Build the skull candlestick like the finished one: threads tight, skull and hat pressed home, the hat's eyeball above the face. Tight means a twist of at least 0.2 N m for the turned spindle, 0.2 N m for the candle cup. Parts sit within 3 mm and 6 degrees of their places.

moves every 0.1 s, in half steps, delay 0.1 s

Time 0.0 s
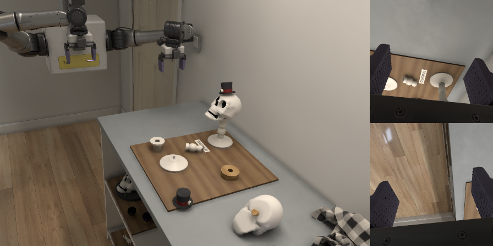C529 R398617588500600500589500545094e319584575 L494631614500600500589500545094e507607692

hold
R500496500 L500496500
R500484500e500484500 L500484500e500484500
R500468500e500466500 L500468500e500466500
R500454500e500456500 L501454498e500456500
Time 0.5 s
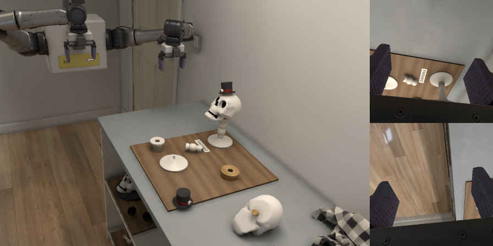C529 R398615588500600500589500545094e319583575 L494629614500600500589500545094e507606692

R500446500e501454503 L500446500e499454497
R500452500e501456503 L500452500e498456499
R500460500e500460500 L500460500e500460500
R500462500e501462498 L500462500e500460500
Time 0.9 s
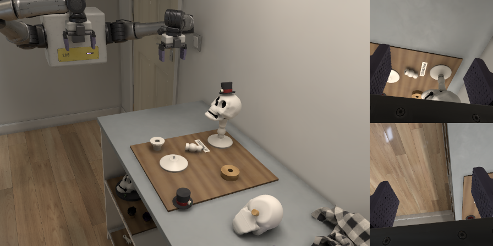C529 R398603588500600500589500545094e319571575 L494617614500600500589500545094e507594692

R500460500e500460500 L500460500e500460500
R500462500e500462500 L500462500e500462500
R500464500e500462500 L500464500e500464500
R500470500e499464497 L500470500e502464501
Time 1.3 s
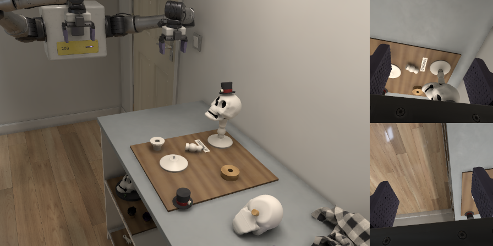C529 R398595588500600500589500545094e319563575 L494609614500600500589500545094e507585691

R500482500e499474497 L500482500e501474503
hold
hold
hold
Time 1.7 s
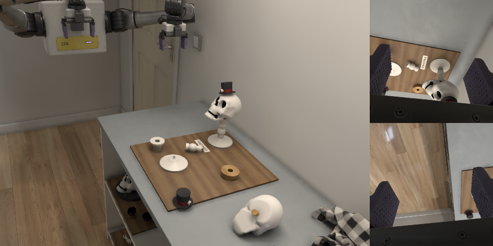C529 R398593588500600500589500545094e319559575 L494606614500600500589500545094e507582692

hold
hold
B504500497
B513500490
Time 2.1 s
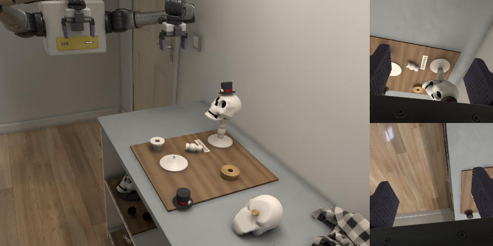C529 R398593588500600500590500544094e318559575 L494606614500600500589500545094e508582691

B526500480
B538501470
B549502462
L501498498 B557503456
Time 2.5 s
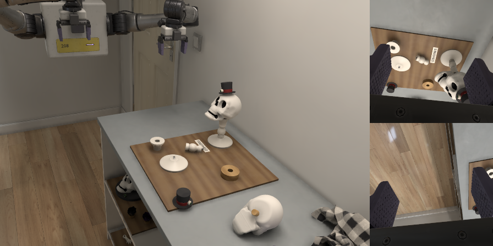C529 R396593572500600500593500537094e316559565 L494606589500600500593500537094e514582665

B561506452
B562508451
B561510452
B556512455
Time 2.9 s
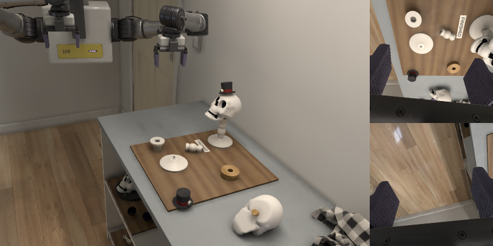C529 R392593544500600500597500523094e312559550 L492606547500600500597500523094e522582620

B549512460
B539510468
B528508477
B516506487
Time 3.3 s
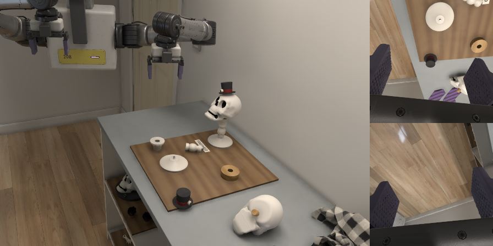C529 R389592528500600500599500513094e310559542 L488606521500600500599500514094e526582593

hold
hold
hold
hold
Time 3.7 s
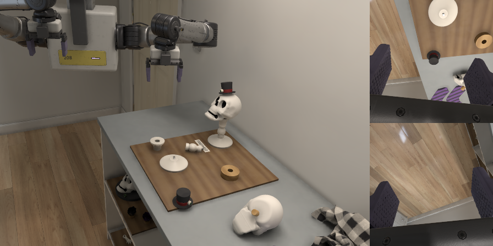C529 R389593526500600500599500512094e310559540 L488606518500600500599500512094e527582587

hold
hold
hold
E505502
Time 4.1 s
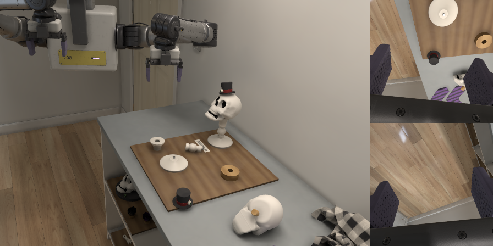C529 R389593526500600500599500512094e310559540 L488606518500600500599500512094e527582587

E525509
E557521
E591533
E617543
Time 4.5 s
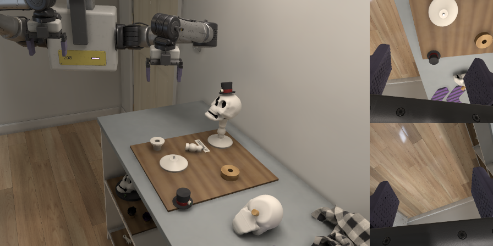C529 R389593526500600500599500512094e310559540 L488606518500600500599500512094e527582587

E628547
E622545
E600536
E565524
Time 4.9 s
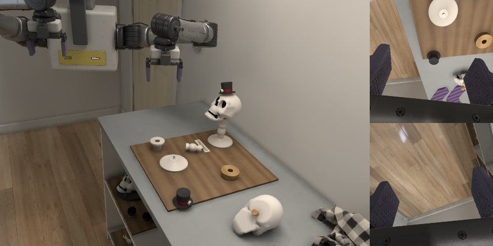C529 R389593526500600500599500512094e310559540 L488606518500600500599500512094e527582587

hold
hold
hold
hold
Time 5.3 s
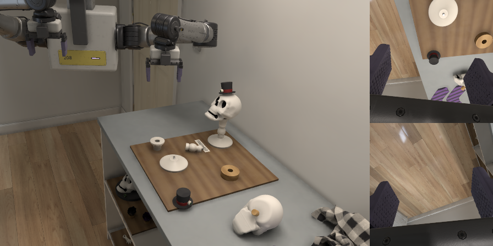C529 R389593526500600500599500512094e310559540 L488606518500600500599500512094e527582587

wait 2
L503504501501504497460
L505510504501508497460
L510522508500516493460
L517530511501522490500
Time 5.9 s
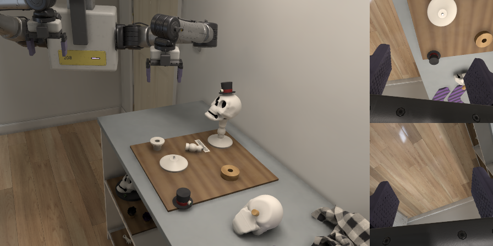C529 R389592526500600500599500512094e310559540 L489608518502600500600498508094e527583587

L522538515501528487461
L524542515503532486500
L522544515505534485500
L522546515506534484500
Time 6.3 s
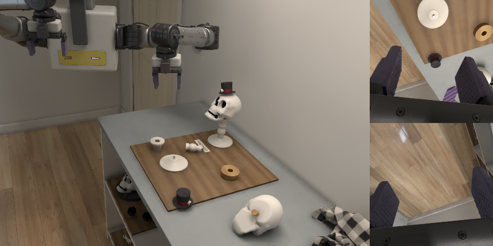C529 R389593526500600500599500512094e310559540 L493615521510599500599490489065e529586590

L522544515506534484500
L523544513506532484500
L522546512508532483500
L520546513509534485500
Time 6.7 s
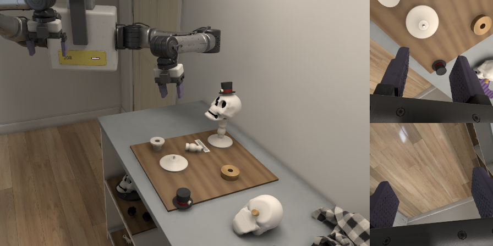C529 R389592526500600500599500512094e310559540 L498625524522597500591479464053e531589592

L520544513509534485500e508510512
L522544515509532485500e506504513
L520546513510532486500e505512508
L519546514512530485500e504514507
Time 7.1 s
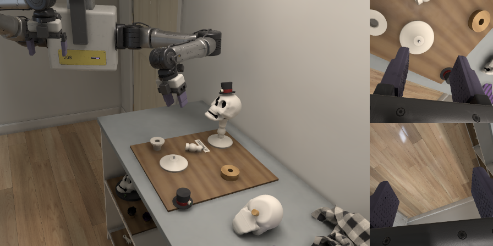C529 R389593526500600500599500512094e310559540 L503636527535594499573472438053e533593595

L519544511513530484500
L520546513515530483500
L520544513516530485500
L520546513516530485500
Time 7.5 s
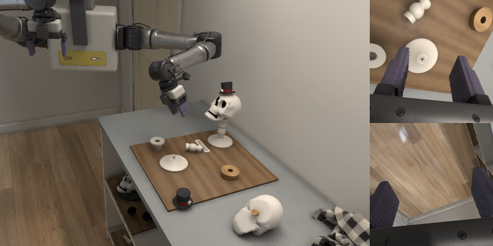C529 R389592526500600500599500512094e310560540 L507645530545589500556472422053e534595596

L518544512515530486500
L518546512516530485500
L519544511518528483500
L518546512518528483500
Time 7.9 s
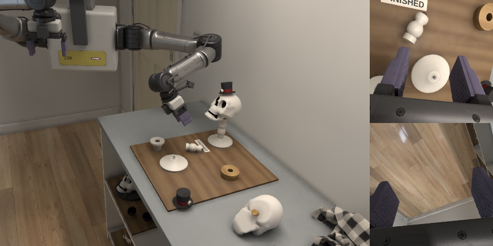C529 R389593526500600500599500512094e310560540 L512656533556583499531478407053e534599596

L517546511519528485500
L517546511521526484500
L517544511521524484500
L517544511517522486500e495508489
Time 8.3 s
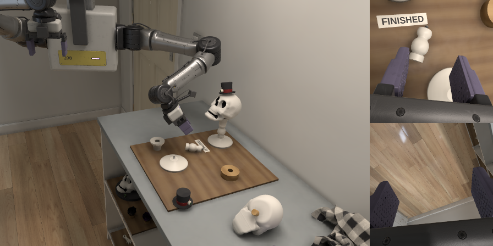C529 R389593526500600500599500512094e310560540 L515665535564577499512488401053e534601595

L517542508515518490500
L514534503510512493500
L508524502505506497500
L506514501
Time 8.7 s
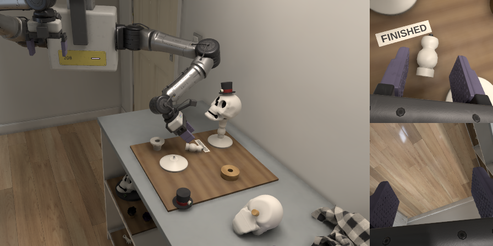C529 R389593526500600500599500512094e310560540 L518674536570571498498499400053e533603593

hold
L503502501500500500500
L500500500
hold
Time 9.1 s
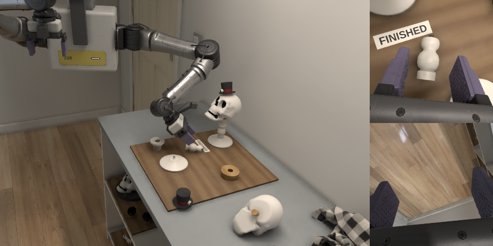C529 R389593526500600500599500512094e310560540 L519676537571571498496500400053e533604593

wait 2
L503506501
L507514500
L510522501
L512528500
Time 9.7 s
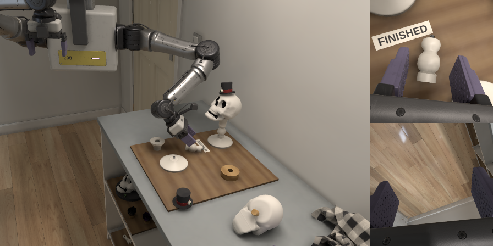C529 R389593526500600500599500512094e310560540 L520678537571571498497500400053e533605593

L513532498
L513530498
L512526500
L509522499
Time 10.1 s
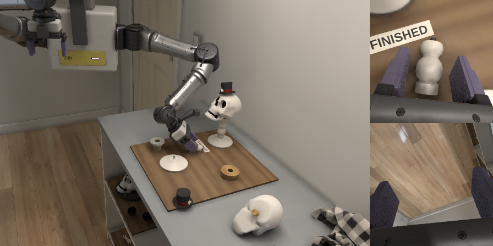C529 R389592526500600500599500512094e310560540 L523685537571571498497500400053e532608592

L504514499
L503508501
hold
L500502500
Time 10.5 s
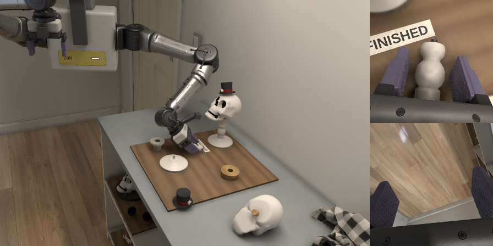C529 R389592526500600500599500512094e310560540 L524687537571571498496500400053e532609592

L500500500500502500460
L500500500500502500460
L500500500500500500460
hold
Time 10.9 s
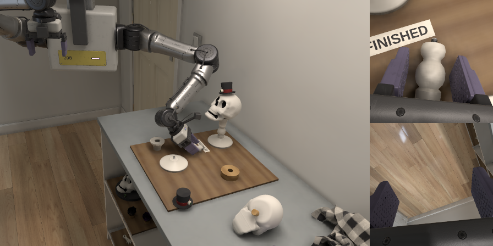C529 R389593526500600500599500512094e310560540 L524687537571571497496500400045e532609592

L500500500500500500460
L500500500500500500464
hold
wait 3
L500492500
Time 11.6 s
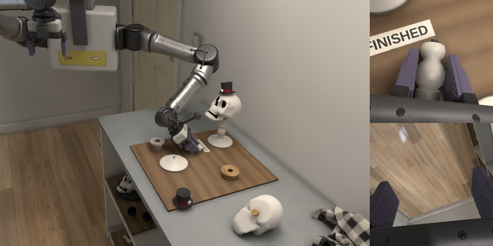C529 R389593526500600500599500512094e310560540 L524687536571571497496500400033e532609592

L501482497
L505472485500504500500
L509466470500508500500
L515470447500514500500e494482487
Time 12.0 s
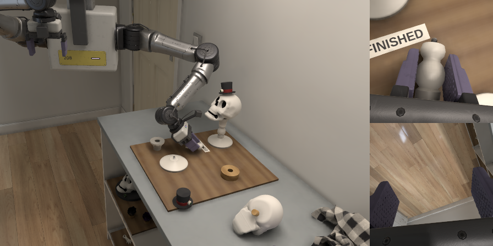C529 R389593526500600500599500512094e310560540 L525683534570571496494500400033e532608593

L523480425500520500500e487482473
L526492409499524498500
L527502406499526498500
L522510421500522500500
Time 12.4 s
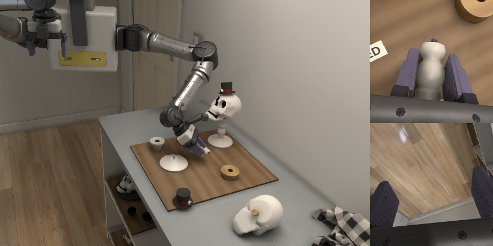C529 R389592526500600500599500512094e310560540 L530680515569570484477500403033e529605586

L516516441498516501500
L509516466498510501500
L503514486500506500500
hold
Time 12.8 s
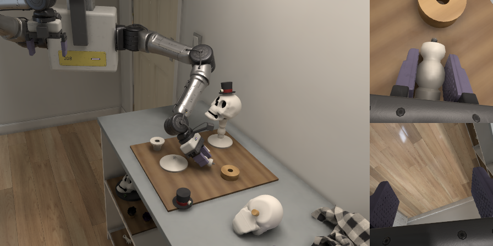C529 R389592526500600500599500512094e310560540 L533683506567571478469500405033e526607582

L500502500
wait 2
L500504500
L500510500
L500516500499500498500
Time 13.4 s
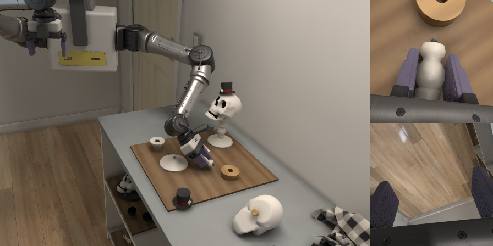C529 R389593526500600500599500512094e310560540 L533684506567571478468500405033e526608582

L502518499
L502514499
L500506500
hold
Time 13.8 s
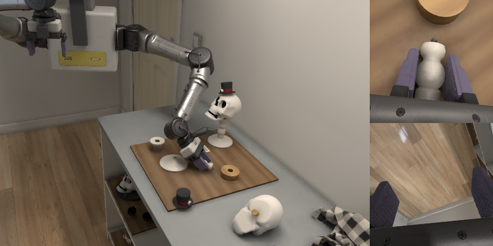C529 R389593526500600500599500512094e310560540 L533687506568570477468500405033e525609581

hold
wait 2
L500500500500498500517
hold
L500500500500500500500
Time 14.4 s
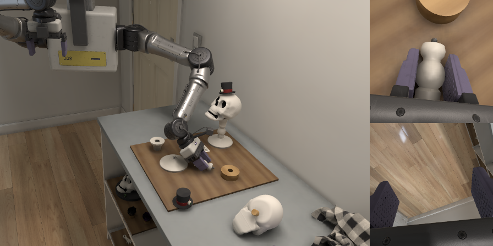C529 R389593526500600500599500512094e310560540 L533687506568570478469500405033e525610581

hold
hold
hold
hold
hold
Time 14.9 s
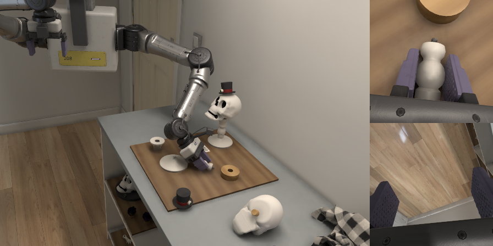C529 R389592526500600500599500512094e310560540 L533687506568570478469500405037e525610581

hold
hold
L499498498
L497492499
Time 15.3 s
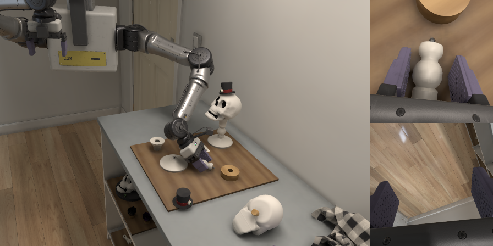C529 R389593526500600500599500512094e310560540 L533687506568570478469500405050e525610581

L494484502
L491474504499500503500
L489466505502500506503
L489468502505500516500e508476509
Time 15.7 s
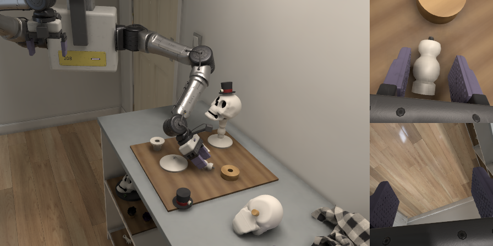C529 R389593526500600500599500512094e310560540 L531683507567571478469499405050e526608582

L492474503508500523500
L498484501509500528500
L503492501512500533500
L503496498511500536500
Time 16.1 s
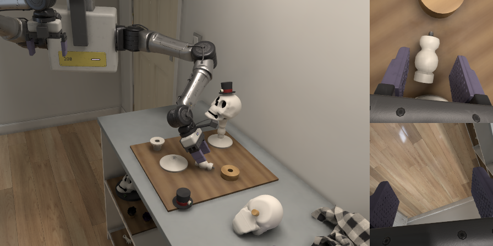C529 R389592526500600500599500512094e310560540 L530678507550585484469500405053e528604585

L503496498511500536500
L502496499511500536500
L502496499511500536500
L502496499511500536500
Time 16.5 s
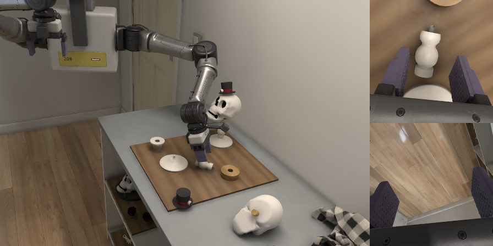C529 R389592526500600500599500512094e310560540 L531677507525596491469500405053e529604587

L503494501511500536500
L502494499511500536500e492504488
L503494498513500534500
L503494498513500534500
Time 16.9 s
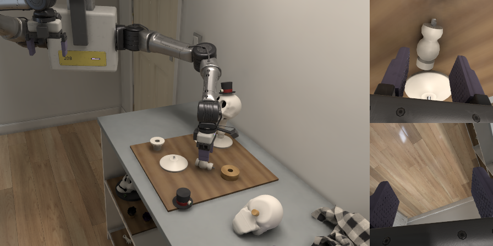C529 R389592526500600500599500512094e310560540 L531676507502600499469500405053e529605586

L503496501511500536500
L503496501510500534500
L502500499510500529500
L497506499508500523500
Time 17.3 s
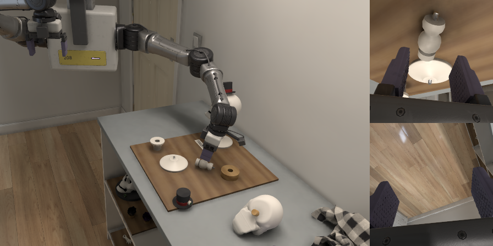C529 R389593526500600500599500512094e310559540 L532675507476597508469500405053e525609581

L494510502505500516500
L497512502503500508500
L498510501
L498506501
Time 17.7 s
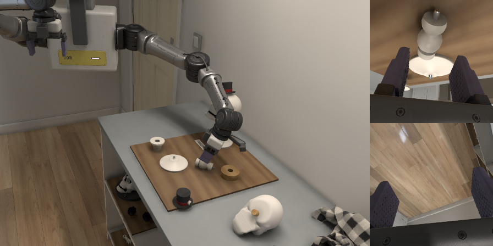C529 R389593526500600500599500512094e310559540 L531677507466593511469500405053e521613576

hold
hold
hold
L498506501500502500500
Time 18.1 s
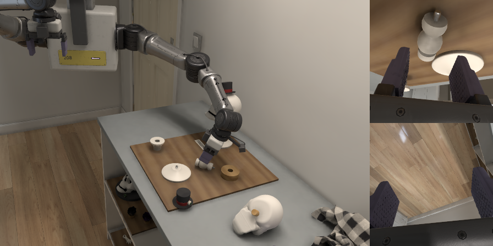C529 R389592526500600500599500512094e310559540 L531677507466593511469500405053e521613577

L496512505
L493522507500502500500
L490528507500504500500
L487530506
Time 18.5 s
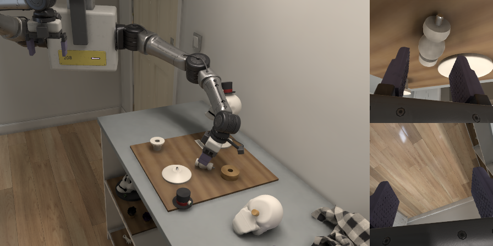C529 R389593526500600500599500512094e310559540 L530682508466593512467500406053e521615577

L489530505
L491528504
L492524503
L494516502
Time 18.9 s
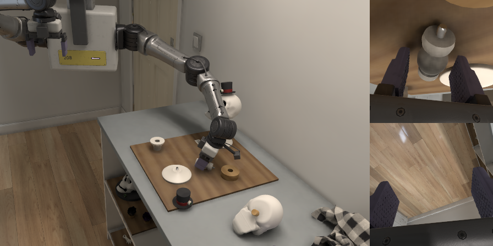C529 R389592526500600500599500512094e310559540 L528688509466593512466500406053e521618578

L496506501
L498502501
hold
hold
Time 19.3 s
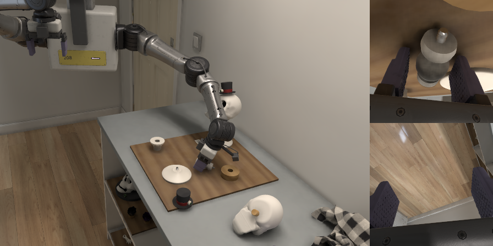C529 R389593526500600500599500512094e310559540 L527689509466593512466500406053e521619578

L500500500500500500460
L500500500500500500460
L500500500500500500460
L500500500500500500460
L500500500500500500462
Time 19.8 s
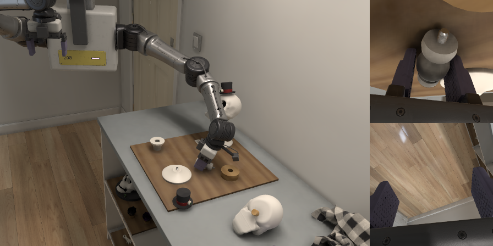C529 R389593526500600500599500512094e310559540 L527689509466593512466500406034e521619578

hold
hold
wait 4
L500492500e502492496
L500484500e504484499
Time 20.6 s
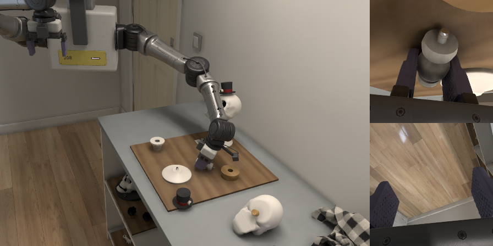C529 R389593526500600500599500512094e310559540 L527688509466593512466500406032e521618578

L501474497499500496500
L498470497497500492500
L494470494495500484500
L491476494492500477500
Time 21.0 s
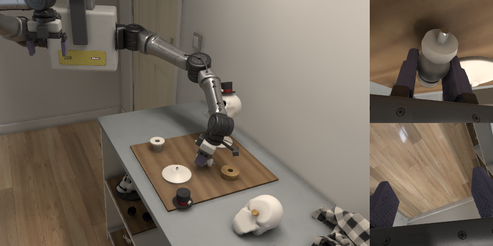C529 R389593526500600500599500512094e310559540 L526682509473596510466500406032e524613580

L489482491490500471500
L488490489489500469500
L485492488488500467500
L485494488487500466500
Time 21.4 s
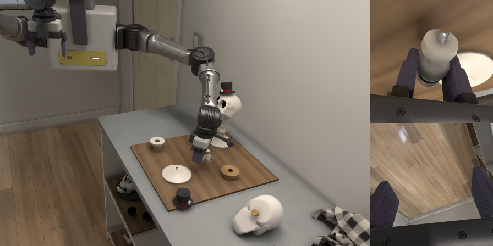C529 R389593526500600500599500512094e310559540 L524680507493600503466500406032e526609583

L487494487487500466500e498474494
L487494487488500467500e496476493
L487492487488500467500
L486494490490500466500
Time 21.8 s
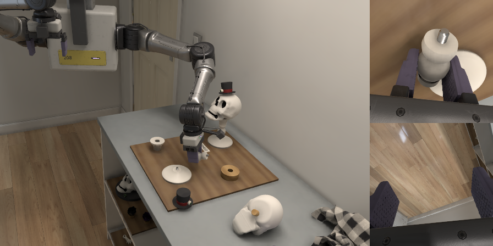C529 R389592526500600500599500512094e310559540 L521678504518598494467500406032e526604582

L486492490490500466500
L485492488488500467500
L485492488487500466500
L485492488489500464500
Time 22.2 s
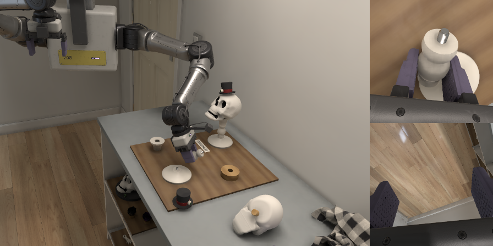C529 R389593526500600500599500512094e310559540 L518677502542589485467500406032e524602579

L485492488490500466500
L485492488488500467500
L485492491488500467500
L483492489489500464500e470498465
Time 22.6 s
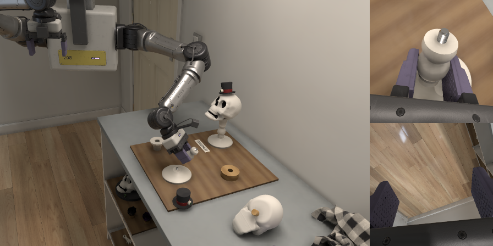C529 R389593526500600500599500512094e310559540 L514675499566572477467500406032e518602572

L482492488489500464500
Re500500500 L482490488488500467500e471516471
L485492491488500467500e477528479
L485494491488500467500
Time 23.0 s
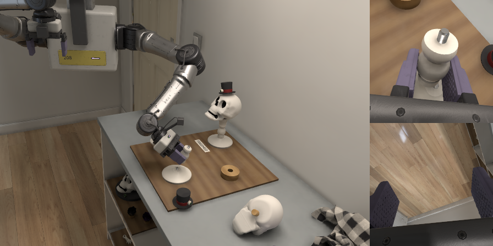C529 R389592526500600500599500512094e310559540 L511673496582550471467500406032e512605566

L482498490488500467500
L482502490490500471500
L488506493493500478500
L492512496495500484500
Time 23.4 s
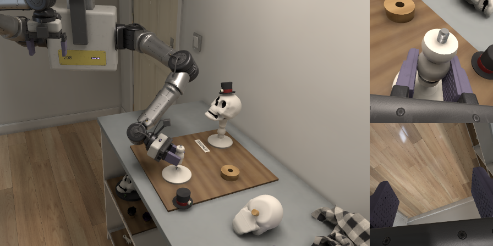C529 R389592526500600500599500512094e310559540 L507673494590529468467500406032e505609560

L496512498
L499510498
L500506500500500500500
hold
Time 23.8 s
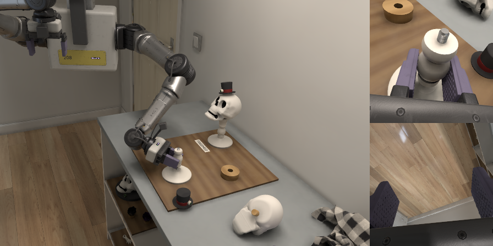C529 R389593526500600500599500512094e310559540 L507675494591526468467500406032e503611559

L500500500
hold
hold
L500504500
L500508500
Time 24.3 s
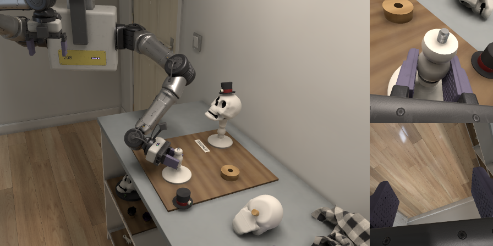C529 R389592526500600500599500512094e310559540 L507676494591526468467500406032e503612559

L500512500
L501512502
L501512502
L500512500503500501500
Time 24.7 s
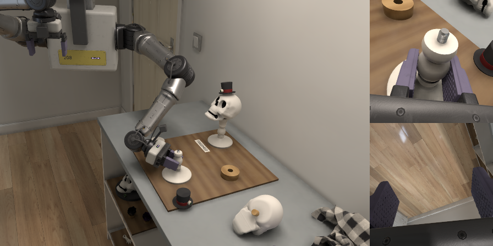C529 R389592526500600500599500512094e310559540 L507678494591526468467500406032e502613559

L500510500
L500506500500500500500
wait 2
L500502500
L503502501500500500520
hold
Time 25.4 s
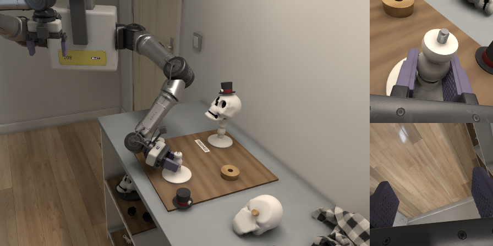C529 R389593526500600500599500512094e310559540 L507679494591526468467500406032e502614559

hold
hold
L500498500
hold
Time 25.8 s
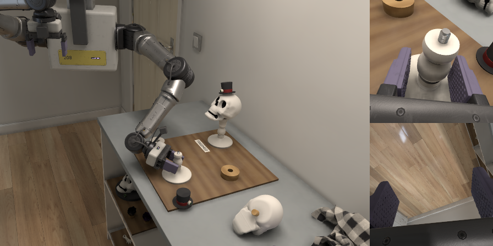C529 R389593526500600500599500512094e310559540 L507679494591526468467500406052e502614559

L500500500501500502500
L500500500503500505500
L498500501505500511500
L497500499507500522500
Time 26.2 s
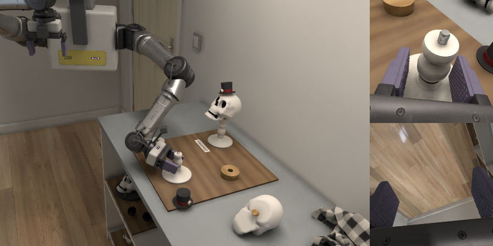C529 R389592526500600500599500512094e310559540 L507679494590530469467501406052e503613559

L498500501509500528500
L500500500511500531500
L498500501512500533500
L497500499511500536500
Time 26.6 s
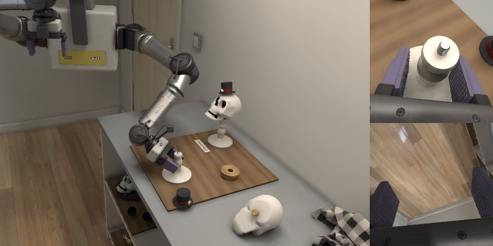C529 R389593526500600500599500512094e310559540 L507679494582549472467501406052e507611562

L497500499511500536500
L498500501512500533500e522486519
L498500501512500533500
L497498499510500534500
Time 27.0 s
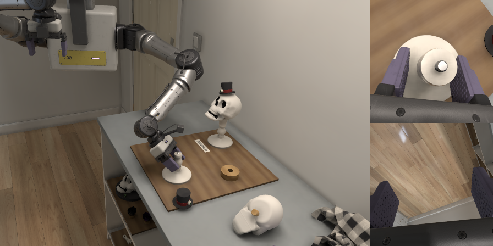C529 R389593526500600500599500512094e310560540 L506679495564573478466501406052e513608567

L498498501510500534500
L498500501512500533500
L500500500513500534500
L498500501513500534500
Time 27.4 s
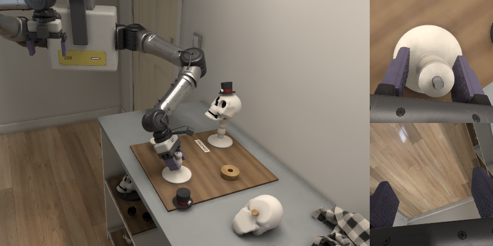C529 R389592526500600500599500512094e310559540 L505679495546587484466501406052e516607570

L500500500512500533500
L500500500512500533500e505500508
L498500501510500534500
L498500501510500534500
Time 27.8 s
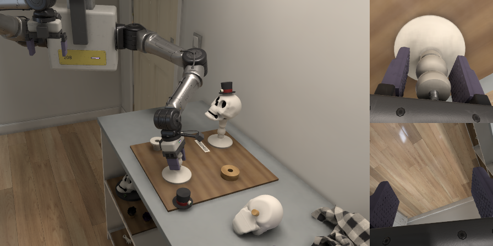C529 R389592526500600500599500512094e310559540 L505679495522597492466500406052e518608572

L498502501511500531500
L500500500508500523500
L500500500505492516500
L500500500503456508500
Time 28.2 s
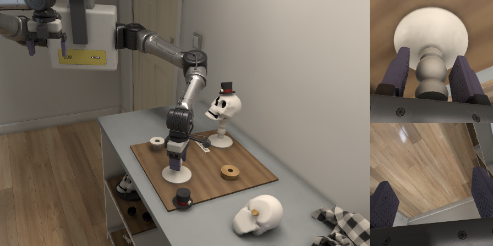C529 R389593526500600500599500512094e310559540 L505679495501600500468500405052e518610572

L500500500501418502500e499494498
L498500501500400500500
L500500500500396500500
L500500500502396499500
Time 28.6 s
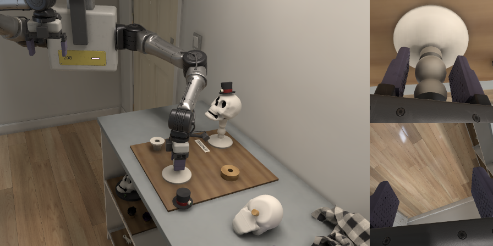C529 R389592526500600500599500512094e310560540 L505679495500600500526500404052e518610572

L500500500502396499500e498496497
L500500500500396500500
L500498500500396500500
L500500500500396500500
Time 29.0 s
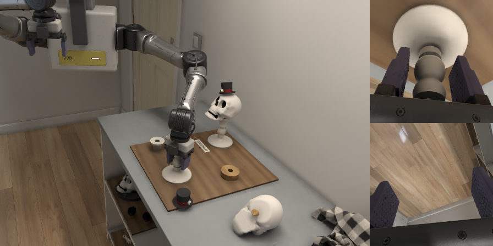C529 R389593526500600500599500512094e310560540 L505679495500600500587501450052e518610572

L500500500500396500500e500492500
L500500500500398500500
L499500498500396500500
L500502500500396500500
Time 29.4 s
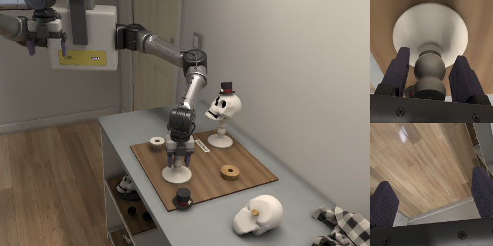C529 R389592526500600500599500512094e310559540 L505679495499600500597501526052e518609572

L500500500500396500500e501498502
L501500502500396500500
L500500500500396500500
L500500500500396500500e500496500
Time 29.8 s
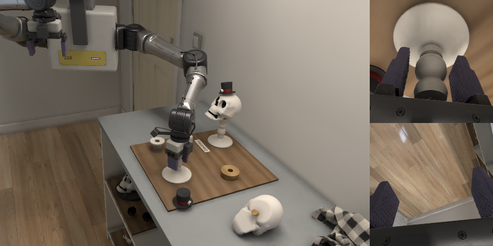C529 R389593526500600500599500512094e310560540 L505679495500600500550501586052e518610572

L500500500500396500500
L500498500500396500500
L500500500500396500500e499494498
L500500500500396500500
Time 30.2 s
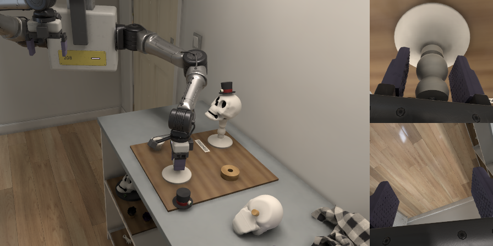C529 R389592526500600500599500512094e310559540 L505679495500600500474500597052e518609572

L500500500500402500500
L500500500500434500500
L500500500500468500500
L500500500500488500500
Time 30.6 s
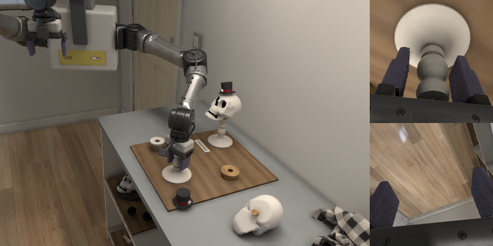C529 R389593526500600500599500512094e310559540 L505679495500600500424500565052e518609572

hold
hold
L500500500500502500460
L500500500500502500460
L500500500500500500460
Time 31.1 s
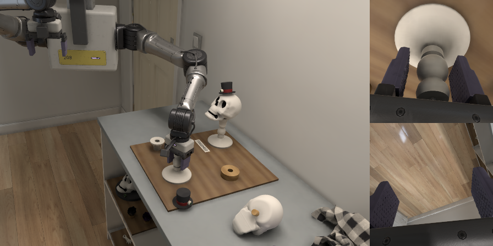C529 R389592526500600500599500512094e310559540 L505679495500600500423500564052e518609572

hold
L498500501500500500460
L500500500500500500460
L500500500500500500466
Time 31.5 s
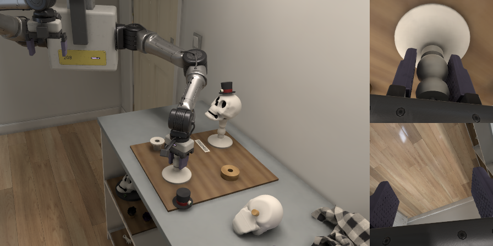C529 R389592526500600500599500512094e310559540 L505679495500600500423500564034e518609572

hold
L500500500500508500500
L500500500500546500500e500496500
L500502500500586500500
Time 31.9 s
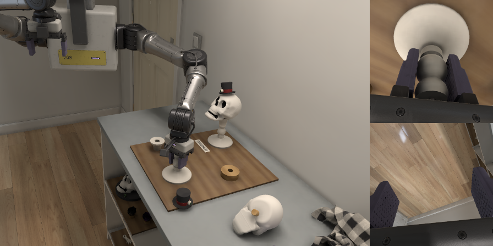C529 R389593526500600500599500512094e310559540 L505679495500600500428500569032e518609572

L500502500500604500500
L500504500500608500500e499502498
L500504500500610500500
L498504501500610500500
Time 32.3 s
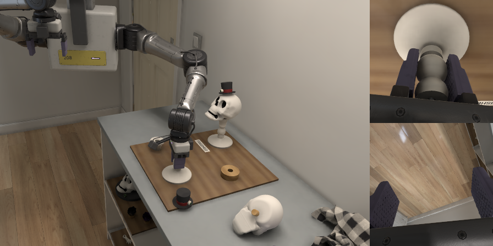C529 R389592526500600500599500512094e310559540 L505679495500600500486500599032e518609572

L498504501500610500500e499500498
L498504501500610500500
L498504501500610500500
L499504503500610500500e501504502
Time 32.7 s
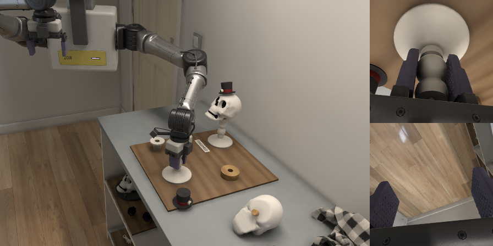C529 R389592526500600500599500512094e310559540 L505679495500600500564500577032e518609572

L499504503500610500500
L499504503500608500500
L499504503499608498500e501496502
L499504503499610498500
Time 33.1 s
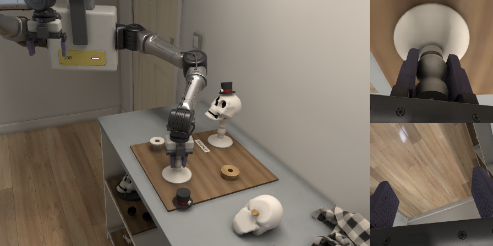C529 R389592526500600500599500512094e310559540 L505679495500600500600500496032e518610572

L501504504502610499500
L501504504501610497500
L502504503501608497500e501500502
L502504503501608497500
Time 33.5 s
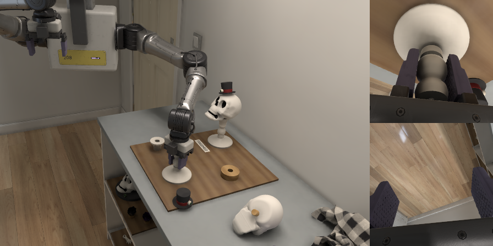C529 R389592526500600500599500512094e310559540 L505679495500600500565500424032e518610572

L501504502499610498500
L501504502500610500500e500500500
L501504502500610500500
L501504502500610500500
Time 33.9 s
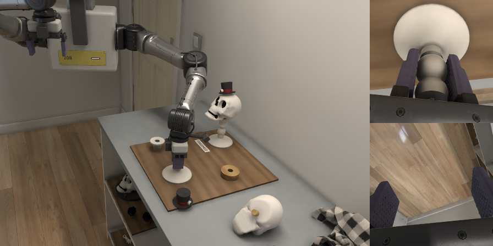C529 R389592526500600500599500512094e310559540 L505679495500600500499500400032e518610572

L503504501500610500500e500498500
L503504501500610500500
L503504501500610500500
L502504499500602500500
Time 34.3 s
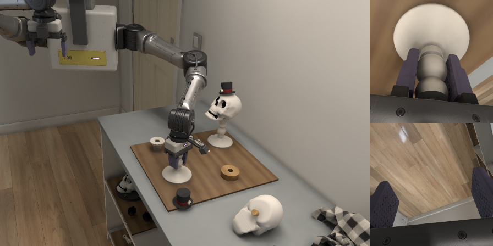C529 R389593526500600500599500512094e310559540 L505679495500600500419500441032e518611573

L502504499500574500500
L502504499500540500512
L502502499500516500500
hold
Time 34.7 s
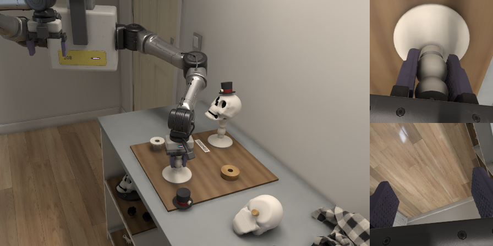C529 R389593526500600500599500512094e310559540 L505679495500600500401500483032e518611573

hold
hold
hold
L500500500500492500500e500494500
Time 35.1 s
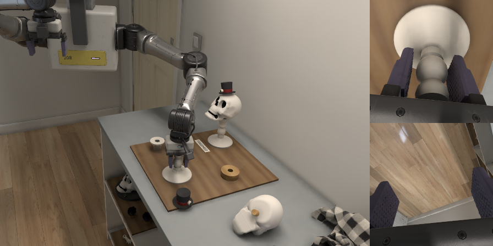C529 R389592526500600500599500512094e310559540 L505680495500600500401500485044e518611573

L500498500500454500500e500492500
L498498501500412500500
L498498501498394501500
L500500500500390500500e499494498
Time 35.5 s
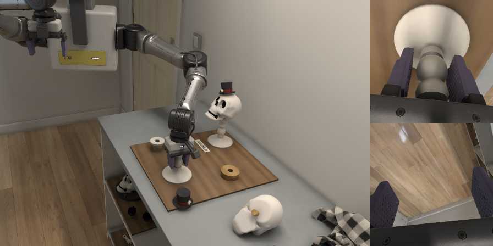C529 R389592526500600500599500512094e310559540 L505679495500600500412500453044e518611573

L502500499500390500500
L499500498500390500500
L500502500500388500500
L500500500500390500500e499496498
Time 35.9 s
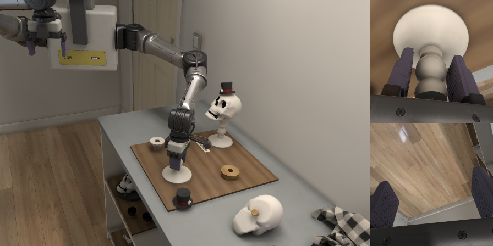C529 R389592526500600500599500512094e310559540 L505679495500600500485500401044e518611573

L500500500500390500500
L500498500500390500500
L501500502500388500500e501500502
L500500500500388500500
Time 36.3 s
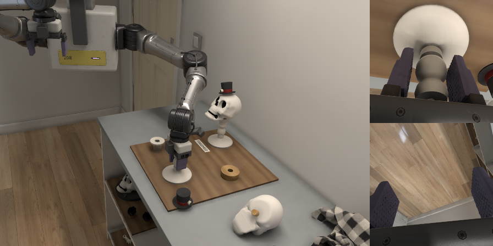C529 R389592526500600500599500512094e310559540 L505679495500600500555500416044e518610572

L500500500500390500500e499494498
L500500500500390500500
L500500500500390500500
L500500500498390501500e501496502
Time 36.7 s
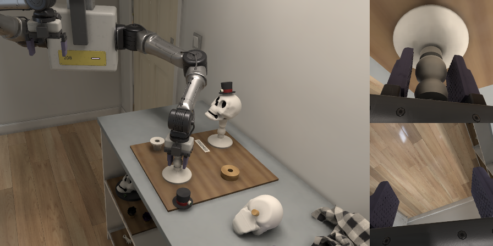C529 R389592526500600500599500512094e310559540 L505679495500600500600500495044e518610572

L500500500498390501500
L500500500500388500500
L500502500500388500500
L498500501500390500500e500494500
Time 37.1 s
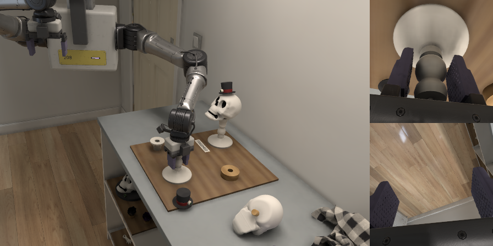C529 R389593526500600500599500512094e310559540 L505679495500600500571500570044e518610572

L500500500500390500500
L500498500500390500500
L500500500498388501500e501494502
L500500500498390501500
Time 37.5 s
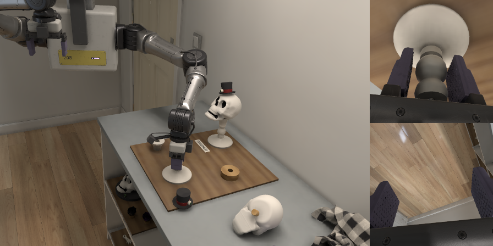C529 R389592526500600500599500512094e310559540 L505679495500600500496500600044e518609572

L500500500500390500500
L500500500500396500460
L500500500500430500460
L500500500500466500460
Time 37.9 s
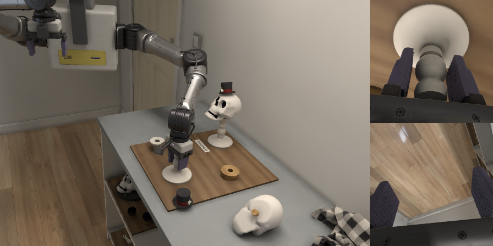C529 R389593526500600500599500512094e310559540 L505679495500600500432501573044e518609572

L500500500500488500460
hold
hold
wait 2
L500502500500546500500e500496500
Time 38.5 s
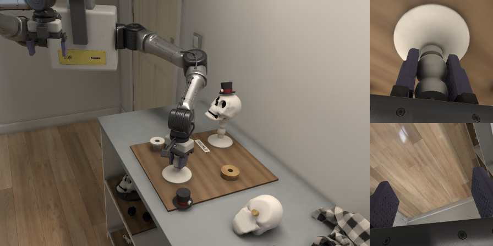C529 R389592526500600500599500512094e310559540 L505679495500600500421500562032e518609572

L500502500500592500500
L500502500500610500500
L500504500500610500500e499500498
L498504501500610500500
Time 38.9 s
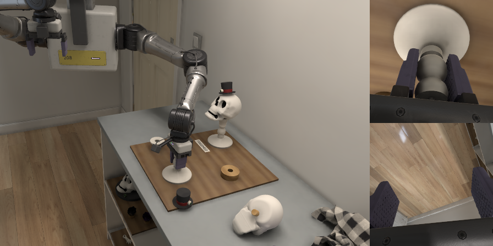C529 R389592526500600500599500512094e310559540 L505679495500600500474500597032e518609572

L498504501500610500500
L498504501500610500500e500502500
L498504501500610500500
L498504501502610499500
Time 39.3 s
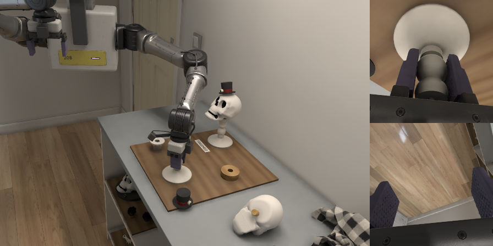C529 R389593526500600500599500512094e310559540 L505679495500600499545501589032e518609572

L498504501502610499500e498502501
L499504503500610500500
L499504503502610499500
L499504503501610497500e500500500
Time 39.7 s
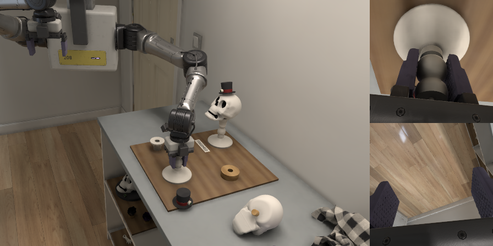C529 R389592526500600500599500512094e310559540 L505679495500600500598500518032e518610572

L501504502499610498500
L501504502501610497500
L501504502501610497500e498496497
L501504502499610498500
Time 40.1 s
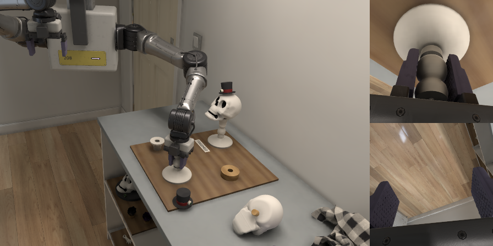C529 R389592526500600500599500512094e310559540 L505679495500600500580500440032e518610572

L501504502499612498500
L501504502499610498500
L501504502499610498500e501498502
L501504502499610498500
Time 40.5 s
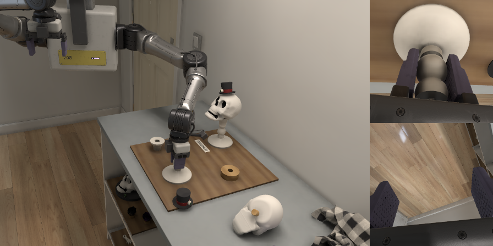C529 R389592526500600500599500512094e310559540 L505679495500600500519500402032e518611572

L502504499499610498500
L502504499499610498500
L502504499500610500500e501500504
L500504500500610500500
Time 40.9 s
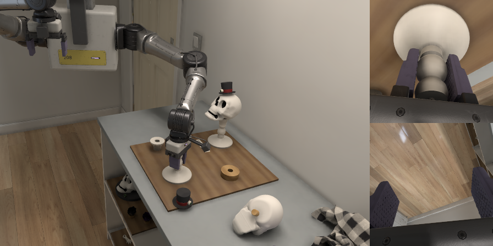C529 R389593526500600500599500512094e310559540 L505680495501600500441500419032e518611573

L500504500500604500500
L500504500500572500500
L500504500500540500512
L500504500500518500500e500498500
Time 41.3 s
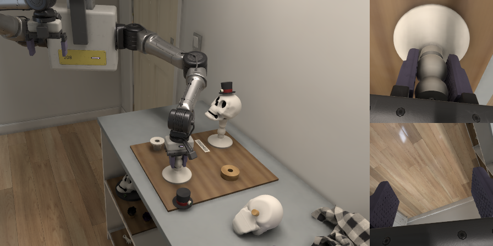C529 R389593526500600500599500512094e310559540 L505680495500600500402500480032e518611573

L500502500
hold
hold
hold
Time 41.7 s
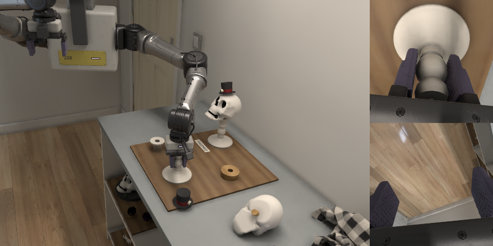C529 R389592526500600500599500512094e310559540 L505680495500600500401500485039e518611573

L502500499500492500500
L500498500500452500500
L500498500498412501500e501494497
L500500500498394501500
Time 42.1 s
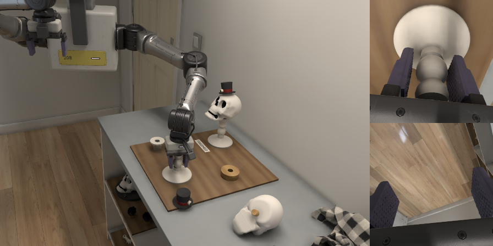C529 R389592526500600500599500512094e310559540 L505680495500600500408500462044e518611573

L500498500500390500500
L500500500500388500500
L500500500500390500500e499496498
L500500500500390500500
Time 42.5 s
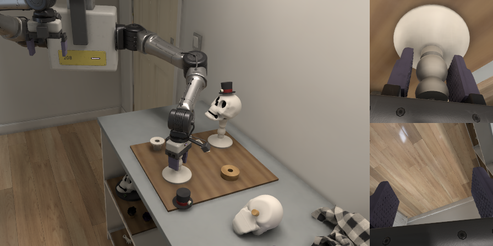C529 R389592526500600500599500512094e310559540 L505680495500600499466500406044e518611573

L500498500500390500500
L500500500500388500500e499498498
L500500500500388500500
L499500498498390501500
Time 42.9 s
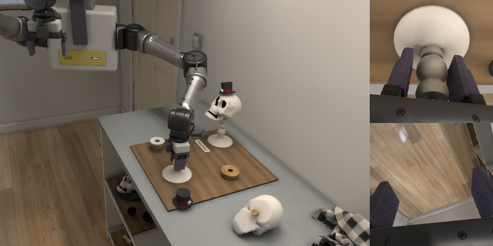C529 R389593526500600500599500512094e310559540 L505680495501600500537500407044e518610572

L500502500498390501500e501498502
L500500500500390500500
L500498500501390502500
L500500500501390502500e499498498
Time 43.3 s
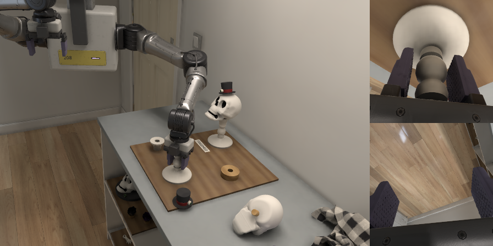C529 R389592526500600500599500512094e310559540 L505680495501600500593499464044e518610572

L501502502500390500500
L500500500500390500500
L500500500500390500500e499496498
L500500500500388500500
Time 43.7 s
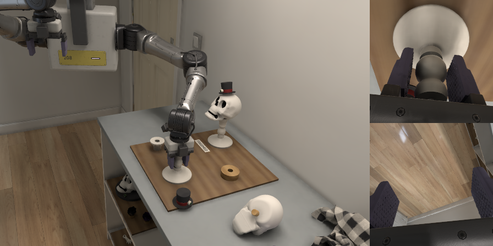C529 R389592526500600500599500512094e310559540 L505680495500600500589500545044e518610572

L500500500500388500500
L500502500500390500500e499494498
L500500500500388500500
L499498498498390501500
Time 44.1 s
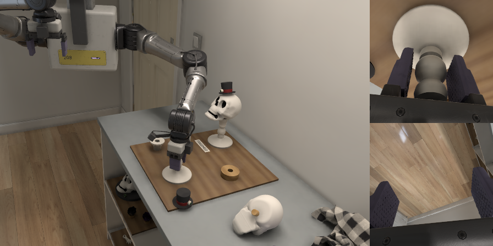C529 R389593526500600500599500512094e310559540 L505680495500600500516500599044e518609572

L500500500498390501500
L500500500500390500500e500498500
L500500500500396500460
L500500500500430500460
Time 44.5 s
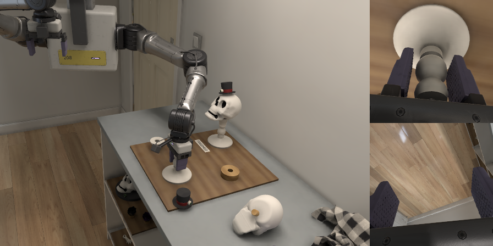C529 R389593526500600500599500512094e310559540 L505680495500600500447500585044e518609572

L500500500500466500460
L500500500
L500500500500498500463
hold
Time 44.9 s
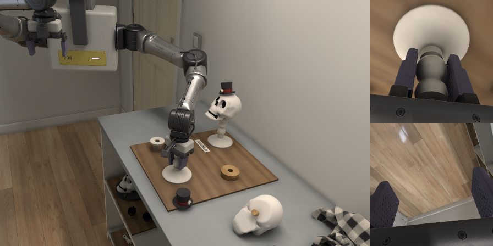C529 R389592526500600500599500512094e310559540 L505680495500600499421500562034e518609572

hold
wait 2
L500500500500546500500e499496498
L500502500500592500500
L500502500500608500500
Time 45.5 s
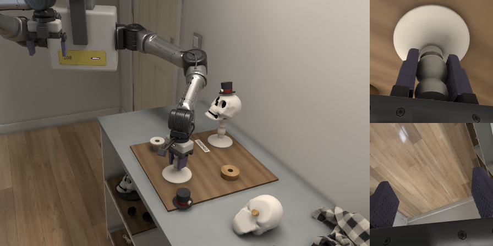C529 R389592526500600500599500512094e310559540 L505680495500600499438500578033e518609572

L498502501500610500500e500500500
L498502501500610500500
L499504503500610500500
L499504503500610500500
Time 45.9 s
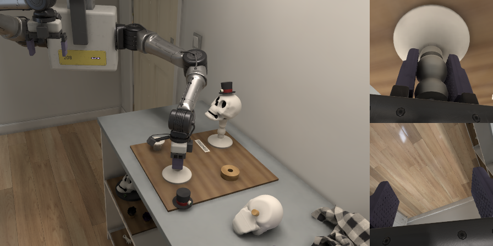C529 R389593526500600500599500512094e310559540 L505680495500600500525500597033e518610572

L499504503501610497500e500500500
L499504503499610498500
L499504503500612500500
L499504503502610499500e498500497
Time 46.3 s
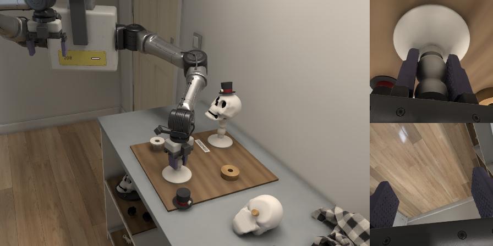C529 R389592526500600500599500512094e310559540 L505680495500600499588500547033e518610573

L501504502502610499500
L501504502502610499500
L502504503502610499500e499500498
L502504503501610497500
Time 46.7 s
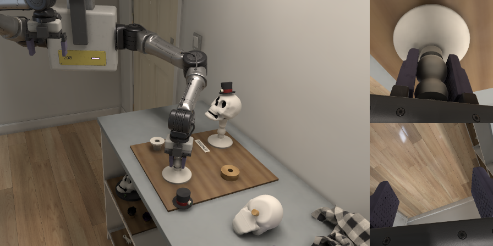C529 R389592526500600500599500512094e310559540 L505680495500600500597500476033e518610572

L502504503501610497500
L501504502501610497500
L503504501499610498500e500496500
L503504501499608498500
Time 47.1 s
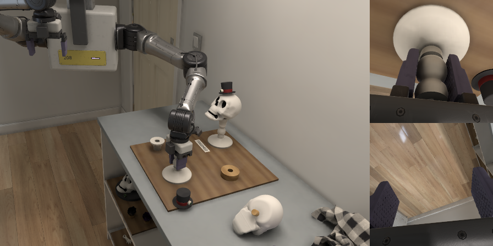C529 R389592526500600500599500512094e310559540 L505680495500600500539500408033e518610572

L503504501499610498500
L503504501499610498500
L503504501499610498500e501500502
L503504501499608498500
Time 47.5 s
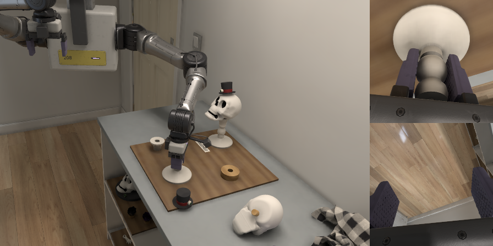C529 R389593526500600500599500512094e310559540 L505680495500600500468500405033e518611572

L503504501500610500500
L503504501500610500500e501504502
L502504499500604500500
L502504499500574500500
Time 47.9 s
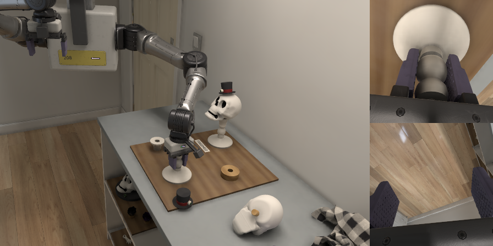C529 R389593526500600500599500512094e310559540 L505680495500600500409500458033e518611573

L502504499500540500511
L502502499500516500500
hold
hold
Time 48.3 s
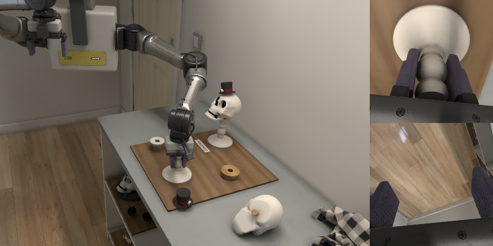C529 R389593526500600500599500512094e310560540 L505680495500600500401500485041e518612573

L500500500
hold
L500500500500494500500
L500498500500454500500e500492500
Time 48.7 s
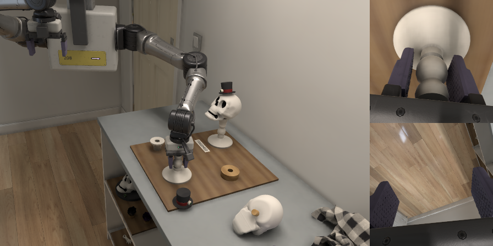C529 R389592526500600500599500512094e310560540 L505680495500600500401500483044e518612573

L501498502500412500500
L500498500500392500500
L500500500500390500500e499496498
L500500500500390500500
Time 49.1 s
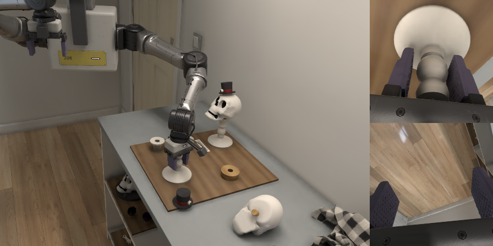C529 R389592526500600500599500512094e310559540 L505680495500600500438500421044e518611572

L500500500499388498500
L500500500500388500500e500500500
L498500501498390501500
L500500500500390500500
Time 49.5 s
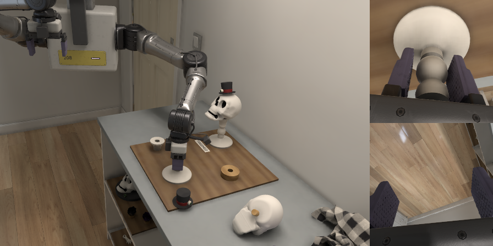C529 R389593526500600500599500512094e310559540 L505680495500600500507500400044e518611572

L501500502500390500500e500496500
L500500500500390500500
L500500500500390500500
L500500500500390500500e499496498
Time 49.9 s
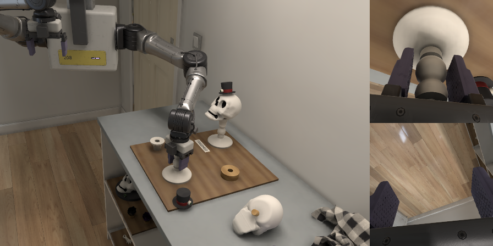C529 R389592526500600500599500512094e310559540 L505680495501600500584500446044e518611573

L500500500498388501500
L500500500498390501500
L500500500500390500500e499498498
L500500500501390502500
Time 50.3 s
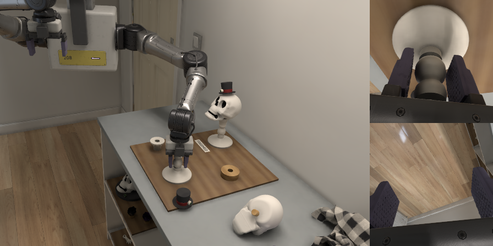C529 R389593526500600500599500512094e310559540 L505680495500600500597500526044e518610572

L499500498500390500500
L501500502500388500500e499496496
L500500500500390500500
L500500500498388501500
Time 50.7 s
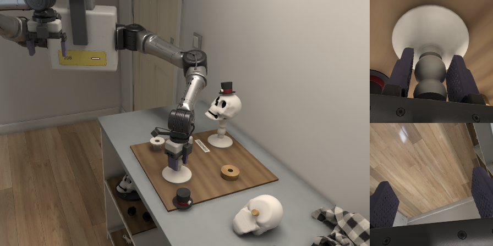C529 R389593526500600500599500512094e310560540 L505680495500600500546500589044e518609572

L500500500498390501500e501494502
L500500500500390500500
L499500498500390500500
L500500500500390500500
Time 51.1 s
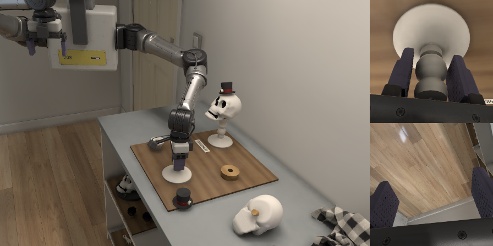C529 R389593526500600500599500512094e310559540 L505680495500600500465500594044e518609572

L501500502500396500460e501498502
L500500500500430500460
L499500498498468501460
L499500498498488501500
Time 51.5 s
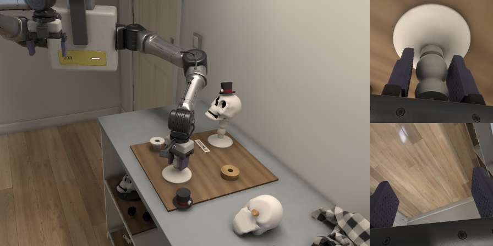C529 R389593526500600500599500512094e310559540 L505680495500600500423500564044e518609572

L501500502
L501500502500500500464
hold
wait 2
L500500500502546499500
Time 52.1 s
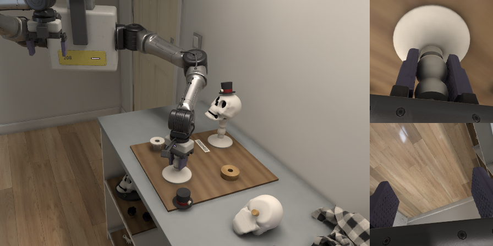C529 R389592526500600500599500512094e310559540 L505680495500600499421501562033e518609572

L500500500502592499500e497500495
L500502500500610500500
L500502500500610500500
L501502502500610500500e500498500
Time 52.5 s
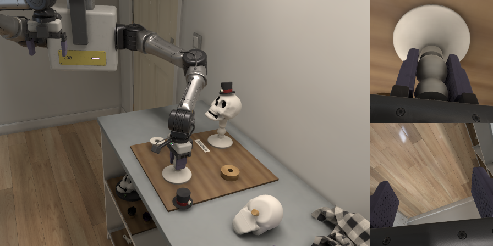C529 R389592526500600500599500512094e310559540 L505680495500600499474501597033e518610572

L501502502500610500500
L500502500502610499500
L500502500502610499500
L501502502500610500500e501500502
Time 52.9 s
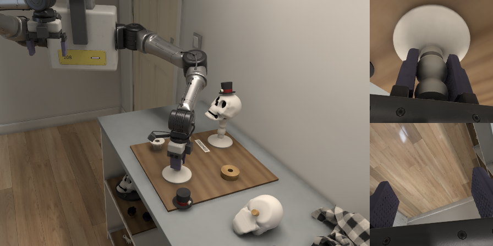C529 R389593526500600500599500512094e310559540 L505680495500600500544500590033e518610572

L501502502500610500500
L501502502501610497500
L501502502499610498500e499500496
L501502502500610500500
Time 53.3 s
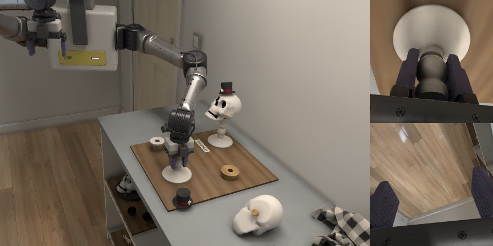C529 R389592526500600500599500512094e310559540 L505680495500600500598500518033e518610572

L501502502501610497500
L501502502501610497500e499500498
L501502502501610497500
L501502502499610498500
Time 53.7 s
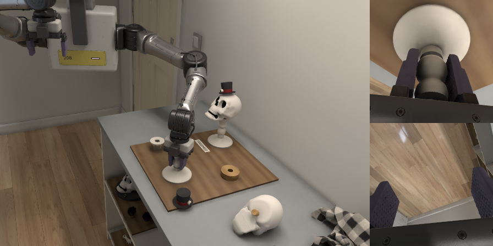C529 R389592526500600500599500512094e310559540 L505680495500600500580500440033e518610572

L503502501499610498500e501498502
L503502501499610498500
L503502501499610498500
L503502501499610498500
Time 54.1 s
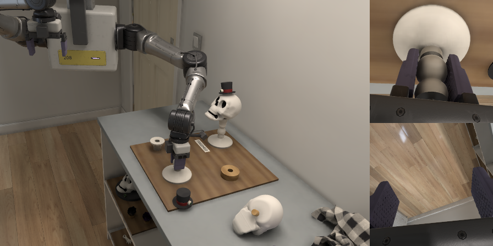C529 R389592526500600500599500512094e310559540 L505680495500600500520500402033e518611572

L503502501499610498500e501496502
L502502499499610498500
L502502499500610500500
L502502499500610500500
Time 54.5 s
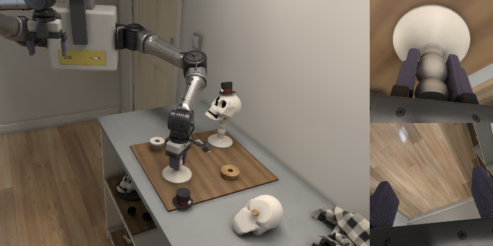C529 R389592526500600500599500512094e310559540 L505680495501600500442500419033e518611572

L502502499500604500500e500498500
L502502499500576500500
L502502499500540500511
L502502499500516500500
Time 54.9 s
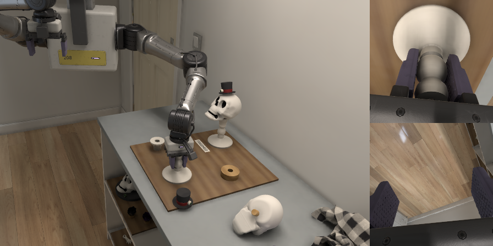C529 R389593526500600500599500512094e310559540 L505680495500600500403500477033e518611573

hold
hold
hold
hold
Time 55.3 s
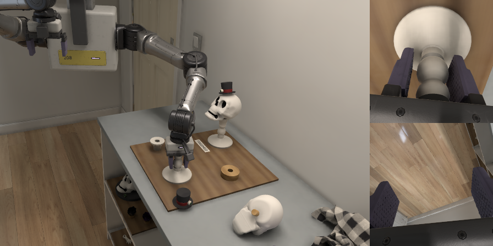C529 R389592526500600500599500512094e310559540 L505681495500600500401500485044e518611573

L498498501500492500500
L498498501498454501500
L500498500498414501500
L500500500500394500500e499496498
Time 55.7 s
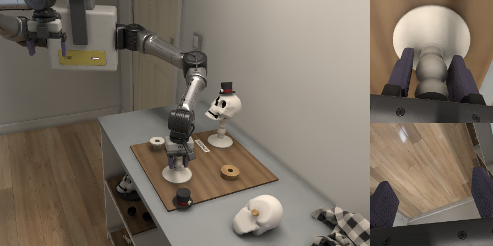C529 R389592526500600500599500512094e310559540 L505680495500600499405500470044e518611573

L500500500500390500500
L502498499500388500500
L500500500500388500500e499498498
L500502500500390500500
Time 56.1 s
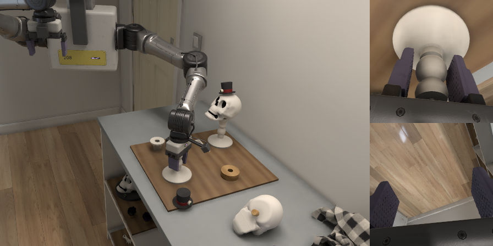C529 R389592526500600500599500512094e310559540 L505680495500600499456500410044e518611573

L500500500500390500500
L500500500500388500500e499498498
L500500500500390500500
L500498500498390501500e499494496
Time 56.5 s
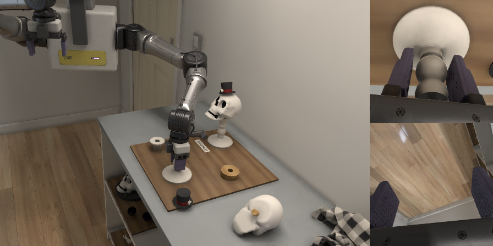C529 R389593526500600500599500512094e310559540 L505680495501600500546499411044e518611572

L500500500498388501500
L500500500500390500500
L500500500501390502500
L500500500500390500500e499496498
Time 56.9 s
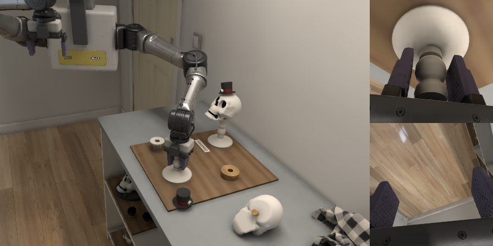C529 R389593526500600500599500512094e310559540 L505680495501600500597499474044e518611572

L500500500500390500500
L500500500498390501500
L500500500498390501500e501496497
L500500500500388500500
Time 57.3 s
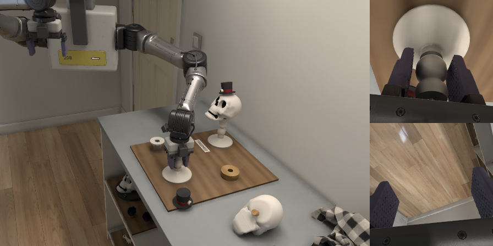C529 R389592526500600500599500512094e310560540 L505680495500600500584500554044e518610572

L499498498500390500500
L500500500500390500500
L501502502500388500500e499494498
L501500502498390501500
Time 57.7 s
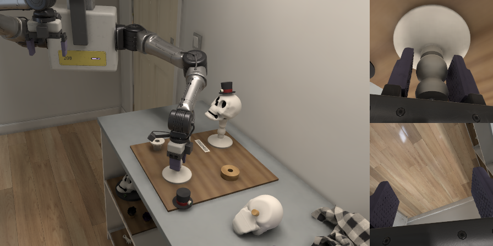C529 R389592526500600500599500512094e310559540 L505680495500600500516500599044e518609572

L499498498498390501500
L500500500500390500500
L500502500500396500460e499496498
L500502500500428500460
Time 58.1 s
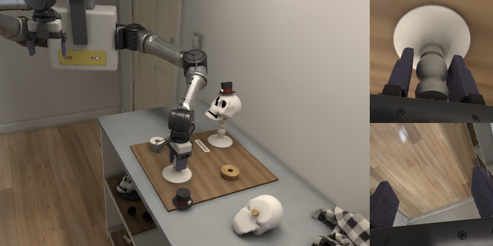C529 R389593526500600500599500512094e310559540 L505680495500600500447500585044e518610572

L500498500500466500460
L500498500
L500500500500498500460
hold
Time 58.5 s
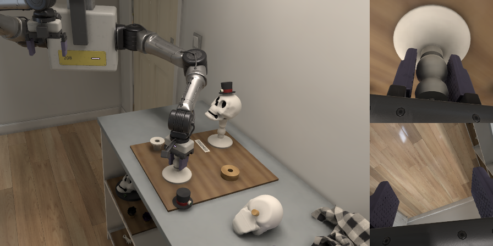C529 R389592526500600500599500512094e310559540 L505680495500600500421501562034e518609572

hold
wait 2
L500502500500546500500
L500502500500594500500
L500502500500610500500e500500500
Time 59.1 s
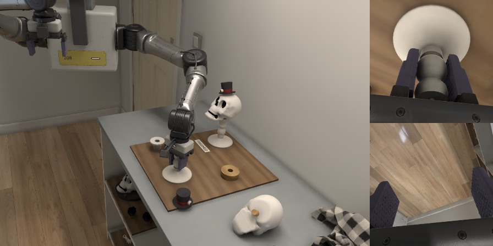C529 R389592526500600500599500512094e310560540 L505680495500600500438501578032e518610572

L500504500500610500500
L500504500500612500500
L498506501500612500500e499502498
L498506501500612500500
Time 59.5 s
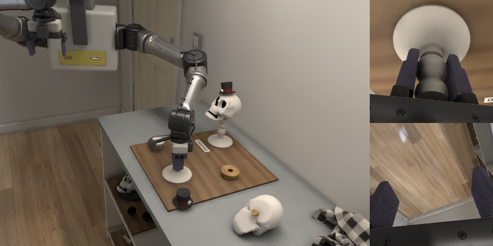C529 R389593526500600500599500512094e310559540 L505680495500600499516501599032e518610572

L498506501502610499500
L499508503502612499500
L499508503500612500500e500502500
L499508503502610499500e498502497
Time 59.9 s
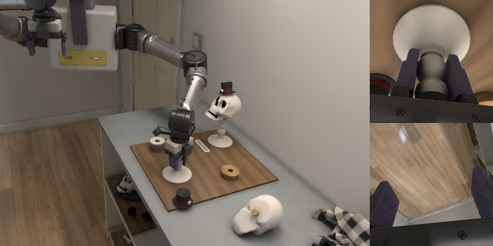C529 R389593526500600500599500512094e310559540 L505680495500600500578500563032e518610572

L499510503501610497500e498504497
L499510503499612498500e500502500
L499510503502612499500
L499512503501612497500
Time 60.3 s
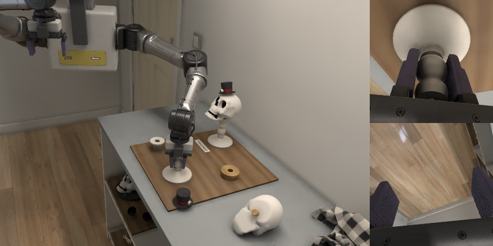C529 R389592526500600500599500512094e310559540 L505680495500600499599500484032e518610572

L501512502501608497500
L502512503501592497500e499504498
L502514503499574498500e500500500
L502514503499554498500
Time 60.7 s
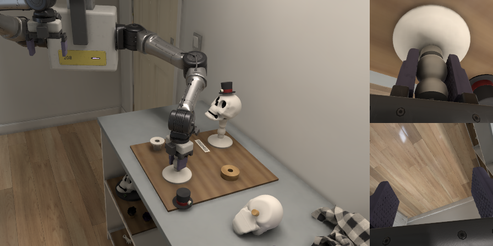C529 R389593526500600500599500512094e310559540 L505680495500600500556500417033e518611572

L501514504501536497500
L501516504501520497500
hold
L502516506500504500500
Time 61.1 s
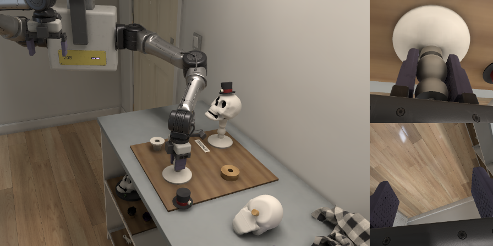C529 R389592526500600500599500512094e310559540 L505680495500600500537500407033e518611572

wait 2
L501508502
L501502502502502499517
L500500500
hold
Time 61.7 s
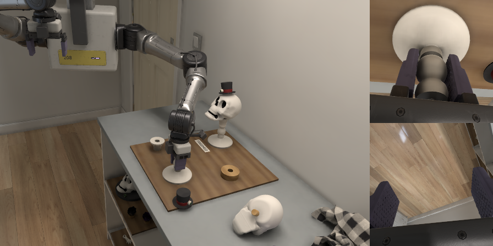C529 R389593526500600500599500512094e310559540 L505680495500600500536500407033e518611572

L500500500500502500500
L500498500
hold
hold
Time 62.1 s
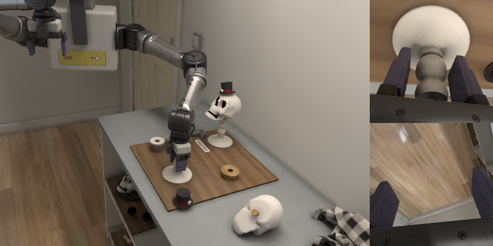C529 R389592526500600500599500512094e310559540 L505680495500600500535500406050e518611572

L500492500
L500484500
L500466500
L500452500
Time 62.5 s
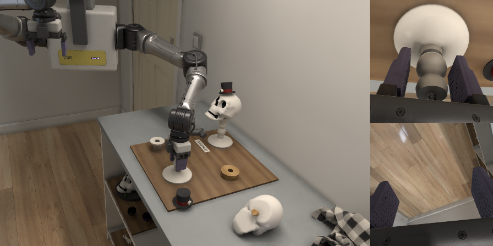C529 R389592526500600500599500512094e310559540 L505678495500600500535500406050e519609573

L499442503500498500500
L497440509500494500527
Re498500501 L491448523500488500500e518468520
L483460535500480500500
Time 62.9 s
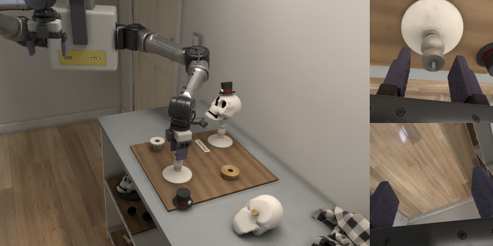C529 R389592526500600500599500512094e310559540 L505667496500600499537499407050e521605575

L477476549500472500500
L471488558501468502500
L469494561501466502500
L468496564501464502500
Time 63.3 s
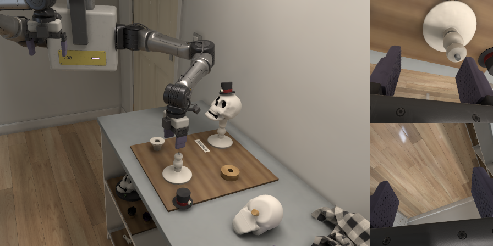C529 R389592526500600500599500512094e310559540 L500660506500600499554499416076e526601582

L468500564501464502500
L470504563502464499500e518496531
L469512561502464499500e515496531
L469518559501464502500
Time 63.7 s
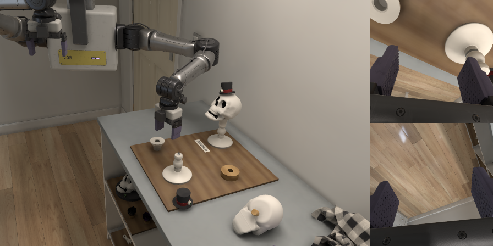C529 R389592526500600500599500512094e310559540 L492660521501600500577499436077e532600592

L474530555501464502500
L477536549500464500500
L479546540500466500500
L483552535501468502500
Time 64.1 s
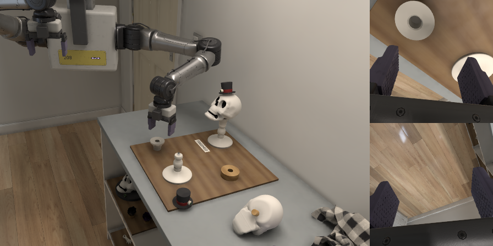C529 R389592526500600500599500512094e310559540 L487666531501600500590499456077e534602596

L486548526501476502500
L490540518500484500500
L496526508500492500500
L499516503
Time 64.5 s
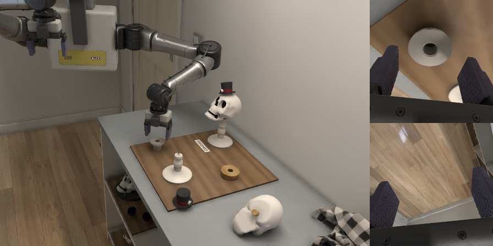C529 R389592526500600500599500512094e310559540 L484676537500600500596500473077e534606597

hold
hold
hold
L500504500
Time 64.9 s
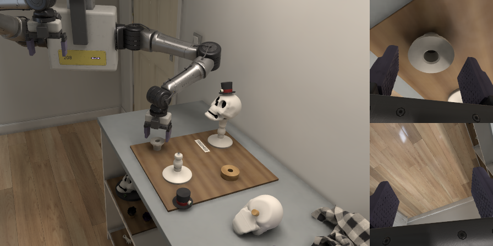C529 R389592526500600500599500512094e310559540 L484678538500600500597500475077e534607597

L500512500
L499520498
L499526498e497502492
L498526501
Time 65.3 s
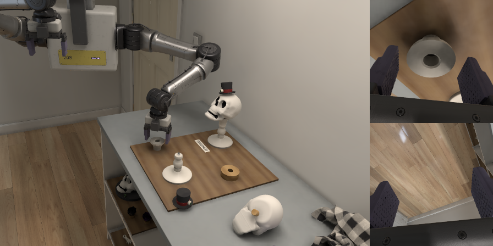C529 R389593526500600500599500512094e310559540 L484682538500600500597500475077e534608596

L500520500
L500514500
L500508500
hold
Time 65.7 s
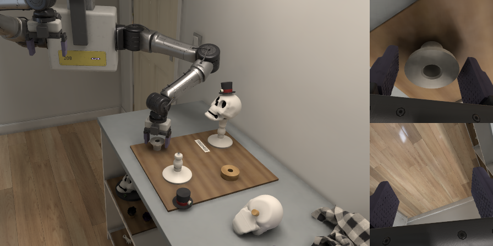C529 R389592526500600500599500512094e310559540 L484685538500600500597500474077e533609595

hold
L500500500500500500460
L500500500500500500460
L500500500500500500460
hold
L500500500500500500460
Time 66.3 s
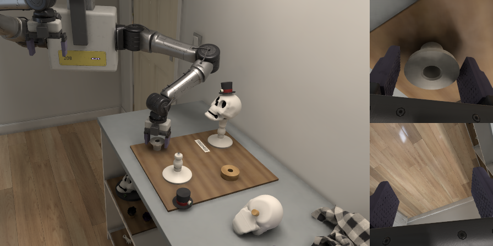C529 R389593526500600500599500512094e310560540 L484686538500600500597500474064e533609595

L500500500500500500460
L500500500500500500490
L500500500500500500490
L500500500500500500490
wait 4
L500494500
L502484499500498500500
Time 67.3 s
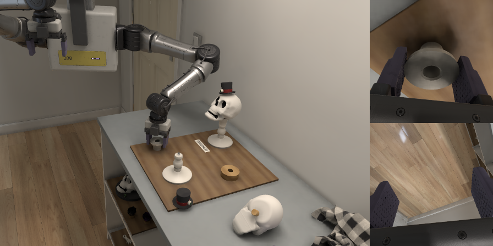C529 R389592526500600500599500512094e310560540 L484685538500600500597500474058e533609595

L504472492500494500500
L507464486500488500500
L511460476500480500500
L515458468500474500500
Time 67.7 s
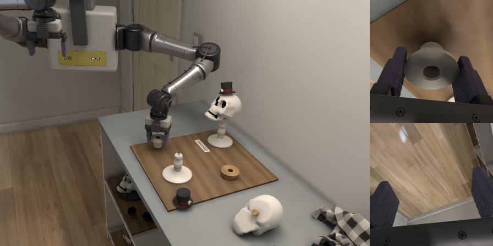C529 R389592526500600500599500512094e310560540 L485679536500600500598500481058e534607595

L518462462500470500500
L522466457500466500500
L522468454500464500500
L521470455500466500500
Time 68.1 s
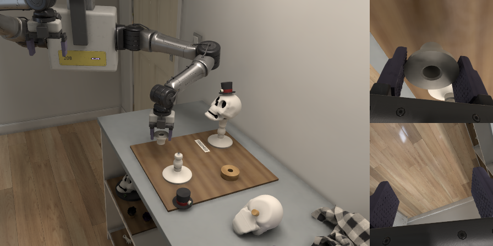C529 R389593526500600500599500512094e310560540 L488672528500600500600500502058e533605594

L522470454499466498500e490482478
L524470453499464498500
L521472452500464500500
L521474452500464500500
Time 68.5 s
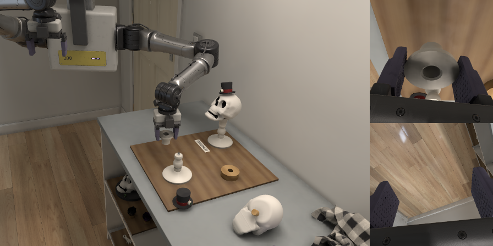C529 R389592526500600500599500512094e310559540 L494664517500600500595500531058e530602588

L523474451500466500500
L524474453499466498500
L524474453499464498500
L523478451500464500500
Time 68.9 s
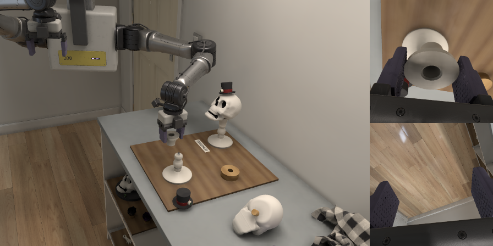C529 R389592526500600500599500512094e310559540 L499659506500600500583500555058e526600582

L522484454500468500500
L520490458499472498500
L515498468499478498500
L510506479500484500500
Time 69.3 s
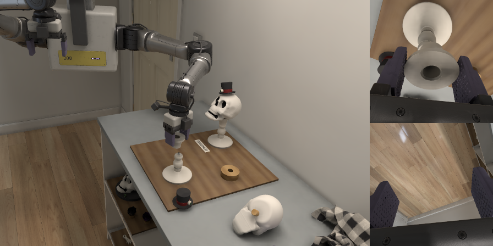C529 R389592526500600500599500512094e310559540 L504656497500600500568500574058e521600575

L505510489498492501500
L502510496
L502506499500500500500
L500502500e498496497
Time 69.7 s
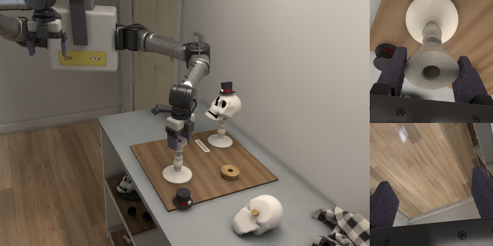C529 R389592526500600500599500512094e310559540 L505657495500600500564500577058e520601574

Le499494498
hold
hold
hold
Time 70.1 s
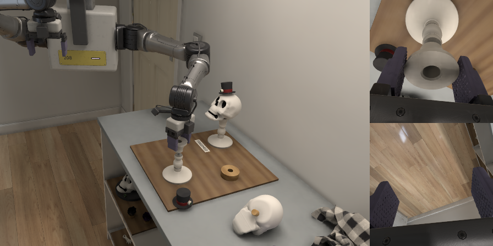C529 R389593526500600500599500512094e310559540 L505658495500600500564500577058e520600574

hold
L502504499
L502508499
L500510500
L500512500
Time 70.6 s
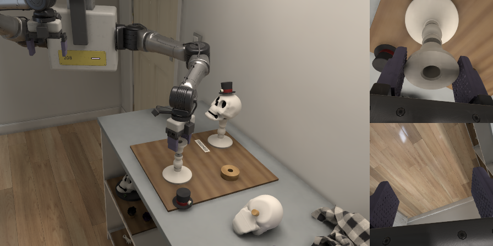C529 R389592526500600500599500512094e310559540 L505659495500600500564500577058e520601574

L502512499
L502510499
L500508500
L498506501
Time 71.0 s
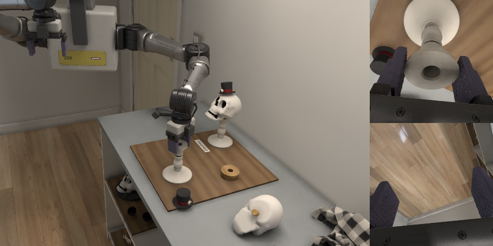C529 R389592526500600500599500512094e310559540 L505661495500600500564500577058e520602574

hold
hold
L498504501500542500500
L497504499500584500500e499500498
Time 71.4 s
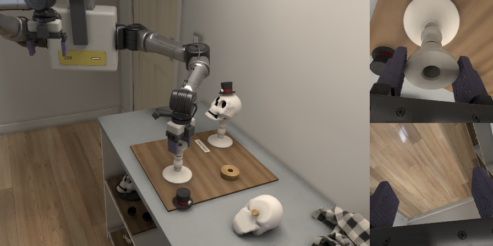C529 R389593526500600500599500512094e310559540 L505661495500600500573500569058e520603574

L497504499500600500500
L498504501499600498500
L498504501499602498500
L498504501500602500500e499498496
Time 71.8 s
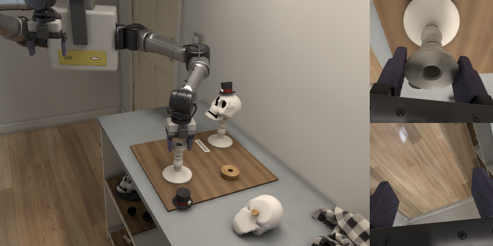C529 R389593526500600500599500512094e310559540 L505661495500600500599500511058e520603574

L498504501502602499500
L498504501499602498500
L498504501500602500500
L500504500500602500500e499500498
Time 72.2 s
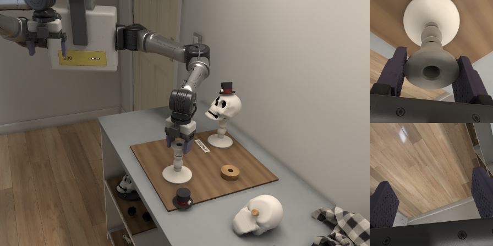C529 R389592526500600500599500512094e310559540 L505661495500600500574500432058e520603574

L500504500499602498500
L500504500499602498500
L500504500499600498500
L500504500499600498500e501498502
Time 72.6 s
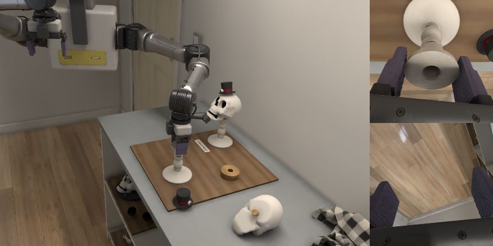C529 R389593526500600500599500512094e310559540 L505661495500600500507500400058e520604574

L500504500500602500500
L500504500500602500500
L500504500500600500500
L500504500500600500500e501500502
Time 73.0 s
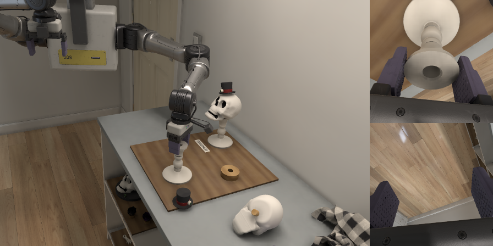C529 R389593526500600500599500512094e310559540 L505661495500600500437500423058e520604574

L500504500500602500500
L500504500500596500500
L500504500500568500500
L500504500500538500511
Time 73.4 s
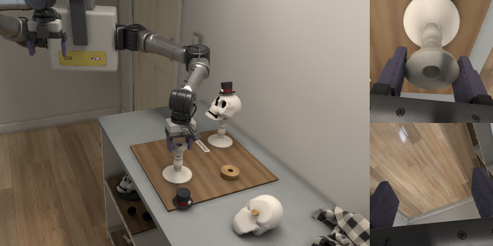C529 R389592526500600500599500512094e310560540 L505661495500600500404500473058e520604574

L500504500500516500500
L499502498500506500500
hold
hold
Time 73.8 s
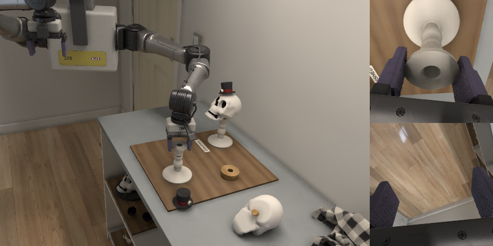C529 R389593526500600500599500512094e310560540 L505661495500600500401500485062e520604574

hold
L501500502500492500500e501492502
L501500502500454500500e500490500
L500498500500412500500
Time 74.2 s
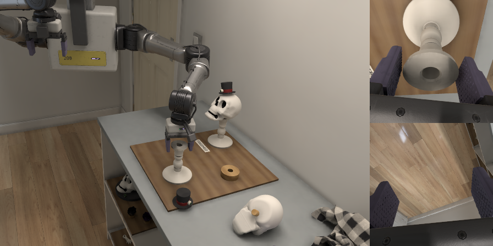C529 R389592526500600500599500512094e310559540 L505662495500600500404500471069e520603574

L501498497500392500500
L499500498500390500500
L500500500500390500500e500496500
L500500500500390500500
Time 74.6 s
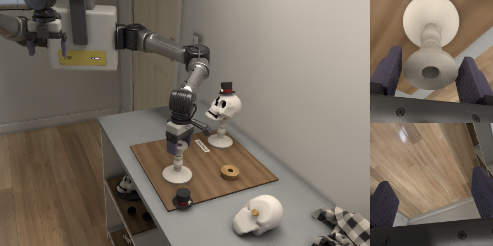C529 R389593526500600500599500512094e310559540 L505662495500600500447500415069e520604574

L500498500499390498500
L500500500499390498500e501496502
L500500500498388501500
L500500500498388501500
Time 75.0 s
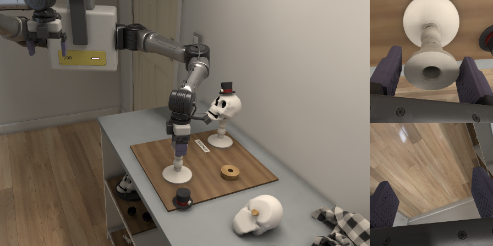C529 R389593526500600500599500512094e310559540 L505661495500600499537499407069e520603574

L500502500500390500500e499496498
L500500500500390500500
L500498500500390500500
L501502502501390502500
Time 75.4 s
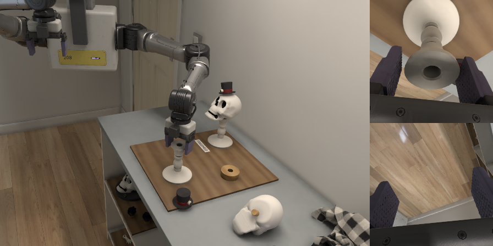C529 R389592526500600500599500512094e310559540 L505661495501600500590499455069e520602574

L500502500500390500500e499496498
L500500500500388500500
L499498498498390501500
L500500500500390500500e500496500
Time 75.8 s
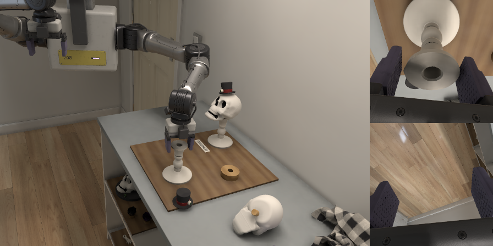C529 R389592526500600500599500512094e310559540 L505661495500600500593500536069e520602574

L500500500500390500500
L500500500500390500500
L501500502500390500500e502496499
L500500500500390500500
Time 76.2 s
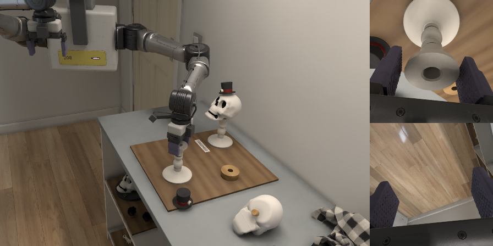C529 R389592526500600500599500512094e310559540 L505662495500600500536500593069e520602574

L499500498500388500500
L500500500500388500500e503496501
L498500501500390500500
L500500500500396500460
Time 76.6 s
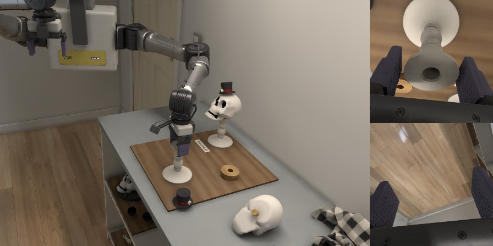C529 R389592526500600500599500512094e310559540 L505662495500600500455500589069e520602574

L500500500499430498460
L500500500499468498460
L500500500500490500500
hold
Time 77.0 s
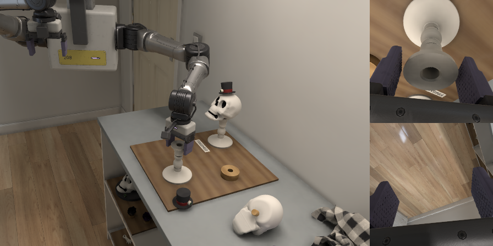C529 R389593526500600500599500512094e310559540 L505662495501600500421500562061e520602574

L500500500500500500460
L500500500500500500490
L500500500500500500490
L500500500500500500490
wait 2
L498500501500546500500e503496501
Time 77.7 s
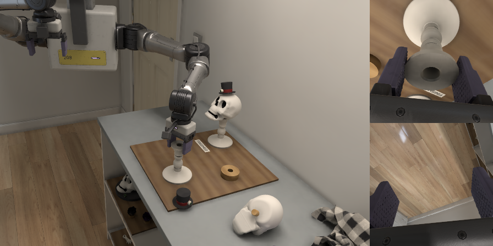C529 R389592526500600500599500512094e310559540 L505662495500600500421500562057e520602574

L498502501500592500500
L498502501500608500500e503500501
L501502502500608500500
L501502502500608500500
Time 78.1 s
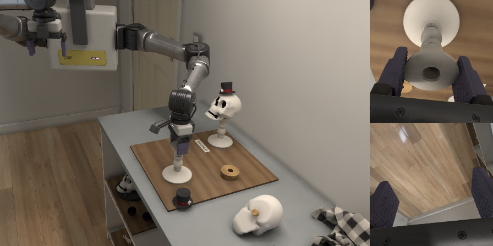C529 R389593526500600500599500512094e310559540 L505662495500600500474500597057e520602574

L499504503500610500500e502500499
L499504503500612500500
L499504503502610499500
L499504503502610499500
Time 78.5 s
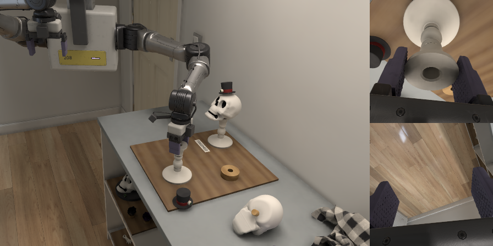C529 R389592526500600500599500512094e310559540 L505662495500600500554500584057e520602574

L501504502500610500500e501500497
L501504502500610500500
L501504502502610499500
L501504502502610499500e499502498
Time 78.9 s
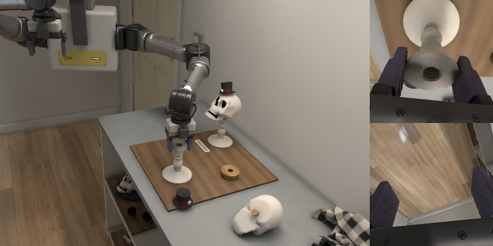C529 R389592526500600500599500512094e310559540 L505662495500600499600500507057e520603574

L501504502502610499500
L501504502502610499500
L501504502500610500500e501500502
L501504502500610500500
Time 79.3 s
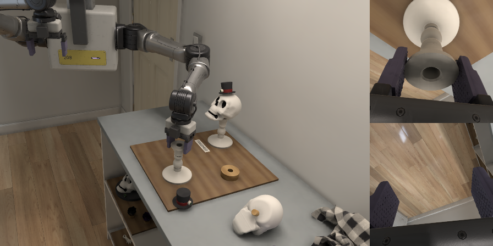C529 R389593526500600500599500512094e310559540 L505662495500600500573500432057e520603574

L501504502499610498500
L501504502499610498500
L501504502502610499500e499498498
L500504500502610499500
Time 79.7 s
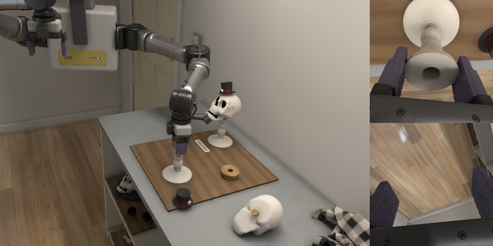C529 R389592526500600500599500512094e310559540 L505662495500600500499500400057e520603574

L500504500500610500500
L500504500500610500500e499500498
L500504500500610500500
L500504500500610500500
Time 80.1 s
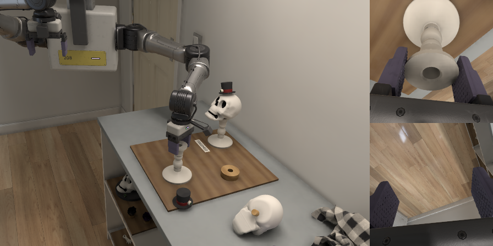C529 R389592526500600500599500512094e310559540 L505662495500600500433500425057e520603574

L500504500500604500500
L500504500500574500500
L500504500500540500512e500498500
L500502500500516500500
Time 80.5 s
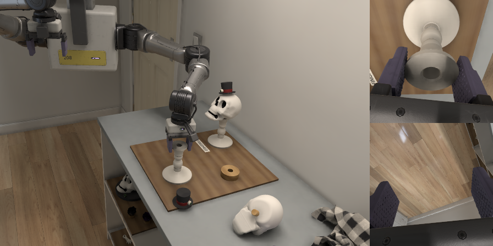C529 R389593526500600500599500512094e310559540 L505662495500600500402500480057e520604574

hold
hold
L500500500
hold
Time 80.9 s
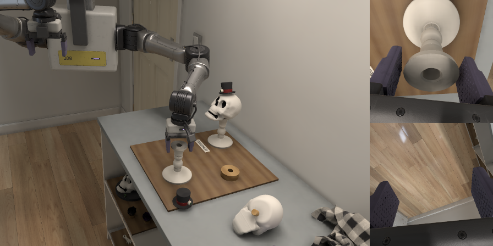C529 R389592526500600500599500512094e310560540 L505662495500600500401500484069e520604574

L500498500500492500500
L500498500500454500500
L500500500500412500500
L501500502500394500500e501492502
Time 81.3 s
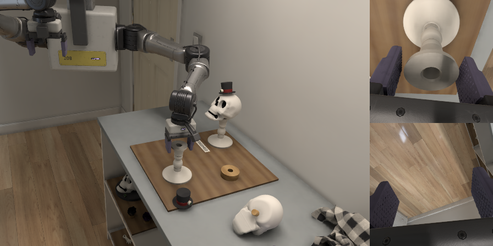C529 R389592526500600500599500512094e310560540 L505662495500600500408500462069e520604574

L499500503500390500500
L500498500499390498500
L500502500500390500500
L500500500500388500500e500496500
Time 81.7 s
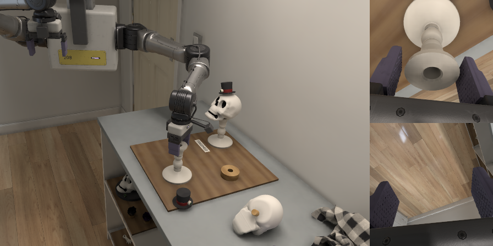C529 R389593526500600500599500512094e310559540 L505662495500600500476500403069e520604574

L500500500500388500500
L499498498500390500500
L500500500500390500500
L500502500500390500500e500492500
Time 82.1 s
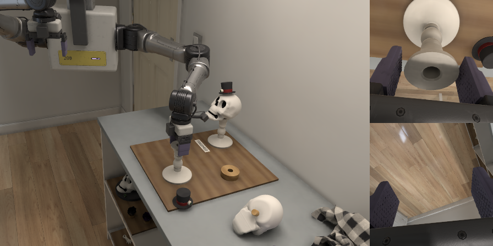C529 R389592526500600500599500512094e310559540 L505662495500600500556500417069e520604574

L500500500500390500500
L500498500500390500500
L500502500500390500500
L500502500500390500500e500496500
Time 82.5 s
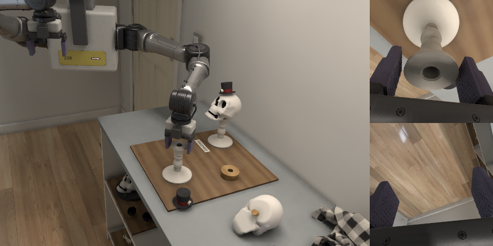C529 R389592526500600500599500512094e310559540 L505662495500600500597500475069e520603574

L500500500500390500500
L500498500500390500500
L500500500500390500500
L500500500500388500500e500494500
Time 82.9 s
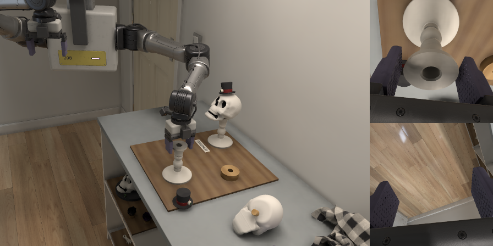C529 R389593526500600500599500512094e310559540 L505662495500600500578500563069e520603574

L500500500500388500500
L500500500500390500500
L498502501500390500500
L498500501500390500500e503494501
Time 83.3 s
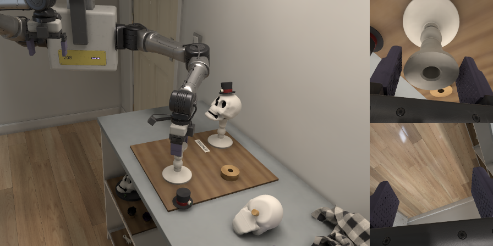C529 R389593526500600500599500512094e310559540 L505662495500600500516500599069e520602574

L500500500499390498500
L502498499499390498500
L500500500498396501460e503496501
L500500500498430501460
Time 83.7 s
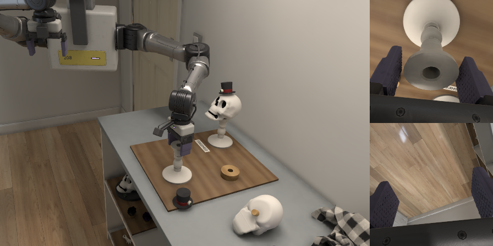C529 R389592526500600500599500512094e310559540 L505662495500600500438500579069e520602574

L500498500500466500460
L500500500
L500500500500498500460
L500500500500500500490
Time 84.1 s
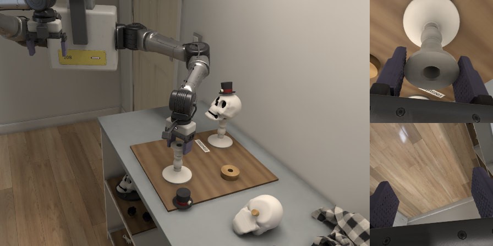C529 R389593526500600500599500512094e310559540 L505662495500600500421500561059e520601574

L500500500500500500490
L500500500500500500490
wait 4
L500502500500546500500
L500502500500592500500
L500502500500610500500e503500501
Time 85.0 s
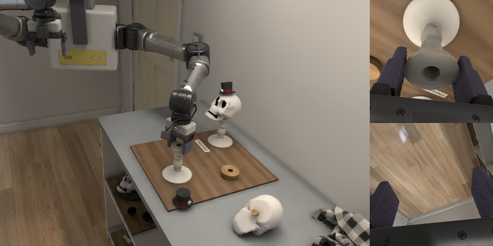C529 R389592526500600500599500512094e310559540 L505662495500600500430500571059e520602574

L500504500500610500500
L498504501500610500500
L498504501500610500500e501500502
L498504501500610500500
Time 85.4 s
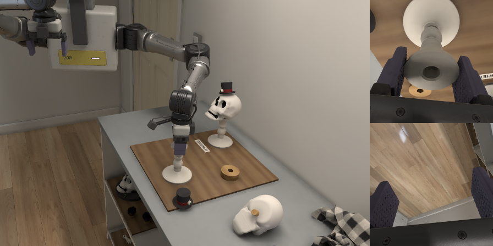C529 R389592526500600500599500512094e310559540 L505662495500600500505500600059e520602574

L498504501500610500500
L498504501500610500500
L499504503500610500500e501500497
L499504503500612500500
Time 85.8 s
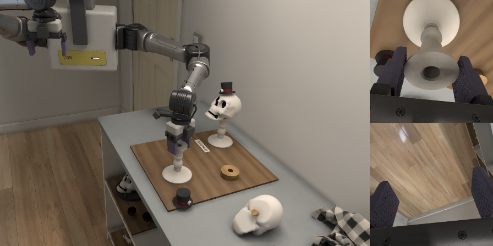C529 R389592526500600500599500512094e310559540 L505662495500600500582500557059e520603574

L499504503500612500500
L499504503500610500500
L501504502502610499500e499498498
L501504502502610499500
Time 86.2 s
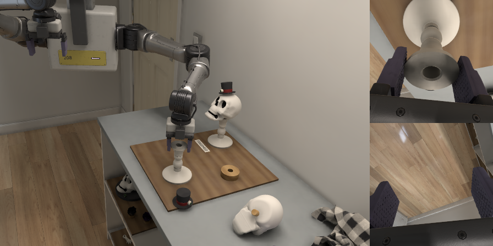C529 R389592526500600500599500512094e310559540 L505662495500600500599500487059e520603574

L501504502500608500500
L501504502500608500500
L501504502500610500500e501498502
L501504502500610500500
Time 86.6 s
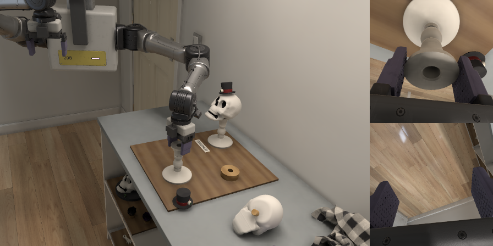C529 R389592526500600500599500512094e310559540 L505662495500600500549500413059e520603574

L501504502499610498500
L501504502499610498500
L501504502500610500500e500498500
L501504502500610500500
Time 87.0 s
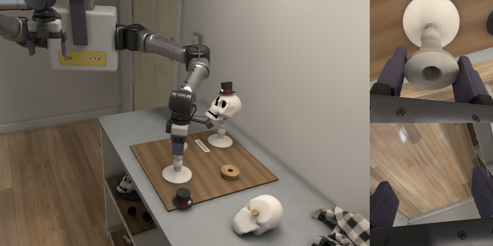C529 R389592526500600500599500512094e310559540 L505662495500600500479500402059e520604574

L500504500500610500500
L501504502500610500500
L500504500499604498500e501500502
L500504500500574500500
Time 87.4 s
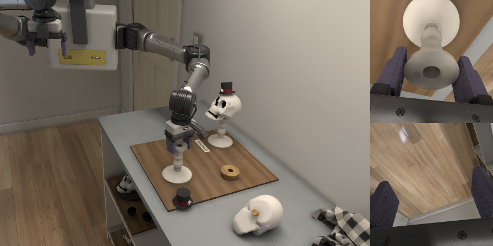C529 R389593526500600500599500512094e310559540 L505662495500600500414500449059e520604574

L500504500500540500510
L500502500500516500500
L500502500500504500500
hold
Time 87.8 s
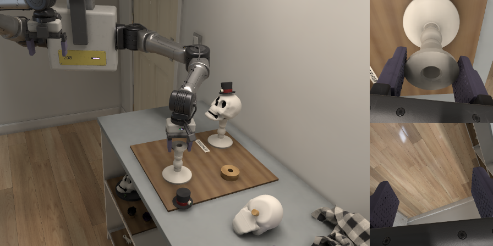C529 R389592526500600500599500512094e310559540 L505662495500600500401500484059e520604574

hold
hold
L500500500500492500500
L500498500500454500500
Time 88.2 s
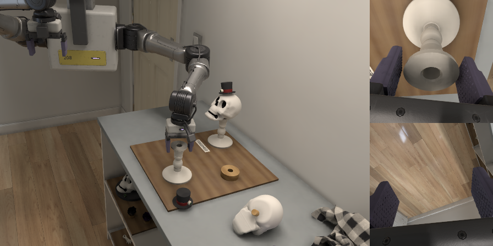C529 R389592526500600500599500512094e310559540 L505662495500600500401500483069e520604574

L500498500500412500500e500496500
L500500500500394500500
L500500500500390500500
L500500500500390500500e500496500
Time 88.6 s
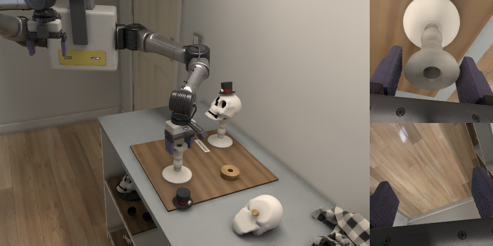C529 R389592526500600500599500512094e310559540 L505662495500600500424500435069e520604574

L500500500500390500500
L500498500500388500500
L500500500500390500500e500496500
L500500500500390500500
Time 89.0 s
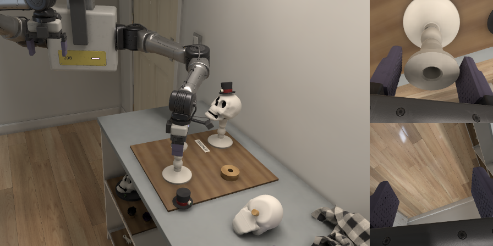C529 R389592526500600500599500512094e310559540 L505662495500600500507500400069e520603574

L500500500500390500500
L500500500500388500500e500496500
L500500500500390500500
L502498499500390500500
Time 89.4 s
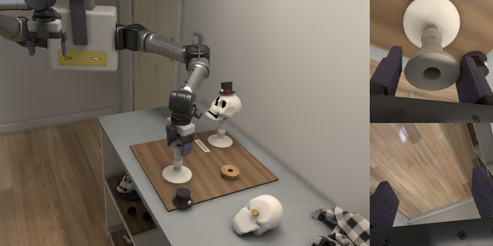C529 R389592526500600500599500512094e310559540 L505662495500600500578500438069e520603574

L500502500500390500500
L500500500500390500500e500494500
L500500500500388500500
L500498500500390500500
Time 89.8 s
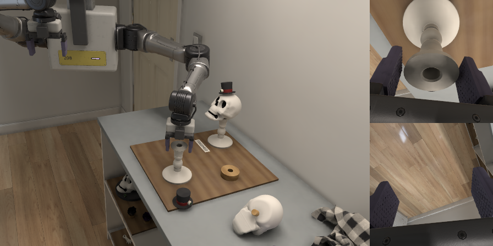C529 R389592526500600500599500512094e310559540 L505662495500600500599500516069e520602574

L498502501500390500500e500498500
L500502500500390500500
L500500500500390500500
L500500500500388500500e501496502
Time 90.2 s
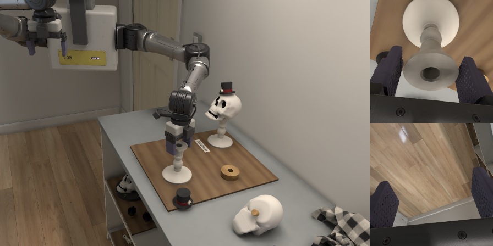C529 R389592526500600500599500512094e310559540 L505662495500600500563500578069e520602574

L500500500500390500500
L500500500500390500500
L500500500499390498500e503496501
L500500500499388498500
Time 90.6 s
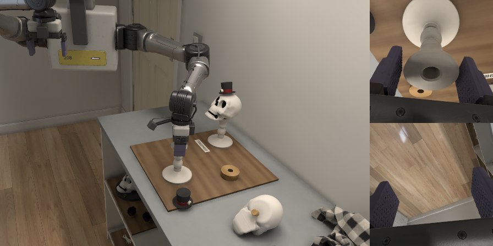C529 R389593526500600500599500512094e310559540 L505662495500600500485500599069e520602574

L500498500498396501460
L500500500498430501460
L500500500500468500460
L500500500500488500500
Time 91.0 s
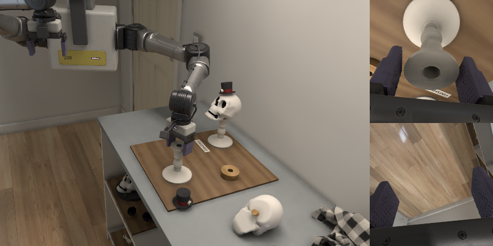C529 R389592526500600500599500512094e310559540 L505662495500600500423500564069e520602574

hold
L500500500500500500460
L500500500500502500490
L500500500500502500490e500494500
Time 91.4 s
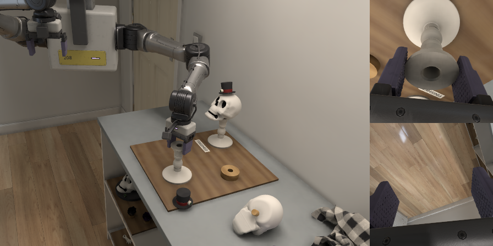C529 R389592526500600500599500512094e310559540 L505662495500600500421500561057e520602574

L500500500500500500490e501494497
Le497498499
hold
hold
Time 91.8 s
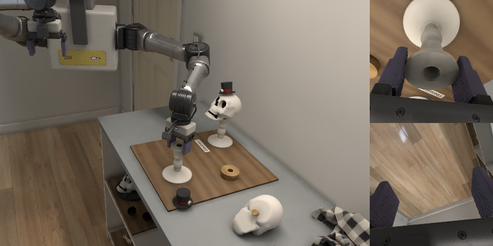C529 R389593526500600500599500512094e310559540 L505662495500600500421500561057e520601574

L500502500500546500500
L500502500500592500500
L500502500500608500500e503498501
L501504502500608500500
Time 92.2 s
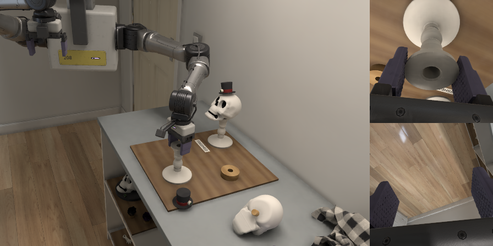C529 R389592526500600500599500512094e310559540 L505662495500600500446500584057e520602574

L499504503500610500500
L499504503502612499500
L499504503502610499500e500498500
L499504503500610500500
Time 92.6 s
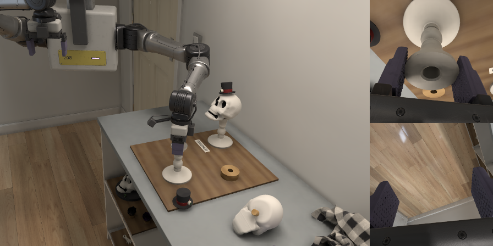C529 R389592526500600500599500512094e310559540 L505662495500600500535500594057e520602574

L499504503502610499500
L501504502502610499500
L501504502500610500500e501500502
L501504502500610500500
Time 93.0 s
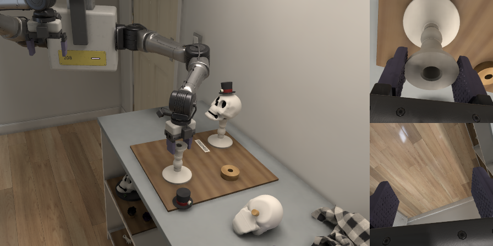C529 R389592526500600500599500512094e310559540 L505662495500600500593500538057e520603574

L501504502502610499500
L501504502499610498500e502500503
L501504502499610498500
L501504502502610499500
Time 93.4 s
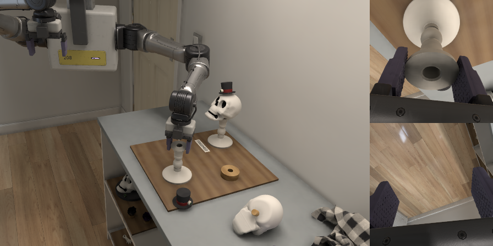C529 R389592526500600500599500512094e310559540 L505662495500600500591500458057e520603574

L501504502500610500500
L501504502499610498500e502498503
L501504502499610498500
L501504502500610500500
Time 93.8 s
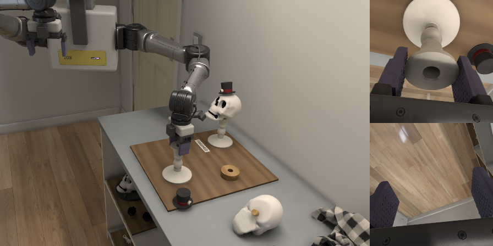C529 R389592526500600500599500512094e310559540 L505662495500600500530500405057e520603574

L501504502500610500500
L501504502500610500500e501498502
L501504502500610500500
L501504502500610500500
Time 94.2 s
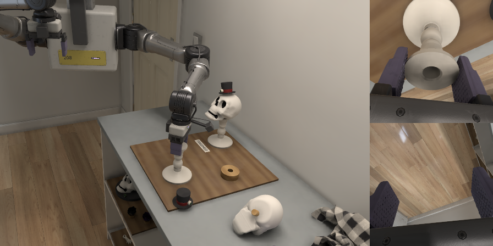C529 R389593526500600500599500512094e310560540 L505662495500600500450500413057e520604574

L501504502500610500500
L501504502500604500500e500498500
L501504502500572500500
L500504500500540500512
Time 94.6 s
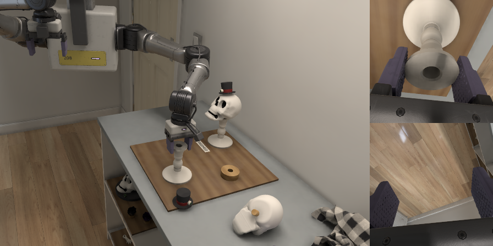C529 R389592526500600500599500512094e310559540 L505662495500600500404500473057e520604574

L500502500500516500500
hold
L501502502500500500500
hold
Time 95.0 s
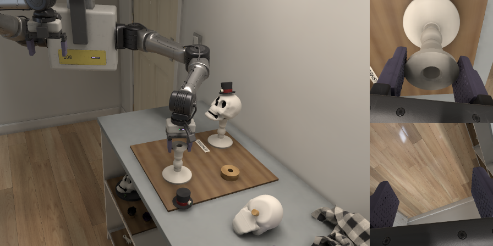C529 R389593526500600500599500512094e310559540 L505663495500600500401500484068e520604574

hold
L499500498500492500500
L499498498500454500500
L500498500500412500500
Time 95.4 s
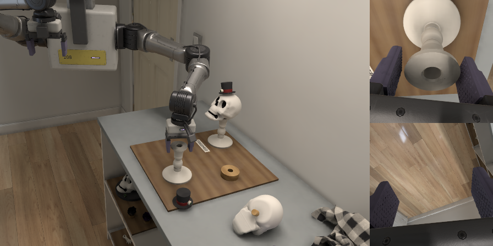C529 R389592526500600500599500512094e310559540 L505663495500600500402500482069e520604574

L501498502500394500500e502494503
L501500502500390500500
L500500500500388500500
L500500500500388500500e500496500
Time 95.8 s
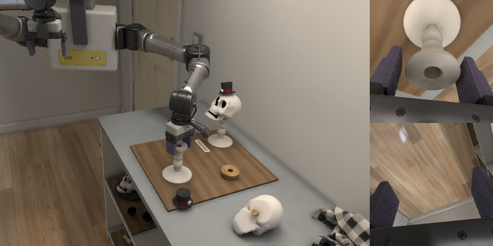C529 R389592526500600500599500512094e310559540 L505662495500600500447500415069e520604574

L500500500500390500500
L499500498500390500500
L500502500500390500500
L500500500500390500500e500494500
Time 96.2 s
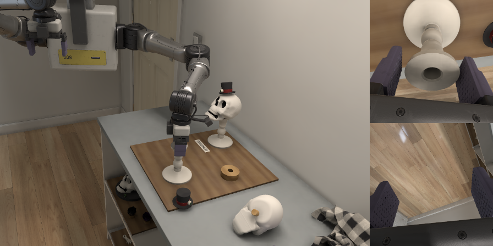C529 R389592526500600500599500512094e310559540 L505662495500600500518500402069e520604574

L500500500500390500500
L500498500500390500500
L500500500500388500500
Re500502500 L500500500500388500500e499494498
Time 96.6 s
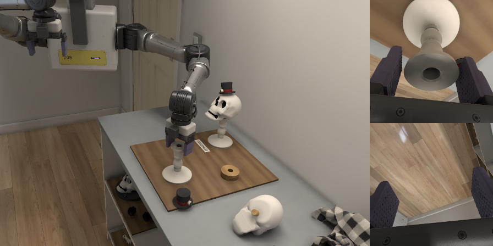C529 R389592526500600500599500512094e310559540 L505662495500600500589500455069e520604574

L500500500500390500500
L500498500500390500500
L500500500500388500500e500498500
L500500500500388500500
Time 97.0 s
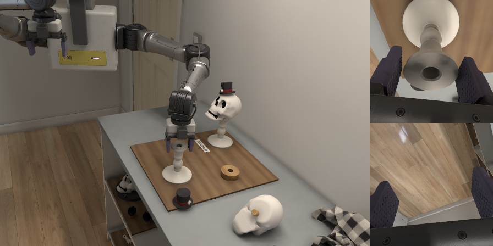C529 R389592526500600500599500512094e310559540 L505662495500600500597500526069e520603574

L500500500500390500500
L500502500500390500500e500496500
L500502500500390500500
L500500500500390500500
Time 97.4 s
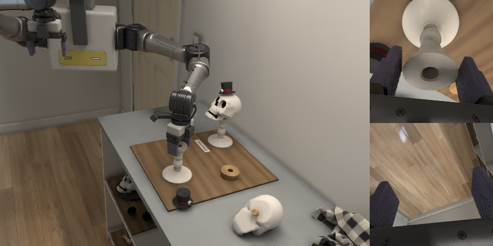C529 R389592526500600500599500512094e310559540 L505662495500600500536500593069e520602574

L500500500498390501500e502496499
L500500500498390501500
L500498500500390500500
L500500500500396500460
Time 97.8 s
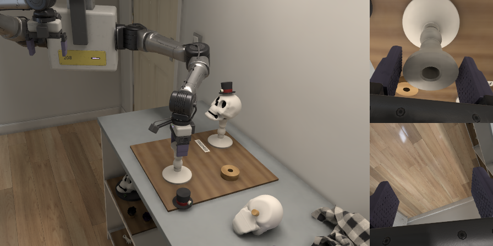C529 R389592526500600500599500512094e310559540 L505662495500600500465500594069e520602574

L500500500500428500460e500496500
L500500500500466500460
hold
L500500500500498500460
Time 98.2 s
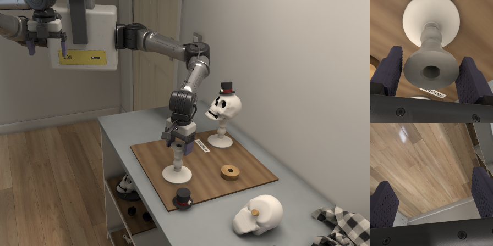C529 R389592526500600500599500512094e310559540 L505662495500600500421500562060e520602574

L500500500500500500490
L500500500500500500490
L500500500500500500490
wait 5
L500502500500546500500
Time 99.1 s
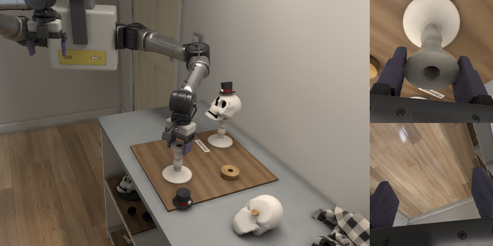C529 R389592526500600500599500512094e310559540 L505662495500600500421500561059e520602574

L500502500500590500500
L500502500500606500500e500500500
L500504500500608500500
L498504501500610500500
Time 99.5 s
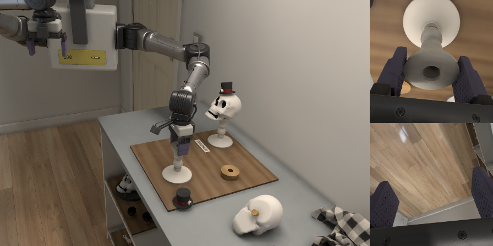C529 R389592526500600500599500512094e310559540 L505662495500600500473500596059e520602574

L498504501500610500500e501500497
L499504503502610499500
L499506503500608500500
L499506503500608500500
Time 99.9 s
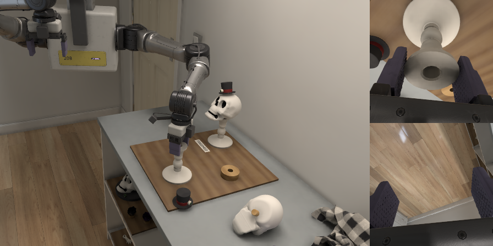C529 R389592526500600500599500512094e310560540 L505662495500600500560500580059e520603574

L499506503502608499500e499498498
L499508503502610499500
L499508503500610500500
L499508503500608500500
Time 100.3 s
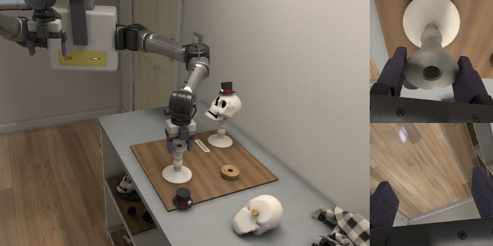C529 R389592526500600500599500512094e310560540 L505662495500600500599500510059e520603574

L499510503502608499500e499502503
L502510503502610499500
L502510503500610500500
L502512503499608498500e502504499
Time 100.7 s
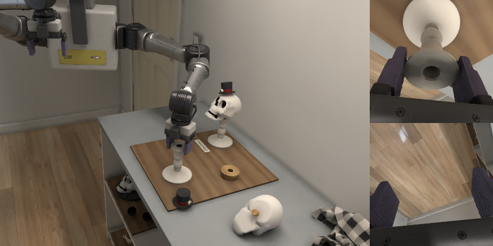C529 R389592526500600500599500512094e310559540 L505662495500600500582500442059e520603574

L502512503499608498500e501500502
L502512503501608497500e500506500
L501514502501610497500e499508498
L502514503499610498500e501506497
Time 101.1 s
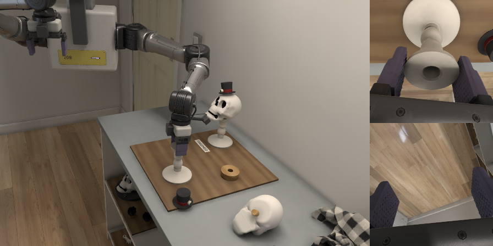C529 R389593526500600500599500512094e310560540 L505663495500600500503500400059e520604574

L502514503500608500500e500504500
L503516501500608500500e499508498
L503516501499606498500e500506500
L501516502499592498500
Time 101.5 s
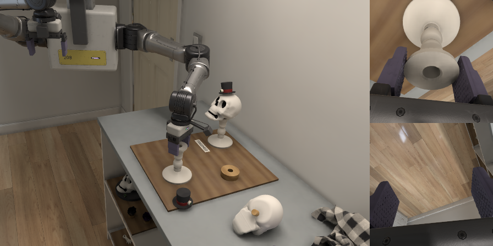C529 R389593526500600500599500512094e310559540 L505663495500600500431500428059e520604574

L501516502500574500500
L501516502500554500500
L498516504500536500500
L496516505503520501500
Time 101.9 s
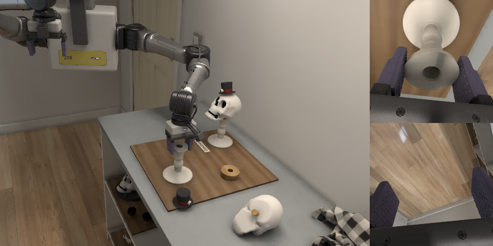C529 R389592525500600500599500512094e310559540 L505663494500600499409500459059e520604574

L498516504503510501500
hold
hold
L499508503
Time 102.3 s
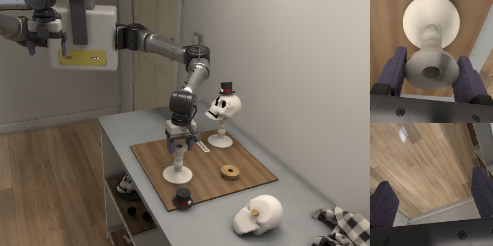C529 R389592526500600500599500512094e310559540 L505663494500600499407500464058e520604574

L500502500500502500517
L500500500
hold
hold
hold
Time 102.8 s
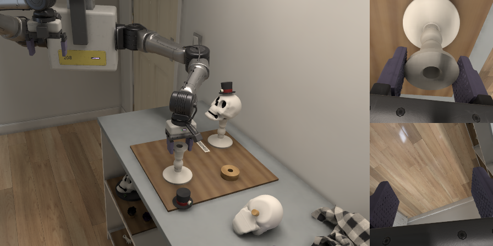C529 R389592526500600500599500512094e310559540 L505663494500600500407500464058e520604574

hold
hold
hold
hold
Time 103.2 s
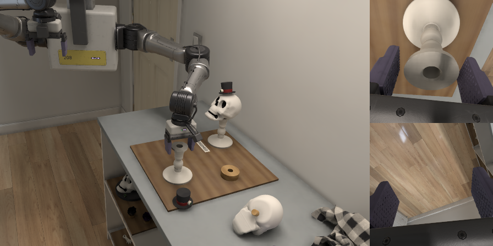C529 R389592526500600500599500512094e310559540 L505663494500600499406500465075e520604574

hold
L500498500
L500492500
L500482500
L500470500
L500462500
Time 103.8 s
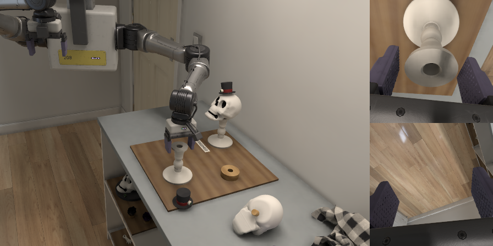C529 R389592526500600500599500512094e310559540 L505660494500600499406500465075e520603574

L500466500
L500478500
L500490500
hold
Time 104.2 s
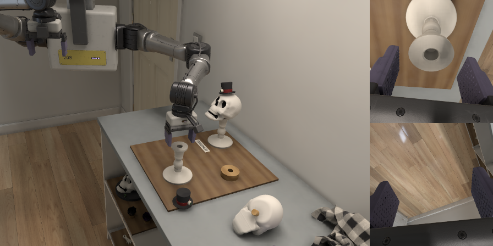C529 R389592526500600500599500512094e310559540 L505654494500600499406500465075e521601575

hold
hold
B506502500
B518506500
B531511500
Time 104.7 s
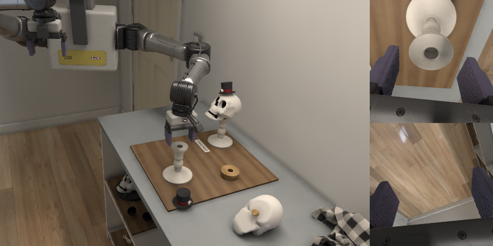C529 R389593525500600500599500512094e310559539 L505654494500600500406500465075e521601574

L504494492500500500500 B542516500
B550518500
B556520500
B558521499
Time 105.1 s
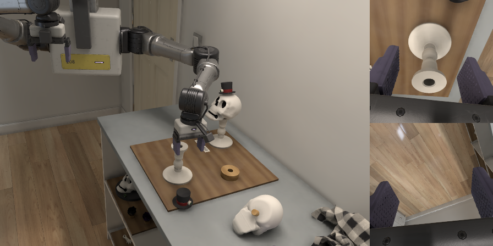C529 R398593509500600500599500512094e318559523 L514654478500600500406500465075e529601558

B558521499
B554520500
B548517500
B539514500
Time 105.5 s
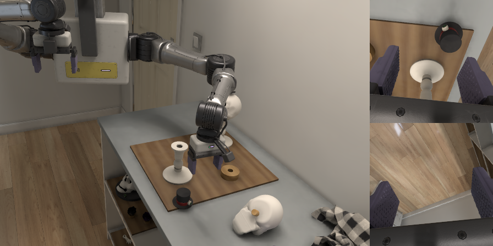C529 R411592482500600500599500512094e332559495 L527653451500600500406500465075e543601529

B527510500
B515505500
hold
hold
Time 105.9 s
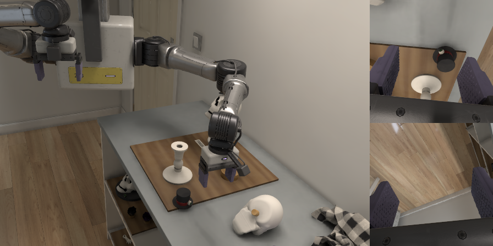C529 R416592472500600500599500512094e336559487 L532653441500600500406500465075e547601521

hold
hold
hold
hold
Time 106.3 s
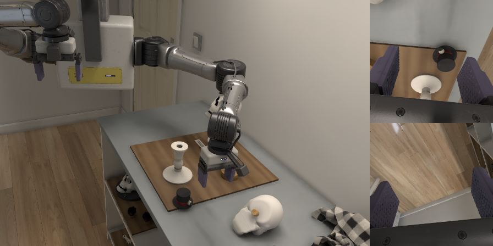C529 R415592473500600500599500512094e336559487 L532653441500600500406500465075e547601522

hold
L503500498498502497463
L508502497494506494500
L514504496492510491500
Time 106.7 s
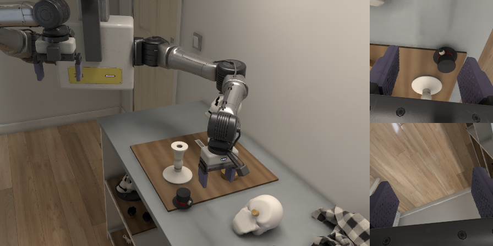C529 R415592473500600500599500512094e336559487 L532654441502600499406501466075e547601522

L522508493488514486500
L525510491484518479500
L529510490482522476500
L532510491482522476500
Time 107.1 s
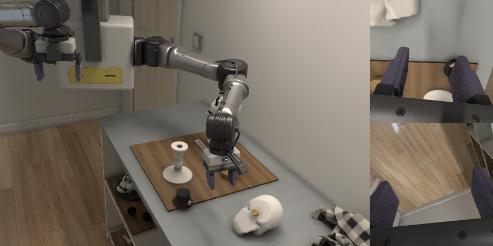C529 R415592473500600500599500512094e336559487 L538656439515598486403512479045e550601525

L531512489483522475500
L529514490485520474500
L528512491485520474500
L529512490484520472500
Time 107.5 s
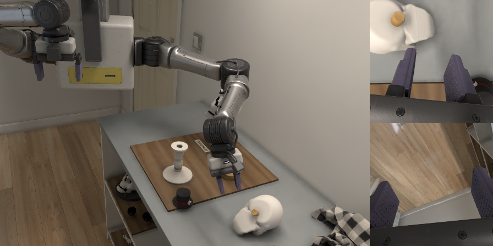C529 R415592473500600500599500512094e336559487 L544658437530591471405529492038e552602528

L529514490486520471500
L528514491488518472500
L528514491488518472500
L527514490488518472500
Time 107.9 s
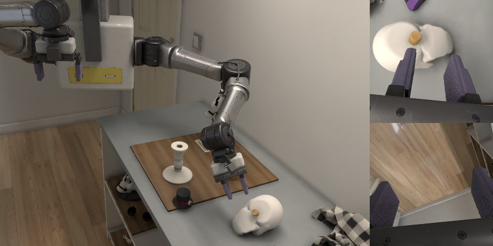C529 R415592473500600500599500512094e336559487 L550661435542581459411546500038e553603530

L524516489490516473500
L521516488493510478500
L519516490495506484500
L515512490497504492500
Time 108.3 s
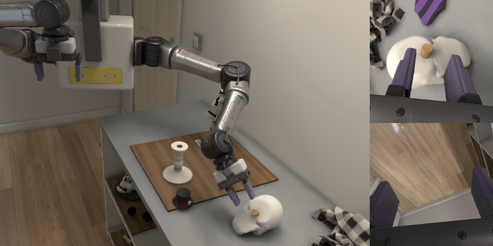C529 R415592473500600500599500512094e336559487 L556665432551569449422562506038e553606530

L509508492
L504504495
hold
L500500500499500498500
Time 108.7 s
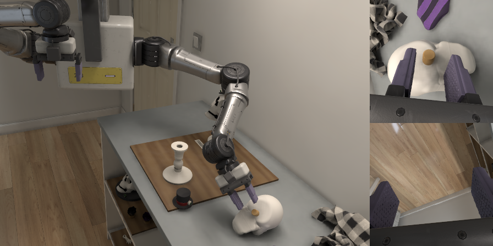C529 R415592473500600500599500512094e336559487 L557666431552568448423563506038e553607530

hold
hold
L503504498502500503500
L508508494504502507500e497492495
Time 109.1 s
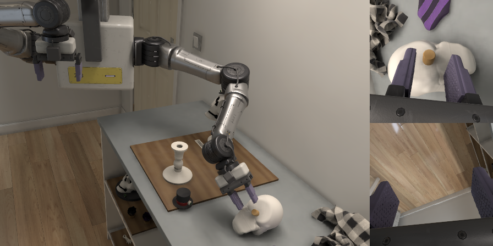C529 R415593473500600500599500512094e336559487 L557666431551568448423563506038e553607530

L512512490504502509500
L516516485504502509500
L516522485504502507500
L513522484
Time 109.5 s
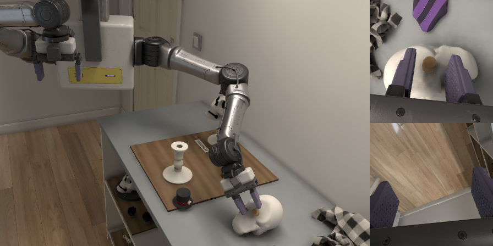C529 R416593473500600500599500512094e336559487 L560669429547573450419558509038e552607528

L513520487501500502500
L509516489
L507510493
L505506497
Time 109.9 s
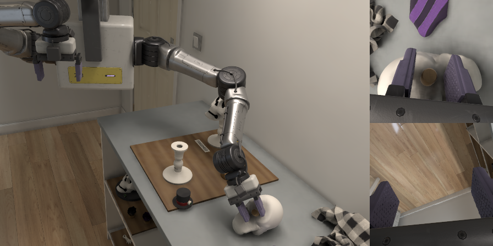C529 R415593473500600500599500512094e336559487 L562673426546574450419557510038e549609525

L502502499
hold
L500500500500500500462
hold
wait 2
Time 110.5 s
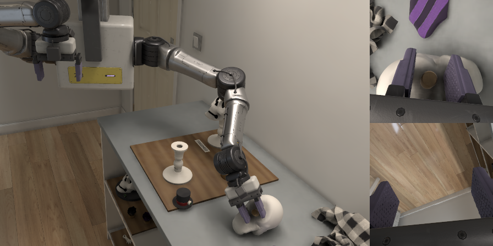C529 R415592473500600500599500512094e336559487 L563673425546574450419557510038e549610524

hold
hold
hold
hold
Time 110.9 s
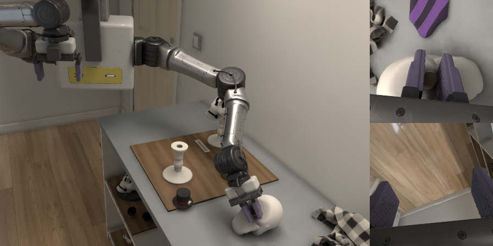C529 R415592473500600500599500512094e336559487 L563673426546574450419557510018e549610524

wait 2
L500492500
L500482500
L500470500499498503500
L498462501499496506500
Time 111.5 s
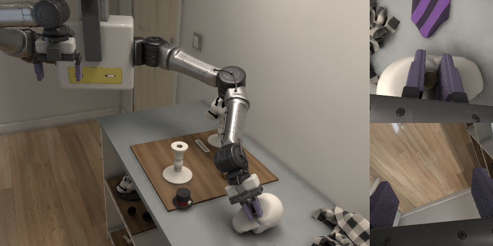C529 R415593473500600500599500512094e336559487 L563670426545574450418556509018e550608525

L494464502496494512500
L491470504493490519500
L487482506492486524500
L488492508493482529500
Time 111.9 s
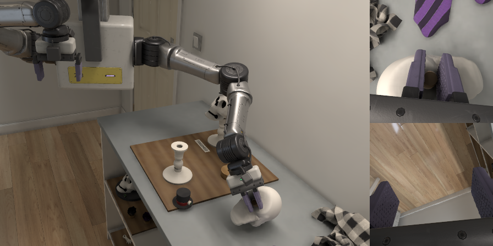C529 R415592473500600500599500512094e336559487 L561664426540577450412548502018e551606527

L486496507494480530500
L486496507494480530500
L487498509494482530500
L487498509494482530500
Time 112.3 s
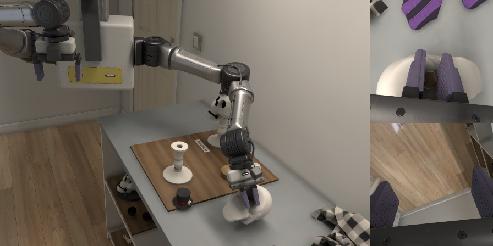C529 R415592473500600500599500512094e336559487 L558663428529582451404526487018e553606529

L486500507495480529500
L486502507497480528500
L487504506498478530500
L488508508499478532500
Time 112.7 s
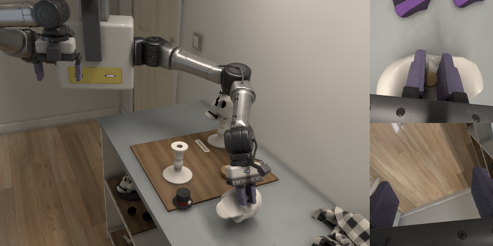C529 R415592473500600500599500512094e336559487 L555663430516586452405501469018e554608532

L488508508500480529500
L487508506500480529500
L489510505503478529500e500502500
L492512506504478528500
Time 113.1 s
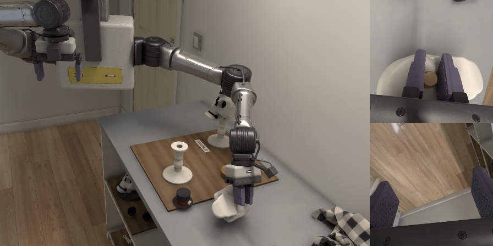C529 R415593473500600500599500512094e336559487 L552666431504589454413480454018e555609533

L493510504508478526500
L493514504510478527500
L492516503512476526500
L495514503514476524500
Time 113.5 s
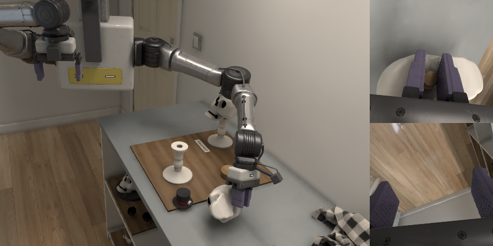C529 R415592473500600500599500512094e336560487 L551668432494591459426469441018e554611532

L495514503514476524500
L495514503512478526500
L495514503512478526500
L497514502512476526500
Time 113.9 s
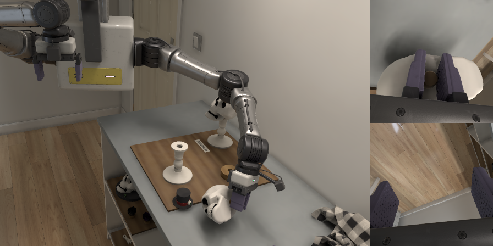C529 R415593473500600500599500512094e336560487 L550672433482593467447462424018e551614528

L494514502512476526500
L495512503512478526500
L495514503514478524500
L496514501514476524500
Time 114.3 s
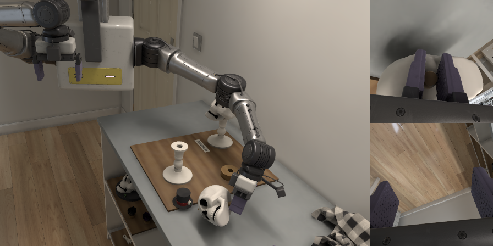C529 R415593473500600500599500512094e336560487 L549674434471591471466462414018e550616527

L496512501513476527500
L495512503513478527500
L495512503512478526500
L496514501514476524500e484510487
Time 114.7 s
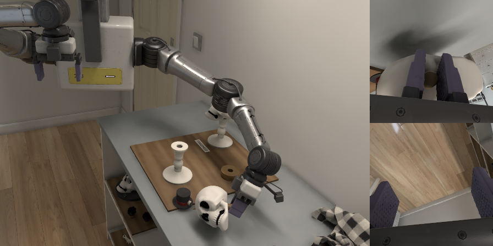C529 R415592473500600500599500512094e336560487 L547678434457586474492467406018e546621523

L496514501514476524500e482510488
L496512501510480522500e486514490
L496516501508484519500
L497518502507486514500
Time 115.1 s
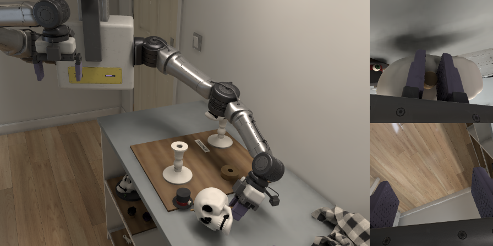C529 R416593473500600500599500512094e336559487 L546681434447580473512476404018e542624520

L498512501506492508500
L500510500502498503500
hold
hold
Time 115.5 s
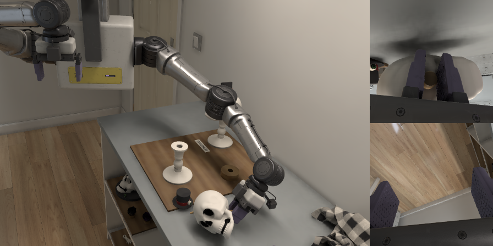C529 R415593473500600500599500512094e336559487 L546683434445579473516479404018e541625519

hold
hold
hold
L500504500
L500510500
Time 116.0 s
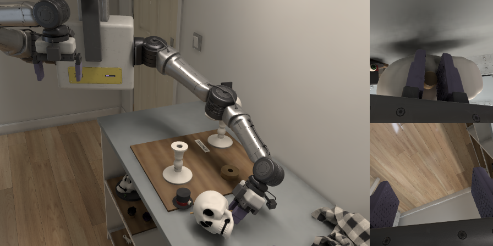C529 R415592473500600500599500512094e336559487 L546684434445579473516478404018e540626519

L499516498
L499516498502500499500
L499512498
L502508499
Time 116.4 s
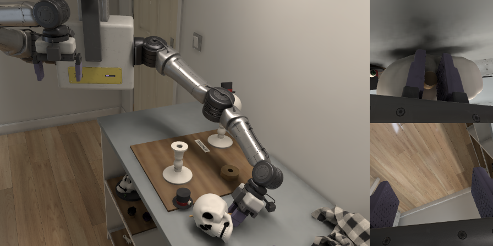C529 R415592473500600500599500512094e336559487 L546687434445579474516479404018e538627518

hold
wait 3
L500500500500500500517
hold
hold
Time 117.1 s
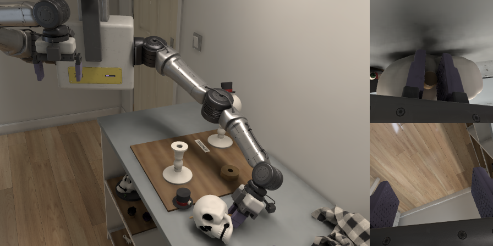C529 R415593473500600500599500512094e336559487 L546687434446580474516479404018e537628517

hold
hold
hold
L500498500
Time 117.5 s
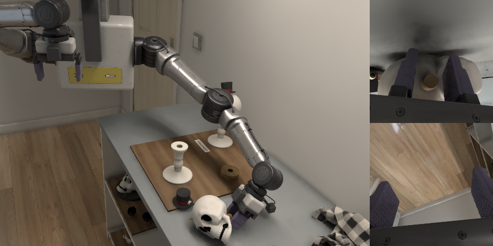C529 R415593473500600500599500512094e336559487 L546687434445580474516479404035e537628517

L503494501
L506486501
L508470504
L512458507
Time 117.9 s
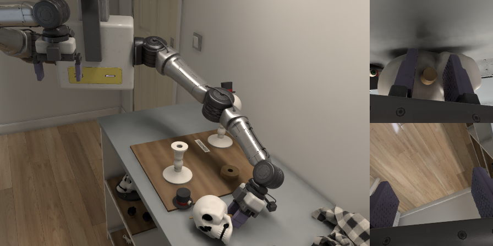C529 R415593473500600500599500512094e336559487 L547685434445580474516479404035e538627517

L517454508
L514456507
L508466504
L507480503
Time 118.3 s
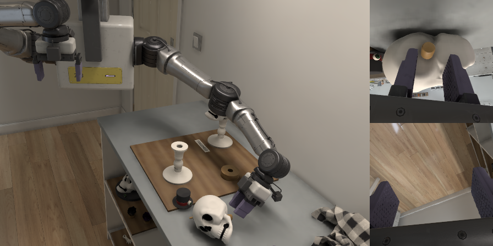C529 R415592473500600500599500512094e336559487 L550675436446580474516479404035e544622521

L503492501
hold
hold
hold
L498494501501500497490
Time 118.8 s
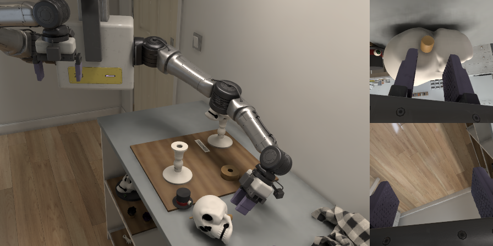C529 R415593473500600500599500512094e336559487 L550674436445580474516479404035e545621522

L494488502503500493500
L490474499505498485500e520470516
L485462495505498478500e522458515
L482452498506498472500e521454517
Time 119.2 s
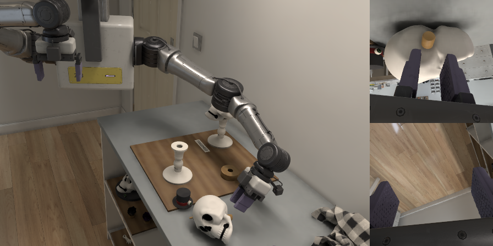C529 R415593473500600500599500512094e336559487 L548670436452584475515480403025e548615525

L477446498508496468500e515450512
L474444498508496466500
L471446495508496466500
L465454497508496466500
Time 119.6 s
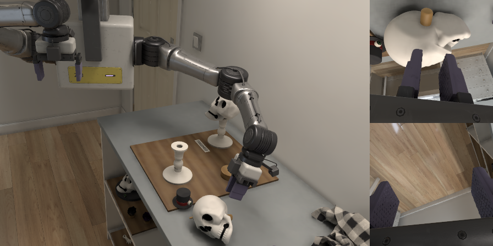C529 R416592473500600500599500512094e336559487 L544658435475595479513482403025e550605526

L459460496508498466500
L452470496510498465500
L446476495511496466500
L443486494510496467500e465472461
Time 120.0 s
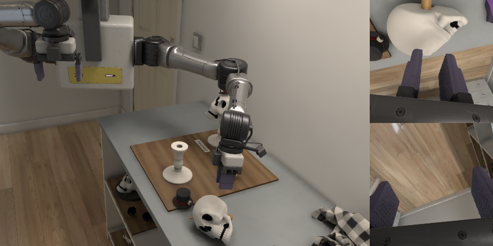C529 R415593473500600500599500512094e336559487 L536651435498599484511485402025e548599522

L443496494508498466500e459470460
L445506496510498465500e453484454
L443514494511496466500e448496453
L446526495510496467500e443502449
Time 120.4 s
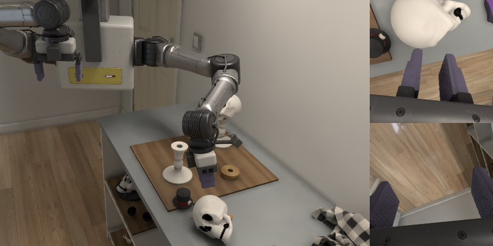C529 R416592473500600500599500512094e336559487 L522650433527596493510490401025e536594511

L453532498510496467500e440504453
L462540497510498467500
L469546497511498466500
L476552499511496466500
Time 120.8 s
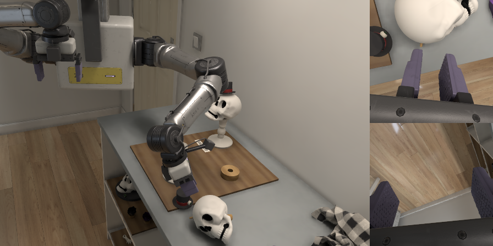C529 R416593473500600500599500512094e336559487 L512658432550586501511494401025e523597501

L478558500510496467500
L481560500510496465500
L481560500510496465500
L483556499509498470500
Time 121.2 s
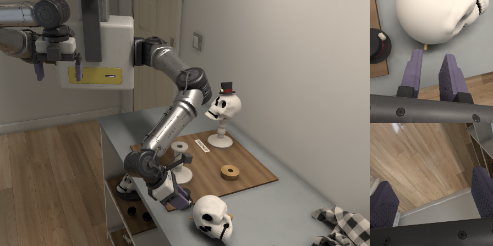C529 R416592473500600500599500512094e336559487 L508670432571570509513499401025e507607494

L490552499508498473500
L498542501506498477500
L502532503505498485500
L508518502503500493500
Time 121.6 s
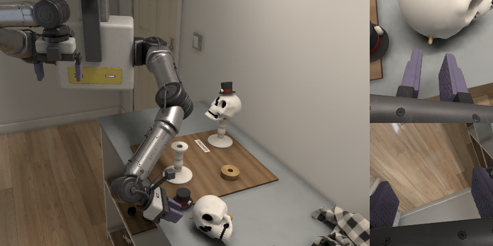C529 R415593473500600500599500512094e336559487 L506681432583555514515502401025e496617492

L510510501501500497500
hold
L500502500
hold
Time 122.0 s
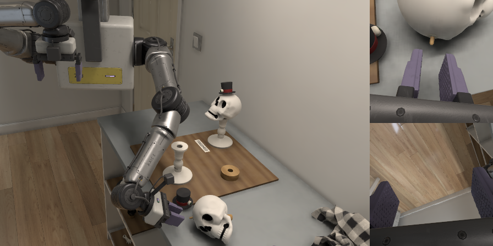C529 R415593473500600500599500512094e336559487 L507683433584553515516503401025e496619492

hold
L506502501
L511506502499500498500
L520514506501500497500e504502502
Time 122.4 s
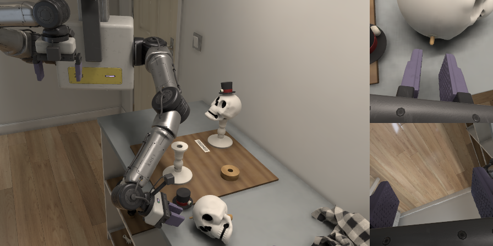C529 R415592473500600500599500512094e336559487 L508683433584553515516502401025e496619492

L526518507499502496500
L525516505
L520514506
L514508503
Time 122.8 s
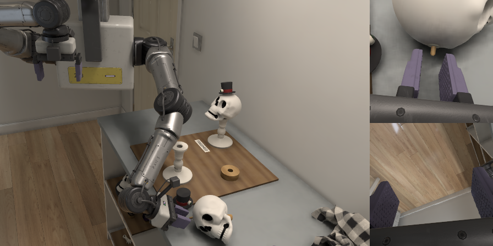C529 R415593473500600500599500512094e336559487 L513686434585551514515502401025e498620493

L507504500
hold
hold
L500500500500500500475
hold
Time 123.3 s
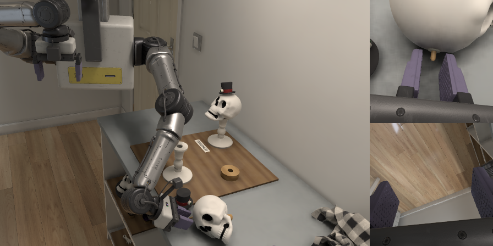C529 R415593473500600500599500512094e336559487 L515687434585551514515502401025e499621493

hold
hold
hold
hold
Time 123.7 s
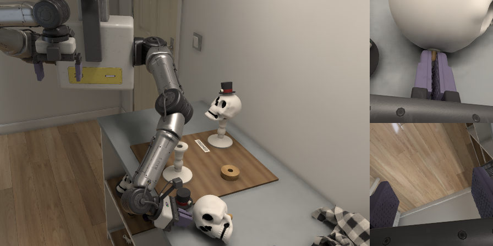C529 R415592473500600500599500512094e336559487 L515687434585551514515502401004e499621493

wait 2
L500492500
L500482500
L502466499
L500454500
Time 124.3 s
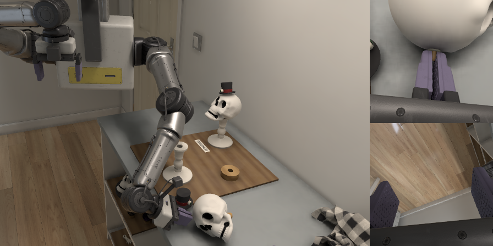C529 R415593473500600500599500512094e336559487 L514686434585551513515502401004e500619493

L500448500
L500450500
L500462500
L500476500
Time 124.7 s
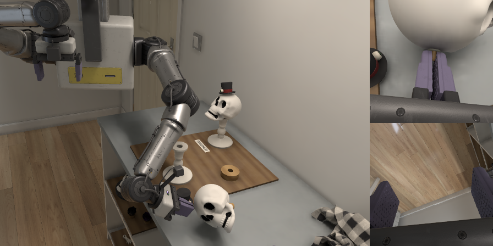C529 R415593473500600500599500512094e336559487 L514674434585551513515501401004e505610493

L500490500
hold
hold
hold
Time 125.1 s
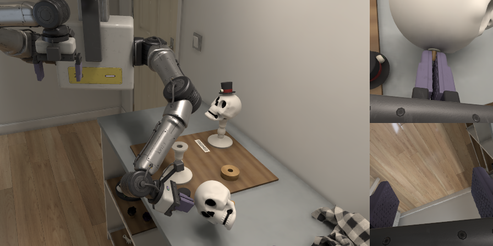C529 R415593473500600500599500512094e336559487 L514672434585551514515502401004e505610493

L499492503498498501500
L498484504496498505500
L499468506491496511500e526464507
L497456509486492514500
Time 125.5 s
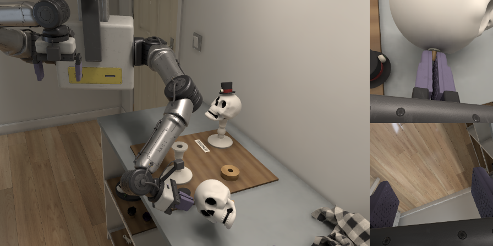C529 R415592473500600500599500512094e336559487 L514670435583554513516500401004e508606494

L497444514482490519500
L494438516479490523500
L494432516478490524500
L494432516478490524500
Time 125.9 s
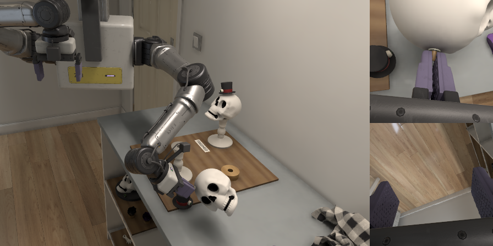C529 R415593473500600500599500512094e336559487 L513657438573568510524488404004e520595500

L494430516476488525500e549452535
L494432516478488524500
L493430514478490524500
L493432514478490524500
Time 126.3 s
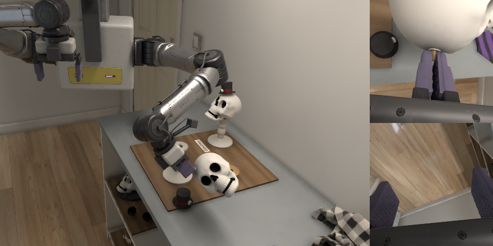C529 R415593473500600500599500512094e336559487 L512644441560580503533478408004e528588506

L493434519478490524500
L490440525479488526500
L489448534482488527500
L488454544484488527500
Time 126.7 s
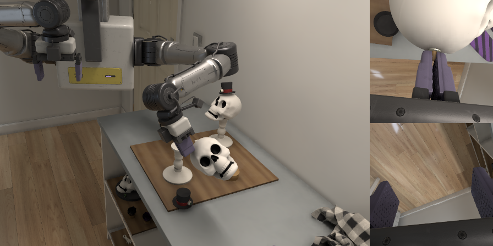C529 R415592473500600500599500512094e336559487 L509628446541591491547470417004e540582517

L486462555484486527500e548492555
L485470560485486529500e547496557
L484478563488486529500e545502557
L483486564488486529500e543510558
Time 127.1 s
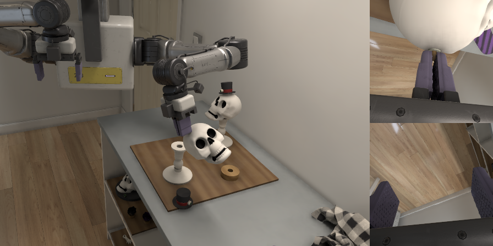C529 R415593473500600500599500512094e336559487 L506620458523596483561473426004e550581529

L482496567490484528500e542516561
L481504570491484530500e543522565
L481508570492486532500e539522566
L482508567492486532500
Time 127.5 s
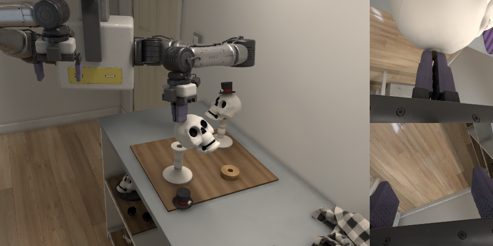C529 R415592473500600500599500512094e336559487 L502620473503597477574482436004e559585543

L483510564494486530500
L485512560496488527500
L488512547499492520500
L493514529499494513500
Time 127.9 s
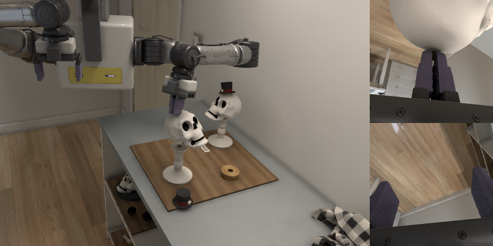C529 R415593473500600500599500512094e336559487 L499622487485595471583496444004e565590556

L497514514500498507500
L499512506
L498506501500500500500
hold
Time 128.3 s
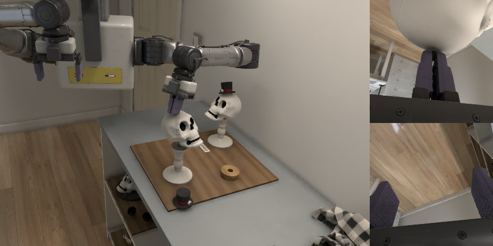C529 R415593473500600500599500512094e336559487 L498624489481594471584500445004e566592558

hold
hold
L502504499
L502508499
L502514499
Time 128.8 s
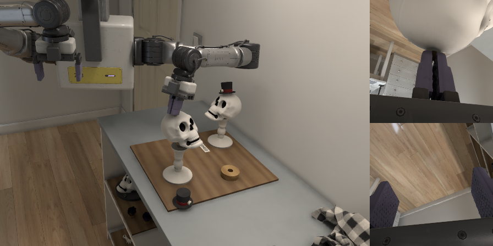C529 R415592473500600500599500512094e336559487 L498625489482594471584500445004e566592558

L500516500
L500514500
L500512500
L500510500
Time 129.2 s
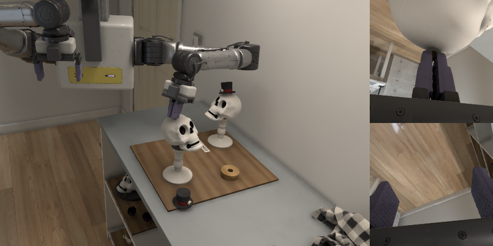C529 R415592473500600500599500512094e336559487 L498628489482594471584500445004e566593558

L500506500
hold
hold
hold
L500504500
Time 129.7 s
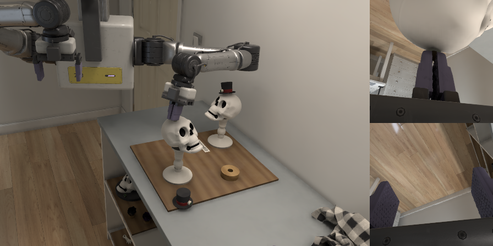C529 R415593473500600500599500512094e336559487 L498629489482594471584500445004e566594558

L502508499
L502514499
L500516500
L500516500
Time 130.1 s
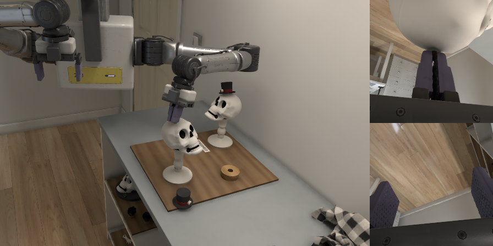C529 R415592473500600500599500512094e336559487 L498632489481594471584500445004e566595559

L502518499
L502522499500500500500
L502528499
L500530500
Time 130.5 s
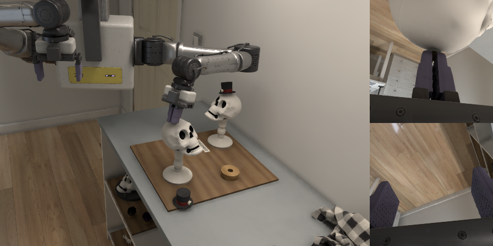C529 R416592473500600500599500512094e336559487 L498632489481593470584499445004e566595559

L500532500
hold
hold
L502524499
L502516499
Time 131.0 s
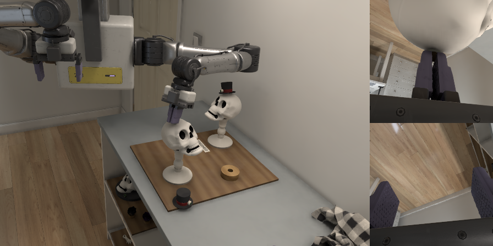C529 R416593473500600500599500512094e336559487 L498632489481594470584499445004e566595559

L502508499
L502498499
L502496499
L499494498
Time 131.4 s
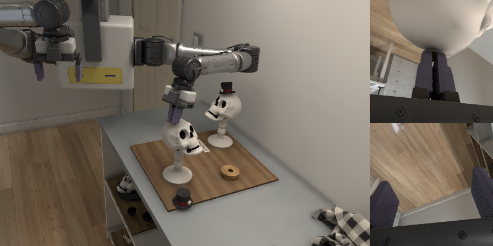C529 R415593473500600500599500512094e336559487 L498632489481594471584500445004e566595559

hold
L500494500
hold
hold
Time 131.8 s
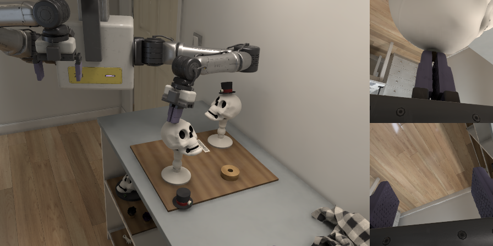C529 R415592473500600500599500512094e336559487 L498632489481594471584500445004e566595559

hold
L502500499
L502502499
hold
L503504501500500500521
hold
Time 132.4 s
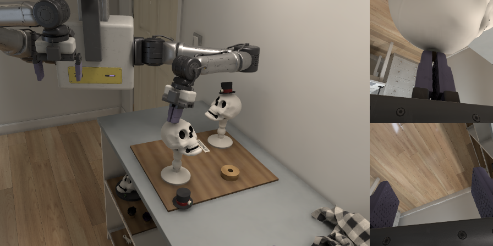C529 R415592473500600500599500512094e336559487 L498632489481594471584500445004e566595559

hold
hold
hold
hold
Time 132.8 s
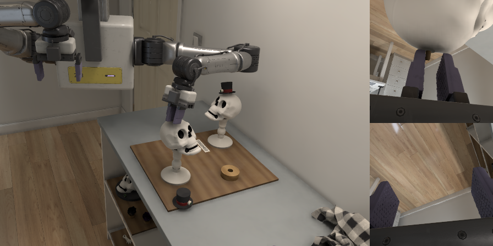C529 R415592473500600500599500512094e336559487 L498632489481594471584500445025e566595559

L499500503
L501496504
L503488505
L504476507e501486509
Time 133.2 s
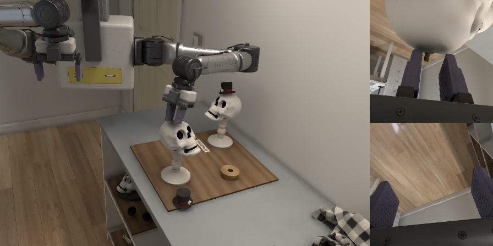C529 R415593473500600500599500512094e336559487 L499631489481594471584500446025e566595559

L506470508
L504474507
L502484506
L501490502
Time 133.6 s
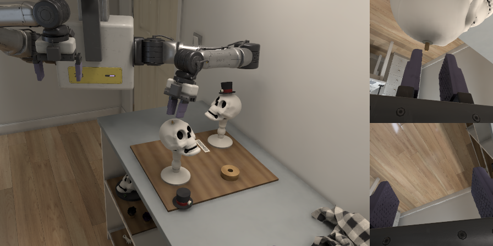C529 R416592473500600500599500512094e336559487 L500626491481594471584500446025e566593561

hold
L500500500
hold
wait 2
L502500492499504498540
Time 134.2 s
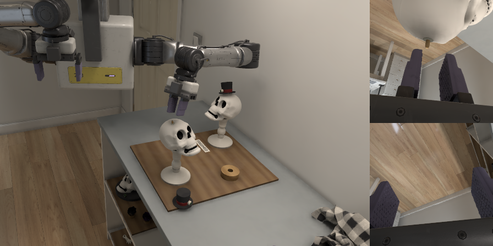C529 R415592473500600500599500512094e336559487 L500625491481594471584500445025e566592561

L505500482501508497500
L508496466502516496500
L513494451502524496500
L517498439502530496500
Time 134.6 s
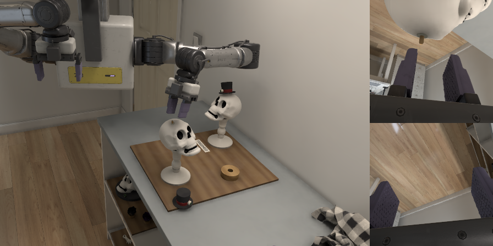C529 R415593473500600500599500512094e336559487 L501624486481594473578498438045e565592556

L518504433504534495500
L518514433503536493500
L517528439501536494500
L513546451502536496500e485508462
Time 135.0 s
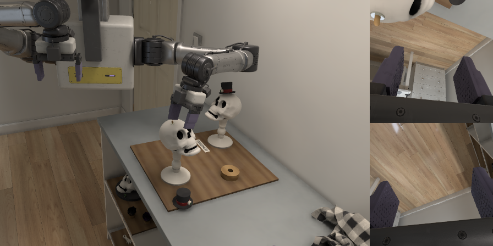C529 R415592473500600500599500512094e336559487 L505626471478596481560498420065e561592545

L511560462501536497500e486510468
L508568473500536500500
L505576482500536500500
L502580489502538499500
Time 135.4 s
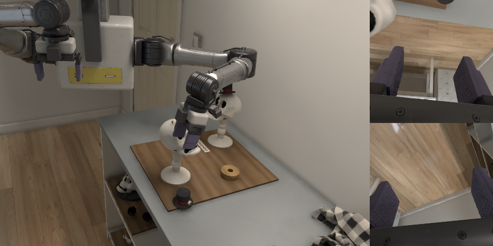C529 R416592473500600500599500512094e336559487 L507640464475596489536498407065e559597540

L502580489502538499500
L504578488500536500500
L503578491500536500500
L503578491500534500500e486528478
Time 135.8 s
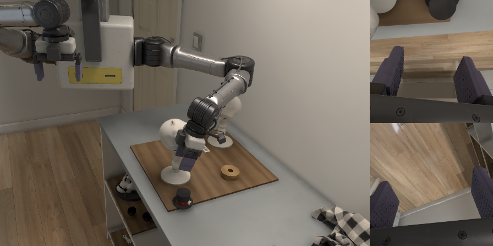C529 R415592473500600500599500512094e336559487 L508657461473596497508499400065e556604535

L503574491500532500500e483524475
L502562492500524500500
L502550496500516500500
L502532499500508500500
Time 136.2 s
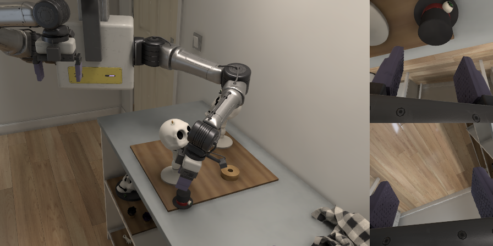C529 R415593473500600500599500512094e336559487 L508672459473596503487500401065e553609530

L502518499
L499506498
L500502500500500500500
L500500500
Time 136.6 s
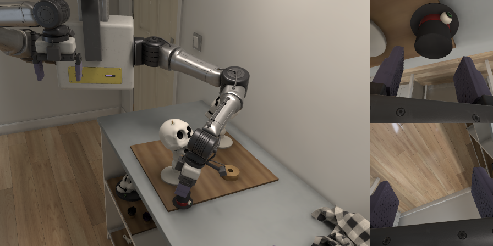C529 R415592473500600500599500512094e336559487 L508676459473596504485500401065e553610530

hold
L500500500
L500506500
L500512500
L500522500
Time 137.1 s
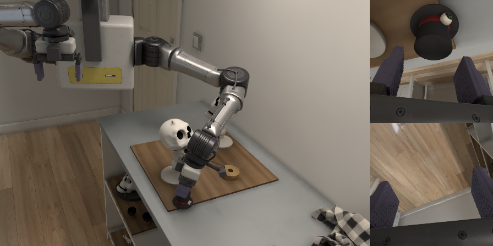C529 R415593473500600500599500512094e336559487 L508677459473596504484500401065e553611530

L502530499
L500530500
L500526500
L500518500
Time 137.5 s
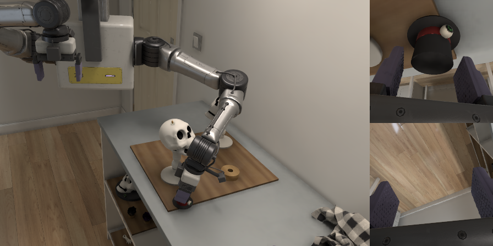C529 R415593473500600500599500512094e336559487 L509683459473596504484500401065e552613529

L500510500
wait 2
L500500500500500500460
L500500500500500500460
L500500500500500500460
hold
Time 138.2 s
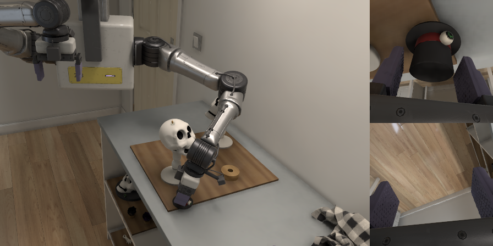C529 R415592473500600500599500512094e336559487 L509685459473596504484500401065e551615529

hold
L500500500500500500460
L500500500500500500460
L500500500500500500490
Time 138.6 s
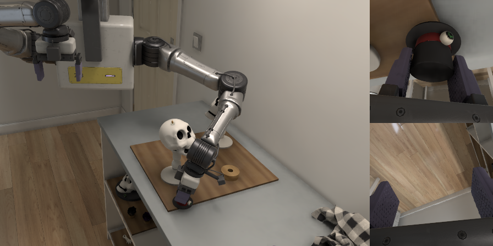C529 R415593473500600500599500512094e336559487 L509685459473596504484500401047e551615529

L500500500500500500490
L500500500500500500490
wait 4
L500492500
L500482500
L498464501502500499500e504480502
L498446504503500498500e504468499
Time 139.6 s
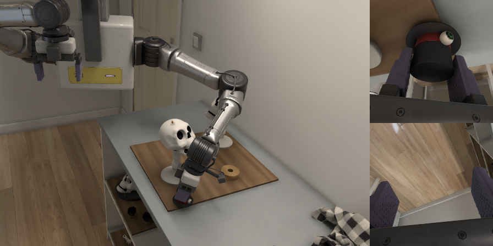C529 R415592473500600500599500512094e336559487 L509682459473596504485500401047e552614529

L497426507507502496500
L498412508508502494500
L497404509510502493500
L496400512510500493500
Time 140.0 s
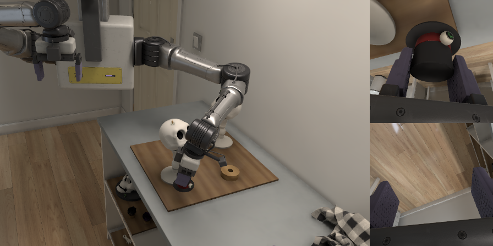C529 R415592473500600500599500512094e336559487 L508665461476597509484505401047e553606529

L494398513510502493500e497452495
L494400513512502492500e495448496
L493400512512502492500
L492404517513502494500
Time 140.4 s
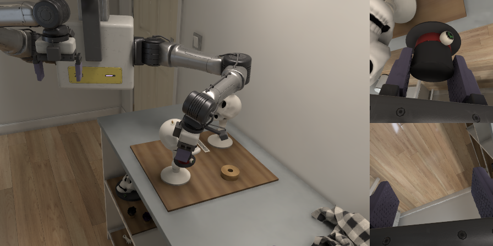C529 R415593473500600500599500512094e336559487 L507640464483597518483515403047e552594528

L488406525511502495500
L482416534510500493500
L471434548512500492500e497462507
L464456562512502492500
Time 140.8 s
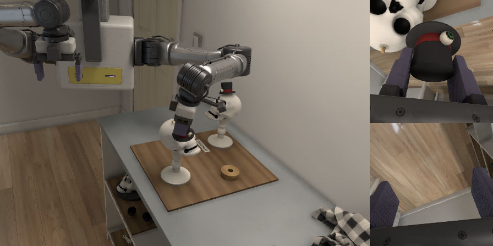C529 R416592473500600500599500512094e336559487 L504623470487596524484522404047e551588528

L463482568510502493500
L465500566508502494500
L471512555507500496500
L482516541506500498500
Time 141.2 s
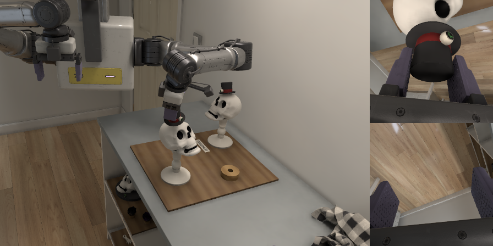C529 R415592473500600500599500512094e336559487 L495620485493595531484530406047e552585532

L493516522
L498512508
hold
hold
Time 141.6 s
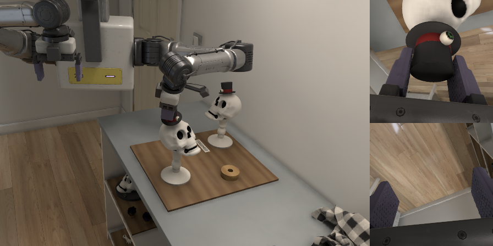C529 R415592473500600500599500512094e336559487 L494623488492594533484531406047e553586532

L500500500
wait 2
L501504502
L502508503
L502512503
L503514505498498501500
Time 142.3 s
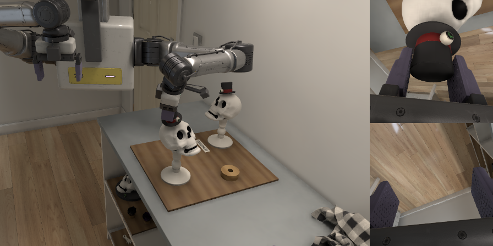C529 R415593473500600500599500512094e336559487 L494624489492594533484531406047e554586533

L503514505
L502512503
L501508502
L501506502
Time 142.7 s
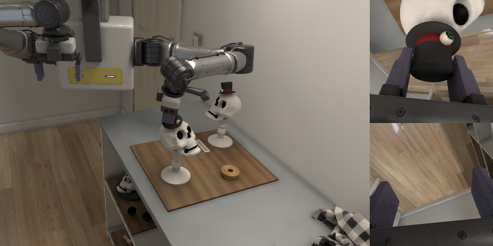C529 R415593473500600500599500512094e336559487 L495627489492594532485531406047e555588534

hold
hold
hold
L501504502
L501508502
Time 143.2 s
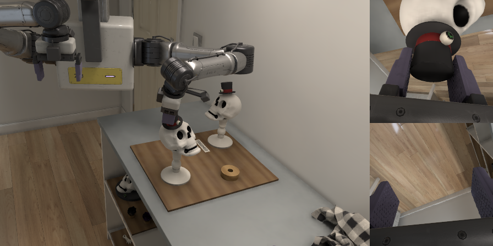C529 R415592473500600500599500512094e336559487 L495627490492594532484531406047e555588534

L501510502e501498502
L501514504e502498503
L501520504
L500526507
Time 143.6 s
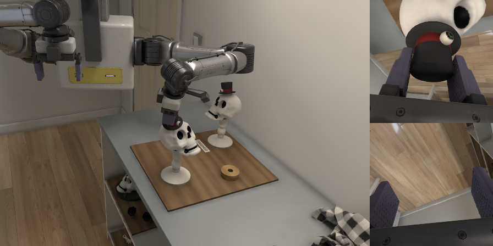C529 R416592473500600500599500512094e336559487 L495628490492594532485531406047e555588535

L500530507
L500532507
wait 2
L500526507
L501518504
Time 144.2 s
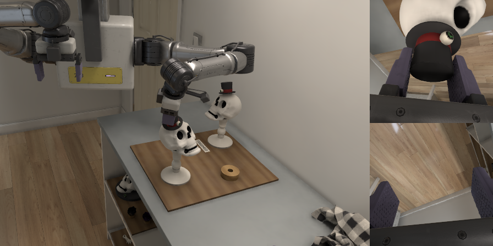C529 R416593473500600500599500512094e336559487 L495628490492594532485531406047e555588534

L499508503
L500500500
L500496500
L500494500
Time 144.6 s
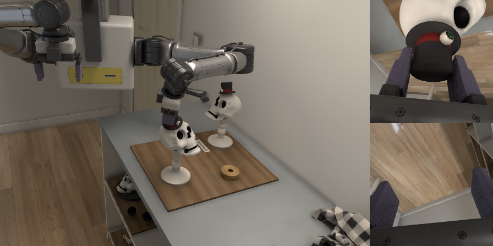C529 R415593473500600500599500512094e336559487 L495628490492594532485531406047e555588535

hold
hold
hold
L500500500
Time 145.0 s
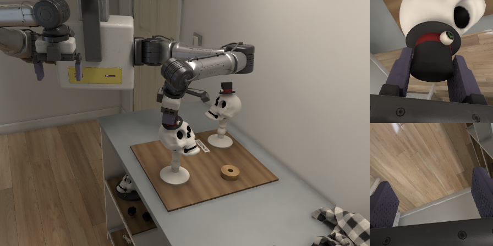C529 R415592473500600500599500512094e336559487 L495628490491594532484530406047e555588535

L500502500
hold
L501502502502500499519
hold
hold
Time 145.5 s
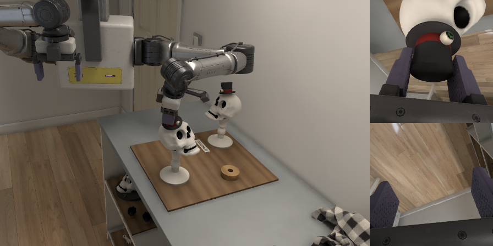C529 R415592473500600500599500512094e336559487 L495628490492594532484530406047e555588535

hold
hold
hold
hold
L501496497
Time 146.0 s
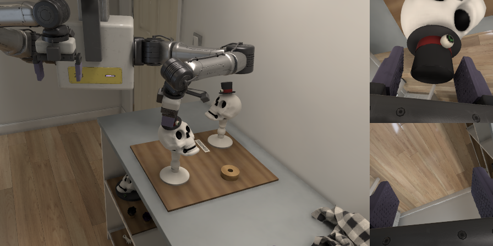C529 R415592473500600500599500512094e336559487 L495628490492594532485531406066e555588535

L501490494
L500478493
L501470490
L493462486
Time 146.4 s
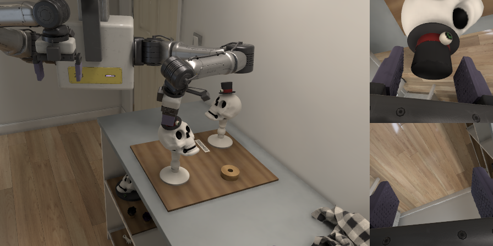C529 R415592473500600500599500512094e336559487 L495625489492594532485531406066e555587534

L482460483500500500529
L465460483e475470473
L448464484
L437466484
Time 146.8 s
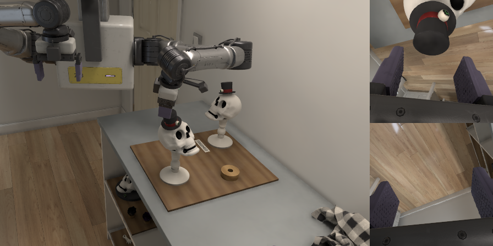C529 R416593473500600500599500512094e336559487 L490616485492594532485531406069e549581528

L430470484
L436474487
L447480489
L464486493
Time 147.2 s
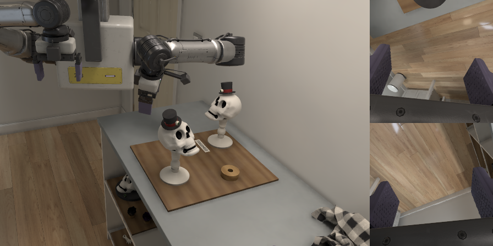C529 R415592473500600500599500512094e336559487 L477610483492594532485531406094e542578521

L478492495
L491496497
hold
L500500500
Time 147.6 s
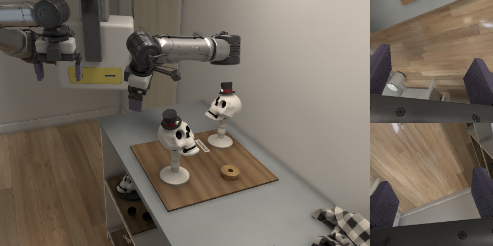C529 R415592473500600500599500512094e336559487 L472608481492594532485531406094e538576517

hold
hold
hold
hold
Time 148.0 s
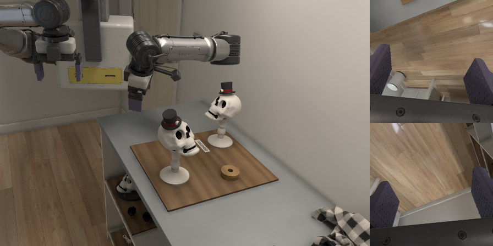C529 R415592473500600500599500512094e336559487 L471608481492594532485531406094e538576517

hold
hold
hold
hold
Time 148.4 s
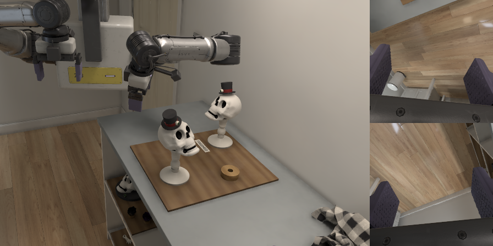C529 R415592473500600500599500512094e336559487 L472608481492594532485531406094e538576517

done
